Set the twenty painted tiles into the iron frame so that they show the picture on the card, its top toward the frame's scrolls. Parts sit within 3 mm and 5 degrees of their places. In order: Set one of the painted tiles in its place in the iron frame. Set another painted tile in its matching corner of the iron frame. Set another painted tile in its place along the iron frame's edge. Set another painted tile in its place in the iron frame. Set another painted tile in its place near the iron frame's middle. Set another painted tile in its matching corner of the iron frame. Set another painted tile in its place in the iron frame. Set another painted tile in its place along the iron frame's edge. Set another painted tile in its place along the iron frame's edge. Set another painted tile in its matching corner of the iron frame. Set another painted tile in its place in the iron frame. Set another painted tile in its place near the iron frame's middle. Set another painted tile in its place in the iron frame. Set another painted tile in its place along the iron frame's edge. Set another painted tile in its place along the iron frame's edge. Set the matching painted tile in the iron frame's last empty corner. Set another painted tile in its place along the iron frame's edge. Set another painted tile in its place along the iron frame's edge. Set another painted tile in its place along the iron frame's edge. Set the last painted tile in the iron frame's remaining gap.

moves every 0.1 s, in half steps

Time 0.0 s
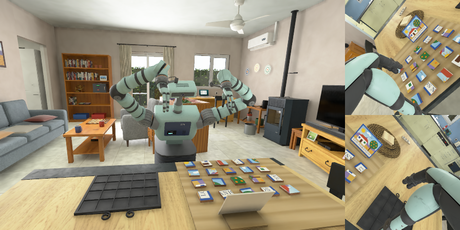C512 R491531433500600500513500401081t513490603i518589604m503590605e422517479 L577536482500600500486500599081t513510603i518411604m503410605e631530535

R499498502 L499496502
R498496503 L499498502
R498492503
R499486504e502488504 L498498503e502494504
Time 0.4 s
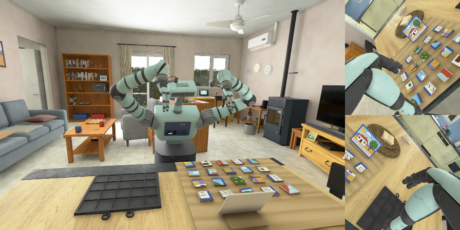C512 R491531433500600500513500401081t513490603i518589604m503590605e423517479 L577536482500600500487500599081t513510603i518411604m503410605e631530535

R499482504e501482506 Le503488510
R498478506e501478506 Le503484512
R498478503e501478506 L499500502e503484512
R499474502498500499500e501474508 Le503480515
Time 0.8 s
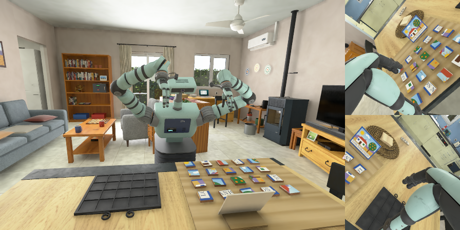C512 R491526434500600500513500401081t513490603i518589604m503590605e423511482 L577536482500600500486500599081t513510603i518411604m503410605e631526538

R499472502e501470508 Le502476517
R498468503e503466510 Le504472518
R499464504e504462511 Le504468521
R498464503e504460511 Le503464522
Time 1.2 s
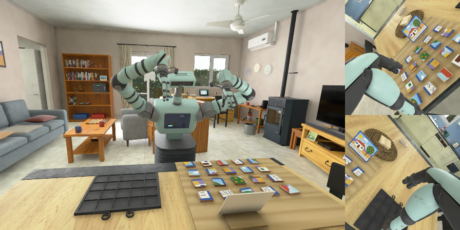C512 R491519435500600499513499401081t513490603i518589604m503590605e423503485 L577536482500600500487500599081t513510603i518411604m503410605e632520542

R499462502e504456511 Le501462521
R499460502e506454512 Le501458521
R499458502e506454512 Le499458520
R499458502e507456511 Le500460516
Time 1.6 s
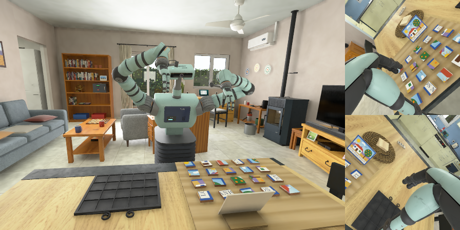C512 R491510435500600500513500401081t513490603i518589604m503590605e423493488 L577536482500600500487500599081t513510603i518411604m503410605e632511547

R499456502e507456511 Le500458516
R497454500e507454513 Le499456514
R497454500e508456512 L499498504e498458512
R499456502e507456511 Le498460509
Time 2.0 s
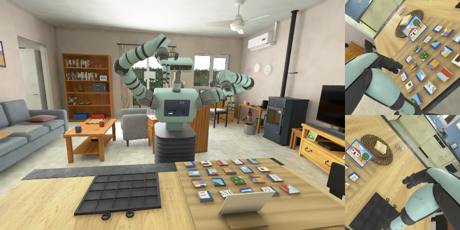C512 R491500434500600500513500401081t513490603i518589604m503590605e425482491 L577536482500600500486500599081t513510603i518411604m503410605e632502551

R499458502e507456511 Le498456506
R499458502e507456511 Le498456503
R498458503e507456511 Le496456502
R497458500e508458509 Le497458500
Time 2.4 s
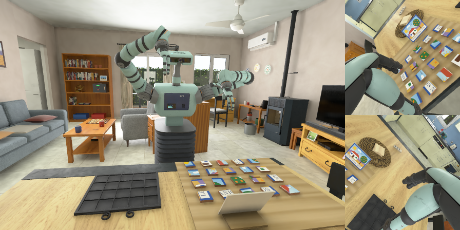C512 R491491434500600500513500401081t513490603i518589604m503590605e426472494 L577536482500600500486500599081t513510603i518411604m503410605e632492553

R497456500e510458510 L498496503e497458498
R499460502e508458509 Le497460498
R499462502e507460508 Le497462495
R497464500e507460508 Le495462493
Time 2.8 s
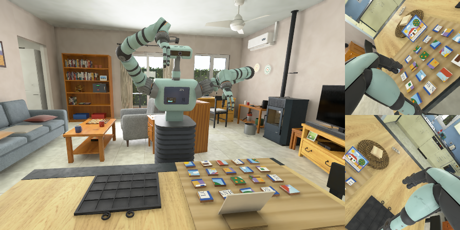C512 R491483434500600500513500401081t513490603i518589604m503590605e428462497 L577536482500600500486500599081t513510603i518411604m503410605e631483553

R497466500e508462506 L499496502e496464492
R497468500e506464505 Le496466492
R499470502e506468505 Le496470492
R499474502500500500500e508474503 L498496503e498478493
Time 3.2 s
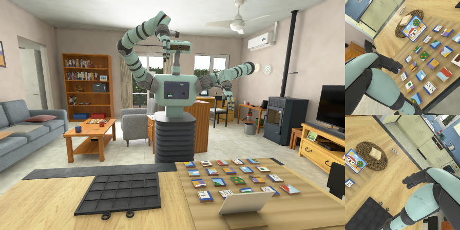C512 R491477434500600500513500401081t513490603i518589604m503590605e428454499 L577536482500600500487500599081t513510603i518411604m503410605e630476551

R499476502e508478503 Le498484493
R499478502e506482502 Le498486493
R498482503e504486501 Le498488496
R498486503e504488501 L499494502
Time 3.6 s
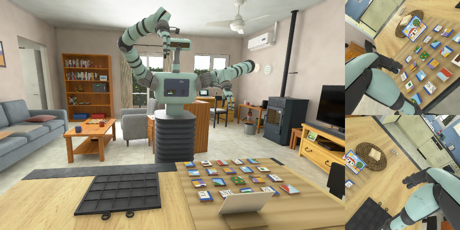C512 R491473434500600500513500401081t513490603i518589604m503590605e429450500 L577536482500600500487500599081t513510603i518411604m503410605e630473551

R497488500e504492501
R497492500500500500500
hold
hold
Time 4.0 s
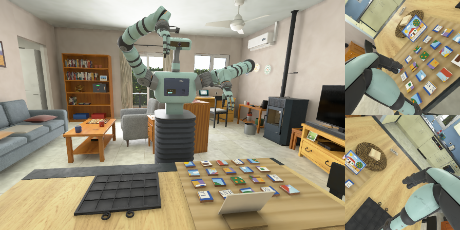C512 R491473433500600500513500401081t513490603i518589604m503590605e430449500 L577536482500600500486500599081t513510603i518411604m503410605e630472550

hold
hold
B500500499
B503499494
B507498484
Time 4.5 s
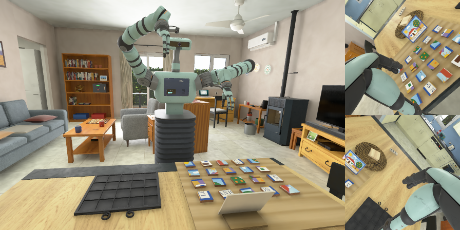C512 R490472434500600500513500401081t513490603i518589604m503590605e429449500 L576536481500600500487500599081t513510603i518411604m503410605e630472549

B511496473
B516494463
B520493453
B523492445
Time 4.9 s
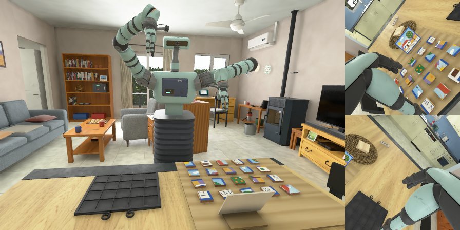C512 R473473428500600500502500400081t513490603i518589604m503590605e419449501 L563536467500600500498500600081t513510603i518411604m503410605e624472528

B526490438
B529489431
B531488426
B532487423
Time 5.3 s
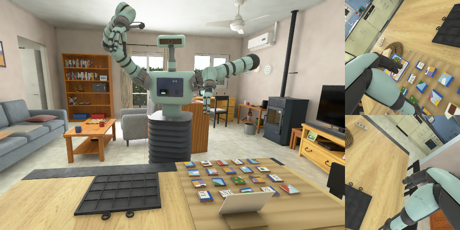C512 R439472425500600500481500402081t513490603i518589604m503590605e402449507 L536536444500600500519500598081t513510603i518411604m503410605e608472492

B533487422
B533487422
B532487423
B531488426
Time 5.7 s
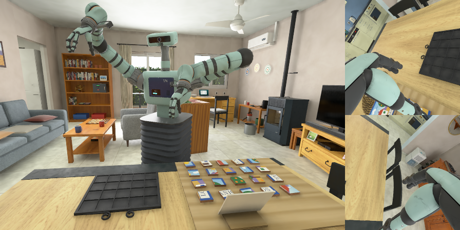C512 R400473429500600500459500409081t513490603i518589604m503590605e383449519 L498536425500600500541500591081t513510603i518411604m503410605e580472455

B529489430
B526490437
B524491444
B520493452
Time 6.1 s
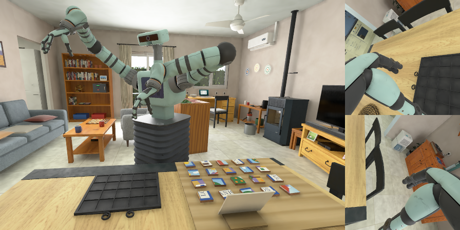C512 R369473440500600500442500419081t513490603i518589604m503590605e371448531 L465536416500600500558500581081t513510603i518411604m503410605e551472430

B516494461
B512496472
B508498483
B503499493
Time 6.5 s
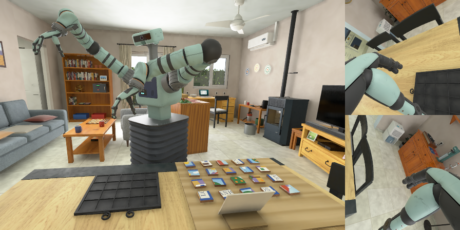C512 R356473447500600500434500425081t513490603i518589604m503590605e366448537 L449536415500600500566500576081t513510603i518411604m503410605e536472420

hold
hold
hold
hold
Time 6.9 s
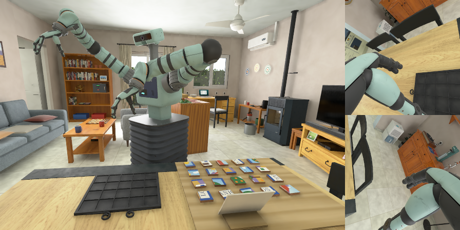C512 R356472448500600500434500425081t513490603i518589604m503590605e366448537 L449536415500600500566500575081t513510603i518411604m503410605e536472420

hold
hold
hold
hold
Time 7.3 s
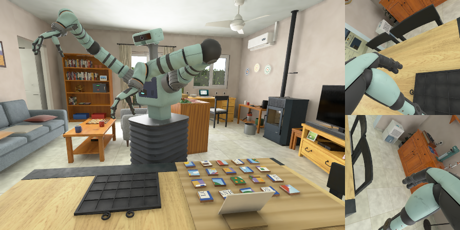C512 R356473447500600500434500425081t513490603i518589604m503590605e366449537 L449536415500600500566500575081t513510603i518411604m503410605e535472420

hold
R500498503 Le502518494
Le503536490
Le506540489
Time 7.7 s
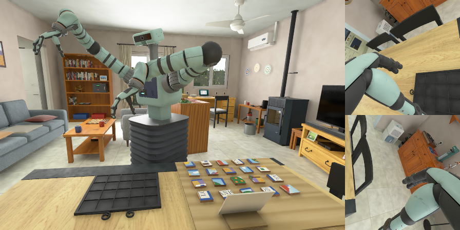C512 R356473447500600500434500425081t513490603i518589604m503590605e366449537 L449536415500600500566500575081t513510603i518411604m503410605e536475419

Le506544489
L500498503e502550488
Le500546490
Le500550490
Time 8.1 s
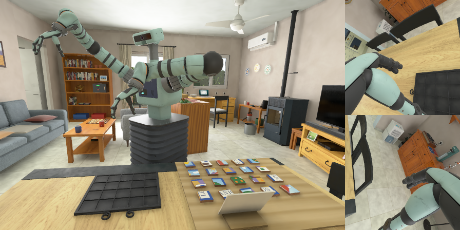C512 R356473447500600500434500425081t513490603i518589604m503590605e366448537 L449536415500600500566500575081t513510603i518411604m503410605e537485417

Re501500498 Le499558492
Le496562492
Le493570492
Le489578494
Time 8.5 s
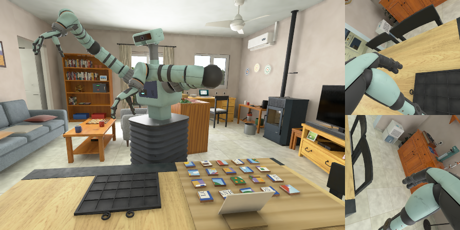C512 R356473447500600500434500425081t513490603i518589604m503590605e366449537 L449536415500600500566500575081t513510603i518411604m503410605e537498415

Le487564497
hold
hold
hold
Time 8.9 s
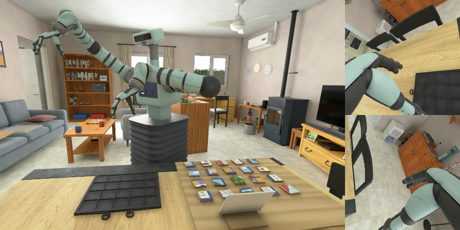C512 R356473447500600500434500425081t513490603i518589604m503590605e366448537 L449536415500600500566500575081t513510603i518411604m503410605e536506415

L509512505500510500500t500495501i500505501m500505500
L523534506500520500500t500490501i500510501m500511500
L544562509500536500500t500495501i500504501m500503500
L560582512500550500500t500491502i500505501m500504500e592526558
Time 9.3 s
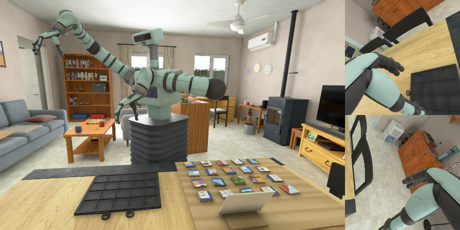C512 R356473447500600500434500425081t513490603i518589604m503590605e366448537 L454544416500600500577500564072t513503605i518419606m503418605e545509420

L570592512500558500500t500497500i500503500m500503500e595518567
L574592513500562500500t500496500i500503500m500502500e580506566
L573590514500564500500t500492500i500504500m500503500e565494557
L573586514500564500500t500501499i500500499e545492543
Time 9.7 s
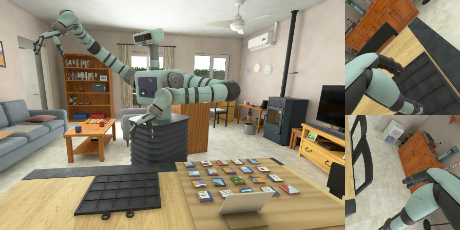C512 R356473447500600500434500425081t513490603i518589604m503590605e366448537 L469565418500600500597500523064t513498605i518422606m503420605e564510434

L573578514500564500500t500497500i500502500m500503500e533506536
L574572513498564499500t500504499i500499499m500501500e522524530
L573564514498566499500i500499500e514538527
L573558514500566500500
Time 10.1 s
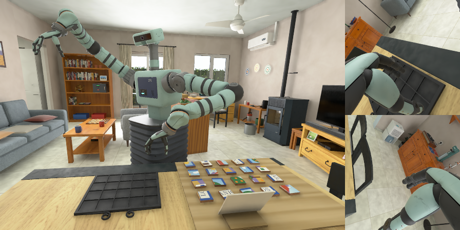C512 R356473447500600500434500425081t513490603i518589604m503590605e366448537 L485581420500600500597500475064t513498605i518422605m503422605e570514441

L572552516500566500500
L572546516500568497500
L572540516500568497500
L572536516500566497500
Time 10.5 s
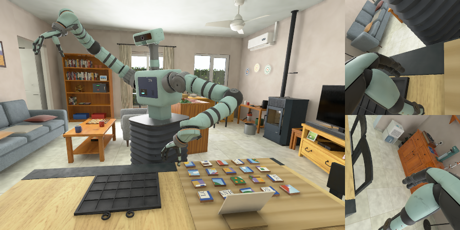C512 R356473447500600500434500425081t513490603i518589604m503590605e366448537 L502592422499600500574500432065t513500604i518422605m503422605e571520444

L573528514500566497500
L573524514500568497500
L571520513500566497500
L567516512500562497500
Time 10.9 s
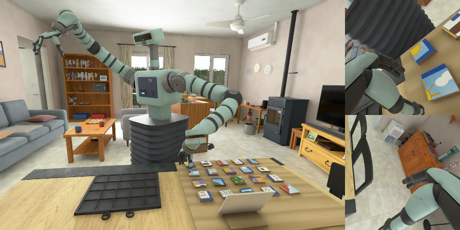C512 R356473447500600500434500425081t513490603i518589604m503590605e366448537 L518599424499600500534500406065t513500604i518422605m503422605e570521444

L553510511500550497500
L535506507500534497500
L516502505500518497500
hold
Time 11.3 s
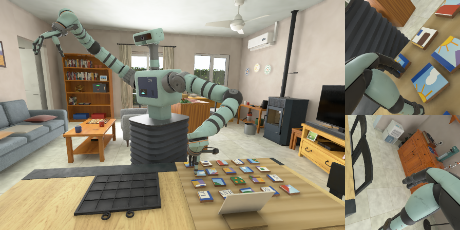C512 R356473447500600500434500425081t513490603i518589604m503590605e366448537 L526601426500600500508500400065t513500604i518422605m503422605e570520444

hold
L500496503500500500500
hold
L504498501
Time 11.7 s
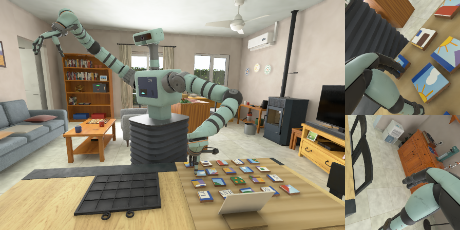C512 R356473447500600500434500425081t513490603i518589604m503590605e366448537 L526601426500600500507500400065t513500604i518422605m503422605e570520444

L528502500
L550504501500502500500
L537502501
hold
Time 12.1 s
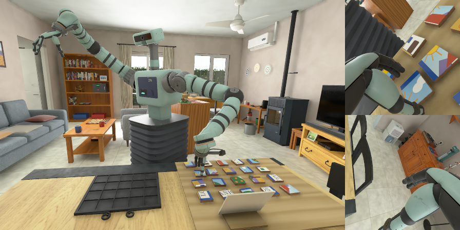C512 R356473447500600500434500425081t513490603i518589604m503590605e366448537 L533602425500600500507500400065t513500604i518422605m503422605e572519446

hold
hold
hold
L500496503
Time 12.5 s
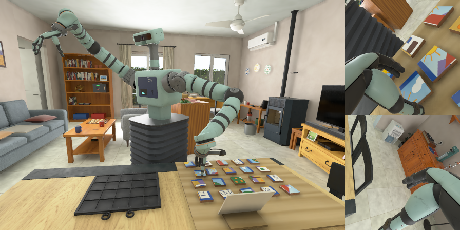C512 R356473447500600500434500425081t513490603i518589604m503590605e366448537 L533602425500600500506500400065t513500604i518422605m503422605e572519446

L499494504
L499494504
hold
hold
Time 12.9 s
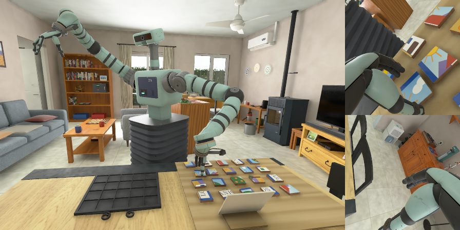C512 R356473447500600500434500425081t513490603i518589604m503590605e366448537 L533602425500600500506500400065t513500604i518422605m503422605e572518446

L499510502t500496500i500502500m500503500
L499522502t500490500i500508500m500508500
L499520502t500493500i500512500m500511500
L499508502t500494500i500503500m500501500
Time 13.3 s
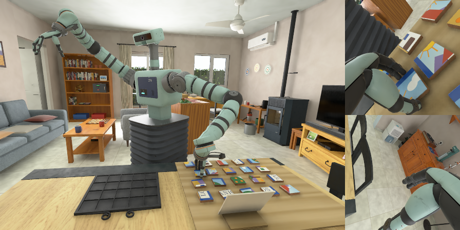C512 R356473447500600500434500425081t513490603i518589604m503590605e366448537 L533606425500600500506500400050t513492604i518430605m503430605e571522446

L500502503t500498500i500501500m500501500
Lt500499500i500501500m500501500
Lt500493500i500506500m500505500
Lt501487499i500510499m500506499
Lt501483498i500511499m500506499
L500496503
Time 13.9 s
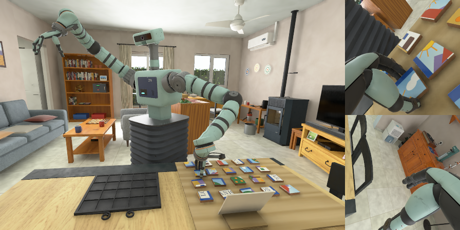C512 R356473447500600500434500425081t513490603i518589604m503590605e366448537 L533606425500600500506500400046t513490604i518432605m503431605e571522446

L500486503t501483498i499512498m500507499
L499476502
L492476497499490502500
L483480489499476502500i500511499
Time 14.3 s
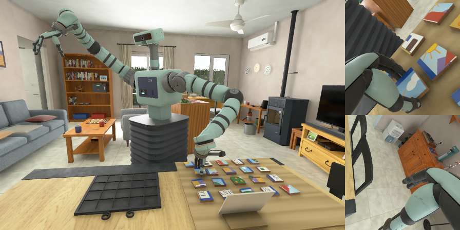C512 R356473447500600500434500425081t513490603i518589604m503590605e366448537 L532603425500600500510500400045t513490604i517433605m503432605e572520446

L472480480499458502500
L461478472500444503500
L455482470500436503500
L454486468498434503500
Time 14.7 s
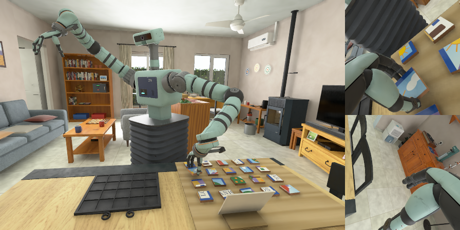C512 R356473447500600500434500425081t513490603i518589604m503590605e366448537 L524600419499600499547500412045t513490605i518433605m503432605e572519446

L455490467498434503500t501484498i500510499m500505499
L455492467498434503500
L454494468498432503500
L452494470498432503500
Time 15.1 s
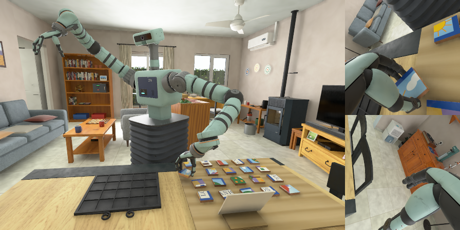C512 R356473447500600500434500425081t513490603i518589604m503590605e366448537 L514599411498600497584500445045t513490605i518433605m503432605e573521447

L454494468496432502500
L454494468493434502500
L452496467493434502500
L452496467496432502500
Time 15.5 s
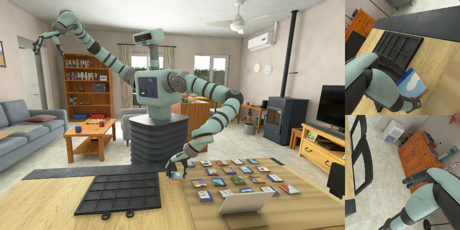C512 R356473447500600500434500425081t513490603i518589604m503590605e366448537 L504598404500600494600500493045t513490605i518433605m503432605e573521448

L454496468497432500500
L452496470496434499500e483500476
L450494470494436501500e485556503
L451494469494434501500
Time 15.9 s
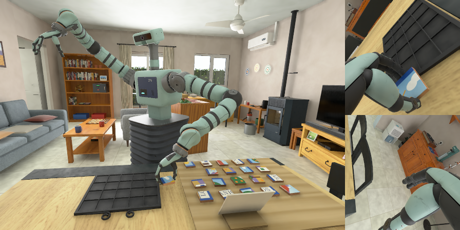C512 R356473447500600500434500425081t513490603i518589604m503590605e366448537 L494599396504600493591500541045t513490605i518433605m503432605e569523444

L452496467494432501500
L452494464493430499500
L452496464494432498500
L451498466495432496500
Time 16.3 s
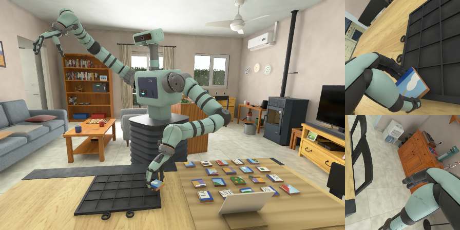C512 R356473447500600500434500425081t513490603i518589604m503590605e366449537 L484599389507600494559501581045t513490605i518433605m503432605e558546447

L449500467497432498500
L451502466497434498500
L451506466497434495500
L452508470497436495500
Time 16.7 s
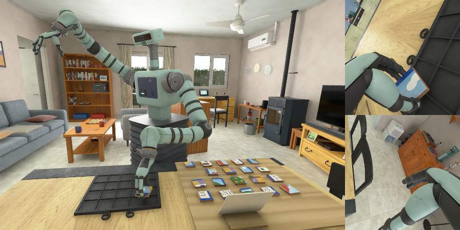C512 R356473447500600500434500425081t513490603i518589604m503590605e366449537 L473600381511599498512501599045t513490605i518433605m503432605e534562446

L463506479498452496500
L476506489498470496500
L488502496497484498500
hold
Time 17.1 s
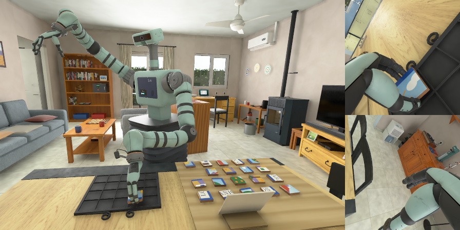C512 R356473447500600500434500425081t513490603i518589604m503590605e366448537 L468602377513599500486501599045t513490605i518433605m503432605e519565446

hold
hold
hold
hold
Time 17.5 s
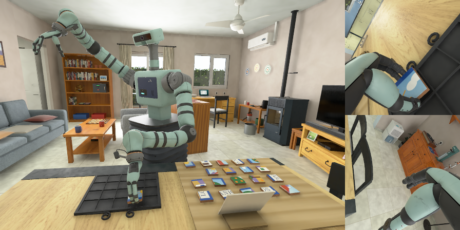C512 R356473447500600500434500425081t513490603i518589604m503590605e366448537 L468602377513599500486502599045t513490605i518433605m503432605e519565446

L503504500
L507512498502502501500
L506512499
L502508501
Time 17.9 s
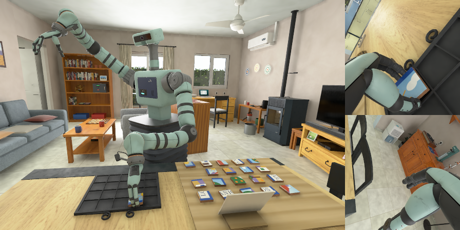C512 R356473447500600500434500425081t513490603i518589604m503590605e366448537 L468605377513599501487501599045t513490605i518433605m503432605e519565446

L499502504
L496498505
hold
hold
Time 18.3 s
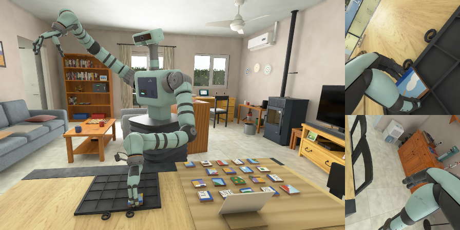C512 R356473447500600500434500425081t513490603i518589604m503590605e366448537 L468605377513599500487501599045t513490605i518432605m503432605e519565446

hold
L500498503501500498500t500492500i500505500m500502500
L500498503501500496500t500499500i500500501m500501500
Lt500501500i500499500m500499500
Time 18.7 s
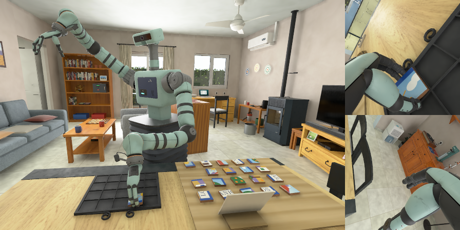C512 R356473447500600500434500425081t513490603i518589604m503590605e366449537 L468605377515599501487501599047t513491605i518432606m503432605e519565446

Lt500501500i500498500m500498500
L502496501t500502500i500498500m500497500
L502494501t500503500i500497500m500497500
L500486500500500503500t500508500i500491500m500492500
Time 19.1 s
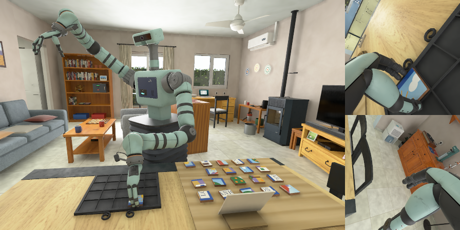C512 R356473447500600500434500425081t513490603i518589604m503590605e366449537 L468605377515599501487501599053t513494605i518429606m503428605e518565446

L503478502499502504500
L515476504499510502500t500505500
L533478506499520502500e554484497
L557480509502538504500
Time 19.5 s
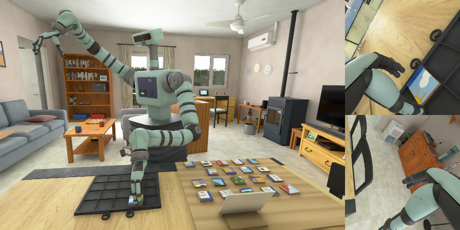C512 R356473447500600500434500425081t513490603i518589604m503590605e366448537 L473601378512599499499501600066t513500605i518422606m503422605e525564446

L577482513502552504500
L586486514501558506500
L590488515502562507500
L590492515503562505500
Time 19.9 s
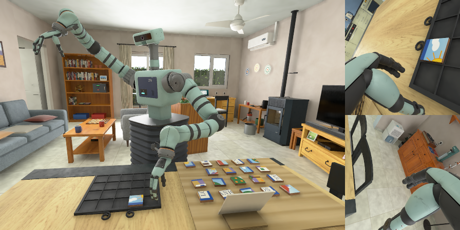C512 R356473447500600500434500425081t513490603i518589604m503590605e366448537 L491598380508600495542501591066t513500605i518421606m503422605e554551448

L588494514503562505500
L587496513505562507500
L586498514506562505500
L588498511505558504500e532420495
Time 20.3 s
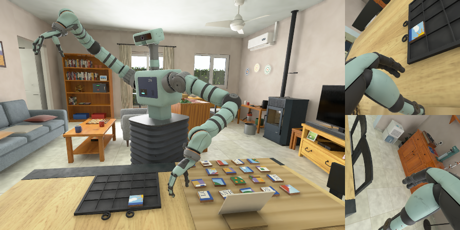C512 R356473447500600500434500425081t513490603i518589604m503590605e366448537 L510599383504600497579499562066t513500605i518421606m503422605e571526447

L589498507503556502500e519494525
L585502509505558504500
L583506512505558504500
L564508513503546502500
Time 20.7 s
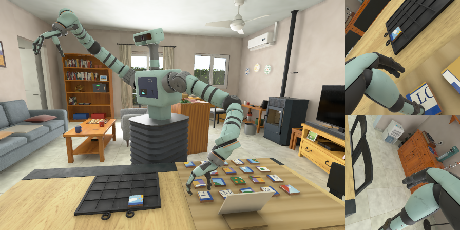C512 R356473447500600500434500425081t513490603i518589604m503590605e366448537 L528600385500600498597500524066t513500605i518421606m503422605e573528452

L541508510503530502500
L522504505503516500500
hold
hold
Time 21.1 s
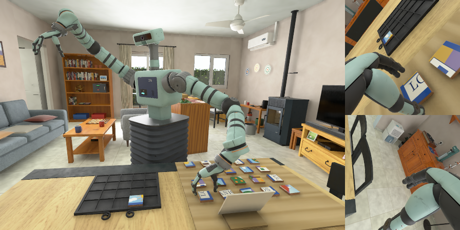C512 R356473447500600500434500425081t513490603i518589604m503590605e366449537 L531601385499600500599501514066t513500605i518421606m503422605e571531451

hold
L502512501t500499500m500502500
L500526500t500493500i500506500m500508500
L498522499t500489500i500510500m500511500
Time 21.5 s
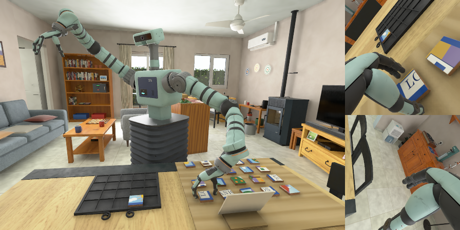C512 R356473447500600500434500425081t513490603i518589604m503590605e366448537 L532605385500600500599500514059t513497605i518425606m503427605e570533451

L499510502t500489500i500510500m500505500
Lt500497500i500503500m500505500
L500498503t500502500i500503500m501500500
Lt500498500i500502500m500502500
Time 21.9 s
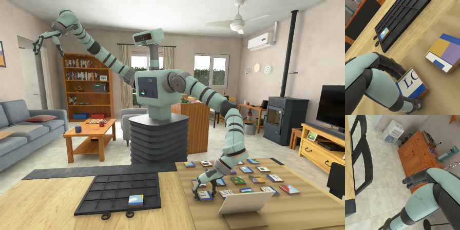C512 R356473447500600500434500425081t513490603i518589604m503590605e366448537 L531606385500600500599500514049t513492605i518431606m503431605e569534450

Lt500490499i500506499m500503499
Lt501484498i500509499m500506499
L500496503t501484498i500510499
L500486503t501483498i500512499m500508499
L499476504498498499500
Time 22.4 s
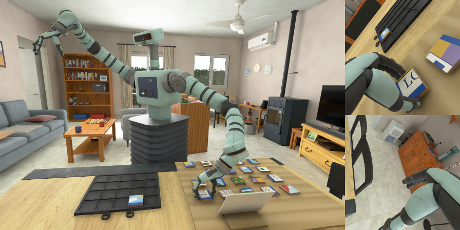C512 R356473447500600500434500425081t513490603i518589604m503590605e366448537 L532605385500600500599500514045t513490605i518432606m503432605e570534451

L487472510498490499500
L472474519498478499500i499511498
L454476530497462498500
L438478540496448499500t500484498i499510499
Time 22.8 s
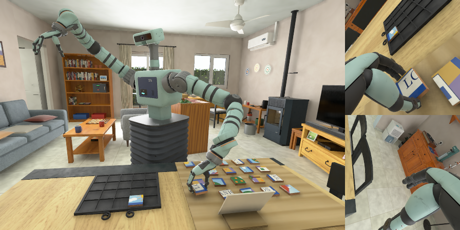C512 R356473447500600500434500425081t513490603i518589604m503590605e366448537 L524600389503600498593498536045t513490605i517433605m503433605e575527454

L435482543494448501500t500485498i500509499
L437488544496454502500m501506499e508466496
L433492546497454500500
L427494544496446499500
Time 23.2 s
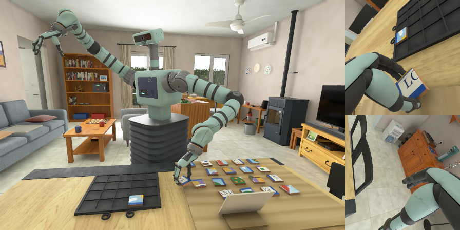C512 R356473447500600500434500425081t513490603i518589604m503590605e366449537 L510599399504600497574499567045t513490605i518433605m504433605e578523457

L425494543494440498500
L424494544495438496500
L423496546497438495500
L421500545497438495500
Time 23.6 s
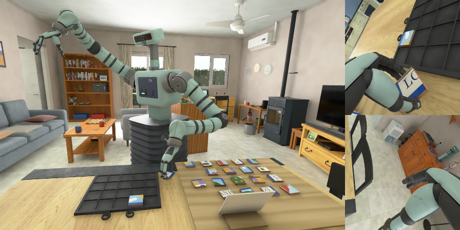C512 R356473447500600500434500425081t513490603i518589604m503590605e366449537 L494599408508600496535501594045t513490605i518433605m504433605e565553470

L420504546498438493500
L421508547498440493500
L428510542498446493500
L445512533501460493500
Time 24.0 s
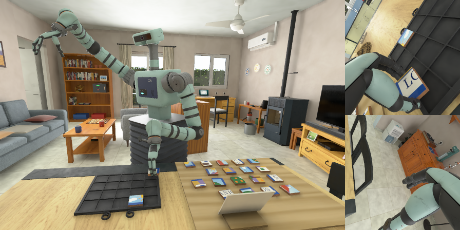C512 R356473447500600500434500425081t513490603i518589604m503590605e366448537 L478601417512599499493502600045t513490605i518433605m504433605e535574481

L467510522501476496500e438516514
L486506512e478504498
Le495500496
Lt502485498
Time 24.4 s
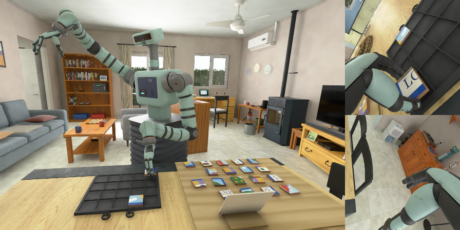C512 R356473447500600500434500425081t513490603i518589604m503590605e366448537 L475602419513599500486502599045t513490605i518433605m504433605e527576483

hold
hold
L502506501501500498500
L503516500502502497500
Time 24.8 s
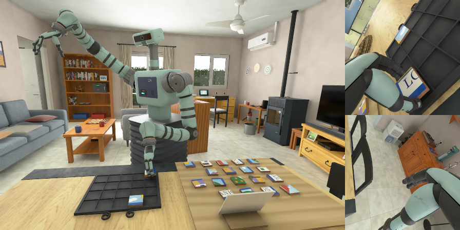C512 R356473447500600500434500425081t513490603i518589604m503590605e366448537 L475603419514599501486501599045t514490605i518433605m504433605e527576483

L503514500
L502508501
L500502503
L498498503
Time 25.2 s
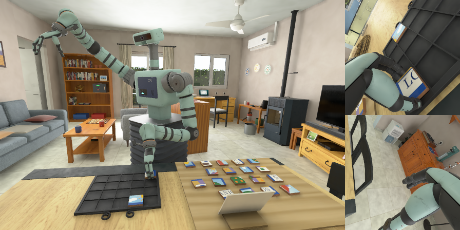C512 R356473447500600500434500425081t513490603i518589604m503590605e366448537 L476606419515599501487501599045t514490605i518433605m504433605e528576483

hold
L499498504
hold
hold
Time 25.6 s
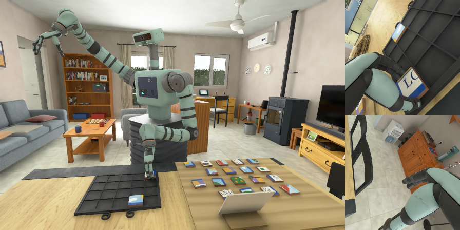C512 R356473447500600500434500425081t513490603i518589604m503590605e366448537 L475606419515599501487501599045t513490605i518433605m504432605e527576483

L499496502500500497500t500489499i500507499m500505499
Lt500496500i500502500m500502500
L499496502500500497500t500501500i500499500m500499500
Lt500501500i500499500m500499500
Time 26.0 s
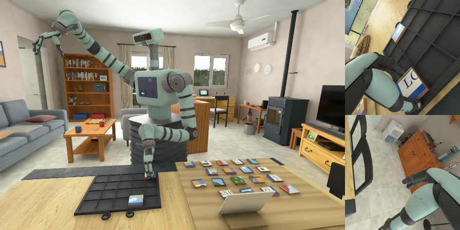C512 R356473447500600500434500425081t513490603i518589604m503590605e366448537 L475605419517599501487501599048t513492605i518431606m504431606e526576483

Lt500502500i500498500m500498500
L502494501t501502500i500498500m500498500
L502486501500500503500t501505500i500494500m500494500
L506478502499498504500t500507500i500492500m500492500e503500500
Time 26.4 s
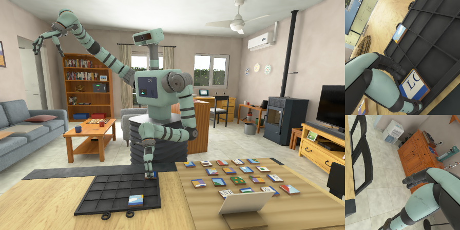C512 R356473447500600500434500425081t513490603i518589604m503590605e366448537 L475604419516599501487501599055t514495605i518427606m504427606e526576483

L521476506499492502500e511498499
L541478507499484502500e519496505
L574480510500472503500e525496530
L604480516499460504500e536492544
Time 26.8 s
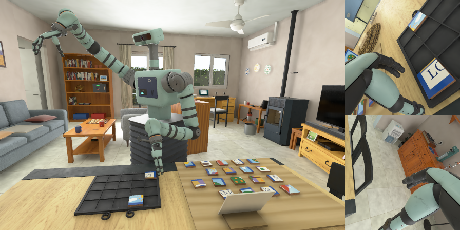C512 R356473447500600500434500425081t513490603i518589604m503590605e366448537 L487600421513599503471501596065t513500605i518422606m504422606e531575486

L620486519499454504500e547486547
L625492520498452503500e540484552
L626496521499450502500e544478548
L625498520499450502500e543476542
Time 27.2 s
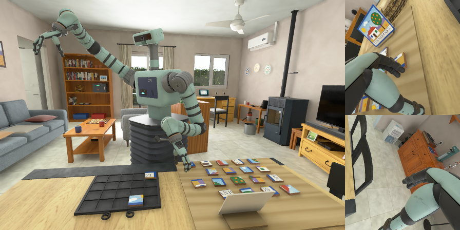C512 R356473447500600500434500425081t513490603i518589604m503590605e366449537 L514598425508600506439500579065t513500605i518422606m504422606e541571497

L626498518496452502500e535476543
L626498518496452502500e536476539
L625498520497450500500e535476530
L626498521497450500500e524478527
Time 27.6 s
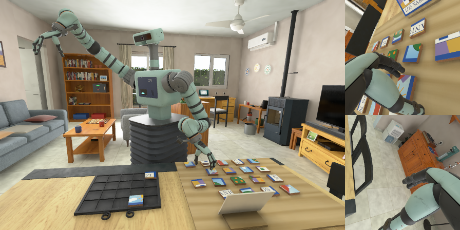C512 R356473447500600500434500425081t513490603i518589604m503590605e366448537 L541598428504600505414500552065t513500605i518422606m504422606e550566505

L626498521496450502500e516484525
L626498521494452501500e511488519
L626498521496452499500e511492509
L623500521496452499500e511492499
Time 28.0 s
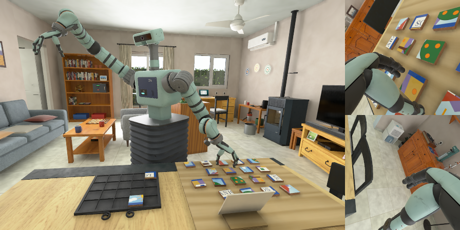C512 R356473447500600500434500425081t513490603i518589604m503590605e366449537 L569598432500600503402499518065t513500605i518422606m504422606e553563509

L622506520496452499500e515492491
L616510521496454499500e517492485
L589512517497464498500e514494486
L557512512497478498500
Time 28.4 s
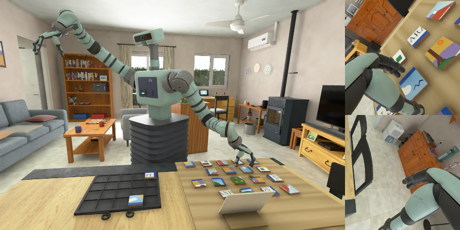C512 R356473447500600500434500425081t513490603i518589604m503590605e366449537 L590601435499600500401499488065t513500605i518422606m504422606e557561507

L528506507498490499500
L508500503
hold
hold
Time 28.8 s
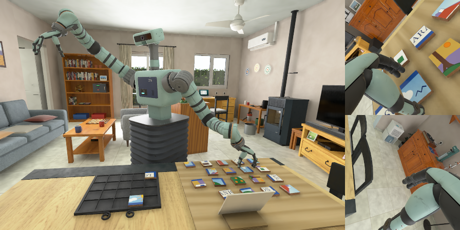C512 R356473447500600500434500425081t513490603i518589604m503590605e366449537 L592602435499600500401500485065t513500605i518422606m504422606e557561506

L502510501t500498500i500502500m500502500
L503522502500500497500t500492500i500508500m500508500
L502518504t500489500i500511500m500511500
L500508503t500498500i500501500m500500499
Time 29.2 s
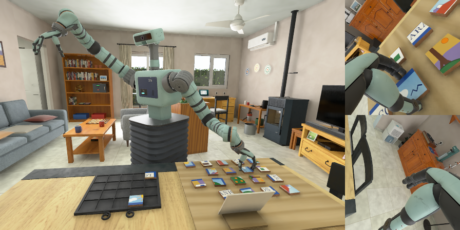C512 R356473447500600500434500425081t513490603i518589604m503590605e366449537 L593606435501600500401501485049t513492605i518430606m504430606e557561506

L499502502t500493500i500504500m500502500
Lt500502500i500503500m500504500
Lt500495500m500504500
Lt500489499i500507499m500505499
Lt501483498i499509499m500504499
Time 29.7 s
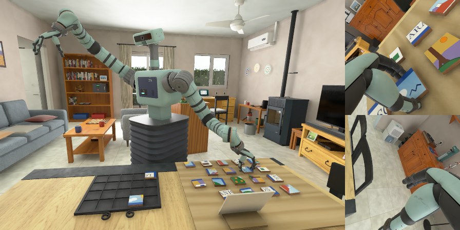C512 R356473447500600500434500425081t513490603i518589604m503590605e366449537 L593606435501600500401501485046t513491605i518432605m504432605e557561506

hold
L500486503t501482498i499511499m500507499
L499476502
L485474496500504500500
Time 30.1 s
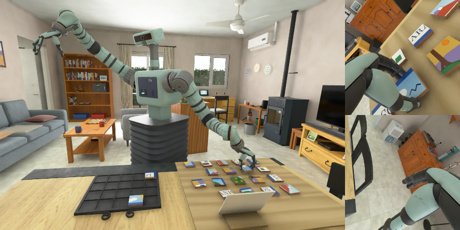C512 R356473447500600500434500425081t513490603i518589604m503590605e366449537 L592603435501600500401501486045t513490605i517433606m504432605e557561506

L466474485500510500500t501483497
L436476472502520501500e489512488
L410478462503530500500e484516482
L397482456503534500500t500484498e479520475
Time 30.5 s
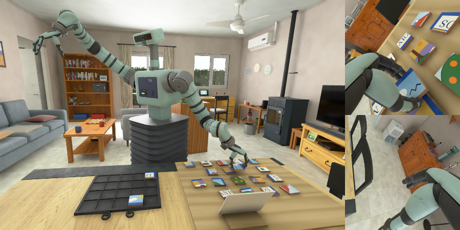C512 R356473447500600500434500425081t513490603i518589604m503590605e366449537 L576599428501600501400501503045t513490604i517433606m504432605e554564504

L392490453504536501500t500485498i500510499m500506499e476522469
L392494453504536501500t500486498e476520463
L392496453502536501500i500509499e475520460
L392496453502536501500e474518456
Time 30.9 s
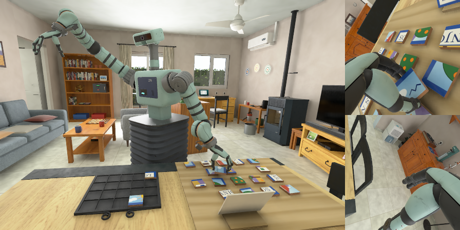C512 R356473447500600500434500425081t513490603i518589604m503590605e366448537 L552598418502600503405501530045t513490604i517433606m504432605e548568496

L394498454503536500500t500486499e473518450
L392496453503536500500e471514446
L392498453503536500500e471512444
L394498454502536501500t501484498e470510441
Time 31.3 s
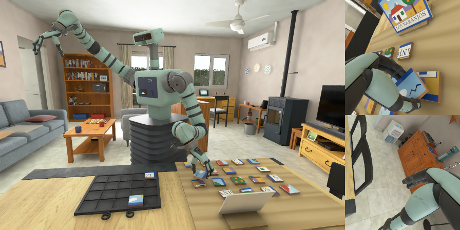C512 R356473447500600500434500425081t513490603i518589604m503590605e366448537 L529598407505600505416502555045t512490605i517433606m504432605e542571485

L394496454502536501500t501483498i500510499e470508438
L394496454503536500500e465502434
L392496455501536498500e465498431
L392498455500536500500e465494431
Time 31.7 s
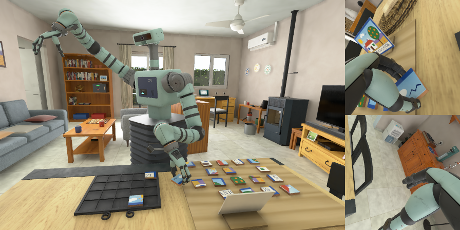C512 R356473447500600500434500425081t513490603i518589604m503590605e366448537 L505598397508600505434502575045t512490605i518433606m504432605e534572471

L392498453500536500500e462490429
L392496453501536498500e459484426
L394496454501536498500e459480426
L394498454502536501500e458474428
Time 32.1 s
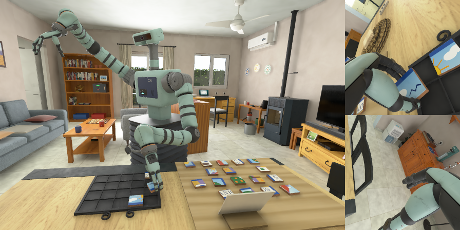C512 R356473447500600500434500425081t513490603i518589604m503590605e366448537 L481599387512599504457502590045t512490605i518433606m504432605e524569455

L394500454502536501500e454470430
L395506455500534500500e450466435
L400510459500532500500e448466441
L425512469500526500500e460472458
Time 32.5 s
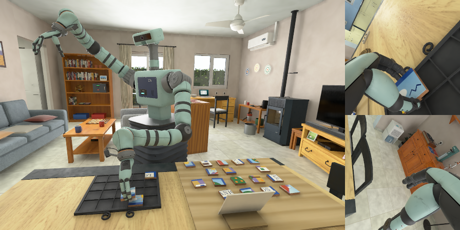C512 R356473447500600500434500425081t513490603i518589604m503590605e366448537 L459601377514599501480501598045t512490605i518433606m504432605e513562441

L454512481499518502500e474480474
L479504491
L496498499t501484498
hold
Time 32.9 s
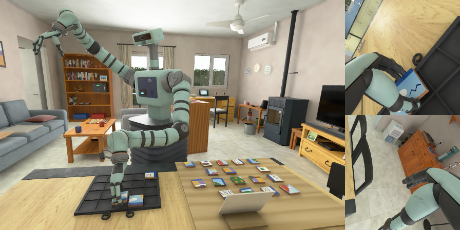C512 R356473447500600500434500425081t513490603i518589604m503590605e366448538 L454602375514599500486502599045t512490605i518433606m504432605e509560438

hold
L503506500499500504500
L504514501498500506500
L504512501
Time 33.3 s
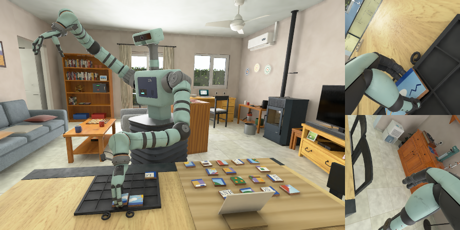C512 R356473447500600500434500425081t513490603i518589604m503590605e366448537 L455605375511599500486502599045t512490605i518433606m504432605e511560438

L502508501
L499502504
L496498505
hold
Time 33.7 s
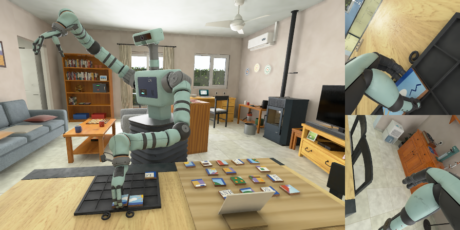C512 R356473447500600500434500425081t513490603i518589604m503590605e366448537 L454606375511599499486502599045t512490605i518433606m504432605e510560439

hold
hold
L500498503501500498500t501492499i500505499m500503499
Lt500501500i500501500m500501500
L500498503501500498500i500499500m500499500
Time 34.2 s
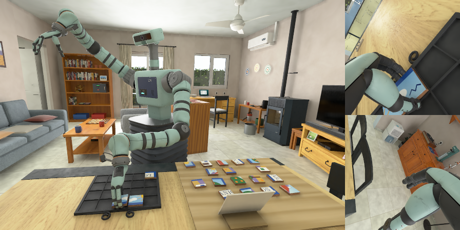C512 R356473447500600500434500425081t513490603i518589604m503590605e366448537 L454606375512599499486502599046t513491605i518432605m503432605e510560439

Lt500502500i500498500m500498500
Lt500502500i500498500m500498500
L500494503t500503500i500497500m500497500
L502486501t500507500i500490500m500492500
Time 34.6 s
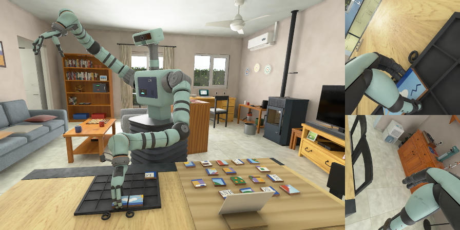C512 R356473447500600500434500425081t513490603i518589604m503590605e366448537 L454605376512599500486502599051t513493605i518430605m503429605e510560439

L503478502500500503500
L514476511499494504500i500494500
L533478523499488502500i500499500
L559478542499478502500
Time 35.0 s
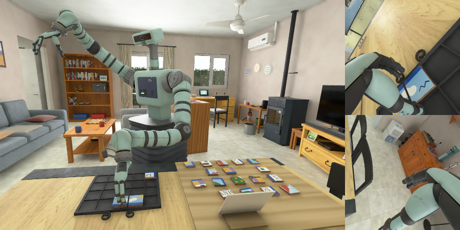C512 R356473447500600500434500425081t513490603i518589604m503590605e366448537 L458601378510599500481502598065t513499605i518421606m503422605e513562441

L581480559500468503500e539534557
L593486566502462501500e538536568
L597492567500460500500e530536578
L597496567500460500500e528534584
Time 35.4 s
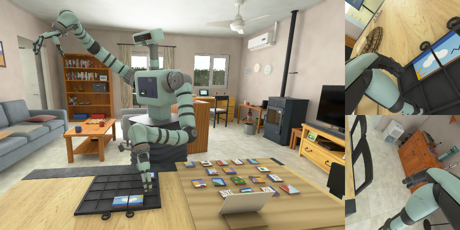C512 R356473447500600500434500425081t513490603i518589604m503590605e366448537 L477598391507600502457501590065t513500605i518422606m503422605e522570456

L598498570500460500500e524528585
L599498568498460499500e520522587
L599498568498460499500e517516588
L598498570500460500500e516510586
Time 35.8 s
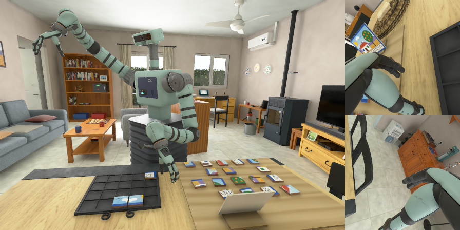C512 R356473447500600500434500425081t513490603i518589604m503590605e366448537 L498598405505600503432501574065t513500605i518422606m503422605e528575475

L598498570500460500500e515504584
L598498570500460500500e517498582
L598500570498460499500e516494579
L598500570498460499500e516490576
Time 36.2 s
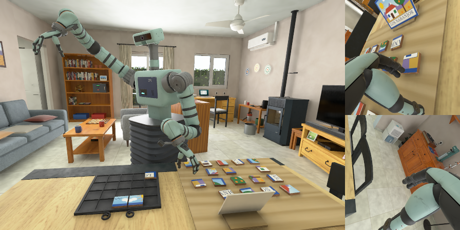C512 R356473447500600500434500425081t513490603i518589604m503590605e366448537 L520598420502600503414500551065t513500605i518422606m503422605e533574494

L598498570500460500500e516486574
L596498569500460500500e514482570
L598500570498460499500e513478567
L598500570497460500500e513476564
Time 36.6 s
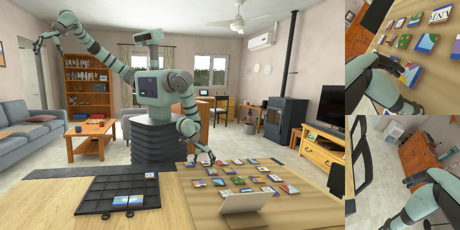C512 R356473447500600500434500425081t513490603i518589604m503590605e366448537 L541598434501600502403500523065t513500605i518422606m503422605e537570510

L596500569497462500500e514474560
L596506569498462499500e515472552
L590510564498464499500e514474544
L568512549498472499500e511478532
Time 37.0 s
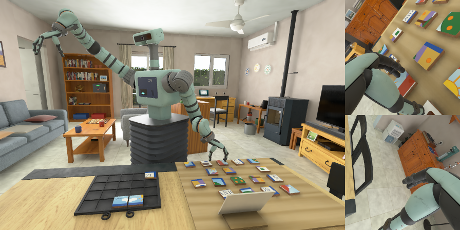C512 R356473447500600500434500425081t513490603i518589604m503590605e366449537 L562600448499600500400499495065t513500605i518422606m503422605e541564522

L544512532500482497500e508486519
L522506517
L508500506500498500500
hold
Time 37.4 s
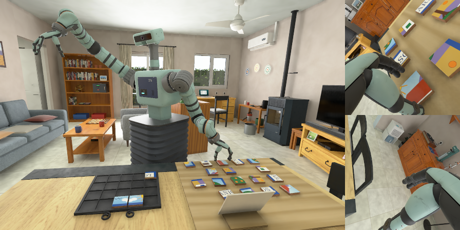C512 R356473447500600500434500425081t513490603i518589604m503590605e366449537 L568602452500600500401500486065t513500605i518422606m503422605e542562524

L499498502
hold
hold
L500510500500498500500t500495500i500505500m500505500
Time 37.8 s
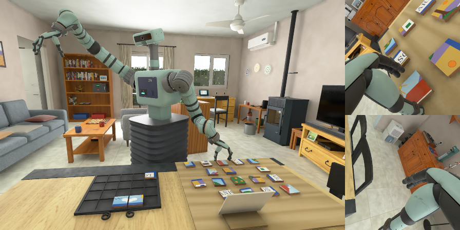C512 R356473447500600500434500425081t513490603i518589604m503590605e366449537 L567602452500600500401500486065t513500605i518422606m503422605e542562524

L500522500500496500500t500490500i500510500m500511500
L500518500t500489500i500511500
L500510503t500496500i500501500m500501500
Lt500492499i500504499m500501499
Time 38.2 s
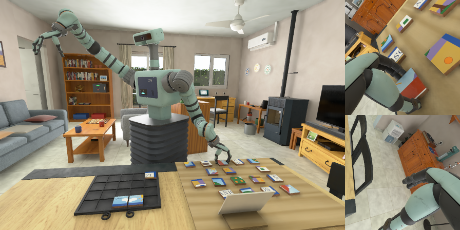C512 R356473447500600500434500425081t513490603i518589604m503590605e366449537 L567606452500600500401500485048t513491605i518431606m503431606e542562524

Lt501486498i500507499m500504499
Lt501485498i500509499
Lt501484498i500512499m500508499
Lm500509499
L500496500
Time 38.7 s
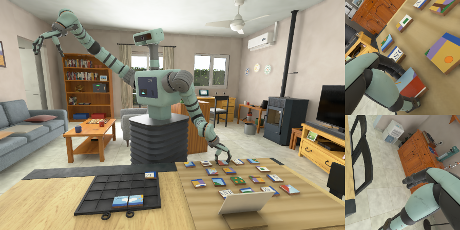C512 R356473447500600500434500425081t513490603i518589604m503590605e366449537 L567606452500600500401500485045t513489604i518432605m504432605e542562524

L500488500t501483498
L497478500
L485474493501506498500
L468474480501514498500e497508488
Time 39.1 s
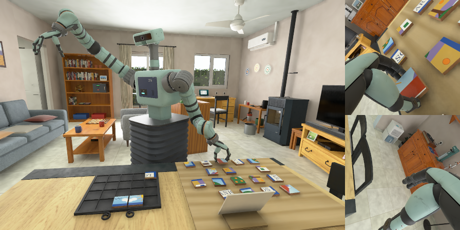C512 R356473447500600500434500425081t513490603i518589604m503590605e366449537 L565602451500600501401501488045t513490605i518432605m503432605e540563523

L439474461502528497500t500484498i500509499m500506499e497514475
L411478445504540498500e491522463
L399484438504546498500t500485498e490526451
L396490435502548497500t501485498e492526445
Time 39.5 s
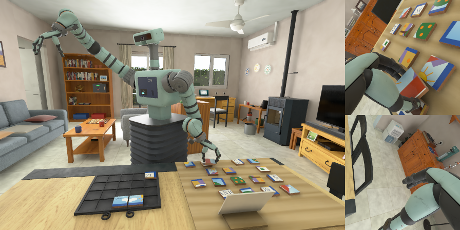C512 R356473447500600500434500425081t513490603i518589604m503590605e366448537 L545599439504600503402503518045t513490605i518432605m503432605e539568515

L395496437502548497500i499508499e493524438
L393496435502548497500e492522430
L393496435502548497500e491518424
L393498435502548497500e489516417
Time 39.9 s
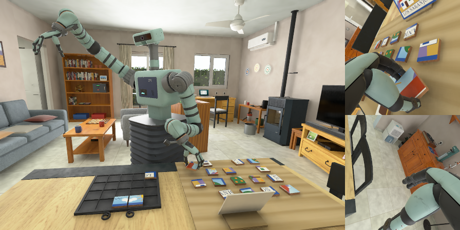C512 R356473447500600500434500425081t513490603i518589604m503590605e366448537 L522598425509600503415506552045t513490605i517432605m503432605e536573500

L393498435502548497500e489512414
L393498435502550497500
L395498437500550497500
L395500437500548497500e486494402
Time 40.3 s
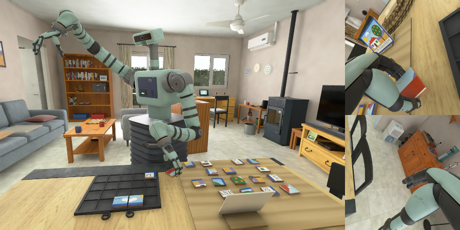C512 R356473447500600500434500425081t513490603i518589604m503590605e366448537 L498598410514599500440508579045t513490605i517432605m503432605e532575481

L393500435500548497500e485486396
L395500437500548497500e481478398
L396502438498548499500e480472400
L402508440498546499500e478468406
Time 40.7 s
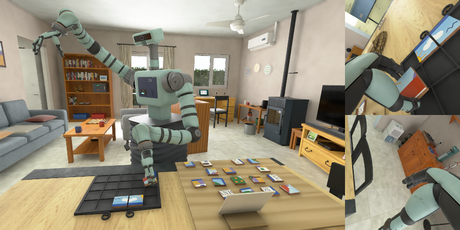C512 R356473447500600500434500425081t513490603i518589604m503590605e366448537 L475600396517598494472510595045t513490605i517432605m503432605e527570459

L426510454498534499500e482472429
L454510471499522502500
L479504488499512502500
L494498498
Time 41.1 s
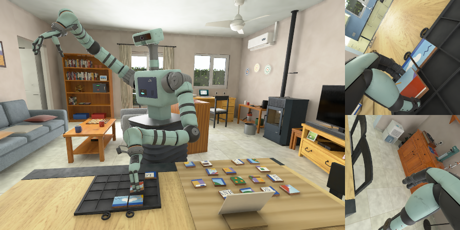C512 R356473447500600500434500425081t513490603i518589604m503590605e366448537 L466602391517598491486512598045t513490605i517432605m503432605e524566449

hold
hold
L502506501502504501500t499484498i500509499
L503514500504506501500
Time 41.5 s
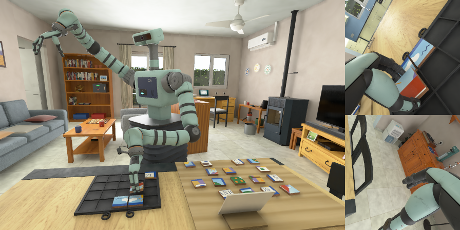C512 R356473447500600500434500425081t513490603i518589604m503590605e366448537 L466603391517598492488511599045t512490605i517432605m503432605e524566448

L503512500
L502506501
L499502504
L496498505
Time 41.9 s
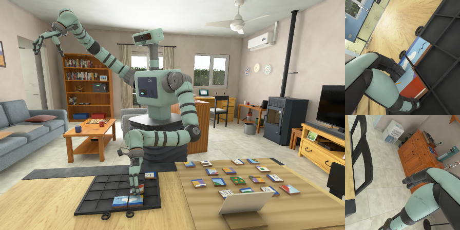C512 R356473447500600500434500425081t513490603i518589604m503590605e366448537 L466605391516598492488510599045t512490605i517432605m503432605e525566448

Lt501485498
hold
L500498503
hold
Lt501488499i500507500m500505499
Lt500496500i500502500m500502500
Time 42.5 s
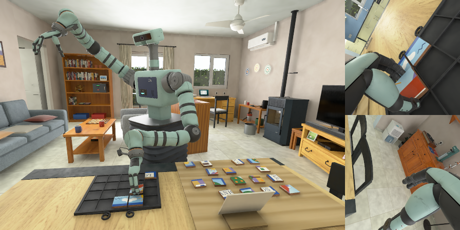C512 R356473447500600500434500425081t513490603i518589604m503590605e366448537 L466605391516598492488510599046t512490605i517432605m503432605e525566448

L500498503500500497500t500501500i500499500m500499500
Lt500501500i500499500m500499500
Lt500502500i500498500m500498500
Lt500502500i500498500m500498500
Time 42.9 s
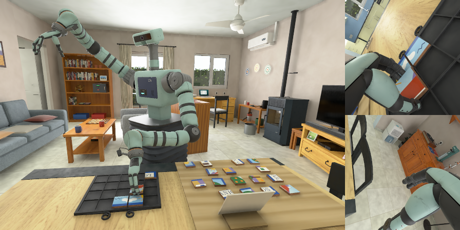C512 R356473447500600500434500425081t513490603i518589604m503590605e366448537 L465605391518598492488510599050t512492605i517430605m503430605e524566448

L502494501t500506500i500494500m500495500
L502486501t500508500i500490500m500492500
L504480501500500503500i501493500
L519478502500494503500
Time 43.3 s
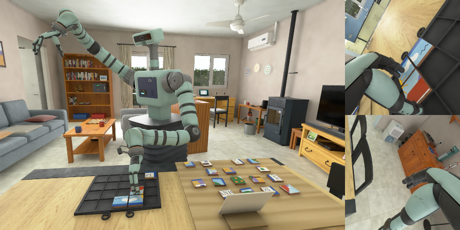C512 R356473447500600500434500425081t513490603i518589604m503590605e366448537 L466602391516598492488510599065t512499605i518421605m503422606e525566449

L540480504500488503500
L573480504500478503500i500501500e537502521
L605482506500468503500e551502533
L619488508500464503500e555502541
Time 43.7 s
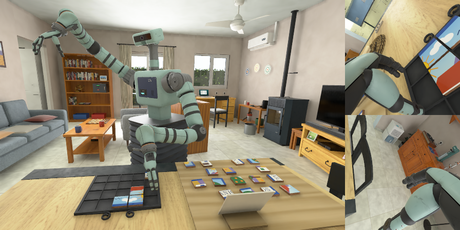C512 R356473447500600500434500425081t513490603i518589604m503590605e366448537 L484599392515599496469508595066t512500605i518422605m503422605e533566454

L622494507500464503500e550500543
L622496507500464503500e548496543
L622496507500462503500e546494542
L623498509502462501500e544492538
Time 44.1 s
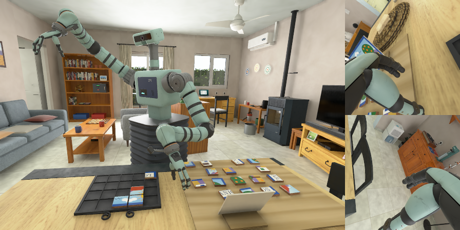C512 R356473447500600500434500425081t513490603i518589604m503590605e366448537 L511599393512599500444506583066t512500605i518422605m503422605e545566463

L623498509500462500500e541490535
L622496507499462502500e537486534
L623496509498462503500e536484531
L625498510498462503500e534484527
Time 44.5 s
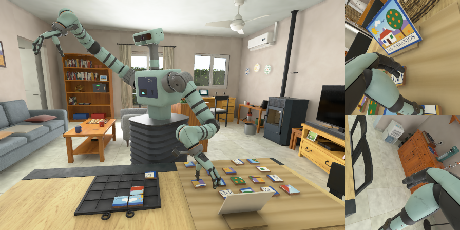C512 R356473447500600500434500425081t513490603i518589604m503590605e366448537 L538599394508600503423505564066t512500605i518422605m503422605e554562471

L622498510499462502500e529484521
L621498509499462502500e528482517
L622496507499464502500e527482511
L623496509499464502500e523482506
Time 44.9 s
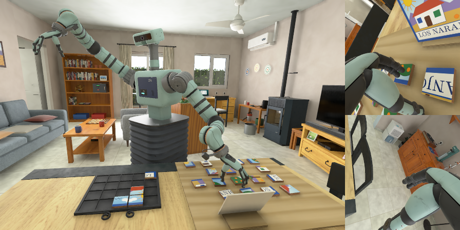C512 R356473447500600500434500425081t513490603i518589604m503590605e366449537 L564599395505600504409503540066t512500605i518422605m503422605e561558475

L622496510496462502500e522480502
L622498510496462502500e522478495
L622498510497462500500e520476488
L622498510496462499500
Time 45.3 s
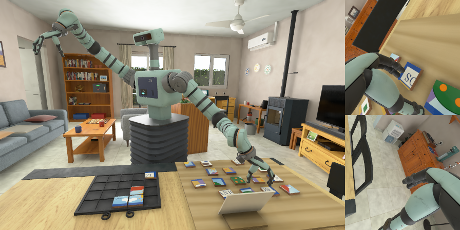C512 R356473447500600500434500425081t513490603i518589604m503590605e366449537 L591599396501600503401501513066t512500605i518422605m503422605e566554474

L621500509496464499500
L619504508497464500500
L611508509497466500500
L585510509496474499500
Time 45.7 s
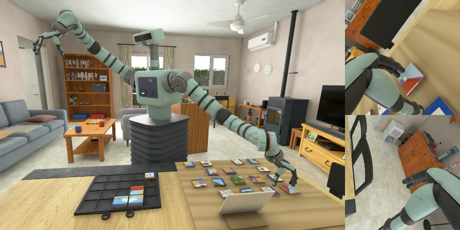C512 R356473447500600500434500425081t513490603i518589604m503590605e366448537 L616601397499600501401499487066t512500605i518422605m503422605e568547466

L555510505497484498500
L528504504497492498500
hold
hold
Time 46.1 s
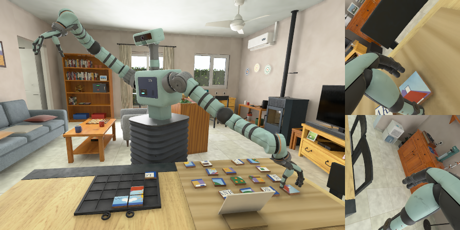C512 R356473447500600500434500425081t513490603i518589604m503590605e366449537 L621602398500600500402500481066t512500605i518422605m503422605e569545462

hold
L500510503501500498500t501498500i500503500m500503500
L499520504t501493500i500508500m500508500
L498516503t500489500i500511500m500512500
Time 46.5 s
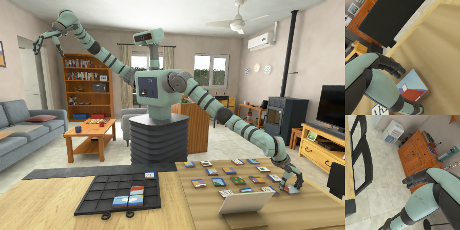C512 R356473447500600500434500425081t513490603i518589604m503590605e366448537 L621605398500600500402500481057t513496605i518427605m503426606e568545461

L498508503t500490500i500505500m500505500
L499502502t500497500i500505500m500505500
Lt500501500i500501500m500501500
L500498503t500495500i500505500m500503500
Lt501488499i500508499m500505499
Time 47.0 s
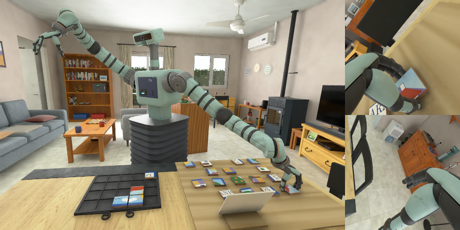C512 R356473447500600500434500425081t513490603i518589604m503590605e366448537 L621606398501600500402501481047t513492605i518432605m503431606e567545460

Lt501483498i500511499m500506499
L499496502
L500488503t501483498i499512499m501508499
L498476503
L482472501500504500500
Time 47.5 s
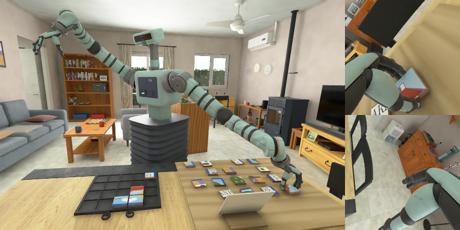C512 R356473447500600500434500425081t513490603i518589604m503590605e366448537 L621604398500600500402500482045t513491605i518433606m504433606e568545461

L462474500503510500500i500511498
L427476498503520500500e500520536
L397478495503528500500t501485498i500510499m500506499e494526543
L383484494503532500500i500509499e486532537
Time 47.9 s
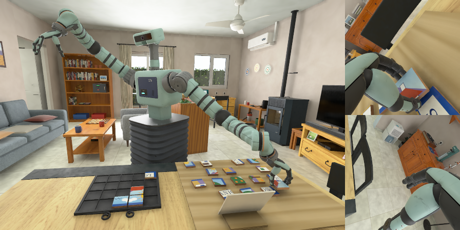C512 R356473447500600500434500425081t513490603i518589604m503590605e366448537 L606600397502600502400502496045t513491605i518434605m504433606e568550469

L378490493503534500500t501486498m500505499e479532527
L378494493504534498500e476530517
L377496494504534498500i499508499e474526510
L377498494503534500500t501487499e472526503
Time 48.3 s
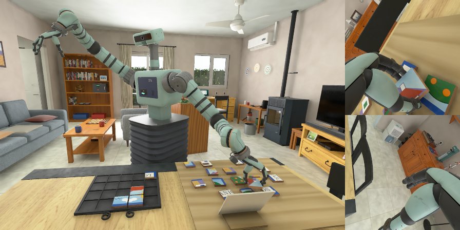C512 R356473447500600500434500425081t513490603i518589604m503590605e366448537 L579599396505600503402504521045t513491604i518433606m504433606e563556474

L375498493503532500500e470526496
L377498494503532500500e469526491
L377498494503534500500e467524487
L377496491501534498500e464522481
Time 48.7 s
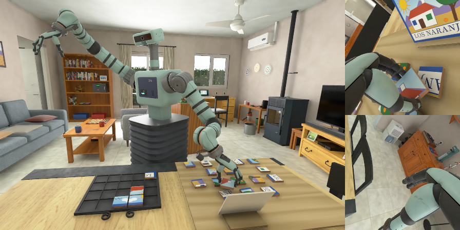C512 R356473447500600500434500425081t513490603i518589604m503590605e366449537 L553599394507600504411505545045t513491605i518433606m504433606e556562473

L375496493502534497500t500486499e460520476
L377498494502534497500e458518472
L377498494501534498500e457516471
L377496494501534498500e454514468
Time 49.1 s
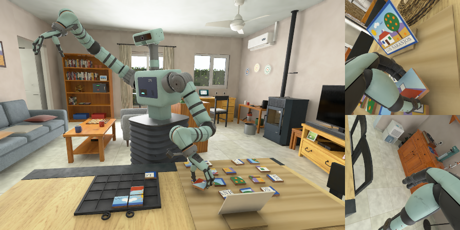C512 R356473447500600500434500425081t513490603i518589604m503590605e366448537 L526599393511599502425507566045t513491605i518433606m504433606e547566468

L378496493501534498500e452512464
L378496493501534498500t501485498i500509499e451510461
L378496495500534497500e448508459
L378496495498534499500e445504459
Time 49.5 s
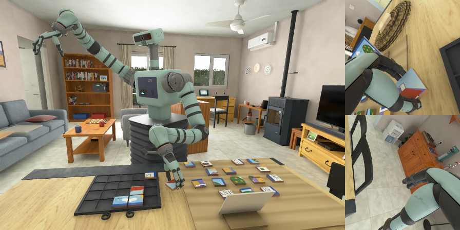C512 R356473447500600500434500425081t513490603i518589604m503590605e366448537 L499599391515599500445508583045t513491605i518433606m504433606e536568460

L380498494498534499500e444500458
L378498495500534497500e441494456
L378500495500534497500t501487499i500508499e439490454
L381504495500532500500e439486454
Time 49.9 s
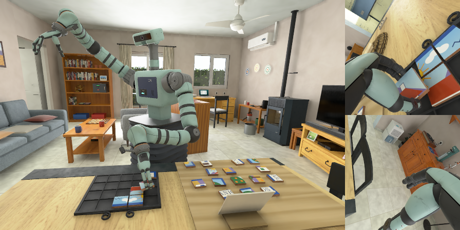C512 R356473447500600500434500425081t513490603i518589604m503590605e366448537 L472599390517598495467510594045t513491605i518433606m504433606e523567451

L390508494500530500500
L417510495498524499500
L446508498499516502500
L474504500499508502500t500486499
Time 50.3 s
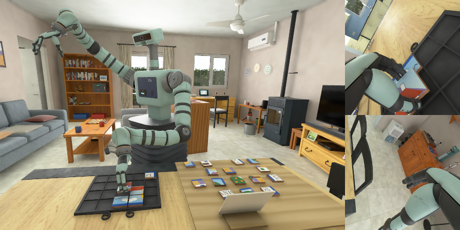C512 R356473447500600500434500425081t513490603i518589604m503590605e366448537 L453602389517598492485511598045t513491605i518433606m504433606e512565445

hold
hold
hold
L500498503502500501500t501485498i499509499
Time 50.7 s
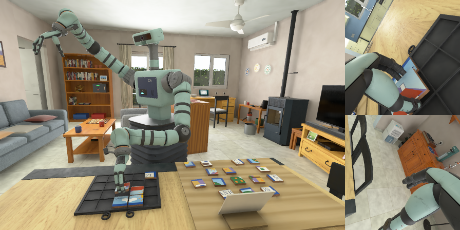C512 R356473447500600500434500425081t513490603i518589604m503590605e366448537 L452602389517598491486511598045t513491605i518433606m504433606e512565444

hold
L502500501499502502500
L504508498498502503500
L504512498498502503500
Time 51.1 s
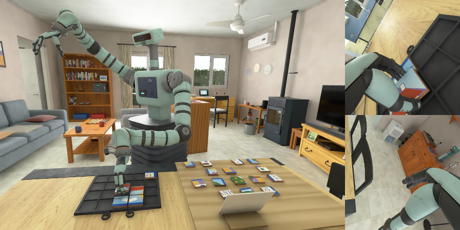C512 R356473447500600500434500425081t513490603i518589604m503590605e366448537 L453603389515598491486511598045t513491605i518433606m504433606e513565444

L503508500
L500502503t501487499i500508499
L496500505
L496498505
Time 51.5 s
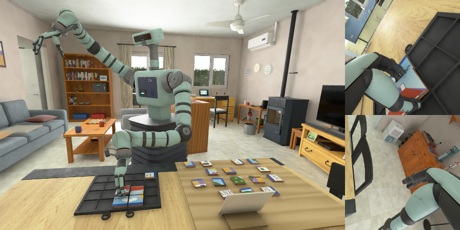C512 R356473447500600500434500425081t513490603i518589604m503590605e366448537 L453605389515598490487512598045t513491605i518433606m504433606e513565444

hold
Lt500486499i500509499
hold
hold
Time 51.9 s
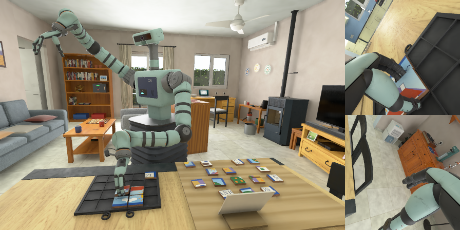C512 R356473447500600500434500425081t513490603i518589604m503590605e366448537 L452605389515598490487512598045t513491605i518433606m504433606e513565444

L500498503501500498500t500493499i500505499m500503499
Lt501500500i500500501m500501500
L499498502501500498500t500501500i500499500m500499500
Lt500502500i500498500m500498500
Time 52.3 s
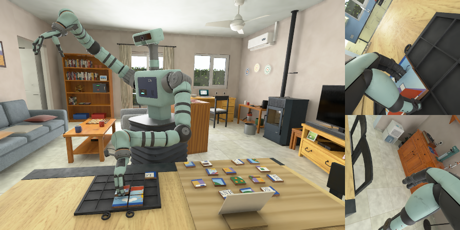C512 R356473447500600500434500425081t513490603i518589604m503590605e366448537 L452605389516598491487512598048t513493605i518432606m503431606e512565444

L502496501t500502500i500498500m500498500
L502494501t500503500i500497500m500497500
L502486501t500507500i500491500m500491500
L505478504499500502500
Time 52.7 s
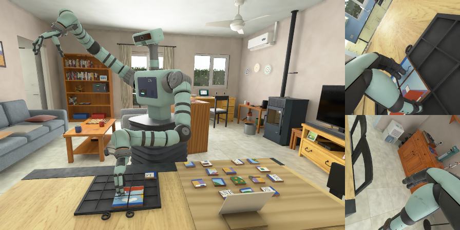C512 R356473447500600500434500425081t513490603i518589604m503590605e366448537 L452603389516598491487511598059t513497605i518425606m503425606e512565444

L519478505499492504500
L539480508500482503500e516508512
L572482516502468504500e524516531
L601484521502456504500e530526552
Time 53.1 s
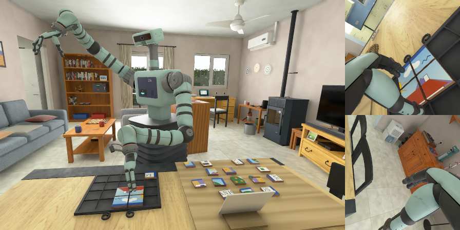C512 R356473447500600500434500425081t513490603i518589604m503590605e366448537 L464599391513599494469510595066t513500605i518422606m503422606e517567448

L614488524502450504500e527528562
L617494526502448504500e523526564
L620496526500448503500
L620498526500448503500
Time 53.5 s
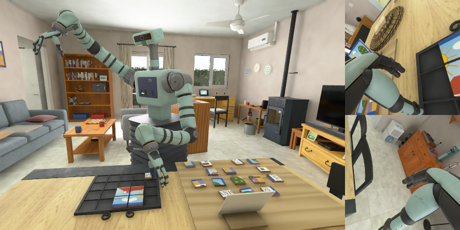C512 R356473447500600500434500425081t513490603i518589604m503590605e366448537 L489598396510600500436507576066t513500605i518422606m503422606e523573463

L620498526500446503500
L620498526500446503500e508510547
L620498526498448503500e512506540
L620498526498448503500e508506535
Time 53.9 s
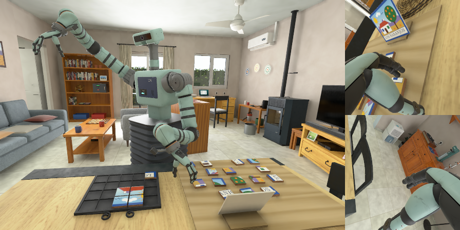C512 R356473447500600500434500425081t513490603i518589604m503590605e366448537 L515599401505600502411503546066t513500605i518422606m503422606e526575474

L618500528498446503500e503504528
L618502528498446503500e504502521
L618506528499448502500e509500515
L610510526497452500500
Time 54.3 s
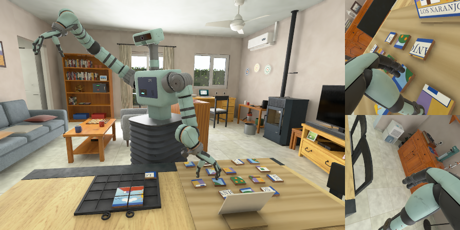C512 R356473447500600500434500425081t513490603i518589604m503590605e366448537 L541600406500600502400500508066t513500605i518422606m503422606e528575479

L583512520497464500500
L553510514497476500500
L527506508498488499500
L508500503498496499500
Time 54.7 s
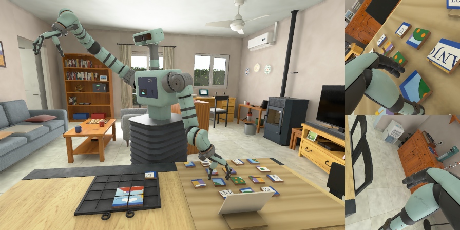C512 R356473447500600500434500425081t513490603i518589604m503590605e366448537 L551602408500600500400500493066t513500605i518422606m503422606e530575480

hold
hold
L502510504t500498500i500501500m500502500
L505522504t500492500i500507500m500508500
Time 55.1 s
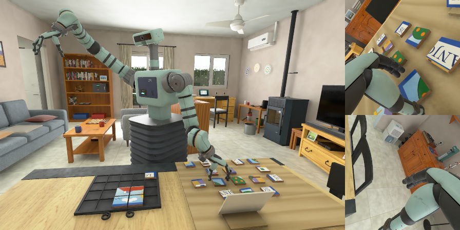C512 R356473447500600500434500425081t513490603i518589604m503590605e366448537 L551604409500600500400500493064t513499605i518423606m503423606e531575480

L503518502t500489500i500511500m500512500
L500508503500500500500t500493500i500505500m500506500
L499502502t500496500i500502500
Lt500490499i500504499m500502499
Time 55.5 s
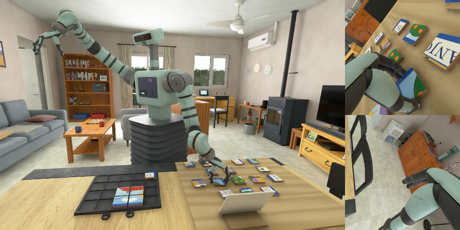C512 R356473447500600500434500425081t513490603i518589604m503590605e366448537 L551606409500600500400500493049t513491605i518430606m503430605e532575481

Lt501484498i500509499m500505499
hold
Lt501484498i500511499m500509499
L500496503i500512499
L500486503e502498497
L497478500500502500500
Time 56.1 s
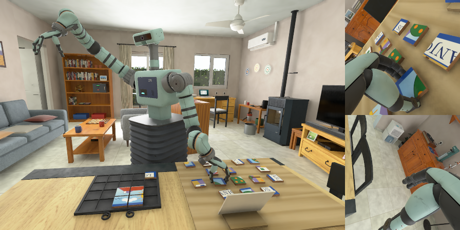C512 R356473447500600500434500425081t513490603i518589604m503590605e366448537 L551605409500600500400500493045t513490605i518432605m503432605e532575481

L485474496500510500500
L471476492500522500500
L446478485503540500500i499509499
L425478479503554500500t501484498m500507499e524494496
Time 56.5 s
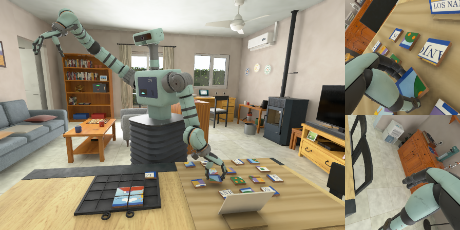C512 R356473447500600500434500425081t513490603i518589604m503590605e366448537 L544601406501600501401501510045t513490605i518432605m503432605e532574481

L415482476503560500500t501485498e534488489
L413490474502562501500
L412494473502564501500m500506499
L412494473503564500500
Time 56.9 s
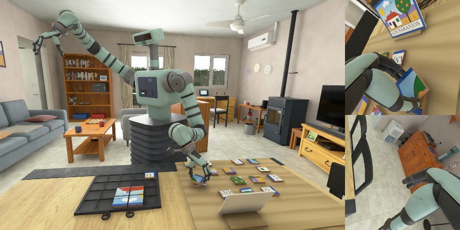C512 R356473447500600500434500425081t513490603i518589604m503590605e366448537 L525599401503600502416501554045t513490605i517432605m503432606e540571477

L410494475503564500500e536476455
L410496475502564501500
L413496474502564501500
L413496474502564501500
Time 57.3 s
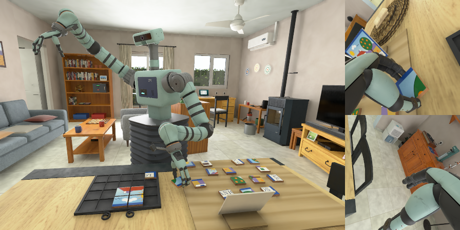C512 R356473447500600500434500425081t513490603i518589604m503590605e366448537 L506599395506600502450501587045t513490605i517432605m503432606e545566466

L410496475500564500500t499486498i500508499m501506499e514466434
L412496473500564500500
L413496474500564500500
L412494473500564500500
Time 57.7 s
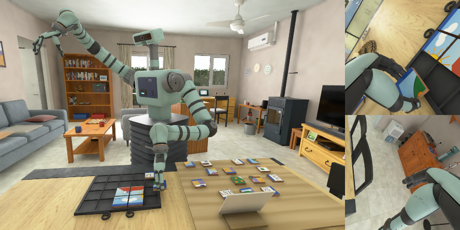C512 R356473447500600500434500425081t513490603i518589604m503590605e366448537 L486599389508600500496500600045t512490604i517432605m504432606e546560452

L412494473499564502500
L412494473499564502500t501485498
L413494474497566500500
L412494476497566500500
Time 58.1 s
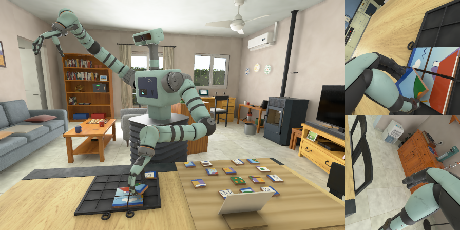C512 R356473447500600500434500425081t513490603i518589604m503590605e366448537 L467599384509599495544500590045t512490604i518432605m504432606e540553440

L412494473499564502500
L412494473499564502500
L412496473497564500500
L412498473497564500500
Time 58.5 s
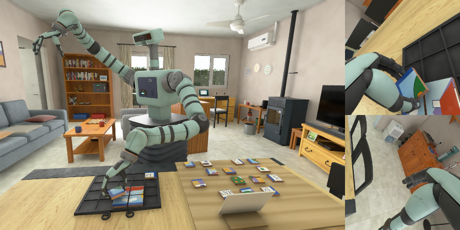C512 R356473447500600500434500425081t513490603i518589604m503590605e366448537 L447600378507599491581500559045t512490604i518432605m504432606e529547429

L413502474497562500500
L417506475498560503500
L437506480498546503500
L457506486498530503500
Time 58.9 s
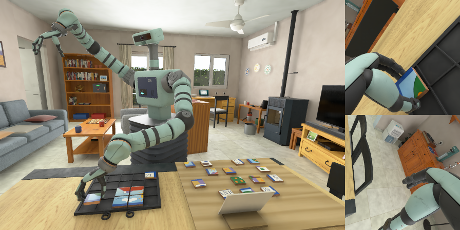C512 R356473447500600500434500425081t513490603i518589604m503590605e366448537 L430602372502599488598501521045t512490604i518432605m504432606e511543423

L480502497497514500500
L494496501t502485498
hold
hold
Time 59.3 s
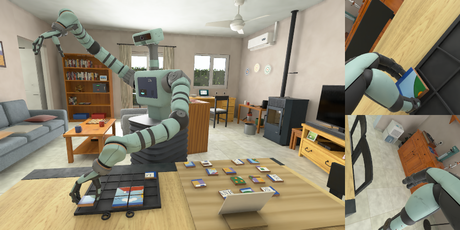C512 R356473447500600500434500425081t513490603i518589604m503590605e366448538 L427603372501599487599501514045t513490604i518432605m504432606e507543423

L500504503498500503500
L500510503495500503500
L500508503
L502504504497498500500
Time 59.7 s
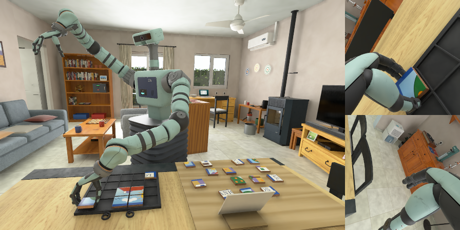C512 R356473447500600500434500425081t513490603i518589604m503590605e366448537 L427605372499599484599503514045t513490604i518432605m504432606e507544423

L503500505
L503498505
L503498505
hold
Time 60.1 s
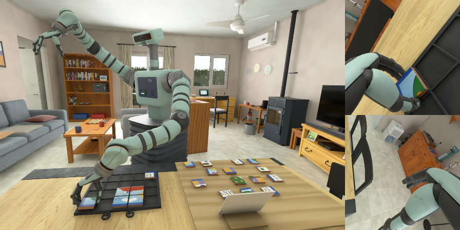C512 R356473447500600500434500425081t513490603i518589604m503590605e366448537 L428605372499599484599503515045t512490604i518432605m504432606e508545424

hold
hold
Lt501492500i500504500m500504500
L500496503497500500500t501500500i500501500m500501500
Lt500501500i500499500m500499500
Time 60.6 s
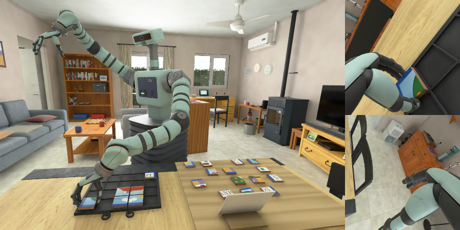C512 R356473447500600500434500425081t513490603i518589604m503590605e366448537 L428605372499599483599503515047t512491605i518432605m504431606e508545424

Lt500501500i500498500m500498500
Lt500502500i500497500m500497500
L500492503t500502500i500497500m500497500
L500484503t500508500i500492500m500492499
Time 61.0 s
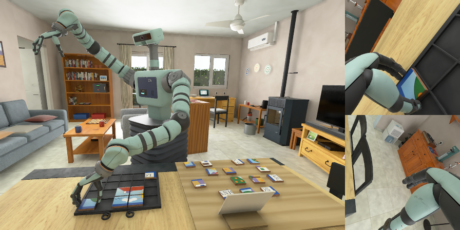C512 R356473447500600500434500425081t513490603i518589604m503590605e366448537 L428605372499599483599503515052t512493605i518429605m504428606e508545424

L503478502503502500500t501507500
L519476508503506500500
L540478514502512501500
L573480520503520500500
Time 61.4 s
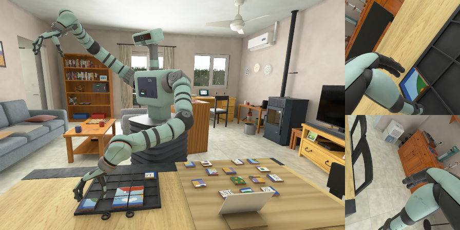C512 R356473447500600500434500425081t513490603i518589604m503590605e366448537 L432601373499599484599503510065t513499605i518422605m504422605e514543423

L603480528503528500500
L619486533504534501500
L622492533506534499500
L622496533504534498500
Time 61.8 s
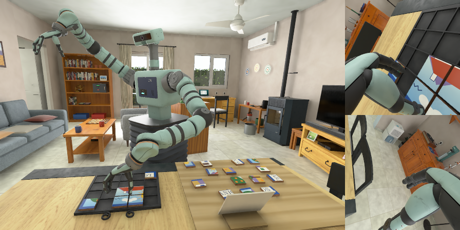C512 R356473447500600500434500425081t513490603i518589604m503590605e366448537 L456599379496599487599503488065t513500605i518422605m504421605e535540426

L622498533504536498500
L622498533506536499500
L621496535506536499500
L621496535505534497500
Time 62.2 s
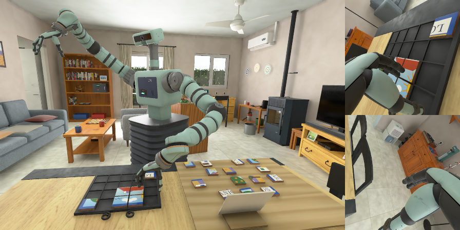C512 R356473447500600500434500425081t513490603i518589604m503590605e366448537 L483599386493599490592503462065t513500605i518422605m504421605e551535432

L622498533504534495500
L622498533502536497500
L622498536504536498500
L624498534505534497500
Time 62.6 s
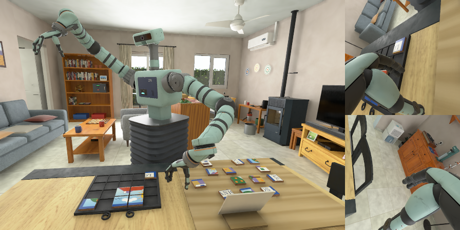C512 R356473447500600500434500425081t513490603i518589604m503590605e366448537 L509599393493600494579502439065t513500605i518422605m504421605e562529438

L622498533504534495500
L621498535502536497500
L621496535502536497500
L622496536502534494500
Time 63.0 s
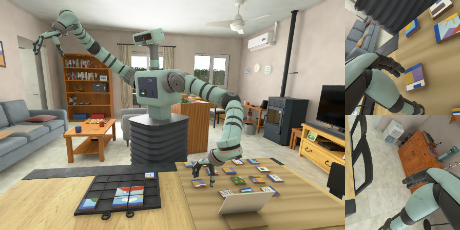C512 R356473447500600500434500425081t513490603i518589604m503590605e366448537 L536599399494600497561502421065t513500605i518422605m504421605e568523442

L622496536502534494500
L621498535501534496500
L621498535501536496500
L622498536502536494500
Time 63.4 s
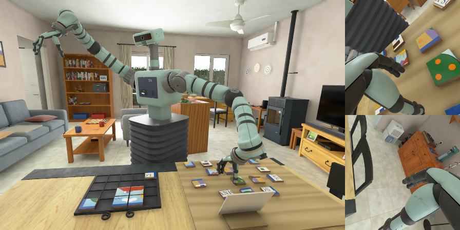C512 R356473447500600500434500425081t513490603i518589604m503590605e366449537 L562599406496600499538501408065t513500605i518422605m504421605e572520446

L622500536501534496500
L618504535499534494500
L612508533499532494500
L586512527501526496500
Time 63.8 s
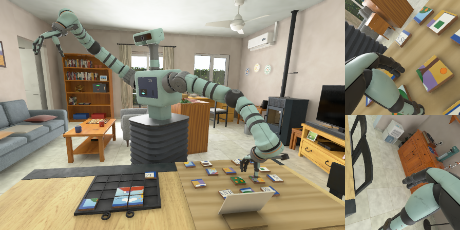C512 R356473447500600500434500425081t513490603i518589604m503590605e366449537 L588600412498600500514500401065t513500605i518422605m504421605e574521450

L556512519501518496500
L527506511
L508500506
hold
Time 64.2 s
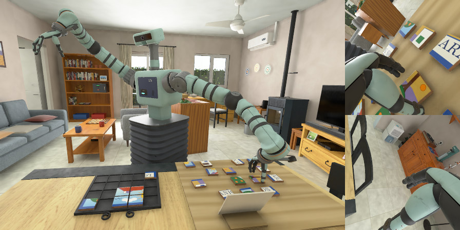C512 R356473447500600500434500425081t513490603i518589604m503590605e366449537 L595602415499600501507501400065t513500605i518422605m504421605e574523450

hold
L500508503498500499500t500497500i500503500m500503500
L500518503t500492500i500508500m500509500
L499516502t500494500i500502500m500505500
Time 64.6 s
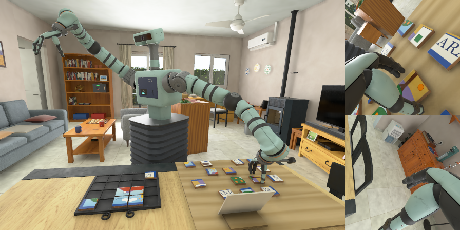C512 R356473447500600500434500425081t513490603i518589604m503590605e366449537 L596605415500600500507500400060t513497605i518425605m504425605e573525450

L499510502t500494500i500503500m500502500
L500502503498500499500t500499500i500502500m500502500
Lt500496500i500505500m500505500
Lt500496500i500505500
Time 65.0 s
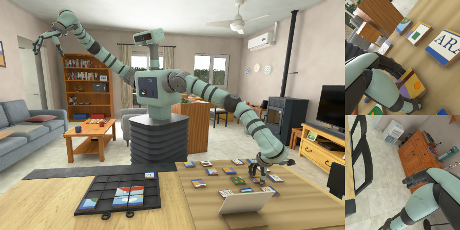C512 R356473447500600500434500425081t513490603i518589604m503590605e366449537 L595606415501600500507500400051t513492605i518429605m504429605e572527450

Lt500496500i500505500m500505500
Lt500496500i500502500m500501500
Lt500489499i500505499m500502499
L499486502t501483498i500509499m500504499
L496476502m500505499
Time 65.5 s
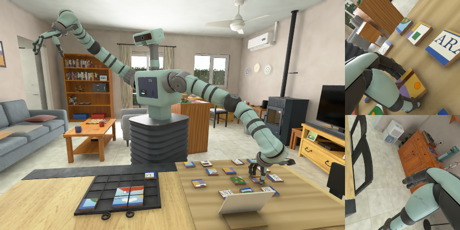C512 R356473447500600500434500425081t513490603i518589604m503590605e366449537 L595605414500600500507500400046t513489605i518431605m504431605e573526450

L483472502500496500500t501483498i500512499m500507499
L460474499499488502500m500508499e510470500
L427476496500478503500e507466498
L397478492500468503500t501483497m500507499
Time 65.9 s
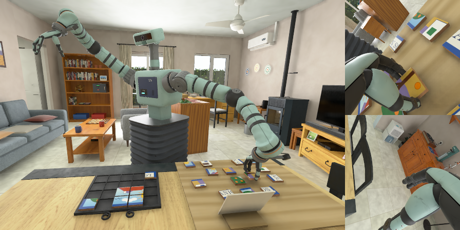C512 R356473447500600500434500425081t513490603i518589604m503590605e366448537 L586601414500600499515499401045t513490605i518432605m504432605e575519451

L381484490499464504500
L376488489501462506500
L375492490501460506500
L375496490499462504500t501484498i499510499m500506499
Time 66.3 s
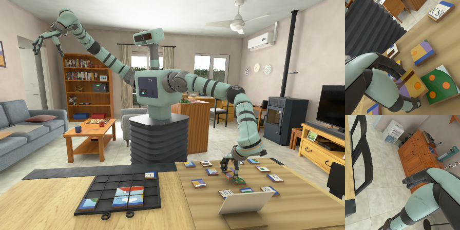C512 R356473447500600500434500425081t513490603i518589604m503590605e366448537 L560599411499600499542500409045t513490604i518432605m504432605e575516450

L375496490498462506500
L375496490498462506500
L373496489498462506500
L373496489498462506500
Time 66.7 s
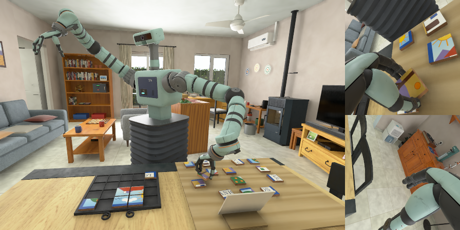C512 R356473447500600500434500425081t513490603i518589604m503590605e366448537 L533599409497600497566500424045t513490605i517432605m504432605e573519448

L375496490496462505500
L375496490496462505500
L373494489496462505500e473526476
L373494489496460505500
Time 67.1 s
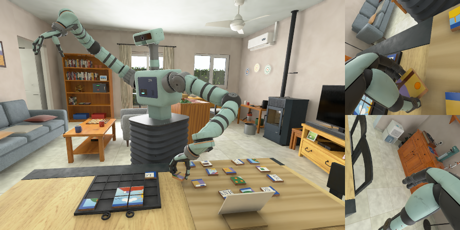C512 R356473447500600500434500425081t513490603i518589604m503590605e366448537 L505599407496600494584500446045t513490605i517432605m504432605e568525444

L373494489498462503500
L373494489496462502500
L373496489495462503500
L373496489495462503500
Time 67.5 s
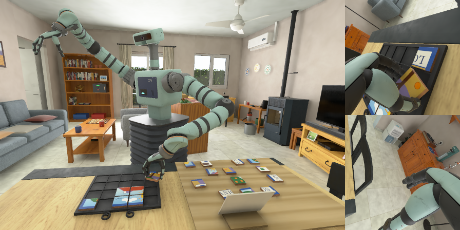C512 R356473447500600500434500425081t513490603i518589604m503590605e366448537 L478599404498600492596500472045t513490605i517432605m504432605e558532436

L372496490495462503500
L372496490495462503500e419558477
L375502490495464503500e409566486
L382508491494466501500e403562494
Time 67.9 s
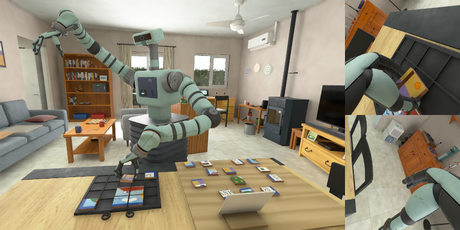C512 R356473447500600500434500425081t513490603i518589604m503590605e366448537 L451600402499599489600501500045t513490605i517432605m504432605e541543431

L410510495494474501500
L440510498496482502500
L472506500
L492500501
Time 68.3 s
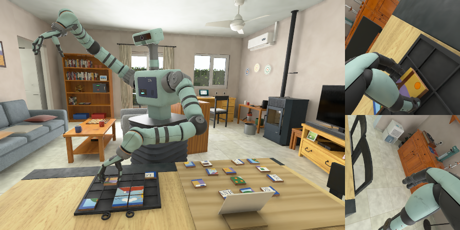C512 R356473447500600500434500425081t513490603i518589604m503590605e366448537 L437603401501599487599501514045t513490605i517432605m504432605e529551432

hold
hold
L502504501
L500510500
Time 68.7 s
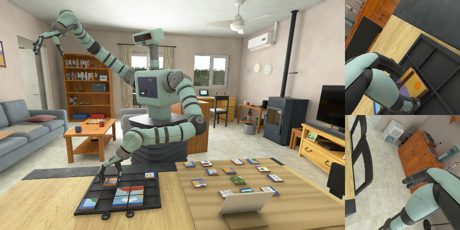C512 R356473447500600500434500425081t513490603i518589604m503590605e366448537 L437603400500599487599501513045t513490605i517432605m504432605e528551432

L499510502
L500506503
L503502505
hold
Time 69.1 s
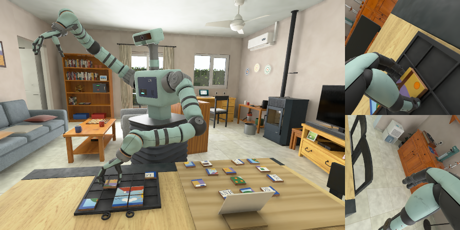C512 R356473447500600500434500425081t513490603i518589604m503590605e366448537 L437606401500599487599502513045t513490605i517432605m504432605e528552433

hold
hold
L500496503497500500500t500488498i500508499m500504499
L502496504496500499500t500496500i500503500m500501500
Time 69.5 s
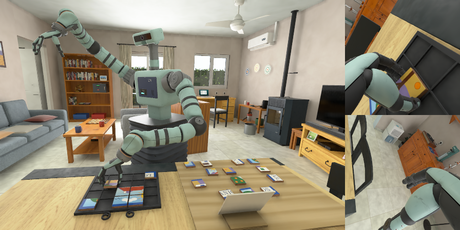C512 R356473447500600500434500425081t513490603i518589604m503590605e366448537 L437606401500599486599502513045t513490604i517432605m504432605e528552433

Lt500501500i500499500m500499500
Lt500501500i500498500m500499500
Lt500502500i500498500m500498500
L500494500t500502500i500498500m500498500
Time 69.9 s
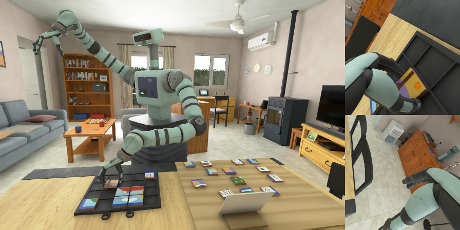C512 R356473447500600500434500425081t513490603i518589604m503590605e366448537 L437606401501599485599501513049t513492604i517430605m504430605e529552433

L500486500t500506500i500495500m500494500
L503478502502500501500t500508500i500492500m500492500
L519476505504498501500t500506500
L542476505
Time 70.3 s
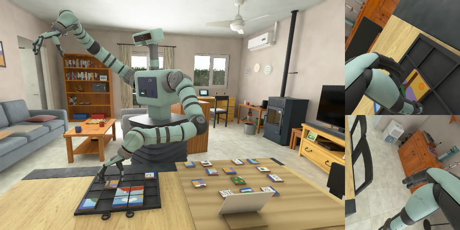C512 R356473447500600500434500425081t513490603i518589604m503590605e366448537 L439602401500599487599501514063t513499605i517423605m504423605e531550432

L576478504503498500500m500499500
L606482508504496501500
L621486509507496501500
L625492510507496501500
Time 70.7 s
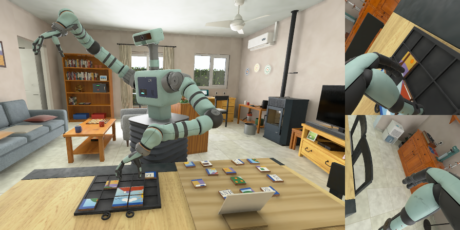C512 R356473447500600500434500425081t513490603i518589604m503590605e366448537 L460599402500599490599501517065t513500605i517422605m504422605e549541435

L626496508506496499500
L626498508506496499500e579428535
L626498508506496499500e568426536
L625498510506496499500e558426536
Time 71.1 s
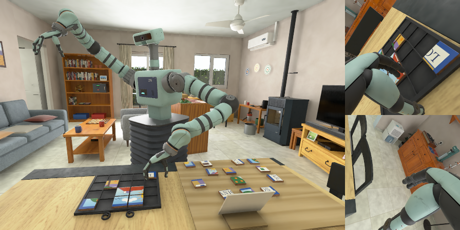C512 R356473447500600500434500425081t513490603i518589604m503590605e366448537 L487599403500600494598501519066t513500605i517422605m504422605e568525442

L626498508506496499500e550438543
L626502508506494499500e545468556
L625506507506494499500e541494568
L619510508504496501500e532510566
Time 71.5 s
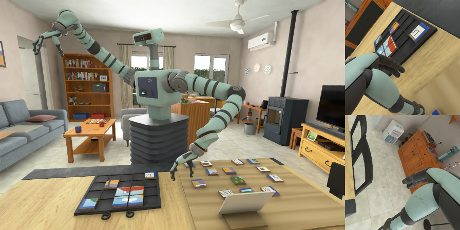C512 R356473447500600500434500425081t513490603i518589604m503590605e366449537 L514599405500600498597500523066t513500605i517422605m504422605e578517455

L592512507503498500500e518516548
L559512506503498500500
L530508504
hold
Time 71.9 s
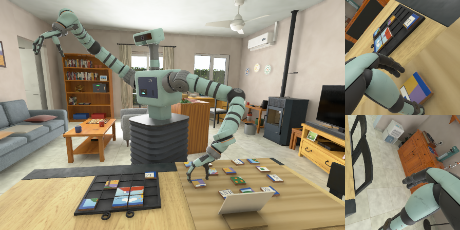C512 R356473447500600500434500425081t513490603i518589604m503590605e366449537 L529602405499600500597501524066t513500605i517422605m504422605e581520463

hold
hold
L499508502t500497500i500502500m500503500
L499518502498500499500t500492500i500508500m500508500
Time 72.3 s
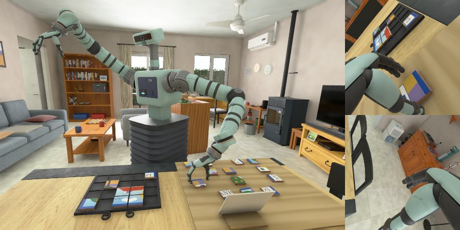C512 R356473447500600500434500425081t513490603i518589604m503590605e366448537 L529603405500600500597500524065t513499605i517422605m504422605e581521462

L499516502t500488500i500511500m500511500
L499508502t500497500i500502500m500501500
Lt500491500i500504500m500502500
Lt500501500i500504500
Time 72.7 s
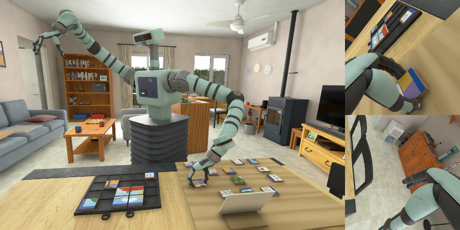C512 R356473447500600500434500425081t513490603i518589604m503590605e366448537 L528606405500600500597500524050t513491605i517429606m504428605e580523462

Lt500496500i500504500m500503500
L500498503t500490499i500507499m500505499
Lt501483498i500509499m500506499
L500494503
L499486502t501483497i500511499m500507499
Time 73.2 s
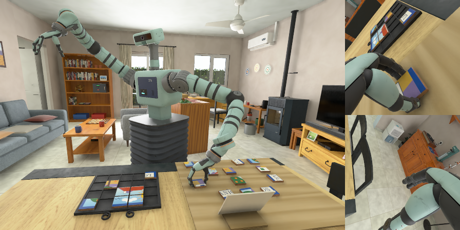C512 R356473447500600500434500425081t513490603i518589604m503590605e366448537 L528606405500600500597500524045t513489605i517432605m504431605e580523462

L497478500
L489476504500510500500
L476478504497522500500
L458480502496540502500
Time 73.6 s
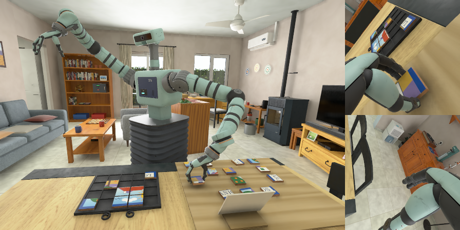C512 R356473447500600500434500425081t513490603i518589604m503590605e366448537 L526602405500600499599500516045t513489604i518432605m503431605e580521461

L442480502495556503500
L433482503495564506500
L431486504495566506500
L432490502496566505500
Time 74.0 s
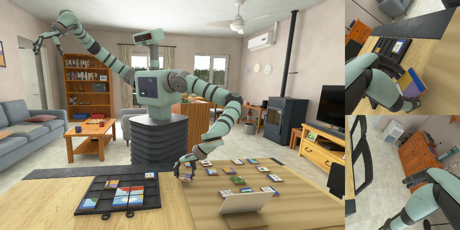C512 R356473447500600500434500425081t513490603i518589604m503590605e366448537 L512599405495600496595503470045t513489604i518432605m503431605e574526451

L432492502498564506500
L432496502498564509500
L432496502498564509500
L432498502499564507500
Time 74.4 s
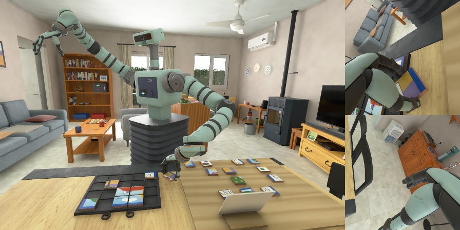C512 R356473447500600500434500425081t513490603i518589604m503590605e366448537 L497599406488599498570507429045t513489604i518432605m503431605e561533439

L432500502501564506500
L432504502501564506500
L435506502501560506500
L450506501501546506500
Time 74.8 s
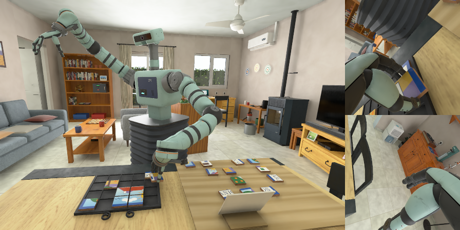C512 R356473447500600500434500425081t513490603i518589604m503590605e366448537 L482601406484599506528510405045t513489604i518432605m503431605e542539429

L468506502500530503500
L485502503499514502500
hold
hold
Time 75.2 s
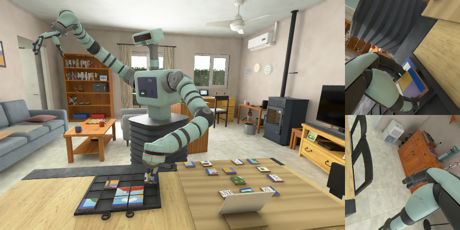C512 R356473447500600500434500425081t513490603i518589604m503590605e366448537 L477602406483598509514511402045t513489604i518432605m503431605e535541426

hold
L499502502502500497500
L499508502
L499508502501500498500
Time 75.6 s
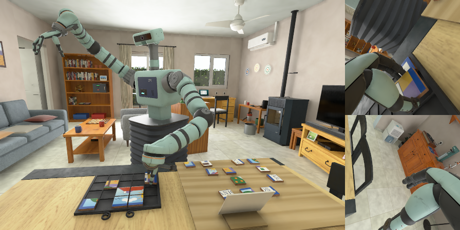C512 R356473447500600500434500425081t513490603i518589604m503590605e366448537 L477603406485598510514512402045t513489604i518432605m503431605e534541426

L500506503
L503502502
L504498501
L503496500
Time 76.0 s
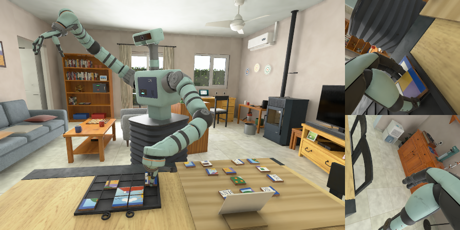C512 R356473447500600500434500425081t513490603i518589604m503590605e366448537 L478605406485598510514512402045t513489604i518432605m503431605e533542426

hold
hold
hold
Lt502487498i500508499m500505499
L500496503499500502500t500496500i500503500m500502500
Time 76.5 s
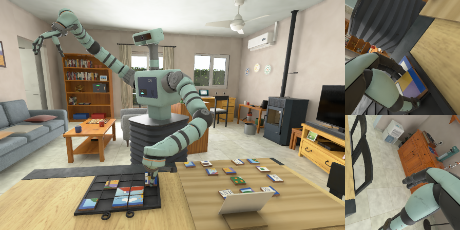C512 R356473447500600500434500425081t513490603i518589604m503590605e366448537 L478605406485598510514512402045t513489604i518432605m503431605e533542426

Lt500501500i500499500m500499500
Lt500501500
L502494501t500501500i500498500m500498500
L502492501t500502500i500498500m500497500
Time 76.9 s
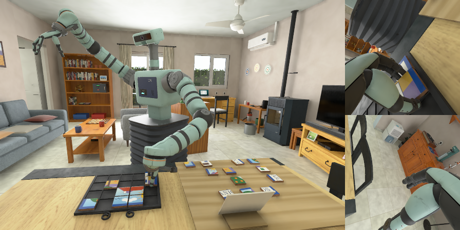C512 R356473447500600500434500425081t513490603i518589604m503590605e366448537 L478605406484598510514512402049t513491604i518430605m503430605e534542427

L500486503t500506500i500494500m500494500
L502478504501500498500t500508500i500492500m500493500
L515478510500500497500
L536482516498502496500i500497500
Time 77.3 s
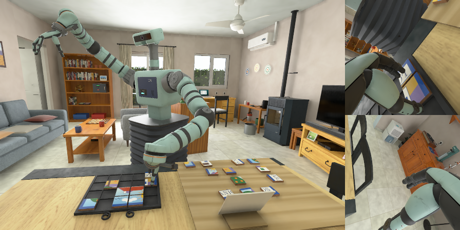C512 R356473447500600500434500425081t513490603i518589604m503590605e366448537 L480601406486599509514511402063t513498604i518423605m503423605e536540426

L569482526498502496500
L595484535497502495500
L609488540497504495500
L612492543498504493500
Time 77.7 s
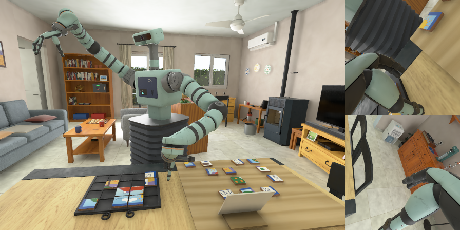C512 R356473447500600500434500425081t513490603i518589604m503590605e366448537 L499599412489599507513508401065t513500604i518422605m503422605e553532432

L612496543496502492500
L610498541496502492500
L612498543496504492500
L612500543496504492500
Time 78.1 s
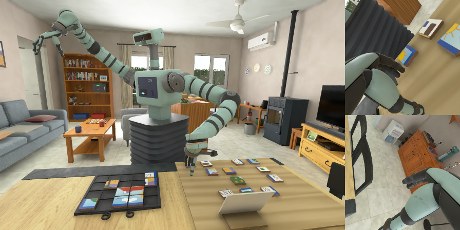C512 R356473447500600500434500425081t513490603i518589604m503590605e366448537 L523599421495600503511504401065t513500604i518422605m503422605e568521442

L609504540496504492500
L603508538496504492500
L579510529
L551510520498502496500
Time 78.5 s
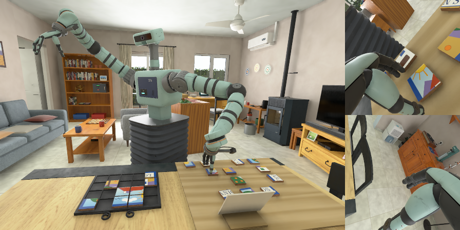C512 R356473447500600500434500425081t513490603i518589604m503590605e366448537 L545601428499600501509501400065t513500604i518422605m503422605e577513451

L524506511
hold
hold
hold
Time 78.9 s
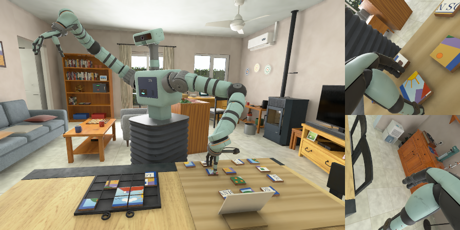C512 R356473447500600500434500425081t513490603i518589604m503590605e366449537 L548602429500600500508500400065t513500604i518422605m503422605e578513452

L499510502t500497500i500502500m500503500
L499522502t500491500i500508500m500508500
L499518502t500489500i500511500m500511500
L499508502t500495500i500502500m500501500
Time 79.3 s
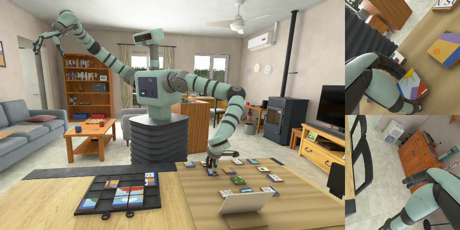C512 R356473447500600500434500425081t513490603i518589604m503590605e366448537 L548606429500600500508500400051t513493604i518429606m503429605e577517452

L499502502i500501500m500501500
Lt500499500i500502500m500502500
Lt500492500i500507500m500505500
Lt501485498i500510499m500507499
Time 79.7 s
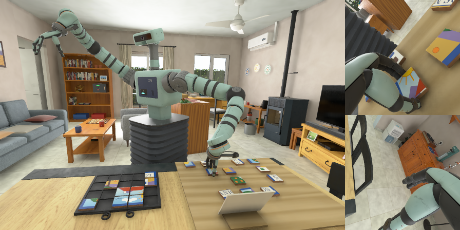C512 R356473447500600500434500425081t513490603i518589604m503590605e366448537 L548606429500600500508500400047t513490605i518431606m503431605e577517452

Lt501483498i500510499
L500496503t501483498i500511499m500507499
L500486503i499512499m500508499
L499478502500498500500
L491478498499488502500m500507499
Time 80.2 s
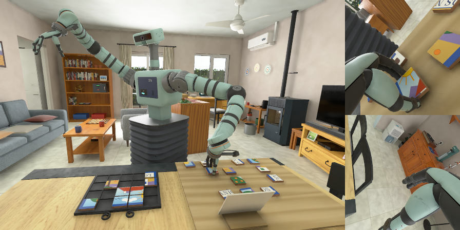C512 R356473447500600500434500425081t513490603i518589604m503590605e366448537 L548604428500600500509500400045t513490605i517432606m503432605e577515452

L482480494499476502500
L470480486499460502500
L459480480498444503500t501484498i500509499m500506499
L455482477498436503500t500485498m500505499
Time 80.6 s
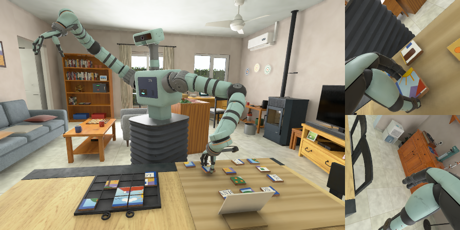C512 R356473447500600500434500425081t513490603i518589604m503590605e366448537 L541601425499600499537499407045t513490605i517432606m503432605e578513452

L452486477498434503500
L450490476495434503500
L450492476493434502500
L452494477494434501500
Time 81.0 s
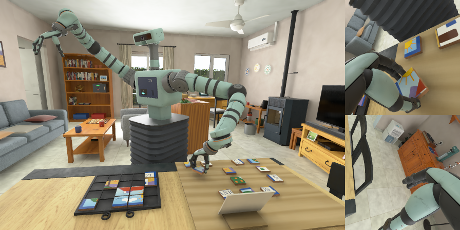C512 R356473447500600500434500425081t513490603i518589604m503590605e366448537 L531599420499600495577497436045t512490605i517432606m503432605e579514455

L452494477496434502500
L449496477496432502500
L449496477494432501500
L450496476493434499500
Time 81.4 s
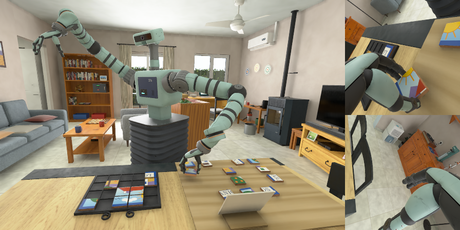C512 R356473447500600500434500425081t513490603i518589604m503590605e366448537 L520599414503600493598496482045t512490605i517432606m503432605e580514457

L450496476494434498500e484458456
Re500502497 L453496478494440498500e477452446
L457496484494446501500e488502480
L453494485496446502500e503576528
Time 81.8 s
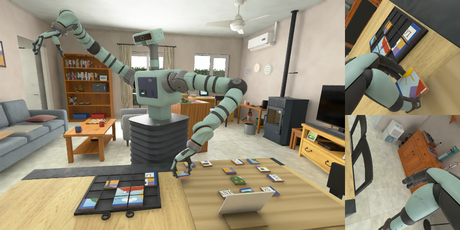C512 R356473447500600500434500425081t513490603i518589604m503590605e366449537 L510599409508599493596494527045t512490605i517432606m503432605e577509450

L452496480496440499500e499626550
L451494474495434496500
L448494472495432496500
L447496471495432496500
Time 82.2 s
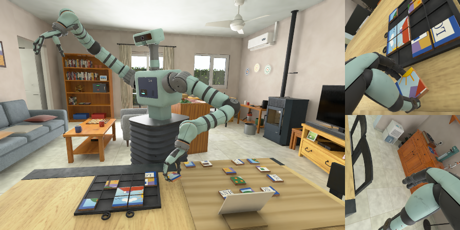C512 R356472447500600500434500425081t513490603i518589604m503590605e366449537 L500599404513599496573493568045t512490605i517432606m503432605e573535458

L447498473497432495500
L447498473498434493500
L449500475498434493500
L449502475498434496500
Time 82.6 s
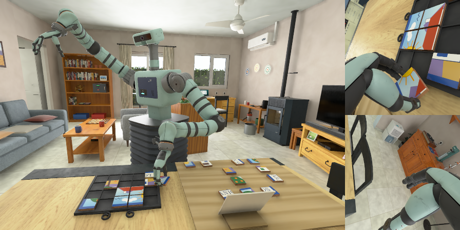C512 R356473447500600500434500425081t513490603i518589604m503590605e366449537 L489600398517599503530492595045t512490605i517432606m503432605e554556456

L450506476499436494500
L457506481499446494500
L467504487498460496500
L479502494500476497500
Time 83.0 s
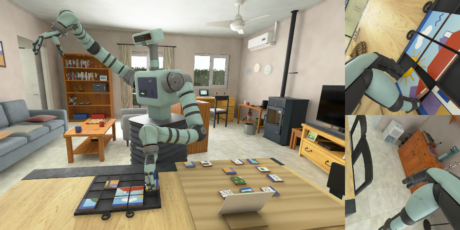C512 R356473447500600500434500425081t513490603i518589604m503590605e366449537 L480602393516598510490492599045t512490605i517432606m503432605e531568455

hold
hold
hold
Lt501484498m501506499
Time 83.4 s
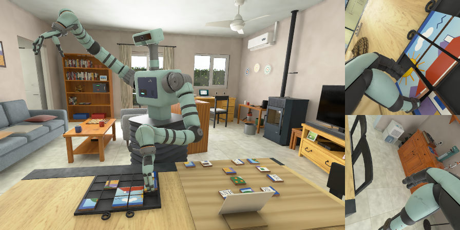C512 R356473447500600500434500425081t513490603i518589604m503590605e366449537 L479602393517598511486491599045t512490605i517432606m503432605e529568455

hold
hold
L502504501499500502500
L503510500
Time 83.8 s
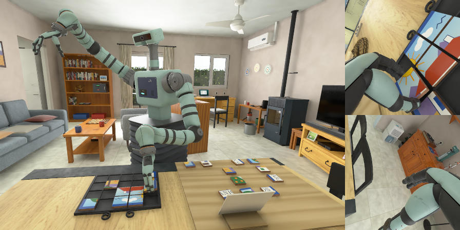C512 R356473447500600500434500425081t513490603i518589604m503590605e366449537 L479603393516598511486492599045t512490605i518432606m504432605e529568455

L503510500499498502500
L502506501
L498502499t501485498
L497498498
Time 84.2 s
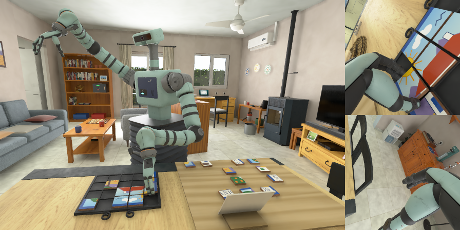C512 R356473447500600500434500425081t513490603i518589604m503590605e366449537 L479605392516598510485492599045t512490605i518432606m504432605e529568455

hold
hold
Lt501489499i500506499m500504499
L499496502500502497500t500496500i500502500m500501500
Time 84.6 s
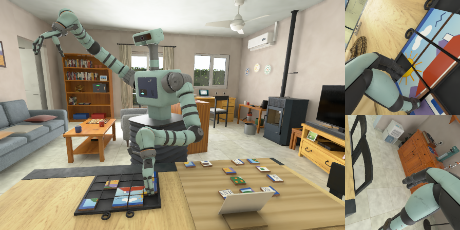C512 R356473447500600500434500425081t513490603i518589604m503590605e366449537 L479605392516598510485492599046t512490605i518432606m504432605e529568455

Lt500501500i500499500m500499500
Lt500501500i500499500m500499500
Lt500502500i500498500m500498500
L502494501t500502500i500498500m500497500
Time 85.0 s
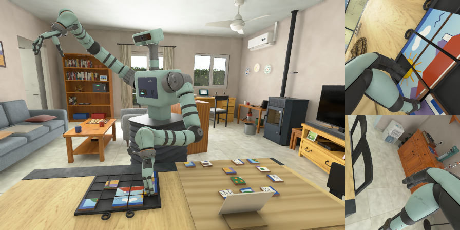C512 R356473447500600500434500425081t513490603i518589604m503590605e366449537 L479605392517598510486492599050t512492605i518430606m504430605e529568454

L502486501t500505500i500494500m500494500
L503478502500498503500t500508500i500492500m500492500
L519476502499498504500t500506500
L543480504
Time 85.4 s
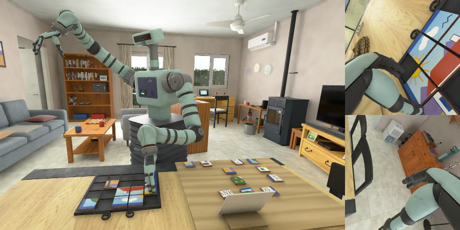C512 R356473447500600500434500425081t513490603i518589604m503590605e366449537 L482601392515598510485492599064t512499605i518422606m504422605e530568455

L577482505498500503500
L607484506498500503500e596468527
L623488506496500505500e608456535
L627492507496498505500e604450542
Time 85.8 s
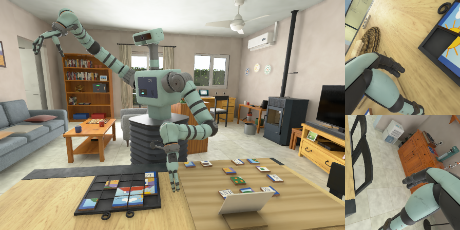C512 R356473447500600500434500425081t513490603i518589604m503590605e366448537 L505599392512599508485494599065t512500605i518422606m504422605e549562461

L626496508498498503500
L625496507498500503500
L626496505496500505500
L626496505496498505500
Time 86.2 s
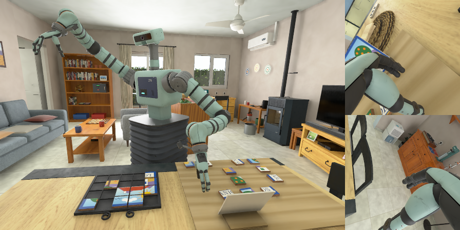C512 R356473447500600500434500425081t513490603i518589604m503590605e366449537 L533598393508599506485495599065t512500605i518422606m504422605e569549472

L626496508496498505500
L626498508495500503500
L625498507495500503500
L625496507496498505500
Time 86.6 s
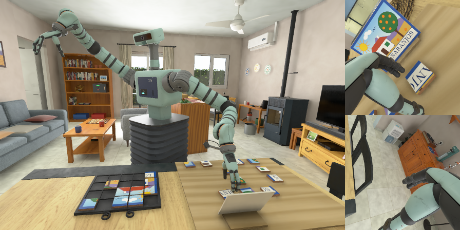C512 R356473447500600500434500425081t513490603i518589604m503590605e366449537 L560599394504600504485497599065t512500605i518422606m504422605e579537482

L626496508498498503500
L625500507495500503500
L622504507495500503500
L616508508498498503500
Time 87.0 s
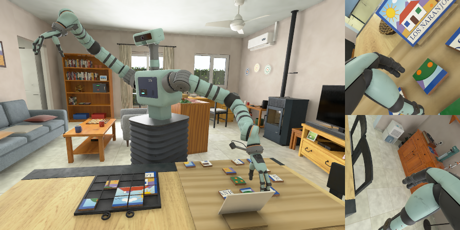C512 R356473447500600500434500425081t513490603i518589604m503590605e366449537 L588600394501600502485499599065t512500605i518422606m504422605e584527485

L589510507496498502500
L556508504
L528504504
hold
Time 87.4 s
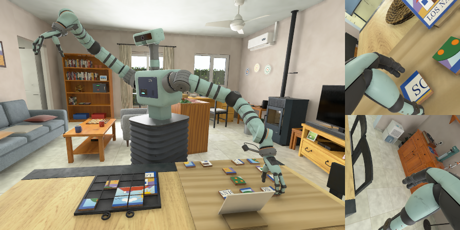C512 R356473447500600500434500425081t513490603i518589604m503590605e366449537 L598602395500600500484500599065t512500605i518422606m504422605e585524482

hold
L499498502
hold
L499500502t501499500i500501500m500503500
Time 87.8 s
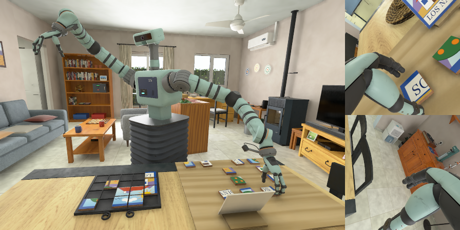C512 R356473447500600500434500425081t513490603i518589604m503590605e366449537 L598602394500600500484500599065t512500605i518422606m504422605e585524482

L499510502t501493500i500507500m500508500
L497522500502502501500t500489500i500510500m500512500
L499520502t500490500i500510500m500505500
L499510502t500497500i500503500m500505500
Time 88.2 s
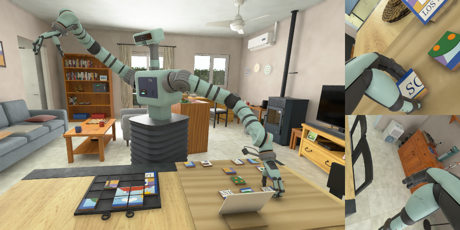C512 R356473447500600500434500425081t513490603i518589604m503590605e366449537 L598606394500600501485499599048t513491605i518431606m504431605e584527480

Lt500501500i500499500m500501500
Lt500495500i500503500m500503500
L500500503t501487499i500507499m500505499
Lt501484498i500510499m500506499
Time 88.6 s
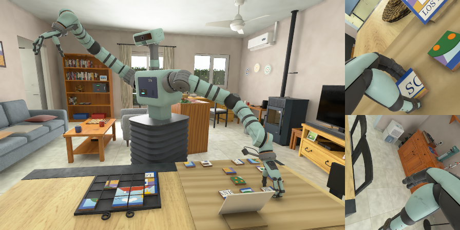C512 R356473447500600500434500425081t513490603i518589604m503590605e366449537 L598606394500600500485500599046t513490605i518432606m504431605e583527480

Lm500506499
L499498504t501484498i500512499m500509499
L499488504500500500500
L498478503i500512498
L483472505500508500500
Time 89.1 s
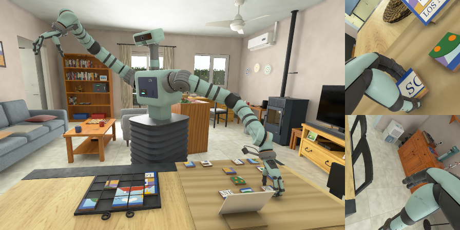C512 R356473447500600500434500425081t513490603i518589604m503590605e366449537 L598605394500600500485500599045t513490605i518433606m503433606e584526481

L462472506500520500500
L430474508498536499500t500484498i500509499m500506499
L400474510498550499500t500485498
L386480512501558498500
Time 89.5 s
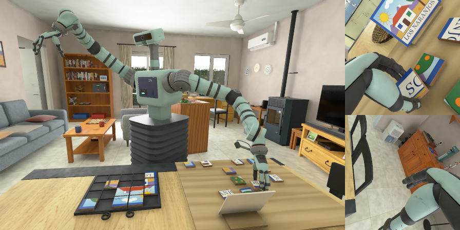C512 R356473447500600500434500425081t513490603i518589604m503590605e366449537 L584600396501600500510500599045t513491605i518433605m503433606e586522484

L380488512501560498500
L379494511498562499500i499508499
L378496513497562500500
L380496512499562502500
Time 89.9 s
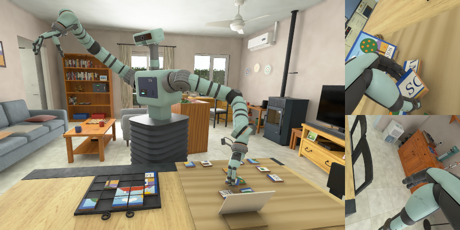C512 R356473447500600500434500425081t513490603i518589604m503590605e366449537 L558599398503600498553500585045t513491605i517433605m503433606e586522481

L380496512500562500500
L379496514498562499500
L379494514497562500500
L380494512499562502500
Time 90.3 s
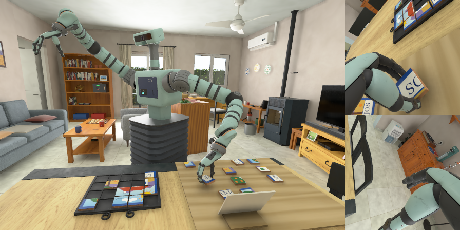C512 R356473447500600500434500425081t513490603i518589604m503590605e366449537 L532599401503600495586500552045t513491605i517433605m503433606e583525472

L380496512499562502500
L380496512499562502500
L380494512497562500500
L380494512497562500500
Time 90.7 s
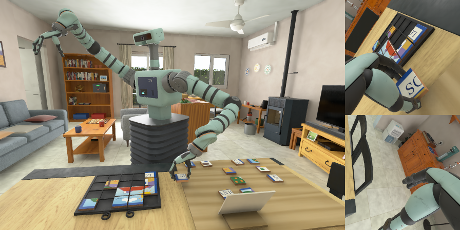C512 R356473447500600500434500425081t513490603i518589604m503590605e366449537 L506599404501600493600500508045t513491605i517433605m503433606e575531457

L380494512499562502500e433544427
L380496512498560503500e422546428
L380496512498560503500e412540428
L380494512499562502500e401538429
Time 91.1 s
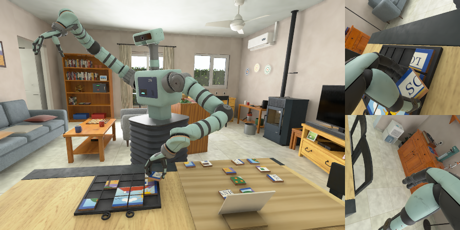C512 R356473447500600500434500425081t513490603i518589604m503590605e366448537 L480599406496600492593501463045t513491605i517433605m503433606e559539442

L380494512499562502500
L382494514498560503500
L383494512498560503500
L383496512498560503500
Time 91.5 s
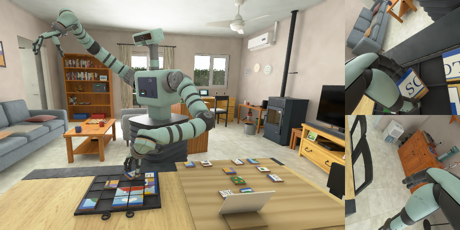C512 R356473447500600500434500425081t513490603i518589604m503590605e366449537 L454599409491599494566501425045t513491605i517433605m503433606e533546429

L383498512498560503500
L385502513498558503500
L392508511498554503500
L419510509499542502500
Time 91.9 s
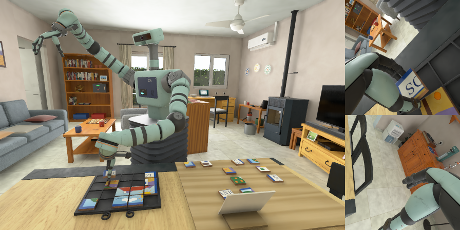C512 R356473447500600500434500425081t513490603i518589604m503590605e366448537 L429601411487599499526502404045t513491605i517433605m503433606e499545425

L448510507499526502500
L478506505497512500500
hold
hold
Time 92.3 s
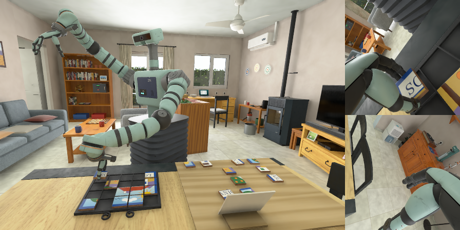C512 R356473447500600500434500425081t513490603i518589604m503590605e366448538 L422603412487599500514502401045t513491605i517433605m503433606e487543426

hold
hold
hold
L500504503500502503500
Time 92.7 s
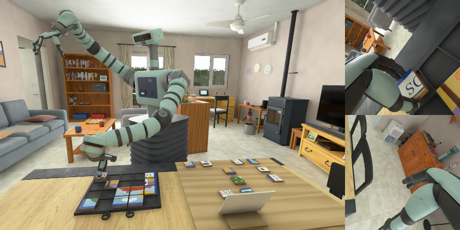C512 R356473447500600500434500425081t513490603i518589604m503590605e366448537 L422603412487599499514501401045t513491605i517433605m503433606e488543426

L502510504501504506500
L503510505t499486498
L503506502
L503502500
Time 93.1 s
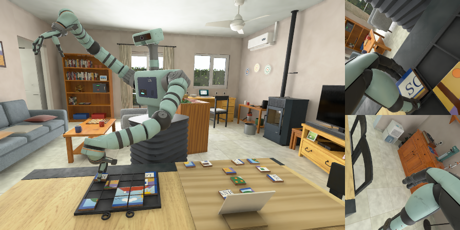C512 R356473447500600500434500425081t513490603i518589604m503590605e366448537 L422605412485599500512502401045t512491605i517433605m503433606e487544427

L506498499
hold
hold
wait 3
L504498501
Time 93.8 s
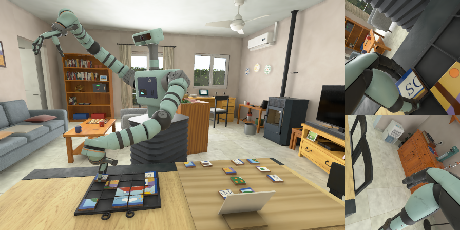C512 R356473447500600500434500425081t513490603i518589604m503590605e366448537 L423606412485599500512502401045t512491604i517433605m503433606e487544427

hold
hold
Lt501486498m500506498
hold
Lt501489499i500506500m500505499
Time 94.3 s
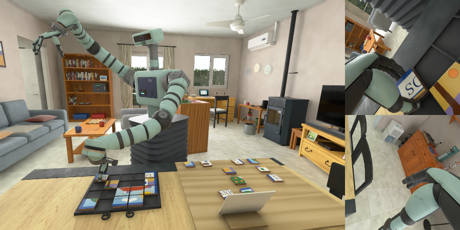C512 R356473447500600500434500425081t513490603i518589604m503590605e366448537 L423606412485599500513502401045t512491604i517433605m503433605e488544427

L502498501499500502500t500496500i500502500m500502500
Lt500501500i500499500m500499500
L502496501499500502500i500499500m500499500
Lt500502500i500498500m500498500
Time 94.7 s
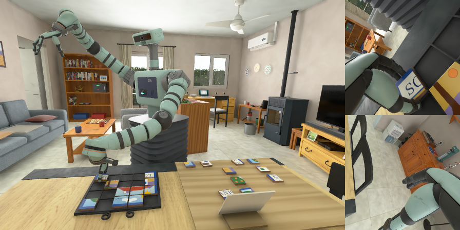C512 R356473447500600500434500425081t513490603i518589604m503590605e366448537 L423606412484599500513502401048t512492604i517431605m503431605e488545427

Lt500502500i500498500m500498500
L500494503t500506500i500494500m500493500
L502486504t500507500i500490500m500491500
L505478504500498497500i501492500
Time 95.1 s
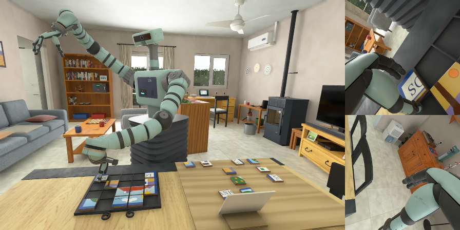C512 R356473447500600500434500425081t513490603i518589604m503590605e366448537 L423605412484599500513502401059t512497604i517425605m503425606e489545427

L519476502500490497500i501496500
L537478501501478498500t501501500m501499500
L569480503501460498500
L594482503501444498500
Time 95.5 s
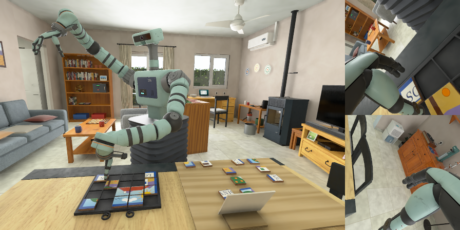C512 R355473447500600500434500425081t513490603i518589604m503590605e366448537 L431600412486599497530501405066t513500604i518421605m503422605e504546425

L607486503502438497500
L609490505504436498500
L607494503504434498500
L607498503504434498500
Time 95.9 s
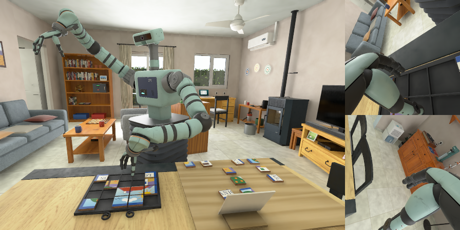C512 R356473447500600500434500425081t513490603i518589604m503590605e366449537 L455598412491599492571501430066t513500604i518421605m504422605e537546431

L607498503504434498500e618480563
L608498502503434500500e608476570
L608500502501434498500e599468571
L608500502504436498500e588462572
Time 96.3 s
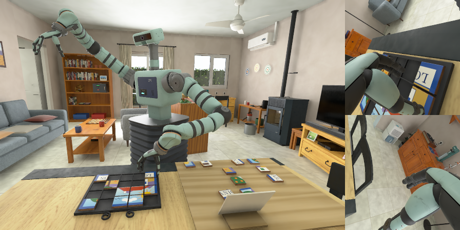C512 R356473447500600500434500425081t513490603i518589604m503590605e366449537 L478598412496599491596501472066t513500604i518421605m504422605e562539445

L608498502504436498500e577462579
L608498502503434500500
L608500502503434500500
L610500503501434498500
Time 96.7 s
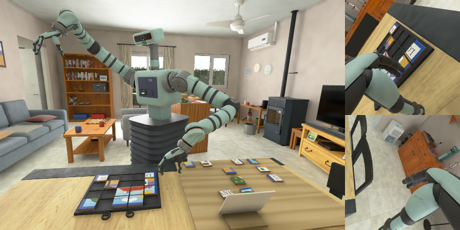C512 R356473447500600500434500425081t513490603i518589604m503590605e366448537 L502598412500600493598502521066t513500604i518421605m504422605e577531463

L611498501501434498500e534490596
L611498501503434500500
L611500501503434500500
L611500501501432498500
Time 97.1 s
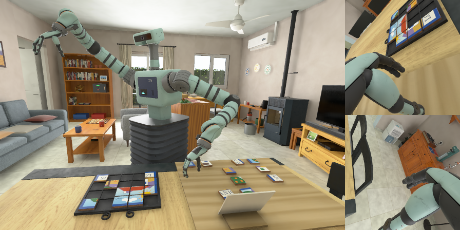C512 R356473447500600500434500425081t513490603i518589604m503590605e366449537 L525598412502600497576501565066t513500604i518421605m504422605e583529482

L610500503500432500500
L613500503502434501500
L613502503502434501500e482526568
L612504504502432501500e476536560
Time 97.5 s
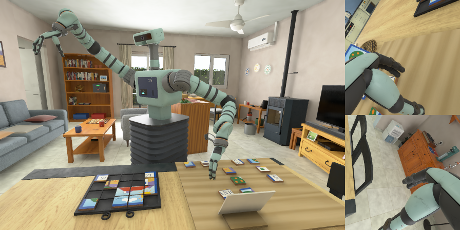C512 R356473447500600500434500425081t513490603i518589604m503590605e366449537 L549598411501600499536501593066t513500604i518421605m504422605e582532498

L612506504500434500500e474536546
L606510505500438500500e474536533
L582514506500450500500
L555514505501466498500
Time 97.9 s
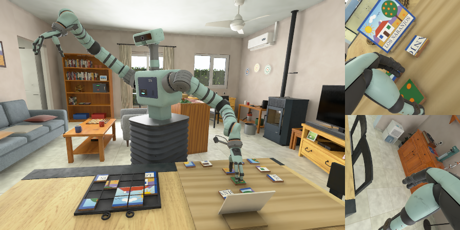C512 R356473447500600500434500425081t513490603i518589604m503590605e366449537 L570601411499600500493500600066t513500604i518421605m504422605e577539506

L529508505501482498500
hold
hold
hold
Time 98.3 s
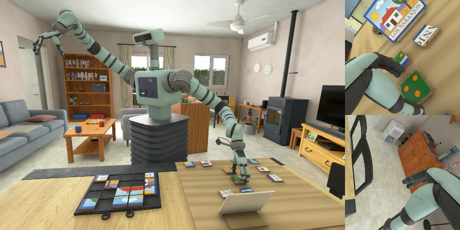C512 R356473447500600500434500425081t513490603i518589604m503590605e366449537 L573602412500600500486500599066t513500604i518421605m504422605e576540506

L499510502t500494500i500505500m500505500
L500522500498500499500t500488500i500511500m500511500
L502518501i500511500m500511500
L500510503t500496500i500502500m500501500
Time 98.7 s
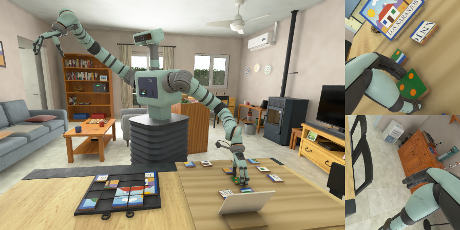C512 R356473447500600500434500425081t513490603i518589604m503590605e366449537 L573606411500600500486500599048t513491604i518430606m504430606e575543506

Lt500491500i500504500m500501500
Lt501485498i499507499m500503499
Lt501484498i499509499m500505499
Lt501483498i500511499m500508499
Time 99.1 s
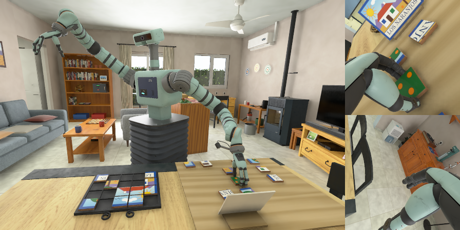C512 R356473447500600500434500425081t513490603i518589604m503590605e366449537 L573606412500600500486500599045t513489604i517431605m504431605e574543506

Li500512499m500508499
L500496500
L500488500t501483497
L497478500
L484472500
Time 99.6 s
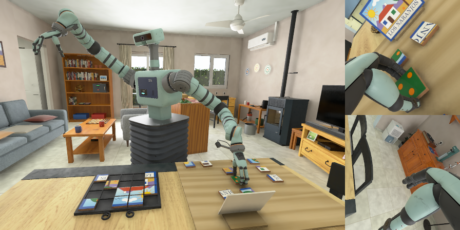C512 R356473447500600500434500425081t513490603i518589604m503590605e366449537 L573605411500600500486500599045t513489605i518432605m504431605e575542506

L464472497501500498500
L432474489
L402476481502502497500i500510499m500506499
L389482479504502495500
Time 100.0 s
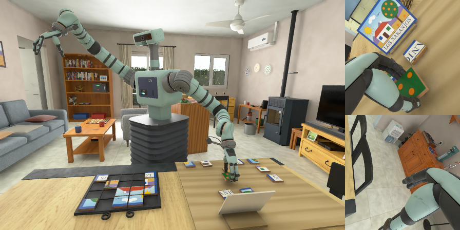C512 R356473447500600500434500425081t513490603i518589604m503590605e366449537 L559600409502600501486499599045t513489604i518432605m504431605e572547503

L387490479502500497500
L385494480502500497500
L384494479502500497500t501484498i499509499
L384494479502500497500
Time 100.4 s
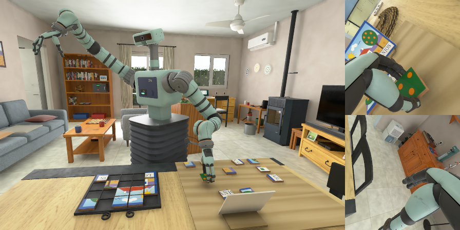C512 R356473447500600500434500425081t513490603i518589604m503590605e366449537 L534599404505600503486498599045t513489604i518432605m504431605e562559493

L384496479502500497500
L384496479504500495500
L387496479
L385496480502502497500
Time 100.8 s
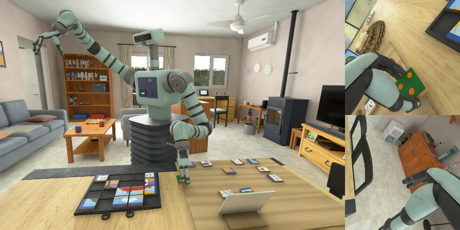C512 R356473447500600500434500425081t513490603i518589604m503590605e366449537 L509599399508600505485496599045t513489605i517432605m504431605e544570480

L385496480502502497500
L385496480502500497500
L384496479502500497500
L385496480502502497500
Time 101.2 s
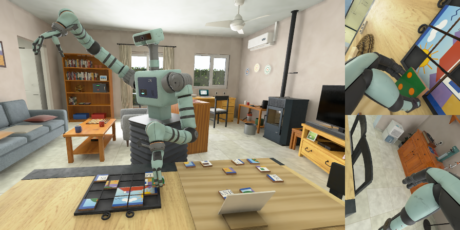C512 R356473447500600500434500425081t513490603i518589604m503590605e366449537 L483599395511599507485494599045t513489605i517432605m504431605e521575470

L385496480502502497500e418490445
L385498480501500496500e427480437
L387500479501500496500e429472436
L389504479e426466439
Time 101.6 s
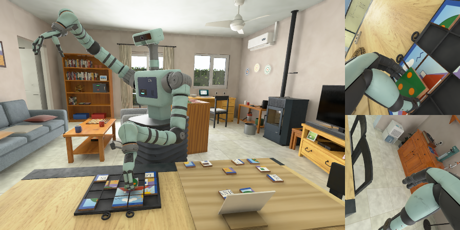C512 R356473447500600500434500425081t513490603i518589604m503590605e366449537 L458599390515598509486493599045t513489605i517432605m504431605e503571457

L398506480503500500500e425464450
L422508486503502500500e439468464
L449510493500502500500e466476473
L478506498e488486483
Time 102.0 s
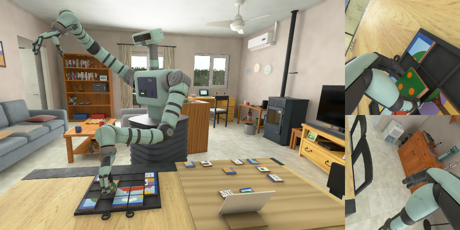C512 R355473447500600500434500425081t513490603i518589604m503590605e366448537 L440602387517598510486492599045t513489605i517432605m504431605e490565449

Le497496490
L502496501
hold
hold
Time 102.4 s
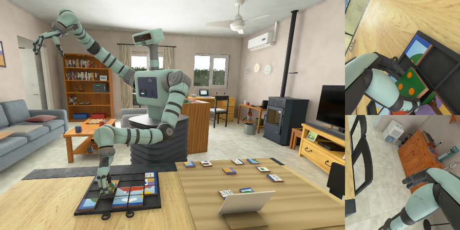C512 R356473447500600500434500425081t513490603i518589604m503590605e366448537 L439602387517598510486492599045t513489605i517432605m504431605e490564448

hold
L503504502
L505512504500500497500
L503512502
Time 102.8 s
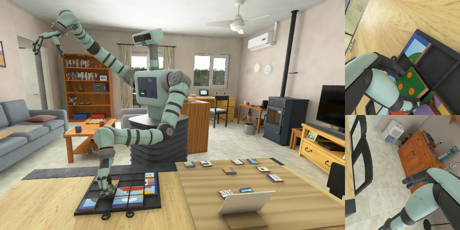C512 R356473447500600500434500425081t513490603i518589604m503590605e366448537 L439604387518598510486492599045t513489605i517432605m504431605e491564448

L502506501
L498502499
L497498498
hold
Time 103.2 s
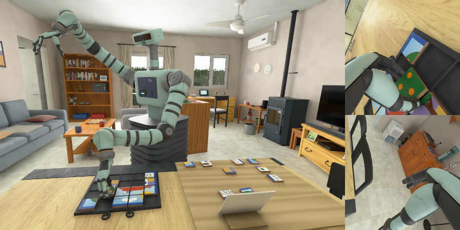C512 R356473447500600500434500425081t513490603i518589604m503590605e366448537 L439605387518598510486492599045t512489605i517432605m504431605e490564448

hold
hold
L502498501501500498500t500491499i500505499m500503499
Lt499500500i500501500m500501500
Lt500501500i500499500m500499500
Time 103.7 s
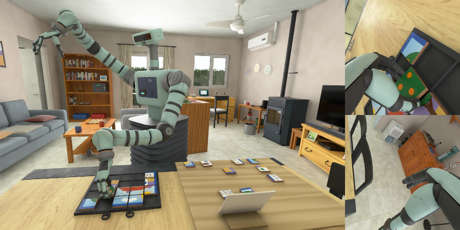C512 R356473447500600500434500425081t513490603i518589604m503590605e366448537 L439605387519598511486492599046t512490604i517431605m503431605e490564448

Lt500502500i500498500m500498500
L502496501498500499500t500502500i500498500m500497500
L502492501t500503500i500497500m500497500
L500486503499500502500t500509500i500492500m500492500
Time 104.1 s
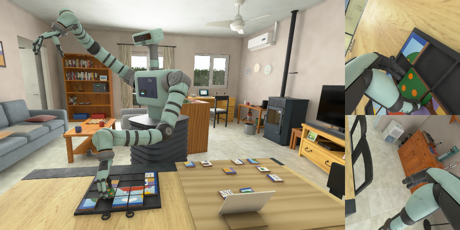C512 R356473447500600500434500425081t513490603i518589604m503590605e366448537 L439605386519598510486492599052t512492605i517429605m503428605e490564448

L503478502500502503500i500493500m500494500
L519478508500510503500t501505500
L540480514499520502500
L574482523499536502500e604522511
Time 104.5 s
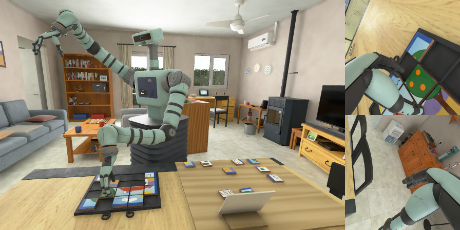C512 R356473447500600500434500425081t513490603i518589604m503590605e366448537 L443601388518598509494492600065t513500605i517422605m503422605e496566449

L603484531499552504500
L615490538499560504500
L620494539500562503500
L620496539503562502500
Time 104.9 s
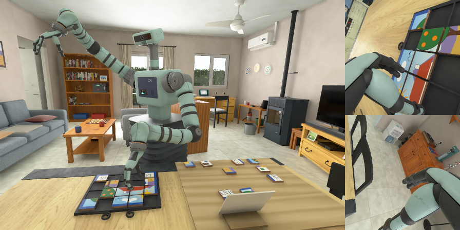C512 R356473447500600500434500425081t513490603i518589604m503590605e366448537 L467599395517599499536494593065t513500605i517422605m503422605e532566453

L620498539503562502500
L620498539502562504500
L620498539503562505500
L620496539503562505500
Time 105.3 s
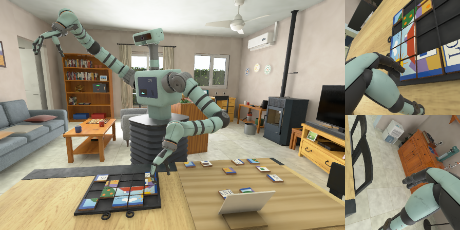C512 R356473447500600500434500425081t513490603i518589604m503590605e366449537 L492599403513599493575494566065t513500605i517422605m503422605e566546459

L618496538505560504500
L612496536505558504500e562348496
L609496530503554502500e537386504
L611498527502554501500e526460541
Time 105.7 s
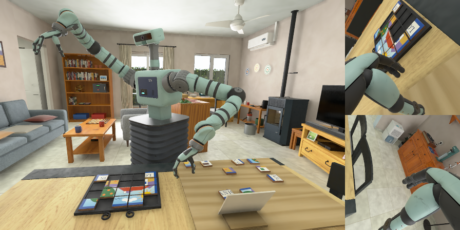C512 R356473447500600500434500425081t513490603i518589604m503590605e366449537 L517599410508599492596495527065t513500605i517422605m503422605e582516462

L616498531503558502500e520508565
L618496538505562504500e514514557
L620496539503562502500
L619498536504562501500
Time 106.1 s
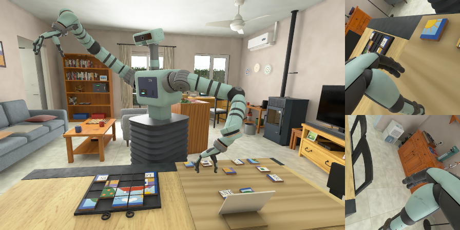C512 R356473447500600500434500425081t513490603i518589604m503590605e366449537 L542599417501600491598497482065t513500605i517422605m503422605e585518473

L618498535506562499500
L618496535504562498500
L619496536504562498500
L621498537505562497500
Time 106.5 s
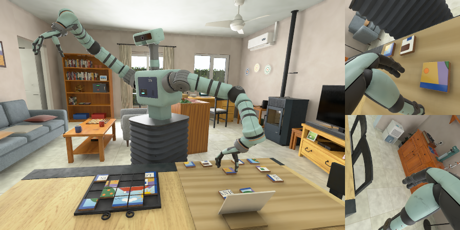C512 R356473447500600500434500425081t513490603i518589604m503590605e366449537 L568598424497600494579499439065t513500605i517422605m503422605e585517472

L620498539504562495500
L618498538504562495500
L618498538505562494500
L617502536503562492500
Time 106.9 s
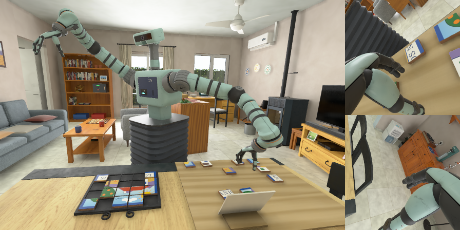C512 R356473447500600500434500425081t513490603i518589604m503590605e366449537 L593599432497600498543499410065t513500605i517422605m503422605e584518470

L614508537502560494500
L592512532502550494500
L563512524502534494500
L534508512501518496500
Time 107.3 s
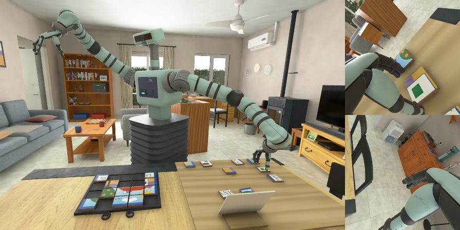C512 R356473447500600500434500425081t513490603i518589604m503590605e365449537 L613601438499600500509500400065t513500605i517422605m503422605e583522470

L513502506
hold
hold
L500510503498502499500t500499500i500501500m500501500
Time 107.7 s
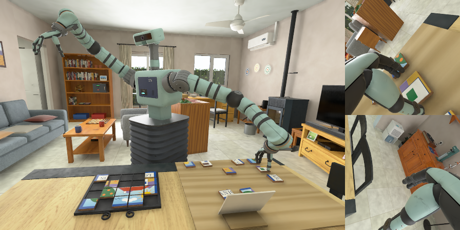C512 R356473447500600500434500425081t513490603i518589604m503590605e366449537 L615602438500600500506500400065t513500605i517422605m503422605e583523469

L499520504t500494500i500507500m500507500
L499518502t500488500i500512500m500511500
L499510502t500496500i500502500m500501500
Li500501500m500501500
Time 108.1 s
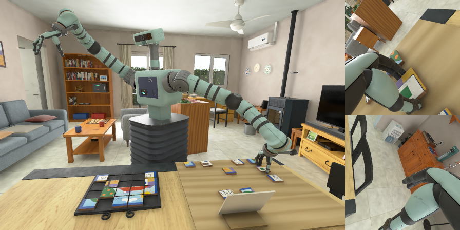C512 R356473447500600500434500425081t513490603i518589604m503590605e366449537 L615606438500600500505500400049t513492605i517430605m503430605e581526469

Lt500501500i500503500m500504500
Lt500494500i500506500m500503500
Lt500487499i500509499m500505499
Lt501483498i500510499m500505499
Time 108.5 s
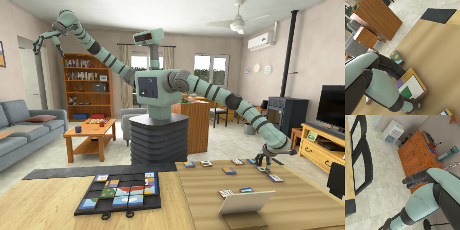C512 R356473447500600500434500425081t513490603i518589604m503590605e366449537 L615606438500600500505500400046t513491605i517432605m503432605e581526469

hold
L500486503t501483498i500512499m500507499
L496476502
L483474499500494500500i500512498
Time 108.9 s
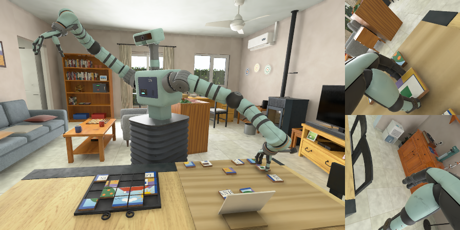C512 R356473447500600500434500425081t513490603i518589604m503590605e366449537 L614604438500600500506500400045t513490605i518433606m503432605e582524470

L464474494502488501500
L431474484500480503500e508468499
L402476478500472503500e508464493
L387482474502466504500
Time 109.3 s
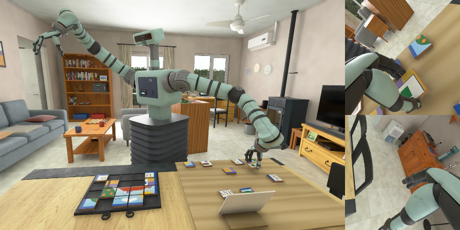C512 R356473447500600500434500425081t513490603i518589604m503590605e366449537 L597599434500600500522500403045t513490605i518433605m503433605e584518470

L383490474502464507500
L382496475502464507500
L382496475501464506500t501484498i499510499
L380496474499464507500
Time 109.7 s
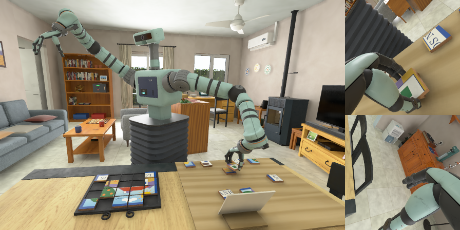C512 R356473447500600500434500425081t513490603i518589604m503590605e365448537 L571599429497600501547502412045t513490605i517433605m503433605e584516467

L380496474499464507500
L382496475499464507500
L382496475499464507500
L380496474499464507500
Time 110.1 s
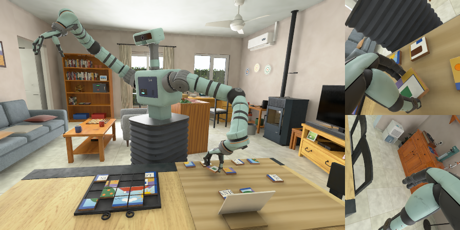C512 R356473447500600500434500425081t513490603i518589604m503590605e365448537 L545599423493600499569504427045t513490605i517433605m503433605e582519464

L380496474498466506500
L380496474498466506500
L380496474498464506500e482528478
L380496474496464505500
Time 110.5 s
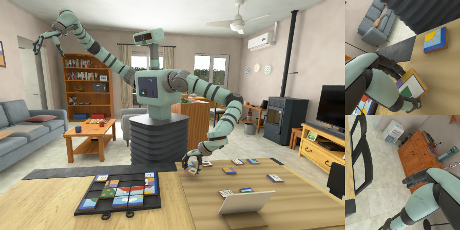C512 R356473447500600500434500425081t513490603i518589604m503590605e366448537 L519599417491600497585506448045t513490605i517433605m503433605e578525460

L380494474496464505500
L380494474495464506500
L380496474495464506500
L382496475496464505500
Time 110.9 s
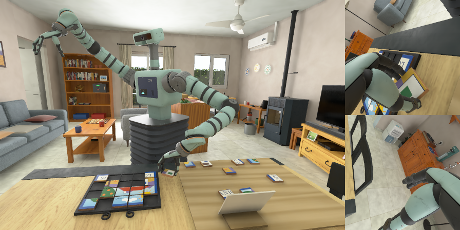C512 R356473447500600500434500425081t513490603i518589604m503590605e366448537 L493599412490599492596507472045t513490605i517433605m503433605e571533453

L380494474496464505500
L379496475495464506500
L379498475493466505500e432560469
L382500475495466503500e419572479
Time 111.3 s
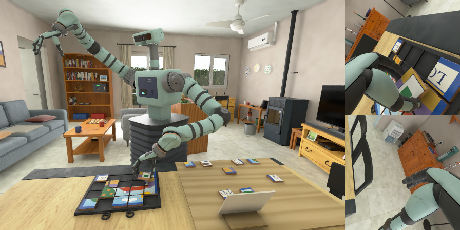C512 R356473447500600500434500425081t513490603i518589604m503590605e366449537 L467600406491599487600509497045t513490605i517433605m503433605e559542445

L388504477495466503500
L411508483495474503500
L442508490496484502500
L472502496
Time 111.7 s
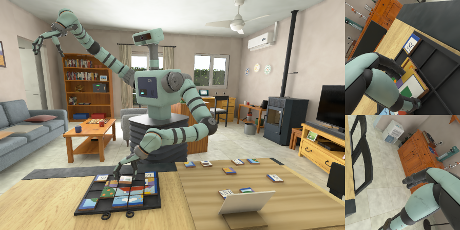C512 R356473447500600500434500425081t513490603i518589604m503590605e366448537 L451602403492598484599510513045t513490605i517433605m503433605e544554443

L493498499
L499498502499498502500
hold
hold
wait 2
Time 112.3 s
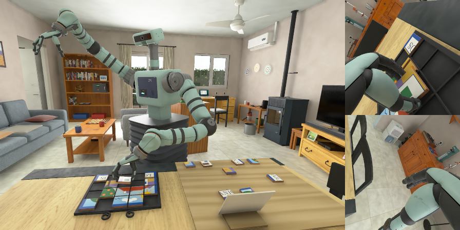C512 R356473447500600500434500425081t513490603i518589604m503590605e366448537 L451602403491598484598511514045t513490605i517433605m503433605e542555444

L500502500500502500500
L500508497502502501500t499484498
L501508498502502501500
L500506503
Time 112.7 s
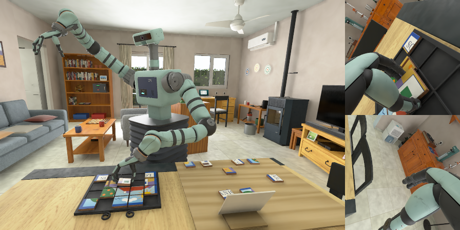C512 R356473447500600500434500425081t513490603i518589604m503590605e366448537 L451604402491598485598511513045t512490605i517433605m503433605e542555443

L502502504
L502498507
hold
hold
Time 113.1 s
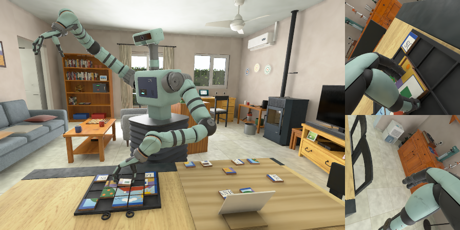C512 R356473447500600500434500425081t513490603i518589604m503590605e366448537 L451605403491598485599511513045t512490605i517433605m503433605e542555444

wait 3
Lt502484498m500505499
hold
hold
L500496503498500499500t500492500i500505500m500503500
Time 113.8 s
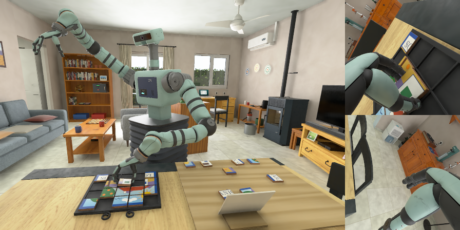C512 R356473447500600500434500425081t513490603i518589604m503590605e366448537 L451605402491598485599511513045t513490605i517433605m503432605e542555444

Lt499500500i500501500m501500500
L500496503498500499500t499501500i500499500m500499500
Lt499501500i500498500m500498500
Lt500501500i500498500m500498500
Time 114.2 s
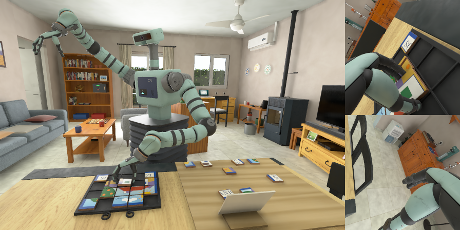C512 R356473447500600500434500425081t513490603i518589604m503590605e366448537 L451605403492598484599511513049t512493605i517431606m503431605e542556444

L499494502t500502500i500497500m500497500
L499486502t500507500i500492500m500492500
L500478500506500499500i500492500m500492500
L498470499519500492500
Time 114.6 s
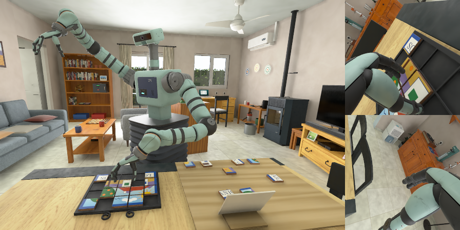C512 R356473447500600500434500425081t513490603i518589604m503590605e366448537 L451602402493599487599509513063t512498605i517423606m503423605e542554443

L498470499529502482500
L498478499521502486500
hold
L500494503503500500500i501500500
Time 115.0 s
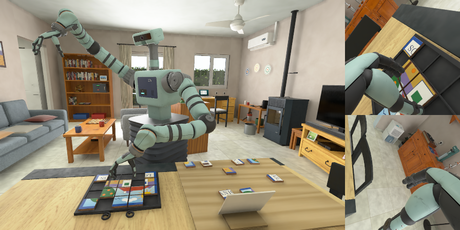C512 R356473447500600500434500425081t513490603i518589604m503590605e366449537 L451599402500600500599500513065t512500605i517422606m503422605e539549435

Lt501500500
hold
Le495508503
Le488528518
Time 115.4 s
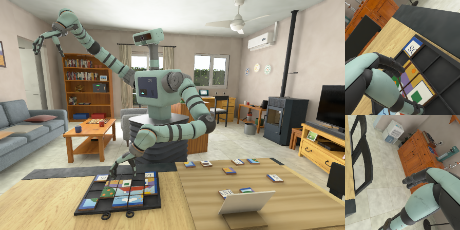C512 R356473447500600500434500425081t513490603i518589604m503590605e366449537 L451598402500600500599500513065t513500605i518422606m503422605e539550436

Le478546534
Le471550543
Le465548544
L500498503e474534530
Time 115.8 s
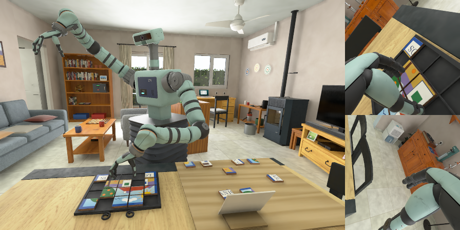C512 R356473447500600500434500425081t513490603i518589604m503590605e366448537 L451599403500600501599500513065t513500605i518422606m503422605e534560444

hold
hold
hold
hold
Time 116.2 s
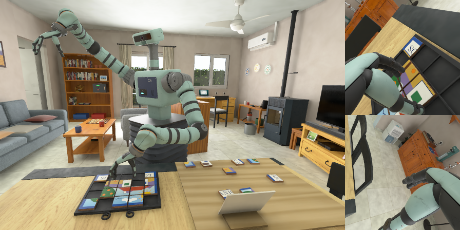C512 R356473447500600500434500425081t513490603i518589604m503590605e366449537 L451599402500600500599500513065t513500605i518422606m503422605e533562446

L518496512
L541496522
L571496539500498500500
L597498551500496500500e587490561
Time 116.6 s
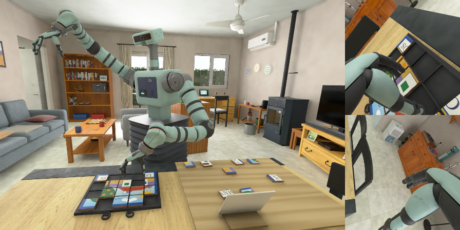C512 R356473447500600500434500425081t513490603i518589604m503590605e366449537 L462598408500600500599500514065t513500605i518422606m503422605e542561450

L608498557500496500500e591484575
L610498557500496500500e590474579
L612498558e585464586
L612498558501496498500e577458589
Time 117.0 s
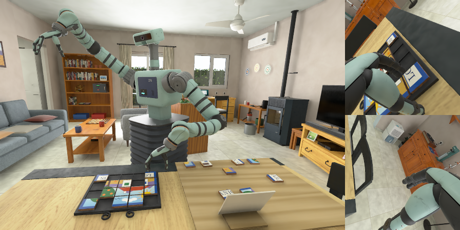C512 R356473447500600500434500425081t513490603i518589604m503590605e366449537 L487598420500600499599501517065t513500605i518422606m503422605e562555468

L611498560e569454596
L611500560501496498500e560450598
L612498558e548446600
L612498558500496500500
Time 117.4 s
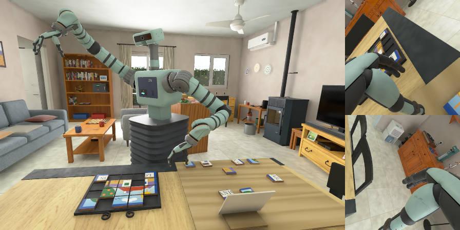C512 R356473447500600500434500425081t513490603i518589604m503590605e366449537 L511598432500600500598500519065t513500605i518422606m503422605e575544490

L612500558500496500500
L612502558501496498500
L609506559501496498500e504454582
L605510555e494468572
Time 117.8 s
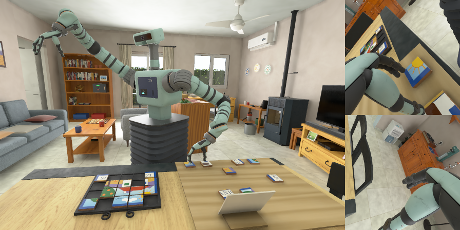C512 R356473447500600500434500425081t513490603i518589604m503590605e366449537 L535600444500600500597501522065t513500605i518422606m503422605e579532510

L579512542501498498500
L550512527
L524508514
L508502506500498500500
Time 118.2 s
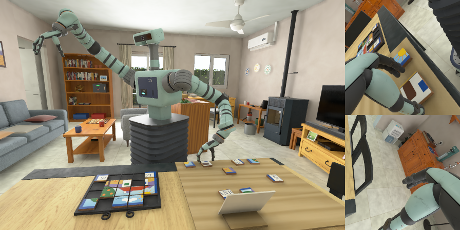C512 R356473447500600500434500425081t513490603i518589604m503590605e366449537 L545602449500600500597500523065t513500605i518422606m503422605e578529517

hold
hold
L500508500t500499500i500502500m500503500
L500520500500502497500t500493500i500507500m500508500
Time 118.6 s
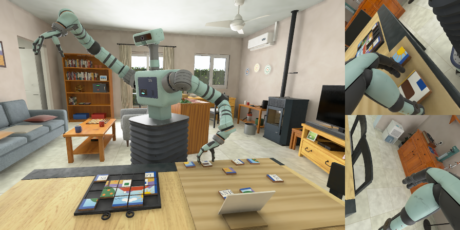C512 R356473447500600500434500425081t513490603i518589604m503590605e366449537 L545604449500600500597500524063t513499605i518423606m503423605e578530517

L500518500t500490500i500511500m500511500
L500510500500500500500t500490500m500505500
L499502502t500497500i500504500m500505500
Lt500501500i500501500m500501500
Lt500495500i500504500m500502500
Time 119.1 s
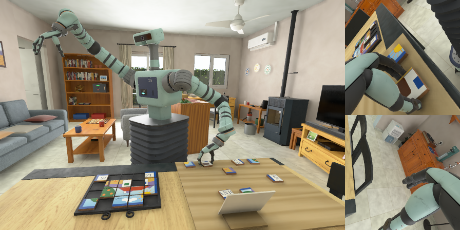C512 R356473447500600500434500425081t513490603i518589604m503590605e366449537 L545606449500600500597500523048t513492605i518432606m503432605e577532516

Lt501487499i499508499m500504499
Lt501483498i499510499m500505499
L500496503
L500486503t501483497i500512498m500507499
L497476500
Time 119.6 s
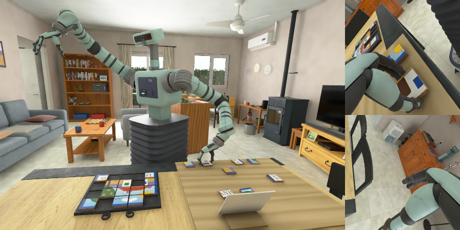C512 R356473447500600500434500425081t513490603i518589604m503590605e366449537 L545605449500600500597500523045t513490605i518433606m503432605e578532517

L483474492498510499500
L464474481497522498500
L435476463496538499500t500484498i500510499
L407478449496554499500t500485499m500505499
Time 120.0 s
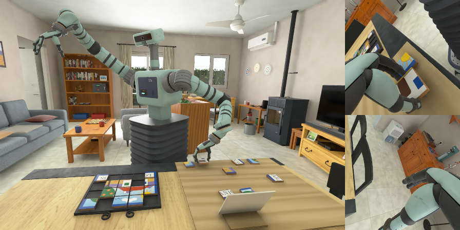C512 R356473448500600500434500425081t513490603i518589604m503590605e366449537 L537600444501600498600499507045t513491604i518434605m503433605e581531508

L395484442494564498500t500486499i499509499e506530364
L392490440491566498500t501487499
L389494440493566499500i499508499
L391494441492566501500t501485498i500509499
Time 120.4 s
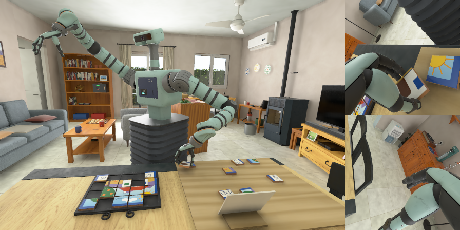C512 R356473447500600500434500425081t513490603i518589604m503590605e366449537 L513599431501600492591496458045t513491605i517434605m503433605e578537476

L391494441492564504500e428534359
L391494441492564504500e410534369
L392496440492566504500e395530378
L392496440492566504500e382526391
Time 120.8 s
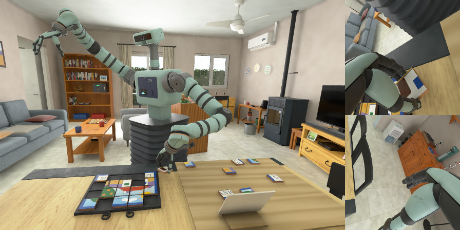C512 R356473447500600500434500425081t513490603i518589604m503590605e366449537 L489599418494599488560494420045t513491604i518434605m503433605e559544447

L392500440493564505500
L398504445492560507500
L421506458493546505500t500486499
L449506475496530505500
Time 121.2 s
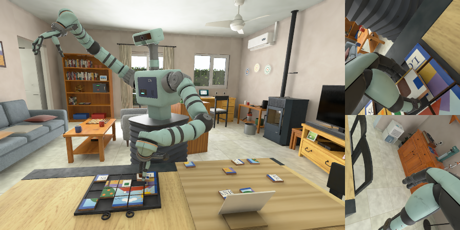C512 R356473447500600500434500425081t513490603i518589604m503590605e366448537 L467601406486598489520492402045t513491604i518434605m503433605e533547430

L476502491498514503500
hold
L500496503
Lt501484498
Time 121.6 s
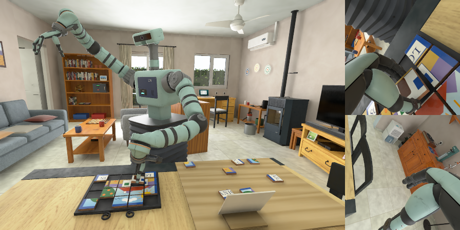C512 R356473447500600500434500425081t513490603i518589604m503590605e366448537 L464602404484598490514492401045t512491605i518434605m503433605e528548429

L499498502
L499504502498500499500
L499510502500500497500t501485498
L500510503
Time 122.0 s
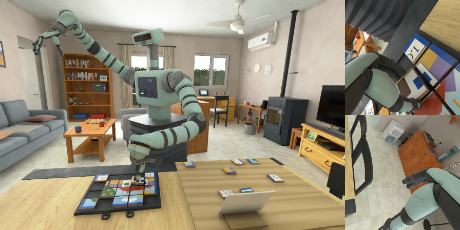C512 R356473447500600500434500425081t513490603i518589604m503590605e366448537 L464604404485598489514492401045t513491605i518434605m503433605e527548429

L502506504
hold
L502498507t501486499
hold
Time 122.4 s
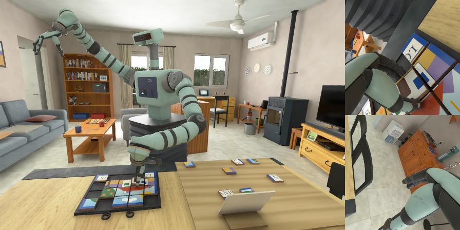C512 R356473447500600500434500425081t513490603i518589604m503590605e366448537 L464605405485598489514492401045t513491604i518434605m503433605e527549430

Lt501487499
Lt501485499
Lt501485498
Lt501488499i500507499m500504499
L500496503499500502500t500496500i500502500m500501500
L500496503500500503500t500501500i500499500m500499500
L502496501500500503500t500502500i500499500m500499500
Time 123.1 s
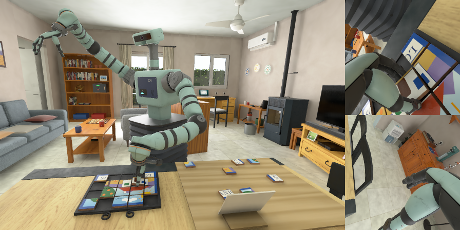C512 R356473447500600500434500425081t513490603i518589604m503590605e366448537 L464605405484598489514492401047t513492605i518433606m503432605e528549430

Lt500502500i500498500m500498500
Lt500502500i500498500m500497500
L500494503t500505500i500493500m500494500
L500486503500500497500t500507500i500491500m500491500
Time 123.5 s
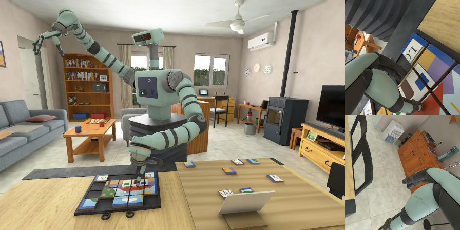C512 R356473447500600500434500425081t513490603i518589604m503590605e366448537 L464605405483598489514492401053t513495605i518429606m503429605e528549430

L502478504t500505500
L518476509500500497500
L539480518501498498500
L572482532502498497500
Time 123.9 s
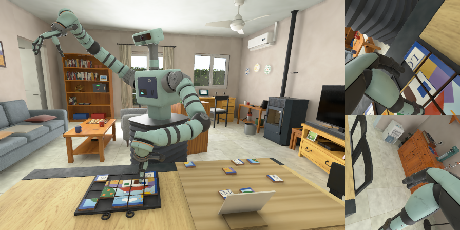C512 R356473447500600500434500425081t513490603i518589604m503590605e366448537 L469601407485598489515491401065t513500605i518422606m503422605e534546430

L600484544504498495500e591480534
L614488550505498497500e596476546
L617494552505496497500
L617496552504496495500t500499500
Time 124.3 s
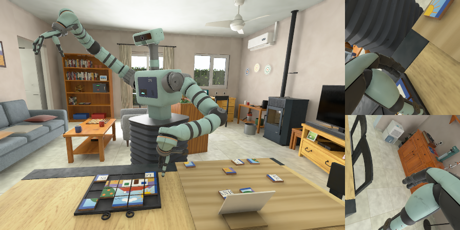C512 R356472447500600500434500425081t513490603i518589604m503590605e366448537 L492599416488599491517493402066t513500605i518422606m503422605e555540439

L617498549504498495500
L617498549504498495500e574460564
L617498552505498494500e568460569
L619498553505498494500e559458570
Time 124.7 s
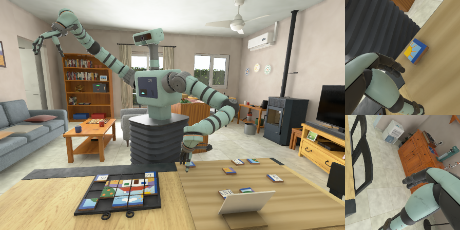C512 R356473447500600500434500425081t513490603i518589604m503590605e366449537 L518598427491599493518495402065t513499605i518422606m503422605e573531454

L618498550504498495500e551460574
L618498550504498495500e544462576
L617498552505498494500e535466571
L617498552505498494500
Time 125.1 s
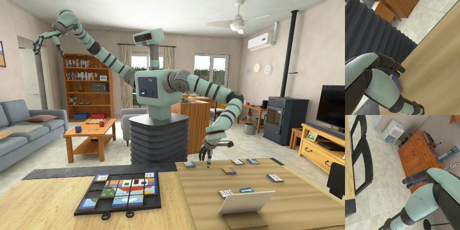C512 R356473447500600500434500425081t513490603i518589604m503590605e366449537 L544598437494600496520497402065t513499605i518422606m503422605e583523470

L620498552502498494500
L620500552502498494500
L619500553504498495500
L617504552504498495500
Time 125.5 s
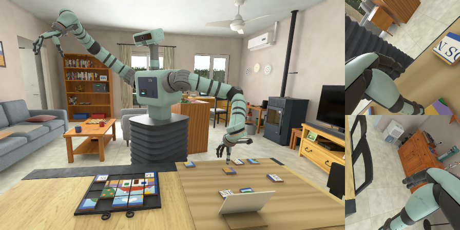C512 R356473447500600500434500425081t513490603i518589604m503590605e366449537 L570599447497600498522499402065t513499605i518422606m503422605e587517485

L610510549502498494500e501504544
L584514539502498494500e497516533
L553514527
L527508514
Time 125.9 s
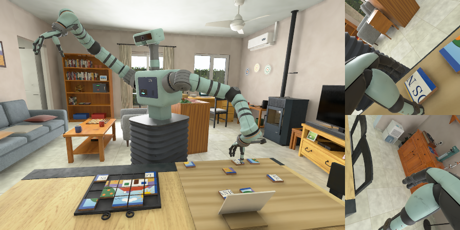C512 R356473447500600500434500425081t513490603i518589604m503590605e366449537 L588602455499600499523500403065t513499605i518422606m503422605e587519492

L508500506501500498500
hold
hold
L500510503t500498500i500502500m500503500
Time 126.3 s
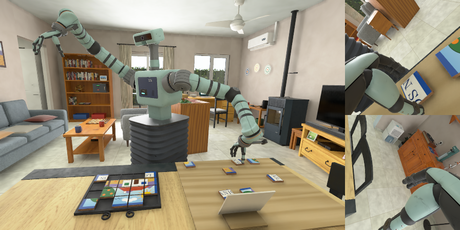C512 R356473447500600500434500425081t513490603i518589604m503590605e366449537 L589602455500600500523500403065t513499605i518422606m503422605e587519492

L502522501500500497500t500492500i500507500m500508500
L500520500t500489500i500511500m500511500
L499510502t500496500i500502500m500501500
Li500500499m500501500
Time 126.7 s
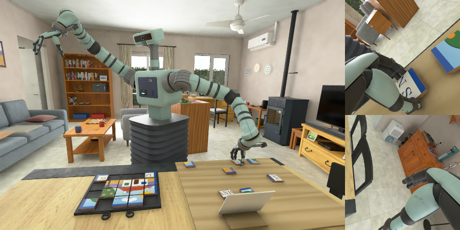C512 R356473447500600500434500425081t513490603i518589604m503590605e366449537 L590606455501600500523500403049t513491605i518430606m503430605e586522491

Lt500499500i500501500m500501500
Lt500492500i500507500m500504500
L500498503t501485498i500511499m500506499
Lt501484498i499511499m500507499
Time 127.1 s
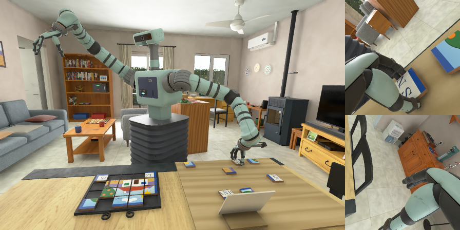C512 R356473447500600500434500425081t513490603i518589604m503590605e366449537 L589606455501600500523500403046t513490605i518432605m503431605e586522491

Lt501483498i499511499m500508499
L499488502i499512499
L497476500
L482472496499494502500
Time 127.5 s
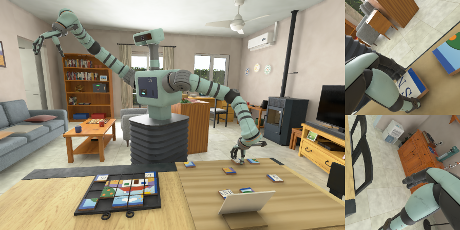C512 R356473447500600500434500425081t513490603i518589604m503590605e366449537 L589604455501600500523500403045t513490605i517433606m503432605e586521491

L462474490499486502500
L429476480498476503500
L400478472496466505500t501484498i500510499m501506499
L385482468496462505500
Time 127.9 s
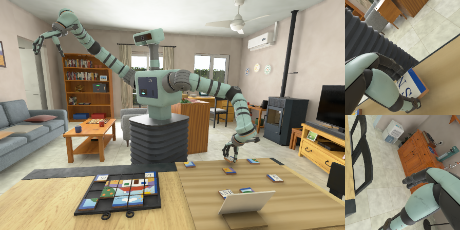C512 R356473447500600500434500425081t513490603i518589604m503590605e366449537 L575600451499600498539498408045t513490605i517433606m503432605e587517490

L382490465496460505500i500509499
L379494465496458505500t500485498m500505499
L379496465495458503500e488538486
L379496465493460505500
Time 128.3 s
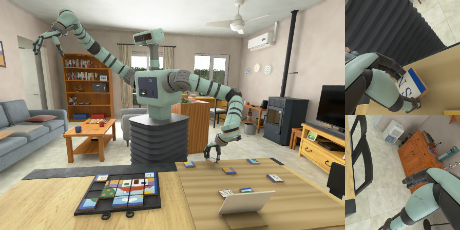C512 R356473447500600500434500425081t513490603i518589604m503590605e366449537 L548599443499600495565496424045t512490605i518433606m503432605e586522486

L378496464493460505500
L378498464493458502500
L378498464493458502500
L376496466492460504500e470558471
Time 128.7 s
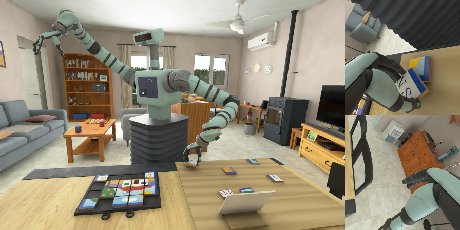C512 R356473447500600500434500425081t513490603i518589604m503590605e366449537 L522599435501600490585494448045t512490605i518433606m503432605e582531479

L376494466493460502500e462564467
L376496466493460502500
L376496466493460502500
L378496464492458501500e432572457
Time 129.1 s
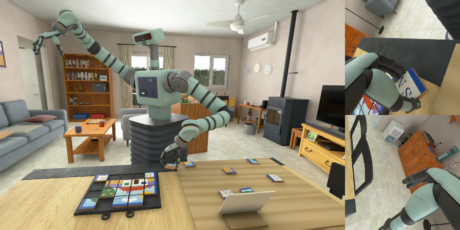C512 R356473447500600500434500425081t513490603i518589604m503590605e366449537 L495599428504599487597493476045t512490605i518433606m503432605e572545470

L378498464493458499500e414580460
L378502467493460499500e402578463
L385506468493464499500e396570471
L412508476494472501500
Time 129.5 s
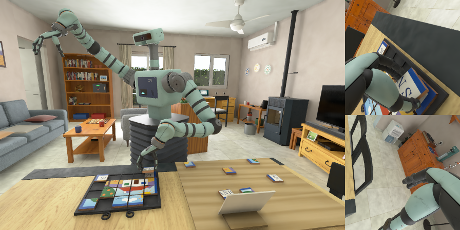C512 R356473447500600500434500425081t513490603i518589604m503590605e366449537 L470601420510598484599491505045t512490605i518433606m503432605e552561462

L442508487496482499500
L471504495497490500500
hold
L499498502
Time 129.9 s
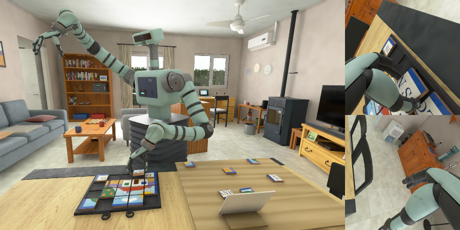C512 R356473447500600500434500425081t513490603i518589604m503590605e366448537 L462602418511598484599491514045t512490605i518433606m503432605e544565461

Lt502485498m500506499
hold
hold
L500504500
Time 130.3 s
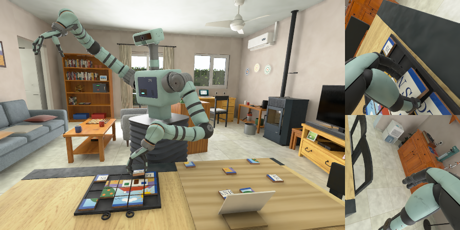C512 R356473447500600500434500425081t513490603i518589604m503590605e366448537 L462602418511598484599491514045t513490605i518433606m503432605e543565462

L501510498502500501500
L503510500
L502506501
L498502503
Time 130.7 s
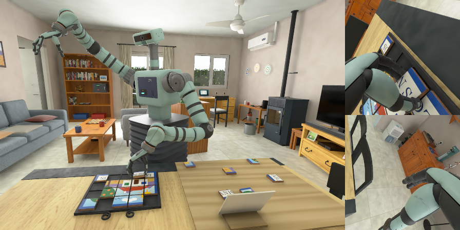C512 R356473447500600500434500425081t513490603i518589604m503590605e366448537 L462605417510598485599492514045t513490605i518433606m503432605e543566462

L496498505
L496498505
hold
hold
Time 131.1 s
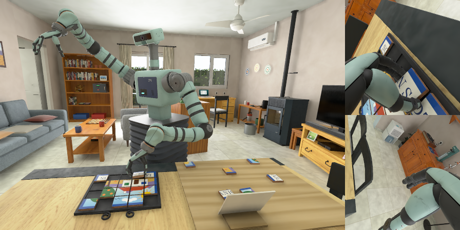C512 R356473447500600500434500425081t513490603i518589604m503590605e366448537 L461605418511598485599492514045t513491605i518433606m503433605e543566462

L500498503499500502500t500488499i500507499m500504499
L500498503497500500500t500496500i500502500m500501500
Lt500501500i500499500m500499500
Lt501501500i500499500m500499500
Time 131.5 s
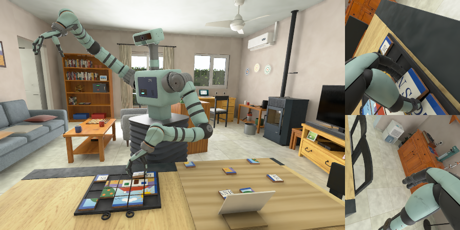C512 R356473447500600500434500425081t513490603i518589604m503590605e366448537 L461605418511598483599492514048t512492605i518432606m503431605e543566462

L502496501t501502500i500498500m500498500
L502494501t501502500i500497500m500497500
L502486501t500505500i500494500m500494500
L504478501502498501500t500507500i500491500m500492500
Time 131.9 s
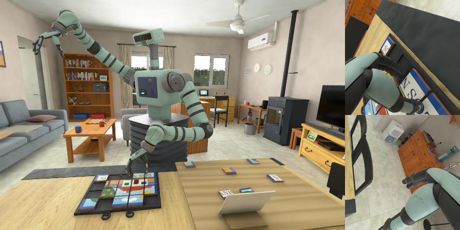C512 R356473447500600500434500425081t513490603i518589604m503590605e366448537 L462603418510598484599492515056t513495605i518427606m503427606e543566462

L519478502503494502500i500493500
L539480503502490501500
L573482502502480501500t500501500e550486537
L606484502503472502500m501499500e568476556
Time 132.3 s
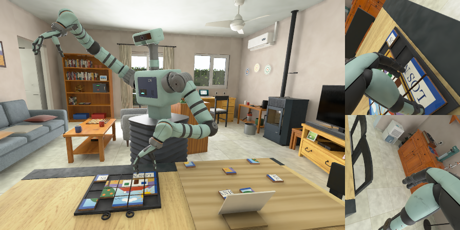C512 R356473447500600500434500425081t513490603i518589604m503590605e366449537 L474600418510599487596493526065t513500605i518422606m503422605e550563466

L620488503503466502500e573468568
L623492503502466501500e567464573
L623496503502466501500e557462576
L621498502503466502500e550460575
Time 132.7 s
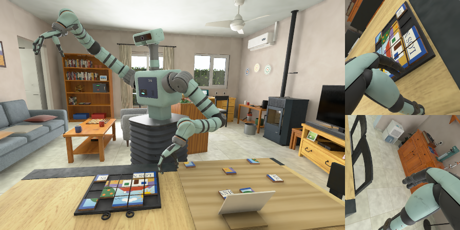C512 R356473447500600500434500425081t513490603i518589604m503590605e366449537 L500598418511599492587495549066t513500605i518422606m504422605e566555482

L624498501503466502500e541458574
L623498503502466501500
L623498503500464503500
L624498504500464503500
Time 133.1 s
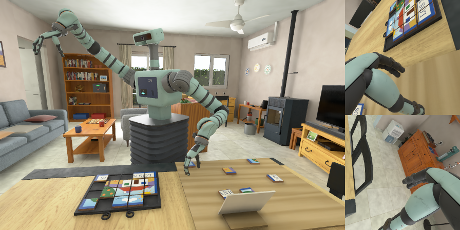C512 R356473447500600500434500425081t513490603i518589604m503590605e366449537 L527598418509600496571496570066t513500605i518422606m504422605e574546497

L624498504500466503500
L623498503502466501500e509472543
L622498505500466503500e504478537
L622498505499466502500e505480529
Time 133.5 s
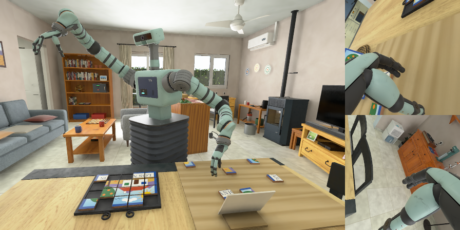C512 R356473447500600500434500425081t513490603i518589604m503590605e366449537 L554599418507600499551497586066t513500605i518422606m504422605e577538506

L622498505499466502500e505482519
L622496505500466503500e506484512
L622496505500466503500e506488502
L623498503499466502500e504494498
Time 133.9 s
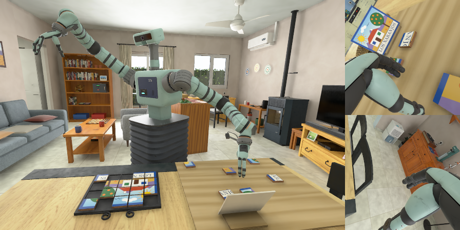C512 R356473447500600500434500425081t513490603i518589604m503590605e366449537 L581598418504600501528498596066t513500605i518422606m504422605e579535509

L621498502499466502500
L620500503499466502500
L619506505499468502500
L612510504499470502500
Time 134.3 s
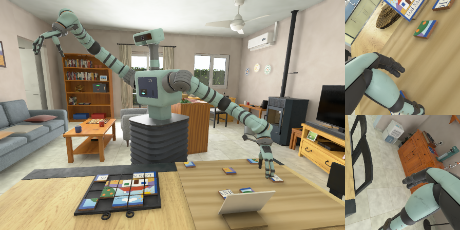C512 R356473447500600500434500425081t513490603i518589604m503590605e366449537 L607600418500600501504499600066t513500605i518422606m504422605e580534505

L584512503497476500500
L553512501498484499500
L524506501
hold
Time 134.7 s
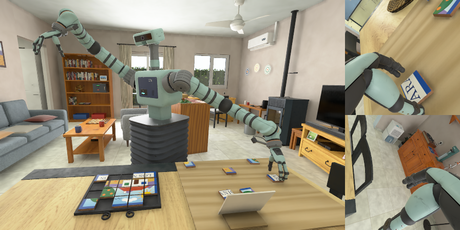C512 R356473447500600500434500425081t513490603i518589604m503590605e366449537 L618602418500600500494500600066t513500605i518422606m504422605e580536499

hold
hold
L499498502
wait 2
L497498500
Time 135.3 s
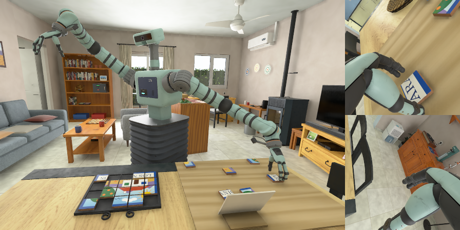C512 R356473447500600500434500425081t513490603i518589604m503590605e366449537 L618602418501600500494500600066t513500605i518422606m504422605e580536499

hold
hold
hold
L502510501499498502500t500495500i500504500m500505500
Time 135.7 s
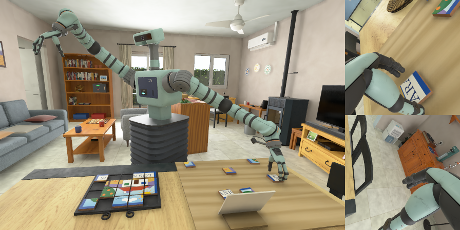C512 R356473447500600500434500425081t513490603i518589604m503590605e366449537 L618602418500600500494500600066t513500605i518422606m504422605e580536499

L502520501t500490500i500510500m500511500
L502518501t500489500i500511500m500511500
L500510503t500499500i500500499m500500499
Lt500494500i500502500m500501500
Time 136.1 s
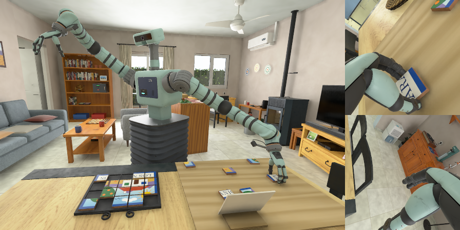C512 R356473447500600500434500425081t513490603i518589604m503590605e366449537 L618606418500600499493500600050t513492605i518429605m504430605e578539497

Lt500487498i500506499m500503499
Lt501484498i500510499m500506499
hold
Lt501484498i499511499m500509499
L499496502
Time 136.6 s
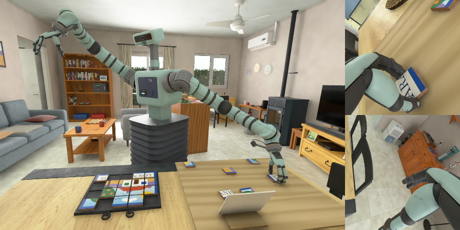C512 R356473447500600500434500425081t513490603i518589604m503590605e366449537 L618606418500600500493500600045t513489604i518431605m504431605e578539497

L499486502t501483497m500508499
L496476502m500507499
L482474501500504500500
L462474500501510498500
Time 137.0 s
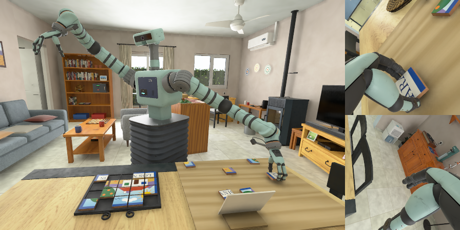C512 R356473447500600500434500425081t513490603i518589604m503590605e366449537 L616603418500600500494500600045t513489604i517432605m504432605e579537499

L429474500501520498500
L398476500501526498500t500484498i500510499
L382484498501530498500
L377490497501532498500e493502522
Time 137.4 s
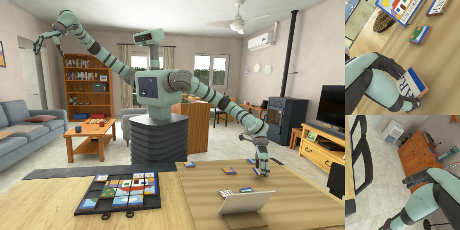C512 R356473447500600500434500425081t513490603i518589604m503590605e366449537 L596599417503600501512499599045t513489604i517432605m504432605e580534507

L376494499500532497500t501485498i500509499m500506499
L376496499500532497500
L374496497501532498500
L374496497501532498500
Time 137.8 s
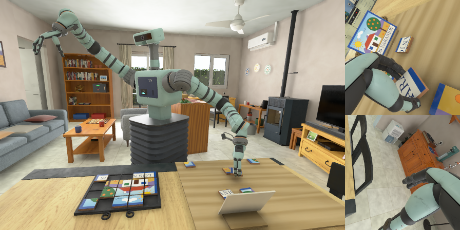C512 R356473447500600500434500425081t513490603i518589604m503590605e366449537 L569599417506600500535498594045t513489604i518432605m503432605e578535509

L376496499500532497500e492522484
L376496499500532497500e489530476
L376496499500532497500e488532467
L376496499500532497500e487532459
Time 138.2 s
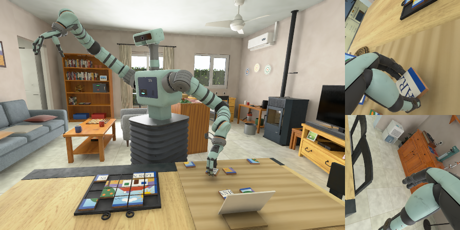C512 R356473447500600500434500425081t513490603i518589604m503590605e366449537 L542599417509600498556496583045t513489604i518432605m503432605e576541504

L376496499500532497500e486534453
L378496500500532497500e481538444
L379496498500532497500e474540439
L379496498498532499500
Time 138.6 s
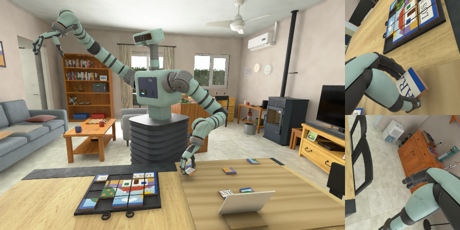C512 R356473447500600500434500425081t513490603i518589604m503590605e366449537 L516599416512599495574494567045t513489604i518432605m503432605e571550492

L378494500498532499500
L378496500498532499500
L378496500497532498500e443542424
L379496501497532498500e432542425
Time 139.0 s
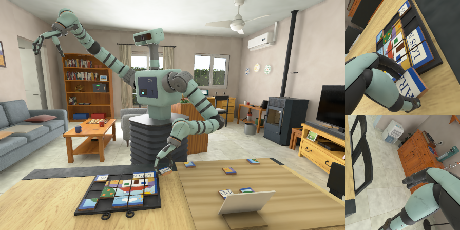C512 R356473447500600500434500425081t513490603i518589604m503590605e366449537 L489599416513599491588493548045t513489604i518432605m503432605e560559476

L380496500498530499500e426536426
L380498500498530499500e419528428
L380502500497532498500e413524436
L388508500497530500500t500484498m500507499
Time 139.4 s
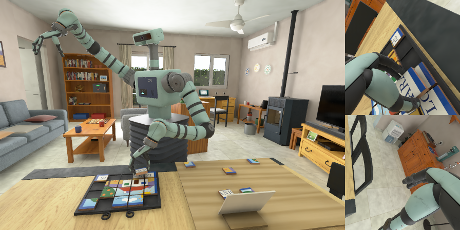C512 R356473447500600500434500425081t513490603i518589604m503590605e366449537 L462600415513598486596491526045t513489604i518432605m503432605e542566461

L415510501497522500500
L445508502499514502500
L475504503
L496500502500502500500
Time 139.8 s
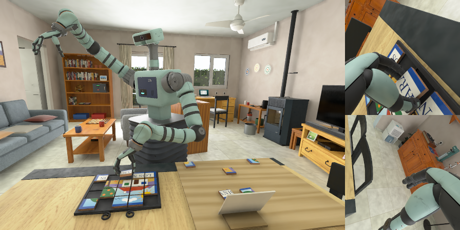C512 R356473447500600500434500425081t513490603i518589604m503590605e366448537 L449602416511598484599492515045t512489604i518432605m503432605e532567455

hold
hold
hold
hold
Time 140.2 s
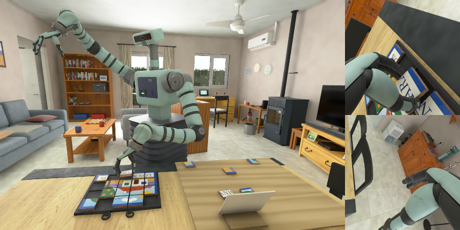C512 R356473447500600500434500425081t513490603i518589604m503590605e366449537 L449602415511598484599491514045t512489604i518432605m503432605e532567455

L500504503499500502500
L500510503496502502500
L502510501
L500506503499500502500
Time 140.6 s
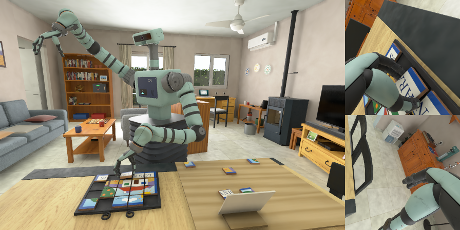C512 R356473447500600500434500425081t513490603i518589604m503590605e366449537 L449605415510598482599492514045t512489604i518432605m503432605e533568456

L499502504
L498498503
L498498503
hold
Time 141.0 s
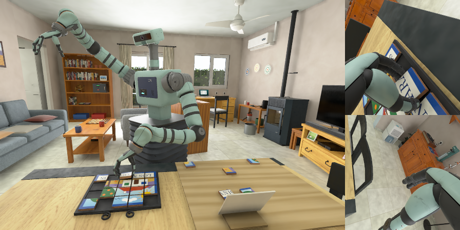C512 R356473447500600500434500425081t513490603i518589604m503590605e366449537 L448605416510598482599493514045t512490604i518432605m503432605e532568457

hold
hold
L500498503497500500500t501492500i500504500m500503500
Lt501500500i500501500m500501500
Lt500501500i500499500m500499500
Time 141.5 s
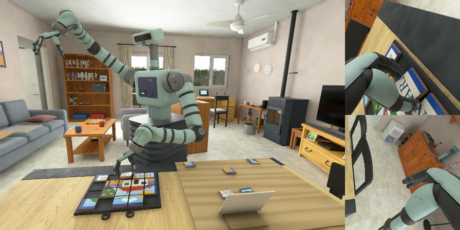C512 R356473447500600500434500425081t513490603i518589604m503590605e366449537 L448605416510598481599493514047t512491605i518432605m503431606e532568457

L502496501t500501500i500498500m500498500
Lt500502500i500497500m500497500
L502494501t500502500i500497500m500497500
L500486503t501508500i500492500m500492500
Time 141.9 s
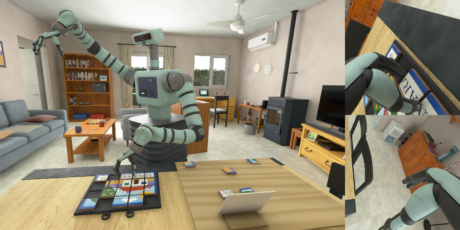C512 R356473447500600500434500425081t513490603i518589604m503590605e366449537 L448604416510598481599493514053t512493605i518428605m503428606e532568457

L503478502503500500500
L515478507
L534482515503498502500
L563482527505496504500
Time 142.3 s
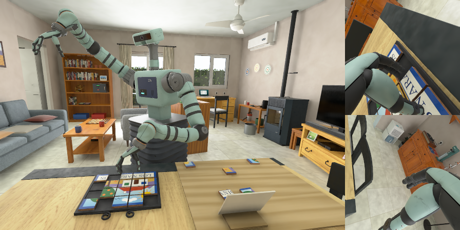C512 R356473447500600500434500425081t513490603i518589604m503590605e366449537 L454600418509598483599494515065t512500605i518422605m503422606e536567457

L587484536505496504500e579482542
L599488540508496503500e589474555
L602492542508496503500e590462561
L603496544508496503500e587452567
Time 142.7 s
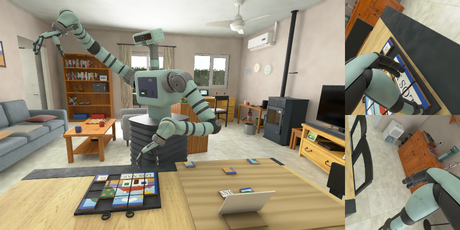C512 R356473447500600500434500425081t513490603i518589604m503590605e366449537 L475598427506599488598496518066t512500605i518422605m503422606e556561469

L602498542508496503500e584446572
L602498542508496503500e577440574
L603500544508496503500
L603502544508496503500
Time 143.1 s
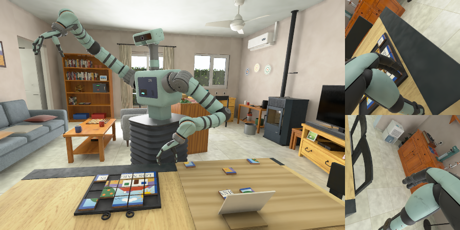C512 R356473447500600500434500425081t513490603i518589604m503590605e366449537 L497599436503600494598498520066t512500605i518422605m503422606e573547485

L602502542508496503500e548426574
L600506541506496502500
L596510540506496502500
L573512530505496504500
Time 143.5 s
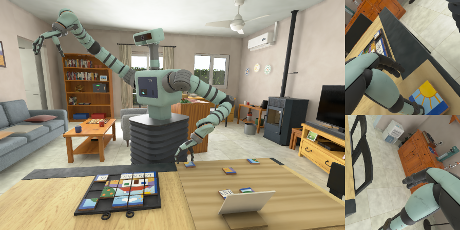C512 R356473447500600500434500425081t513490603i518589604m503590605e366449537 L518601444501600499597500523066t512500605i518422605m503422606e582531500

L546512519
L523506510
L506500505
hold
hold
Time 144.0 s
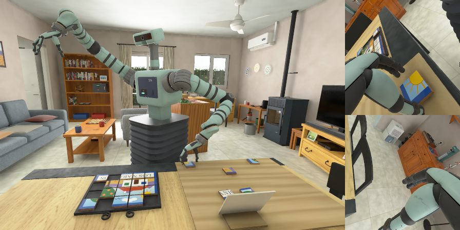C512 R356473447500600500434500425081t513490603i518589604m503590605e366449537 L523602445500600499597500524066t512500605i518422605m503422606e583528503

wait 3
L500496503
hold
hold
L500510503502498501500t500498500i500503500m500502500
L500520503503498500500t500492500i500509500m500508500
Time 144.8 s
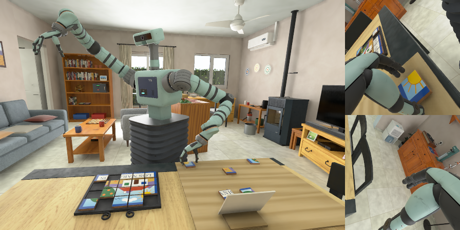C512 R356473447500600500434500425081t513490603i518589604m503590605e366449537 L523604446500600500597500524064t513499605i518424605m503423606e583529503

L500518503t500488500i500511500m500512500
L499508502t500497500i500502500m500500499
L500502503t500492500i500505500m500502499
Lt501487499i500508499m500503499
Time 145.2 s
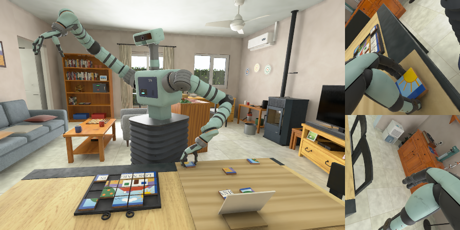C512 R356473447500600500434500425081t513490603i518589604m503590605e366449537 L523606446500600501597500524049t512491605i518431605m503428605e582530503

Lt501483498i500511499m500507499
Li500511499
Lt501484497i500513498m500506499
L499496502
L499486502e500498503
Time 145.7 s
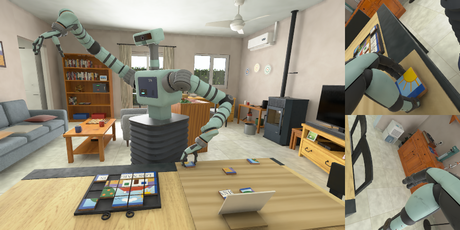C512 R356473447500600500434500425081t513490603i518589604m503590605e366449537 L522606446500600501597500524045t513489604i518432605m503431605e582530503

L498476499i499512499e505492504
L493474487499502502500
L479474468496502502500
L462476439495502503500
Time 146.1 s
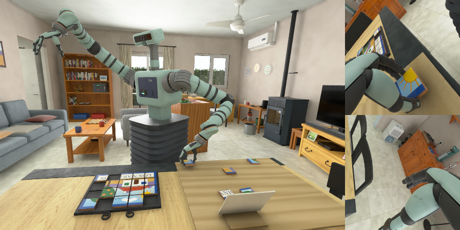C512 R356473447500600500434500425081t513490603i518589604m503590605e366449537 L520602442500600499597500523045t513489604i518432605m503431605e583530500

L446478411493504502500
L438484397492504504500e478542399
L435490395492504504500e466548401
L434492397490504503500
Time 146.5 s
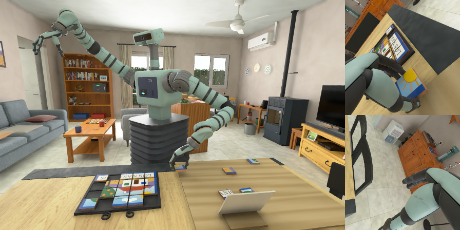C512 R356473447500600500434500425081t513490603i518589604m503590605e366449537 L507599421497600495598504520045t513489604i517432605m503431605e578538478

L435494395489504504500
L435496395489504504500
L435498395489504504500e433536414
L436502398489504504500e424536422
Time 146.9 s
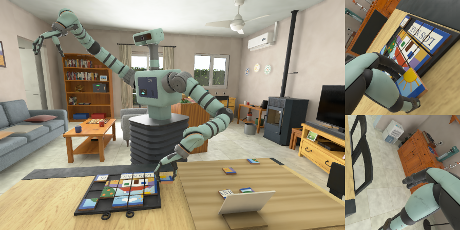C512 R356473447500600500434500425081t513490603i518589604m503590605e366449537 L492599397494599489598508517045t513489604i517432605m503431605e566546458

L439506403492502504500e422532431
L453508427493502502500
L469510455493502502500
L485504480
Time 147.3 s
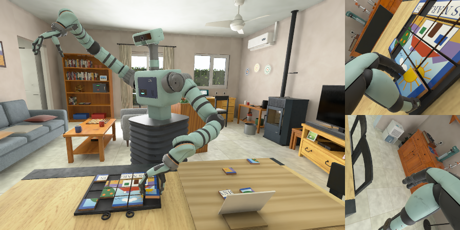C512 R356473447500600500434500425081t513490603i518589604m503590605e366449537 L482602380492598485598511514045t513489604i517432605m503431605e552551446

hold
hold
hold
L500506503502498501500
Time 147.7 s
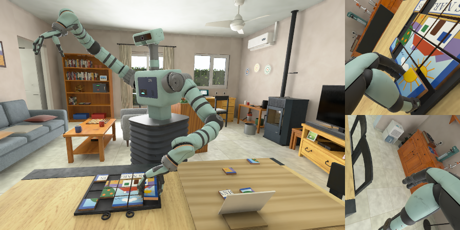C512 R356473447500600500434500425081t513490603i518589604m503590605e366449537 L481602379491598483598511514045t513489604i517432605m503431605e551551446

L500514503503498502500
L500512503503500502500
L502506504
L502502507
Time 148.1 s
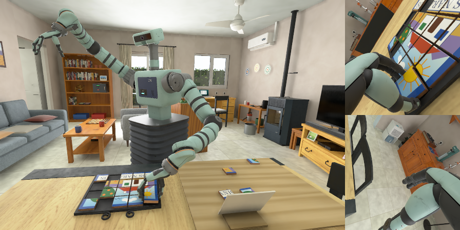C512 R356473447500600500434500425081t513490603i518589604m503590605e366449537 L481605379490598486598512515045t512489604i517432605m503431605e550552446

L502500507
hold
hold
L502500504498500499500t502488499i500509499m500504500
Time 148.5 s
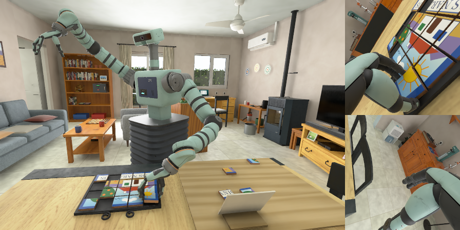C512 R356473447500600500434500425081t513490603i518589604m503590605e366449537 L482605380490598485598512515045t511489604i517432605m503431605e550553446

Lt501496500i500503500m500502500
Lt500501500i500499500m500499500
L502498504t500501500i500499500
Lt500502500i500498500m500498500
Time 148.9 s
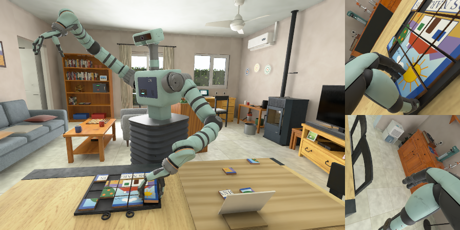C512 R356473447500600500434500425081t513490603i518589604m503590605e366449537 L482605380491598485598512515048t511490604i518430605m503429605e550552447

L500496503t500503500i500498500m500498500
L500488503t500508500i500495500m500494500
L503478502502500501500t501511500i500493500m500492500
L518476504t501507500m500495500
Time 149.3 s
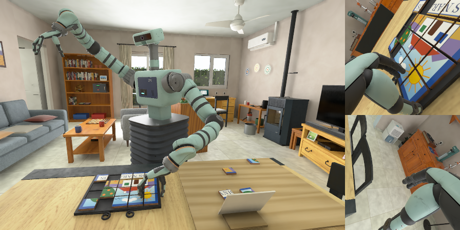C512 R356473447500600500434500425081t513490603i518589604m503590605e366449537 L483602380490598486598512515063t511498604i518424606m503422605e551551446

L536480506503500500500t501503500
L567482509504498498500t501500500
L594482513504498498500
L606486518505498497500
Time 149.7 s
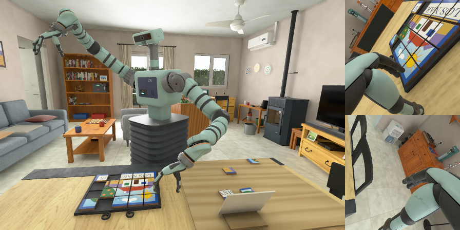C512 R356473447500600500434500425081t513490603i518589604m503590605e366449537 L499599382492599488598510517065t512500604i518422606m503422605e560546450

L612492517504496495500
L612494517504496495500
L610496516505498497500
L610498516505498497500
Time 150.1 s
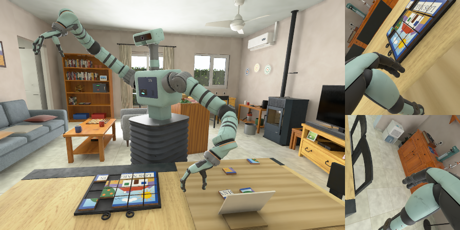C512 R356473447500600500434500425081t513490603i518589604m503590605e366449537 L524599385494599491598507519065t512500604i518422606m503422605e570540458

L610498516505496497500
L610498516507496495500
L612498517507498495500
L612498517505498497500
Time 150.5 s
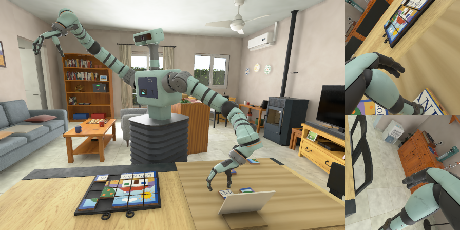C512 R356473447500600500434500425081t513490603i518589604m503590605e366449537 L548599388497600495598504521065t512500604i518422606m503422605e574536462

L610500516505496497500
L607506516507496495500
L603510515505498494500
L577512513504498495500
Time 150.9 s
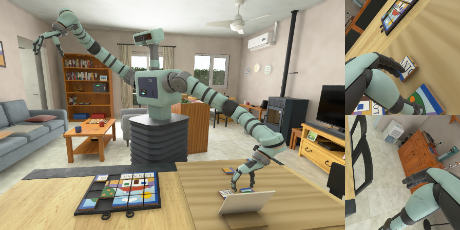C512 R356473447500600500434500425081t513490603i518589604m503590605e366449537 L571601391499600499597502524065t512500604i518422606m503422605e574534460

L549510509
L523506506
hold
hold
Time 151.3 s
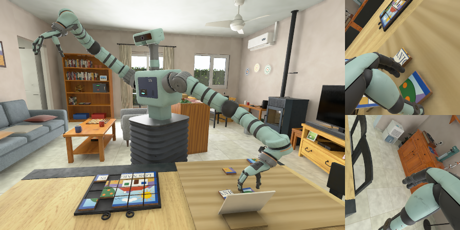C512 R356473447500600500434500425081t513490603i518589604m503590605e365449537 L576602392500600500597501524065t512500604i518422606m503422605e573535457

hold
L500508500501500498500t500493500i500505500m500506500
L500520497501498498500t500488500i500510500m500511500
L498518499t500494500i500511500m500511500
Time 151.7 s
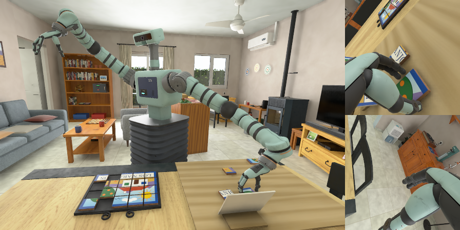C512 R356473447500600500434500425081t513490603i518589604m503590605e366449537 L576605391500600500597500525051t512492604i518429606m503429605e571536455

L500508500t500495500i500504500m500505500
L500502503t500499500m501500500
Lt501492500i500502500m500501500
Lt501486499i500507499m500503499
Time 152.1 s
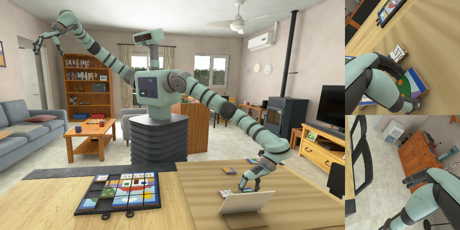C512 R356473447500600500434500425081t513490603i518589604m503590605e366449537 L576606391500600500597500525047t513490604i518431606m503431605e570537455

Lt501483498i500510499m500506499
hold
L499494502t501483498i500511499m500508499
L500486503
L499476502
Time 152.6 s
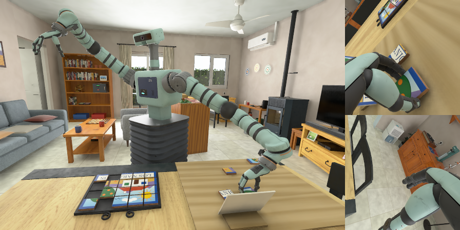C512 R356473447500600500434500425081t513490603i518589604m503590605e366449537 L576605391500600500597499525045t513489605i518432605m503432605e571536455

L483474502500496500500
L462474500499490502500
L430476501497480500500
L402476498496472502500
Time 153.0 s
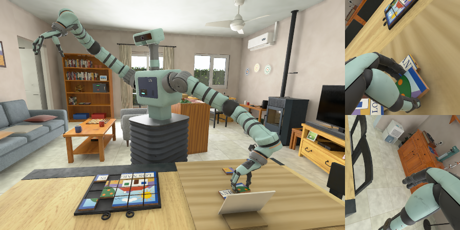C512 R356473447500600500434500425081t513490603i518589604m503590605e366449537 L565600390501600500594499535045t513490605i518432605m503432605e576534463

L387482497495468503500
L383488496496468502500
L380492497494468501500t501484498i499510499m501506499
L380494497493466502500
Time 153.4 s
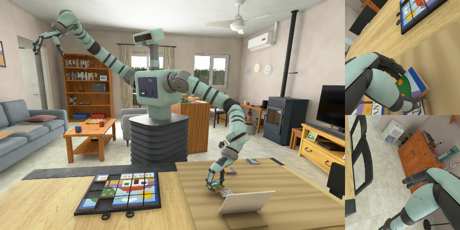C512 R356473447500600500434500425081t513490603i518589604m503590605e366449537 L539599389502600497582501557045t513490605i518432605m503432605e579533469

L380496497493466502500
L380496497494468501500e479528478
L380496497494468501500e457568486
L380496497494466501500e439590490
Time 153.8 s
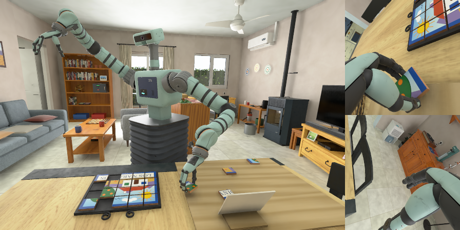C512 R356473447500600500434500425081t513490603i518589604m503590605e366449537 L513599389503600494565503576045t513490605i517432605m504432605e574539465

L378494495494466501500e420598488
L381494495494466501500e403598484
L381494495494468498500e388590483
L381496495494468498500e377578481
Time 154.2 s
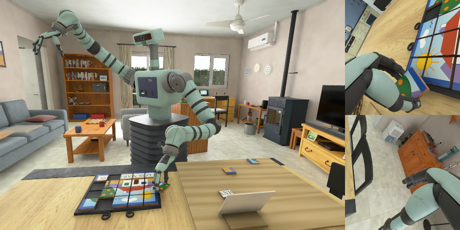C512 R356473447500600500434500425081t513490603i518589604m503590605e366449537 L487599387505599491544506590045t513490605i517432605m504432605e553560462

L380496497496466499500
L380496497497466498500
L380496497495468496500
L380498500495468496500
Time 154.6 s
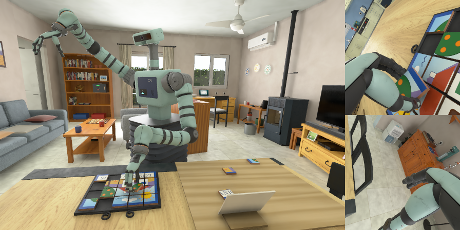C512 R356473447500600500434500425081t513490603i518589604m503590605e366449537 L461599386509599490520508598045t513490605i517432605m504432605e523571459

L380500500497468495500e360502483
L380502497498468496500e372480465
L383506496498468496500e386462450
L393508497497470498500e395450449
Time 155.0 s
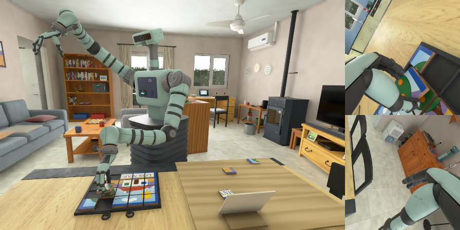C512 R356473447500600500434500425081t513490603i518589604m503590605e366448537 L435600385515598491495510599045t513490605i517432605m504432605e495568453

L421510496497478498500e416456467
L450508499498486499500e438468484
L478504503e468482495
L495500503499498502500e490492497
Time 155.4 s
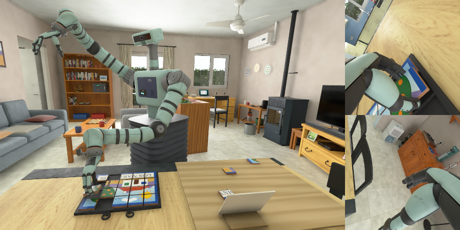C512 R356473447500600500434500425081t513490603i518589604m503590605e366448537 L425602385517598491486511598045t513490605i517432605m504432605e481561449

hold
hold
hold
hold
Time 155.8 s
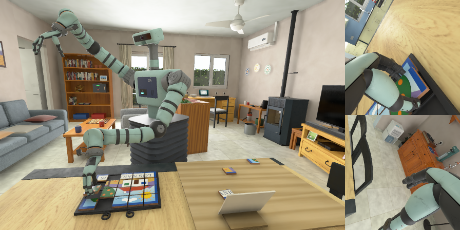C512 R356473447500600500434500425081t513490603i518589604m503590605e366448537 L426602385517598491486512598045t513490605i517432605m504432605e481561449

L503496500
L504498498
L503498500
hold
hold
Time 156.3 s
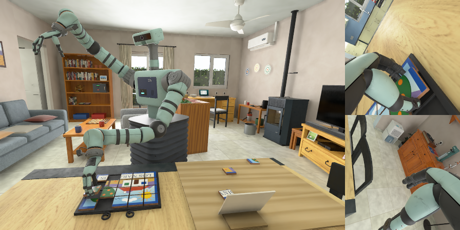C512 R356473447500600500434500425081t513490603i518589604m503590605e366448537 L426602385517598491486512598045t513490605i517432605m504432605e481561449

L505502504502500501500
L506506505502502504500
L506508502
L503506502
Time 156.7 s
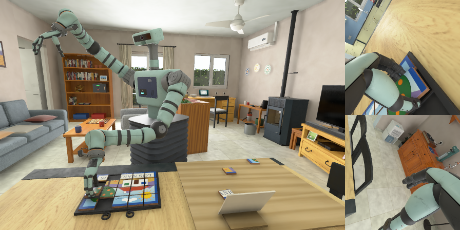C512 R356473447500600500434500425081t513490603i518589604m503590605e366448537 L426604385515599492486510599045t513490605i517432605m504432605e483562449

L499502504
L496498505
hold
hold
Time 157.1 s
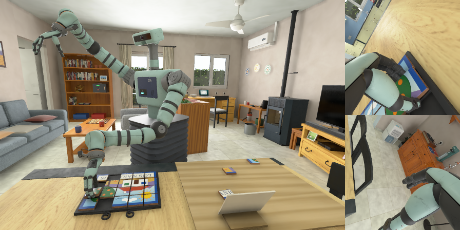C512 R356473447500600500434500425081t513490603i518589604m503590605e366448537 L426605385515599492486510598045t513489605i517432605m504432605e482562449

hold
L502496501501500498500t500492500i501505500m500503500
L500496503501500496500t500499500i500500501m500501500
Lt500501500i500499500m500499500
L502496501t500502500i499499500m500498500
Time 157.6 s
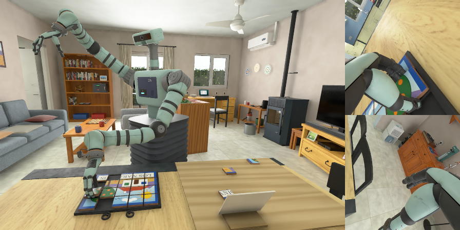C512 R356473447500600500434500425081t513490603i518589604m503590605e366448537 L426605385517598492486510599048t513491605i518430606m504430606e481561449

Lt500502500i500498500m500498500
L502494501t500503500i500498500m500497500
L502486501499500502500t500508500i500492500m500492500
L506478502499500504500m500493500
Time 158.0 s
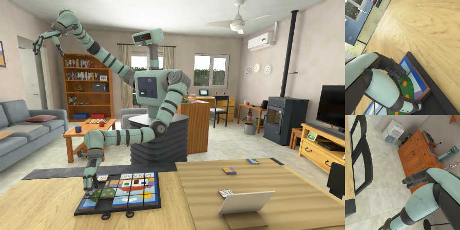C512 R356473447500600500434500425081t513490603i518589604m503590605e366448537 L426604385516598492486511599055t513494605i517427606m504426606e481561449

L522478502
L542482502
L574484503500498503500e563526504
L604486504502496504500e588530508
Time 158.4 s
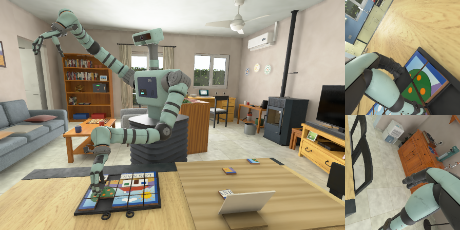C512 R355473447500600500434500425081t513490603i518589604m503590605e366448537 L435600385514599492486510598065t513500605i517422606m504422605e490566451

L620490503503498502500e597528516
L624494504503498502500e598520522
L622496505503496502500e597514523
L622498505502496504500
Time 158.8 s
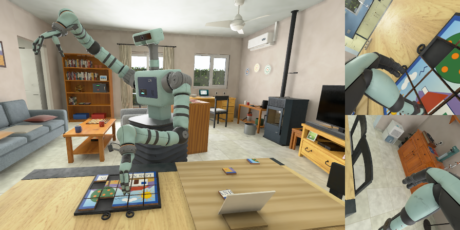C512 R356473447500600500434500425081t513490603i518589604m503590605e366448537 L461599386511599494484508598065t513500605i517422606m504422605e513571455

L623498503502498504500
L622498505503498502500
L622498505503496502500e596484527
L622498505503496502500e596474527
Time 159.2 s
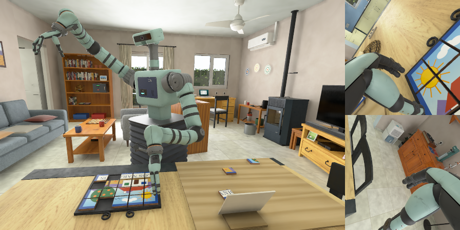C512 R356473447500600500434500425081t513490603i518589604m503590605e366449537 L488599386508600496482506598065t513500605i517422606m504422605e535569461

L622496505502496504500e593468531
L622496505502498504500
L623498506502498504500
L622498505502496504500
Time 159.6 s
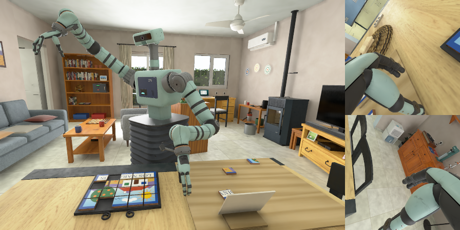C512 R356473447500600500434500425081t513490603i518589604m503590605e366449537 L514599387504600498480503598065t513500605i517422606m504422605e555561469

L622498505
L620500506502498501500
L617504506502496504500
L610508506502496504500
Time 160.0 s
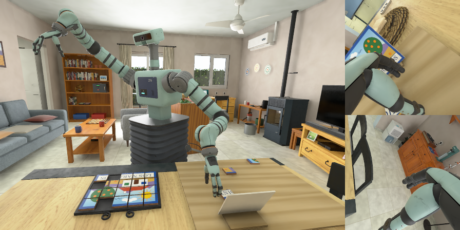C512 R356473447500600500434500425081t513490603i518589604m503590605e366449537 L541600387501600500478501597065t513500605i517422606m504422605e569551477

L586508504
L556508504499498502500
L526506503
hold
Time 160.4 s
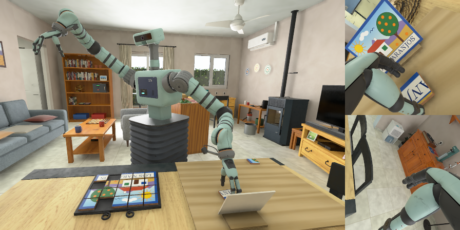C512 R356473447500600500434500425081t513490603i518589604m503590605e366449537 L554602387500600500477500597065t513500605i517422606m504422605e573546480

hold
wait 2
L500496503
hold
L499494504
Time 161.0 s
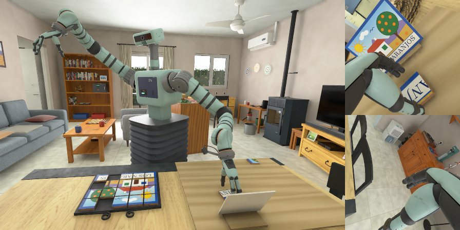C512 R356473447500600500434500425081t513490603i518589604m503590605e366449537 L554602387500600500476500597065t513500605i517422606m504422605e573546480

hold
hold
hold
L499512504t500496500i500503500m500505500
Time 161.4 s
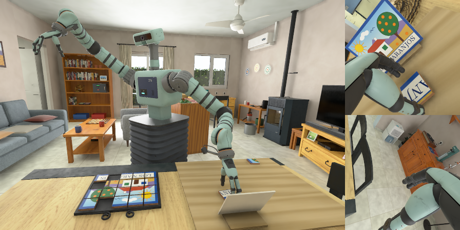C512 R356473447500600500434500425081t513490603i518589604m503590605e366449537 L554602387500600500476500597065t513500605i517422606m504422605e573546480

L499524504501502498500t500490500i500509500m500511500
L499518504t500489500i500509500m500511500
L499508502500500500500i501509500m500505500
L499502502t500497500i501502500m500503500
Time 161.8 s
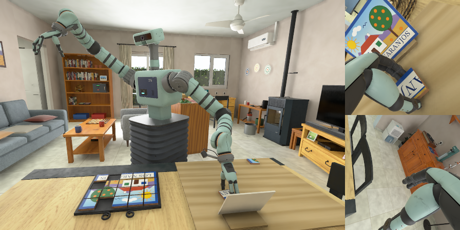C512 R356473447500600500434500425081t513490603i518589604m503590605e366449537 L554606388500600500477500597048t513491605i517431606m504431605e572548480

Lt500502500m500501500
Lt500496499i500503499m500503499
Lt500489499i500507499m500505499
Lt501483498i499510499m500506499
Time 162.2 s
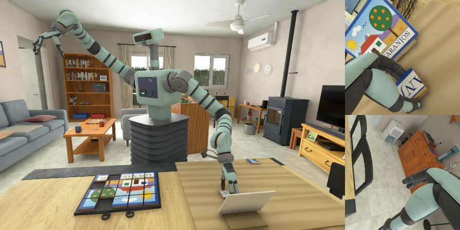C512 R356473447500600500434500425081t513490603i518589604m503590605e366449537 L554606388501600500477500597046t513490604i518431605m504432605e572548480

Lt501485498m500506499
L499488504t501483498i500511499m500509499
L498478503502502501500
L486474504500510500500
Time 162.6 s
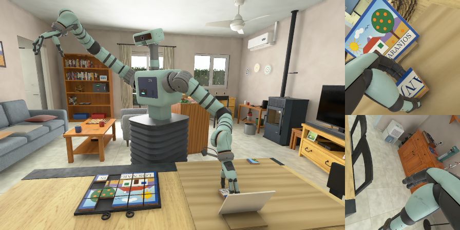C512 R356473447500600500434500425081t513490603i518589604m503590605e366449537 L553604388500600501478499598045t513490605i518432605m503433605e573547480

L470476509501524498500
L448476515501542498500
L426474516501556498500t500485498i499509499m500507499
L417480518502564497500t500486498
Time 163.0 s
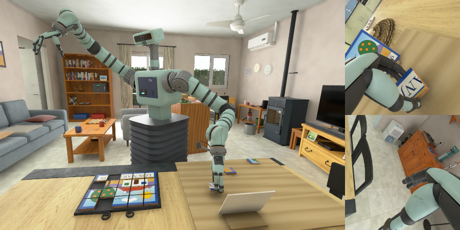C512 R356473447500600500434500425081t513490603i518589604m503590605e366449537 L541599391503600501512499599045t513490605i517433605m503433606e576541478

L414488518501568498500t500487498i500508499
L415492520501568498500
L414492521500566497500i500507499
L413494520500568497500t500487499m501506499
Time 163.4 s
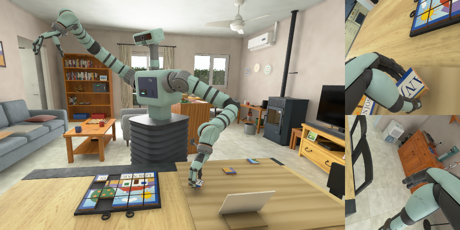C512 R356473447500600500434500425081t513490603i518589604m503590605e366449537 L522599395506600499559497581045t513491604i518433605m503433606e579532469

L413494520500568497500
L415494520498568499500
L414494521498568499500
L413494520498568499500t500485498
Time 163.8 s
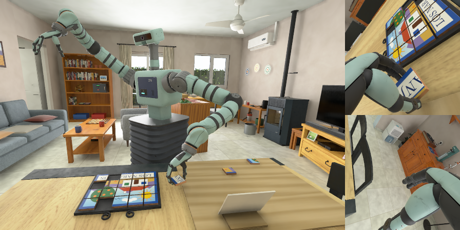C512 R356473447500600500434500425081t513490603i518589604m503590605e366449537 L503599399507600494591496541045t513491604i517433605m504433606e575526454

L413496520498568499500e460504438
L415494520498568499500e454522446
L415494520498568499500
L413494520497568500500t500487498m500506498
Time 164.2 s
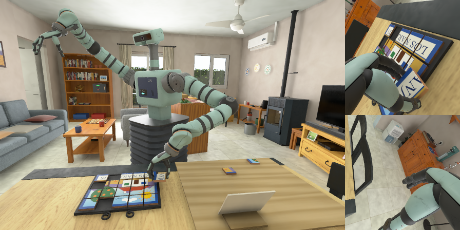C512 R356473447500600500434500425081t513490603i518589604m503590605e366449537 L485599403505599489599494492045t513491604i517433605m504433606e565529442

L413494520497568500500
L414496521497568500500
L414496521496566502500
L415494520496566502500
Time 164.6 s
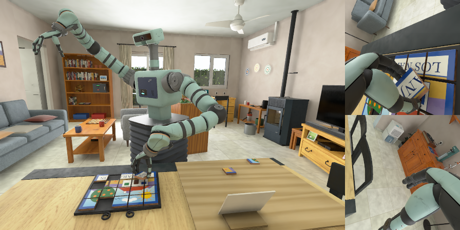C512 R356473447500600500434500425081t513490603i518589604m503590605e366449537 L466599407498599486583494444045t513491604i517433605m504433605e550537432

L415496520497566500500t500486499
L415498520496566502500
L417500521496566502500
L418502519498566503500
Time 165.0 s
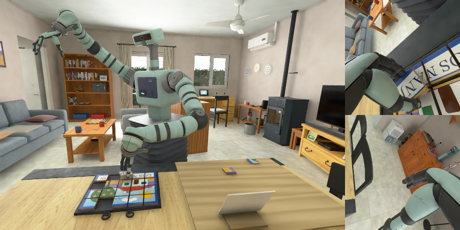C512 R356473447500600500434500425081t513490603i518589604m503590605e366449537 L447600411489599487545493411045t513491604i517433605m504433605e528542425

L422506517498562503500t501484498i500508499m500507499
L440508514496546502500i500509499
L461506510497530500500
L484502508499514502500
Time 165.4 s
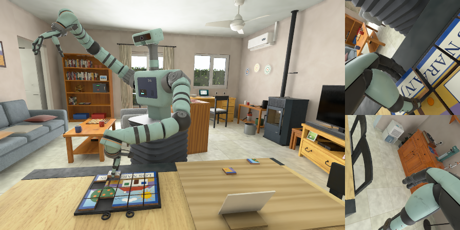C512 R356473447500600500434500425081t513490603i518589604m503590605e366449537 L436602414484598490514492401045t513491604i518433605m504433605e509544423

L496498505499504502500
hold
Lt500485498i500508499
hold
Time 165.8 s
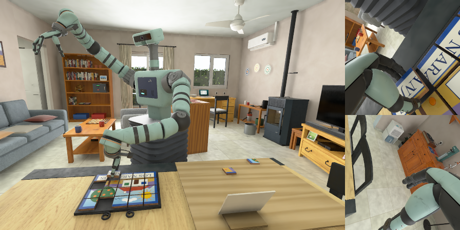C512 R356473447500600500434500425081t513490603i518589604m503590605e366449537 L435602414484598490514492401045t513491604i518433605m504433605e508544423

hold
L502498501
Lt501486499
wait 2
L502504501500502503500
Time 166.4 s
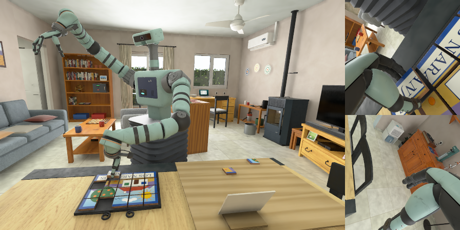C512 R356473447500600500434500425081t513490603i518589604m503590605e366449537 L436602414484598489514492401045t513491605i518433605m504433605e508544423

L502510501501502506500t500484498
L503510502
L502506504
L502500504
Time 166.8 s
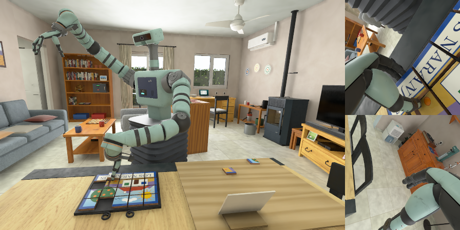C512 R356473447500600500434500425081t513490603i518589604m503590605e366449537 L436605414481598490514493401045t513491605i518433605m504433605e509546424

L502498507
hold
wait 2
Lt500492500i500504500m500503500
L502496501500502503500t501500500i500501500m500501500
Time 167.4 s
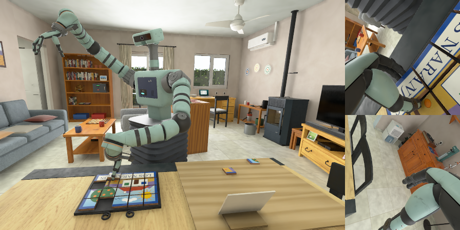C512 R356473447500600500434500425081t513490603i518589604m503590605e366449537 L436605414481598490514492401045t513491605i518433605m504433606e509546424

Lt500501500i500499500m500499500
Lt500501500i500498500m500498500
Lt500501500i500498500m500497500
L500494503t500502500i500497500m500497500
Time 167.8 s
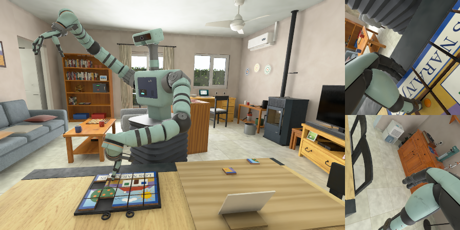C512 R356473447500600500434500425081t513490603i518589604m503590605e366449537 L436605414480597490513493401050t513493605i518431605m504431606e509546424

L500486503t500507500i500491500m500491500
L503478502500498497500
L516478505500488497500
L533482506501476498500
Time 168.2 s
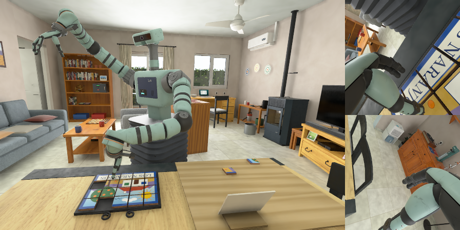C512 R356473447500600500434500425081t513490603i518589604m503590605e366449537 L437602414482598489517492402064t513499605i518423605m504423606e512544423

L561484510502460497500
L583484515502446497500
L592488517504438498500
L594492516504434498500e618484545
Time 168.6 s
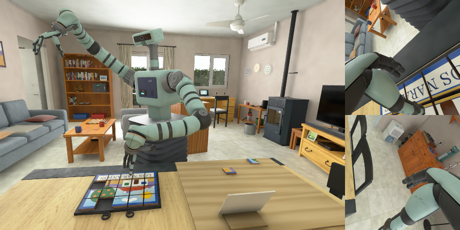C512 R356473447500600500434500425081t513490603i518589604m503590605e366449537 L454599417488598485552493415065t513500605i518422605m504422606e535542427

L596494515504434498500
L596496515506436499500
L594498516506434499500
L594500516504434498500
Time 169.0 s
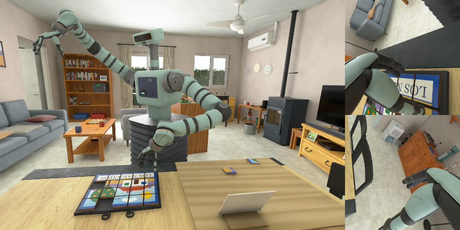C512 R356473447500600500434500425081t513490603i518589604m503590605e366449537 L475598419497599485586495450065t513500605i518422605m504422606e559534439

L596498515506436499500e582452567
L596498515504436501500e574454574
L596498515504434501500e563462581
L596498515504434501500e555474592
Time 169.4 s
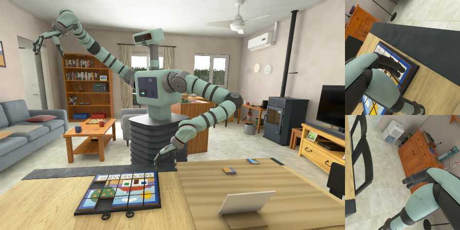C512 R356473447500600500434500425081t513490603i518589604m503590605e366449537 L496598422503599489600496497065t513500605i518422605m504422606e576524455

L597500516503434500500e549486608
L597500516503434500500e538498617
L598498514502434501500e524508624
L600498516502434501500
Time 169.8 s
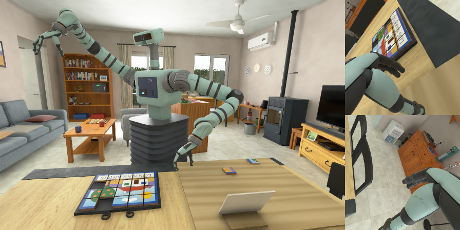C512 R356473447500600500434500425081t513490603i518589604m503590605e366449537 L516598425505600495590498544065t513500605i518422605m504422606e585522479

L600500516502434501500
L600500516502434501500
L600500516502434501500
L600500516500434503500
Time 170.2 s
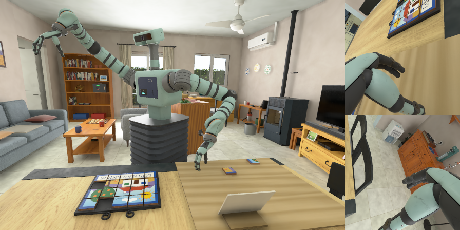C512 R356473447500600500434500425081t513490603i518589604m503590605e366449537 L538598428504600499558498581065t513500605i518422605m504422606e585523503

L599502517500432503500
L599504517499434502500
L599508517499434502500e452544570
L593514518499438502500
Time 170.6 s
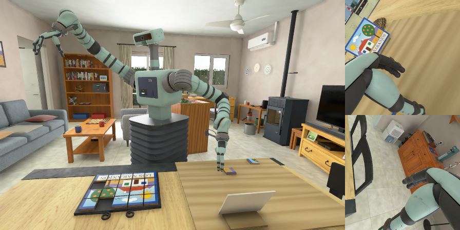C512 R356473447500600500434500425081t513490603i518589604m503590605e366449537 L559599430501600500513499599065t513500605i518422605m504422606e577529520

L570516515499452502500
L545514510500468500500
L525508507500482500500
hold
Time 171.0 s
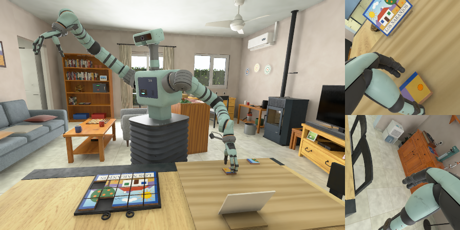C512 R356473447500600500434500425081t513490603i518589604m503590605e366449537 L570602432499600500487500599065t513500605i518422605m504422606e572535525

hold
hold
L500512500t499495500i500506500m500505500
L500524500501500498500t499489500i500511500m500511500
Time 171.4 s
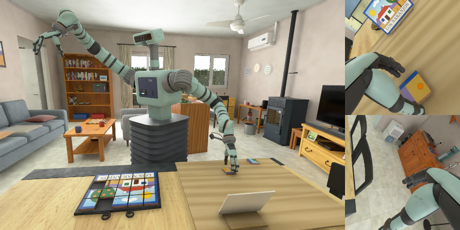C512 R356473447500600500434500425081t513490603i518589604m503590605e366449537 L570603432500600500486500599064t513499605i518423605m504423606e571536525

L500520500t500489500
L499510502t500497500i500502500m500501499
L500502503t500493500i500505500m500501499
Lt501486498i500508499m500503499
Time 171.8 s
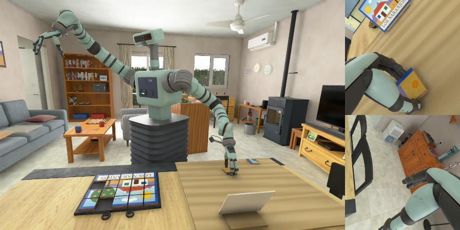C512 R356473447500600500434500425081t513490603i518589604m503590605e366449537 L570606432500600500486500599049t513492605i518431605m504430605e570538524

Lt501484498i499511499m500505499
Lt501484497i499513498m500507499
Li499514498m500508499
L500496503
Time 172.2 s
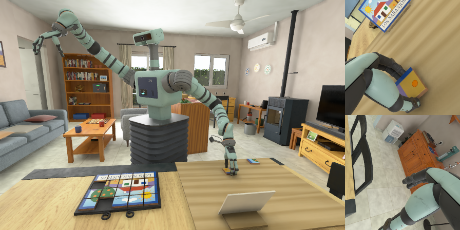C512 R356473447500600500434500425081t513490603i518589604m503590605e366449537 L570606432500600500486500599045t513489604i518432605m503431605e570538524

L500488503t501484498
L497478500500502500500
L484474498498506499500
L464474494500512497500i500511499m500505500
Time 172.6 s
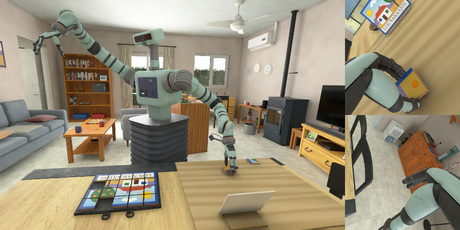C512 R356473447500600500434500425081t513490603i518589604m503590605e366449537 L569603431501600500488500599045t513490604i517433605m503433605e571536524

L431474484501520498500
L403476477501528498500t500484498i500510499
L390482474502534497500t500485498m500505499
L386490473502536497500i500510499
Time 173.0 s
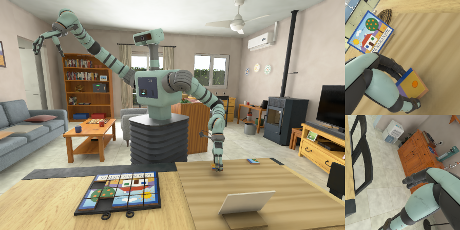C512 R356473447500600500434500425081t513490603i518589604m503590605e366449537 L550599427504600501508499600045t512490604i518433605m503432606e572539519

L386494473502536497500t501486499
L386494473501536498500i500509499
L387494474500536497500e485544429
L386496476500536497500
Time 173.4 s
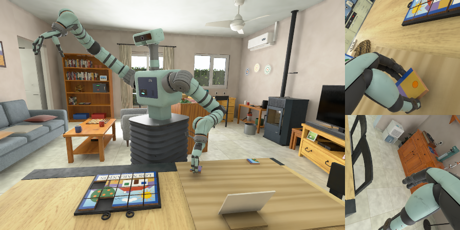C512 R356473447500600500434500425081t513490603i518589604m503590605e366449537 L525599421507600500534497594045t512490605i518433605m503432605e571548504

L385496475500536497500t501484498i500510499
L385496475501536496500
L386496476500534497500
L386496476500534497500
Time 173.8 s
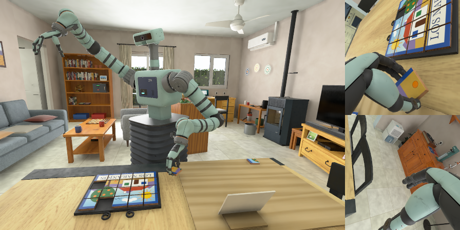C512 R356473447500600500434500425081t513490603i518589604m503590605e366449537 L499599416510599498558496581045t512490605i518433606m503432605e563558485

L386496476500536497500
L386496476500536497500
L386496476498536499500
L386494476498536499500
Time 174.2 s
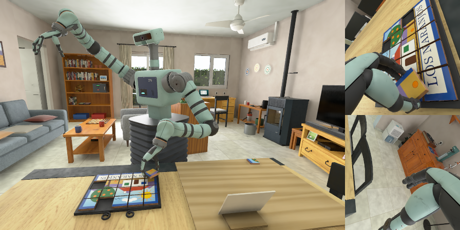C512 R356473447500600500434500425081t513490603i518589604m503590605e366448537 L474599410513599494577494563045t512490605i518433606m503432605e549563464

L387496474498536499500e414512424
L386496476498536499500
L385496478498536499500
L386498476497534500500
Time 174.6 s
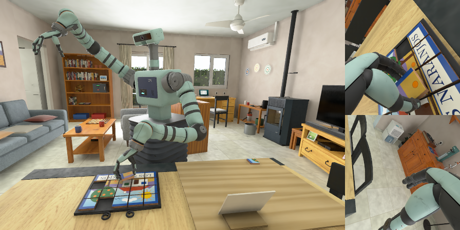C512 R356473447500600500434500425081t513490603i518589604m503590605e366448537 L449599404514599490591492540045t512490605i518433606m503432605e530564448

L388504477497534500500
L395508478496534499500
L420510485497526500500
L448510492499516502500
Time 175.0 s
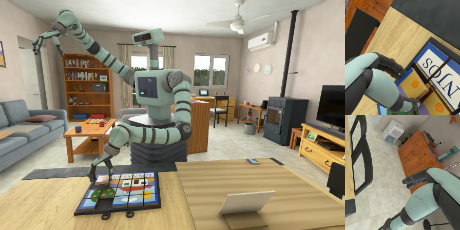C512 R356473447500600500434500425081t513490603i518589604m503590605e366448537 L427601399512598485598491517045t512490605i518433606m503432605e511561439

L477504497
L494498501
hold
hold
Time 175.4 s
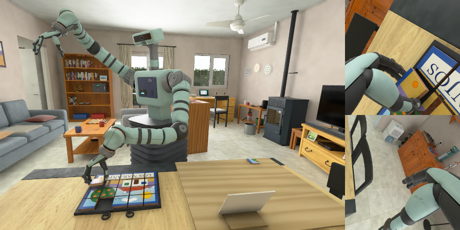C512 R356473447500600500434500425081t513490603i518589604m503590605e366448537 L424602398511598484599491515045t512490605i518433606m503432605e508560438

L500506503493500502500
L499512504488500503500
L502510504
L502504504
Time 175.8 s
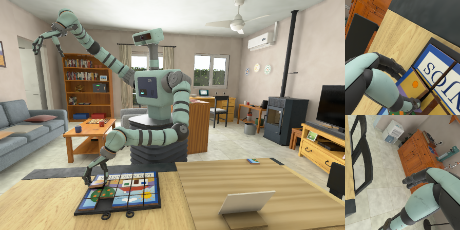C512 R356473447500600500434500425081t513490603i518589604m503590605e366448537 L424605399510597479599493515045t512490605i518433606m503432605e509562440

L499502504499500502500
L498500503
L498500503
hold
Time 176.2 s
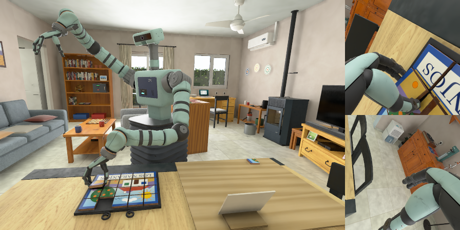C512 R356473447500600500434500425081t513490603i518589604m503590605e366448537 L423605399509597478599494515045t512491605i518433606m503432605e509562440

Lt503485499i499509499
hold
Lt502489499i499507499m500504499
L500500503498500499500t501496500i500502500m500501500
Lt500501500i501500500m500499500
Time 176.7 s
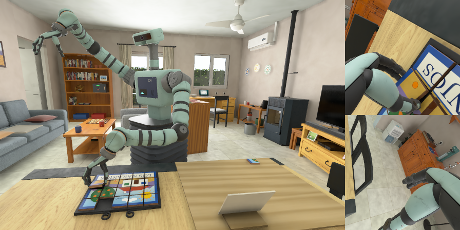C512 R356473447500600500434500425081t513490603i518589604m503590605e366448537 L423605399510597478599494515046t512491605i517433605m503433605e509562440

Lt500501500i501498500m500498500
Lt500501500i501497500m500497500
L502498501t500501500i501496500m500497500
L502496501t500505500i500492500m500494500
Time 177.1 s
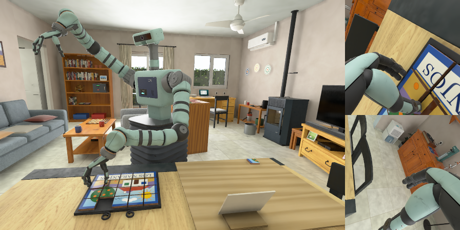C512 R356473447500600500434500425081t513490603i518589604m503590605e366448537 L423605399509597477599494515051t512494605i518431605m503429605e509562441

L502488501t501508500i500487500m500492500
L502478501506500502500t501505500i500487500
L503470500527498511500i500495500
L504468495542498518500i500501500
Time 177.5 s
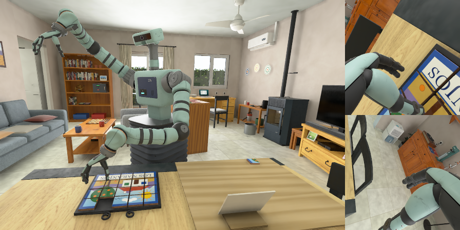C512 R356473447500600500434500425081t513490603i518589604m503590605e366448537 L423601399505599490599497515066t513500605i518419606m503422605e509561439

L502478497532500515500
L501490498i500502500
hold
L500496503
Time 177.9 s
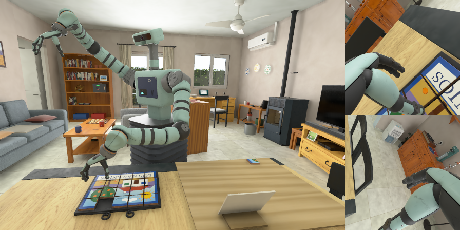C512 R356473447500600500434500425081t513490603i518589604m503590605e366448537 L423599399500600500599500515065t513500605i518422606m503422605e510559437

B500500501
B501499510
B503496527
B505494544
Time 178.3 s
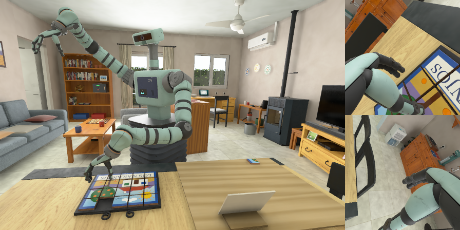C512 R360472441500600500439500421081t513490603i518589604m503590605e365448533 L430599397500600500598500520065t513500605i518422606m503422605e512559438

B506493555
B506492558
B505492554
B504494543
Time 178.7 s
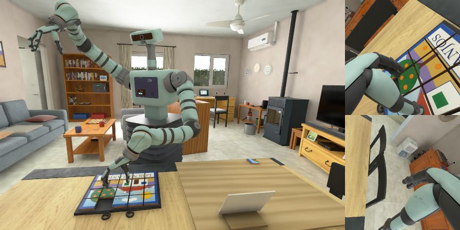C512 R372473424500600500452500412081t513490603i518589604m503590605e362448516 L449599391500600500593500536065t513500605i518422606m503422605e524559446

B502497526
hold
hold
hold
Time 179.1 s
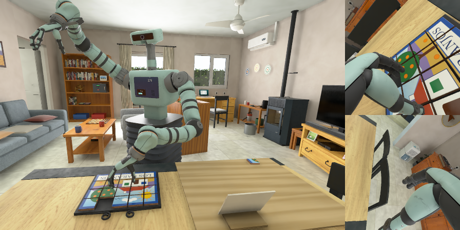C512 R375473421500600500455500411081t513490603i518589604m503590605e362448511 L453599391500600500592500539065t513500605i518422606m503422605e527559449

hold
L518496509
L542496521500502500500
L572496534500506500500
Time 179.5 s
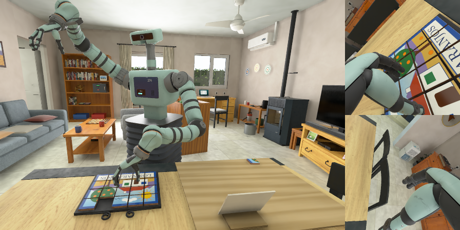C512 R375473421500600500455500411081t513490603i518589604m503590605e362448511 L459599394500600500593500538065t513500605i518422606m503422605e531559451

L598496544500508500500
L611496550500508500500
L615496551502506501500e592486558
L614498552502508501500e588480562
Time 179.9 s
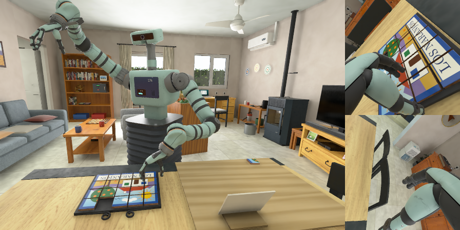C512 R375473421500600500455500411081t513490603i518589604m503590605e362448511 L483598404499600499594501533065t513500605i518422606m503422605e552558462

L613498551501508498500e583472563
L613498551501508498500e576466565
L615498551501508498500e571462569
L614498552503508500500e562462570
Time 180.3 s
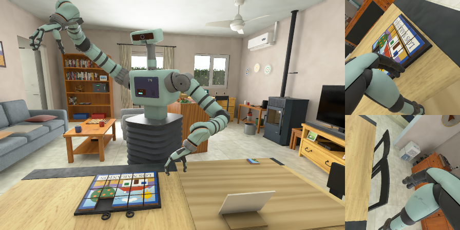C512 R375473421500600500455500411081t513490603i518589604m503590605e362448511 L508598415500600500596500527065t513500605i518422606m503422605e569551477

L614498552502508501500
L613498551500508500500
L614496550501506498500
L614496552501506498500e529466564
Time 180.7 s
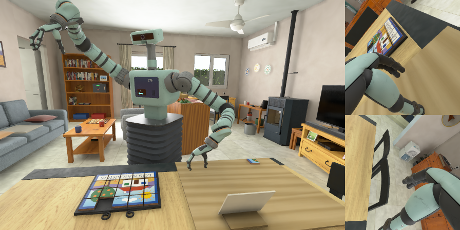C512 R375473421500600500455500411081t513490603i518589604m503590605e362449511 L533598425500600500598500522065t513500605i518422606m503422605e580542493

L614498552501508498500e520472562
L614498552500508500500
L615498551500508500500
L615498551501508498500
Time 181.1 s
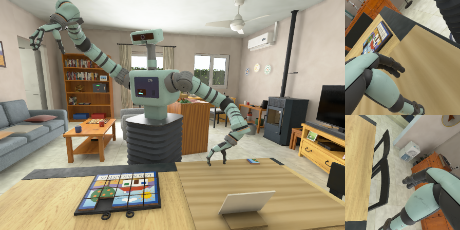C512 R375473421500600500455500411081t513490603i518589604m503590605e362449511 L558598436499600500599501516065t513500605i518422606m503422605e584536505

L614498552501508498500
L614498552500506497500
L616498554500506497500
L616500554501508498500
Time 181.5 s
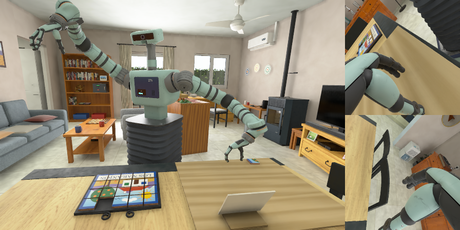C512 R375473421500600500455500411081t513490603i518589604m503590605e362449510 L583598447499600500599501510065t513500605i518422606m503422605e586530511

L614502552501508498500
L611504550501508498500
L605508548500506497500
L580512538500504497500
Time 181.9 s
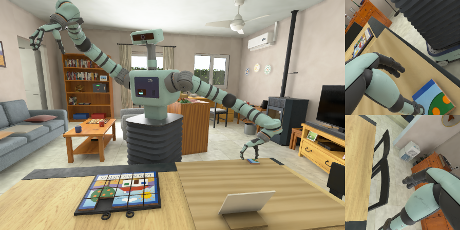C512 R375473421500600500455500411081t513490603i518589604m503590605e362449510 L607600456499600500600501505065t513500605i518422606m503422605e587529506

L551512525501504498500
L524506514
L508500506
hold
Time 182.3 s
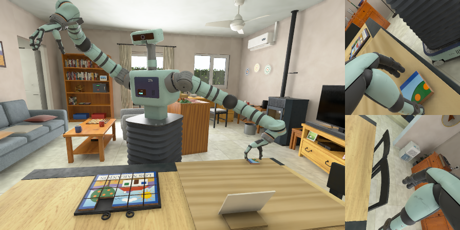C512 R375473421500600500455500411081t513490603i518589604m503590605e362449510 L612602458500600500600500504065t513500605i518422606m503422605e587530501

hold
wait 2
L498498503
hold
L499496504
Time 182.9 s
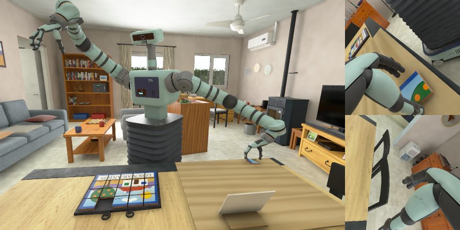C512 R375473421500600500455500411081t513490603i518589604m503590605e362449510 L612602459500600500600500504065t513500605i518422606m503422605e587530501

hold
hold
hold
L500510500t500496500i500505500m500506500
L498522499t500490500i500510500m500511500
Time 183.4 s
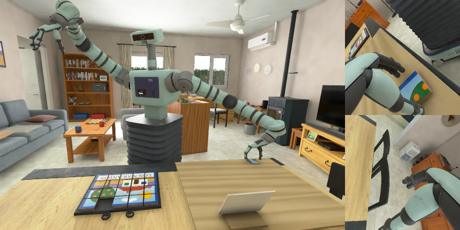C512 R375473421500600500455500411081t513490603i518589604m503590605e362449510 L612603459500600500600500504064t513499605i518423606m503423605e586531501

L497518500498500499500t500489500i500511500m500511500
L499508502t500498500i500501500m501500500
L500502503t500494500i500503500m500501500
Lt501487499i500506499m500503499
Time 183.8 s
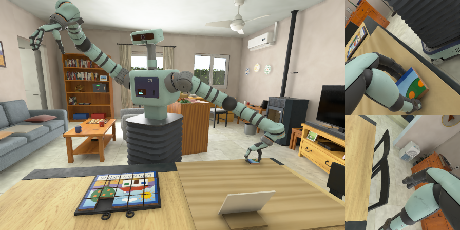C512 R375473421500600500455500411081t513490603i518589604m503590605e362449510 L612606458500600500600500504049t513492605i518431606m503430605e585533499

Lt501484498i500509499m500505499
hold
Lt501483498i499511499m500508499
L499496502i499512499
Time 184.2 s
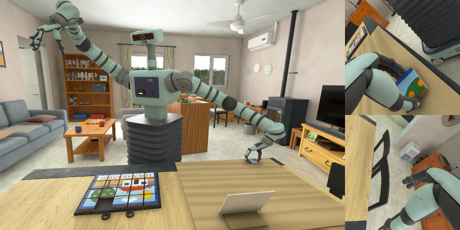C512 R375473421500600500455500411081t513490603i518589604m503590605e362449510 L612606458500600500600500504045t513490605i518432605m503432605e585533499

L499488502
L497478500
L484472495500496500500
L463472486498490499500
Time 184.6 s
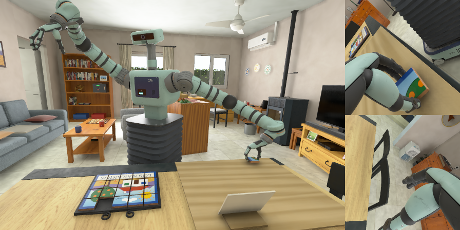C512 R375473421500600500455500411081t513490603i518589604m503590605e362449510 L609602457501600500600499506045t513490605i517433605m503432605e586531502

L431474468498480499500
L404476454497472500500
L391482447496470499500
L385490445496468499500
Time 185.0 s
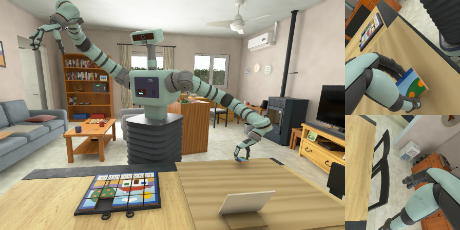C512 R375473421500600500455500411081t513490603i518589604m503590605e362449510 L589599447503600499597497526045t513490605i517433605m503433605e586529513

L384494444496466499500
L384494444494466501500
L384496444494468501500i500510499m501506499
L384496444496468499500
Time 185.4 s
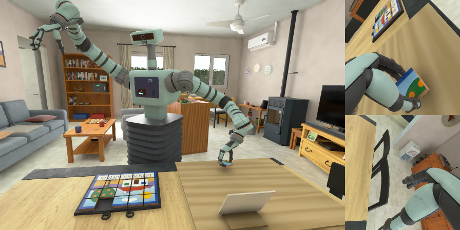C512 R375473421500600500455500411081t513490603i518589604m503590605e362449510 L563599434505600498587496549045t513490605i517433605m503432605e584533515

L382496442497468498500e491530470
L382494442497468498500e485540458
L382494442496468499500e477550451
L384494444496468499500e464564443
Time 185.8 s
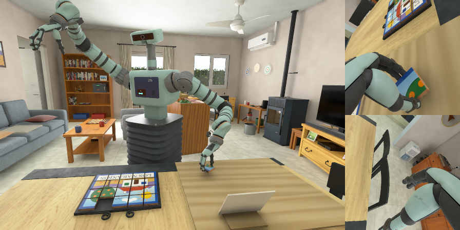C512 R375473421500600500455500411081t513490603i518589604m503590605e362449510 L538599422508600498573496568045t513490605i518433606m504432605e581541506

L384496444497468498500e446578436
L382496442498466496500e429582428
L382494442498468496500e414580424
L382494442497468498500
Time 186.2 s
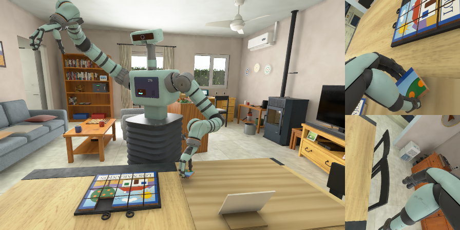C512 R375473421500600500455500411081t513490603i518589604m503590605e362449511 L513599410511599500554494584045t513490605i518433606m504432605e566558491

L382494442498468496500
L384494444498468496500
L385496445498468496500
L384496444498468496500
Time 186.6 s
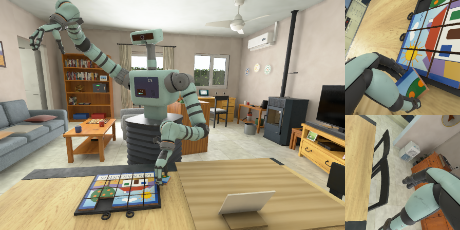C512 R375473421500600500455500411081t513490603i518589604m503590605e362448511 L488599397514599502531493595045t513490605i518433606m504432605e540569474

L383494445499468494500
L383496445499470494500
L384498444500470497500
L384498446500470497500e390450423
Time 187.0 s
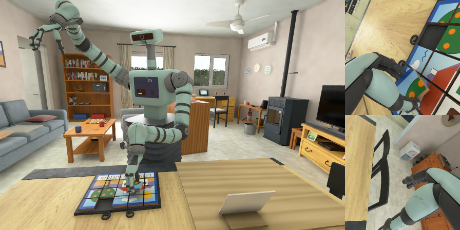C512 R375473421500600500455500411081t513490603i518589604m503590605e362448511 L462599385516599507507492599045t513490605i518433606m504432605e511568461

L387502446500470497500e403426413
L398508445500470497500e394412424
L423510459500476497500e404420447
L452508477498486499500e431440471
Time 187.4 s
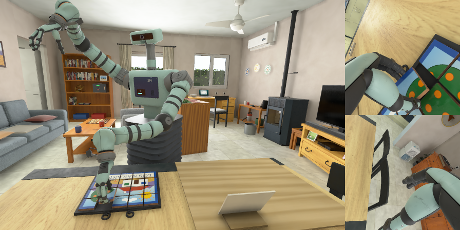C512 R375473421500600500455500411081t513490603i518589604m503590605e362448511 L442601375517598511487492599045t513490605i518433606m504432605e489551445

L477504490499494502500
L496498499
hold
hold
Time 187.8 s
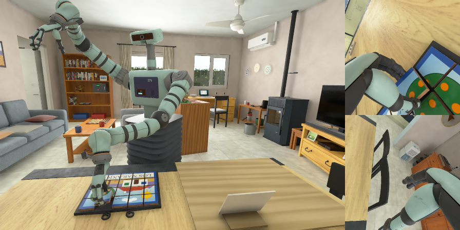C512 R375473421500600500455500411081t513490603i518589604m503590605e362448511 L440602374516598510486492599045t513490605i518433606m504432605e484547444

hold
hold
L503496502
L504496501
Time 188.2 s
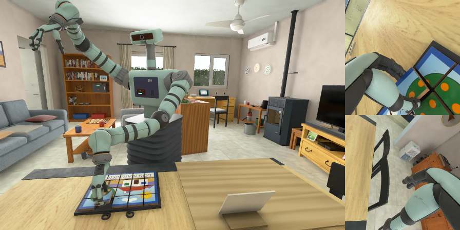C512 R375473421500600500455500411081t513490603i518589604m503590605e362448511 L441602374516598510486492599045t513490605i518433606m504432605e484547444

hold
L503496502
hold
hold
L505504504
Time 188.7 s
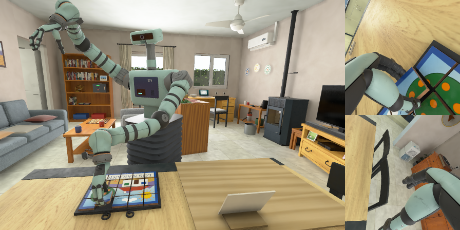C512 R375473421500600500455500411081t513490603i518589604m503590605e362448511 L441602374516598510486492599045t513490605i518433606m504432605e485547444

L506510502497502500500
L506510502
L503506502
L500502500
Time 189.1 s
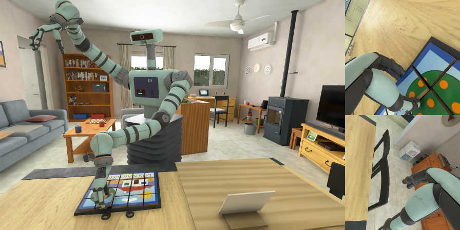C512 R375473421500600500455500411081t513490603i518589604m503590605e362448511 L441605373516598509487493599045t513490605i518433606m504432605e485548444

L498498499
hold
hold
Lt501488498i500507499m500505499
L502496501500500497500t500496500i500502500m500502500
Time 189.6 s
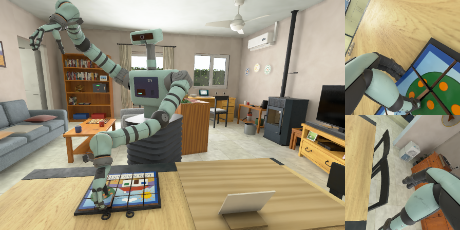C512 R375473421500600500455500411081t513490603i518589604m503590605e362448511 L441605373517598509487493599045t512491605i518433605m504432605e484547444

Lt500501500i500499500m500499500
Lt500501500i500498500m500498500
Lt500501500i500498500m500498500
L502494501t500502500i500497500m500497500
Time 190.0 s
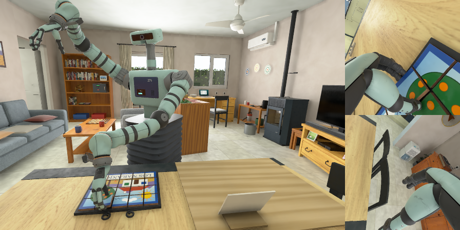C512 R375473421500600500455500411081t513490603i518589604m503590605e362448511 L441605373518598509487493599050t512493605i518431605m504430605e484547444

L502486501t500505500i500493500m500495500
L503478505500500503500t500507500i500491500m500492500
L514478514499506504500
L530478524498512506500
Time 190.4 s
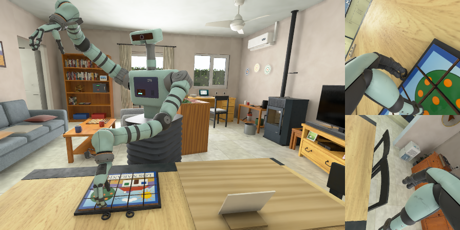C512 R375473421500600500455500411081t513490603i518589604m503590605e362448511 L443601374516598508490493599064t512499605i518422606m504423605e487550445

L554472538497522508500
L571464552495532509500
L581454559497536510500t501500500e614552542
L581448559498536509500e611534537
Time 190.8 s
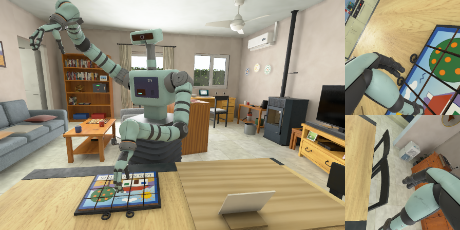C512 R375473421500600500455500411081t513490603i518589604m503590605e362448511 L458593385509600502514497599066t512500605i518422606m504422605e509564454

L576442555500536510500
L570436550501534508500
L564430548501530508500
L559430544501528508500
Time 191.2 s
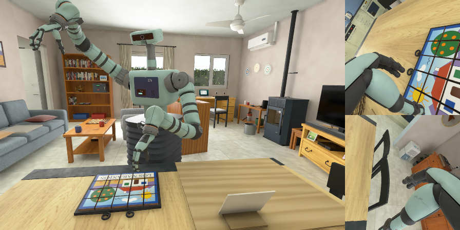C512 R375473421500600500455500411081t513490603i518589604m503590605e362448511 L472579395502600499537500593065t513500605i518422606m504422605e529567461

L545444533501522506500
L529460521503514502500
L514478511
hold
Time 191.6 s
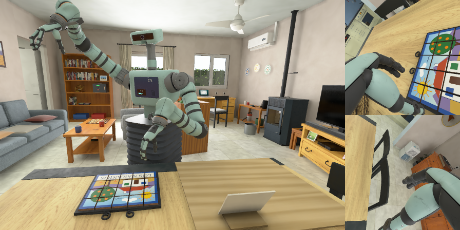C512 R375473421500600500455500411081t513490603i518589604m503590605e362448511 L478572399500600500546500589065t513500605i518422606m504422605e536565462

L500498503500500500500
hold
L500496503
hold
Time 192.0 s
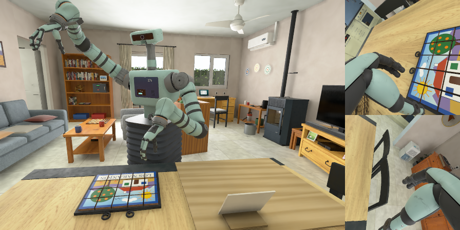C512 R375473421500600500455500411081t513490603i518589604m503590605e362448511 L478572399500600500546500589065t513500605i518422606m504422605e536565462

hold
hold
L499496502
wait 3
L496546486
L492586468
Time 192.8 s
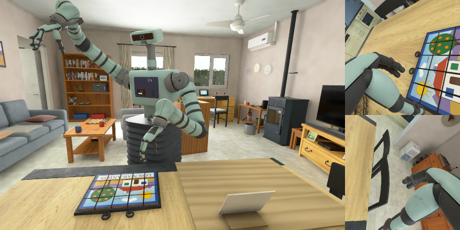C512 R375473421500600500455500411081t513490603i518589604m503590605e362448511 L477576398500600500545500589065t513500605i518422606m504422605e536566463

L489554450
L486502440
L491486460
L497490488
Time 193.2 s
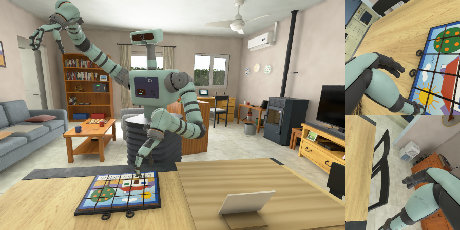C512 R375473421500600500455500411081t513490603i518589604m503590605e362448511 L475582387500600501546499589065t513500605i518422606m504422605e533564458

hold
hold
hold
hold
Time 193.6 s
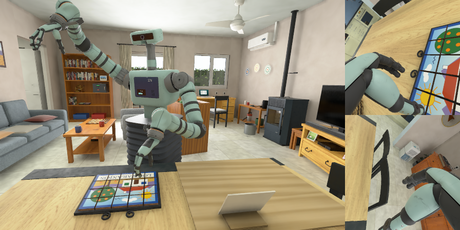C512 R375473421500600500455500411081t513490603i518589604m503590605e362448511 L475582387500600500546500589065t513500605i518422606m504422605e533564458

hold
hold
hold
hold
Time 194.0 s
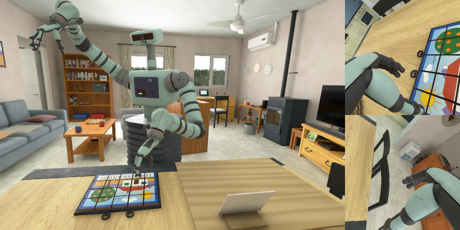C512 R375473421500600500455500411081t513490603i518589604m503590605e362448511 L475582387500600500546500589065t513500605i518422606m504422605e533564458

hold
hold
hold
hold
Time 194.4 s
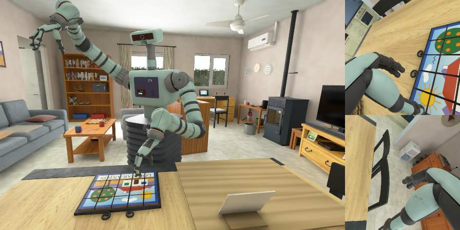C512 R375473421500600500455500411081t513490603i518589604m503590605e362448511 L475582387500600500546500589065t513500605i518422606m504422605e533564458

hold
hold
hold
hold
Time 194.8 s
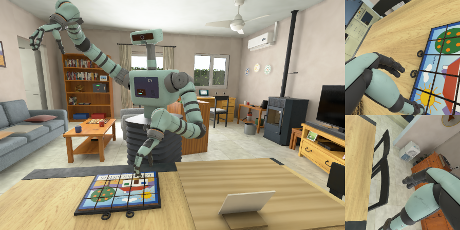C512 R375473421500600500455500411081t513490603i518589604m503590605e362448511 L475582387500600500546500589065t513500605i518422606m504422605e533564458

done
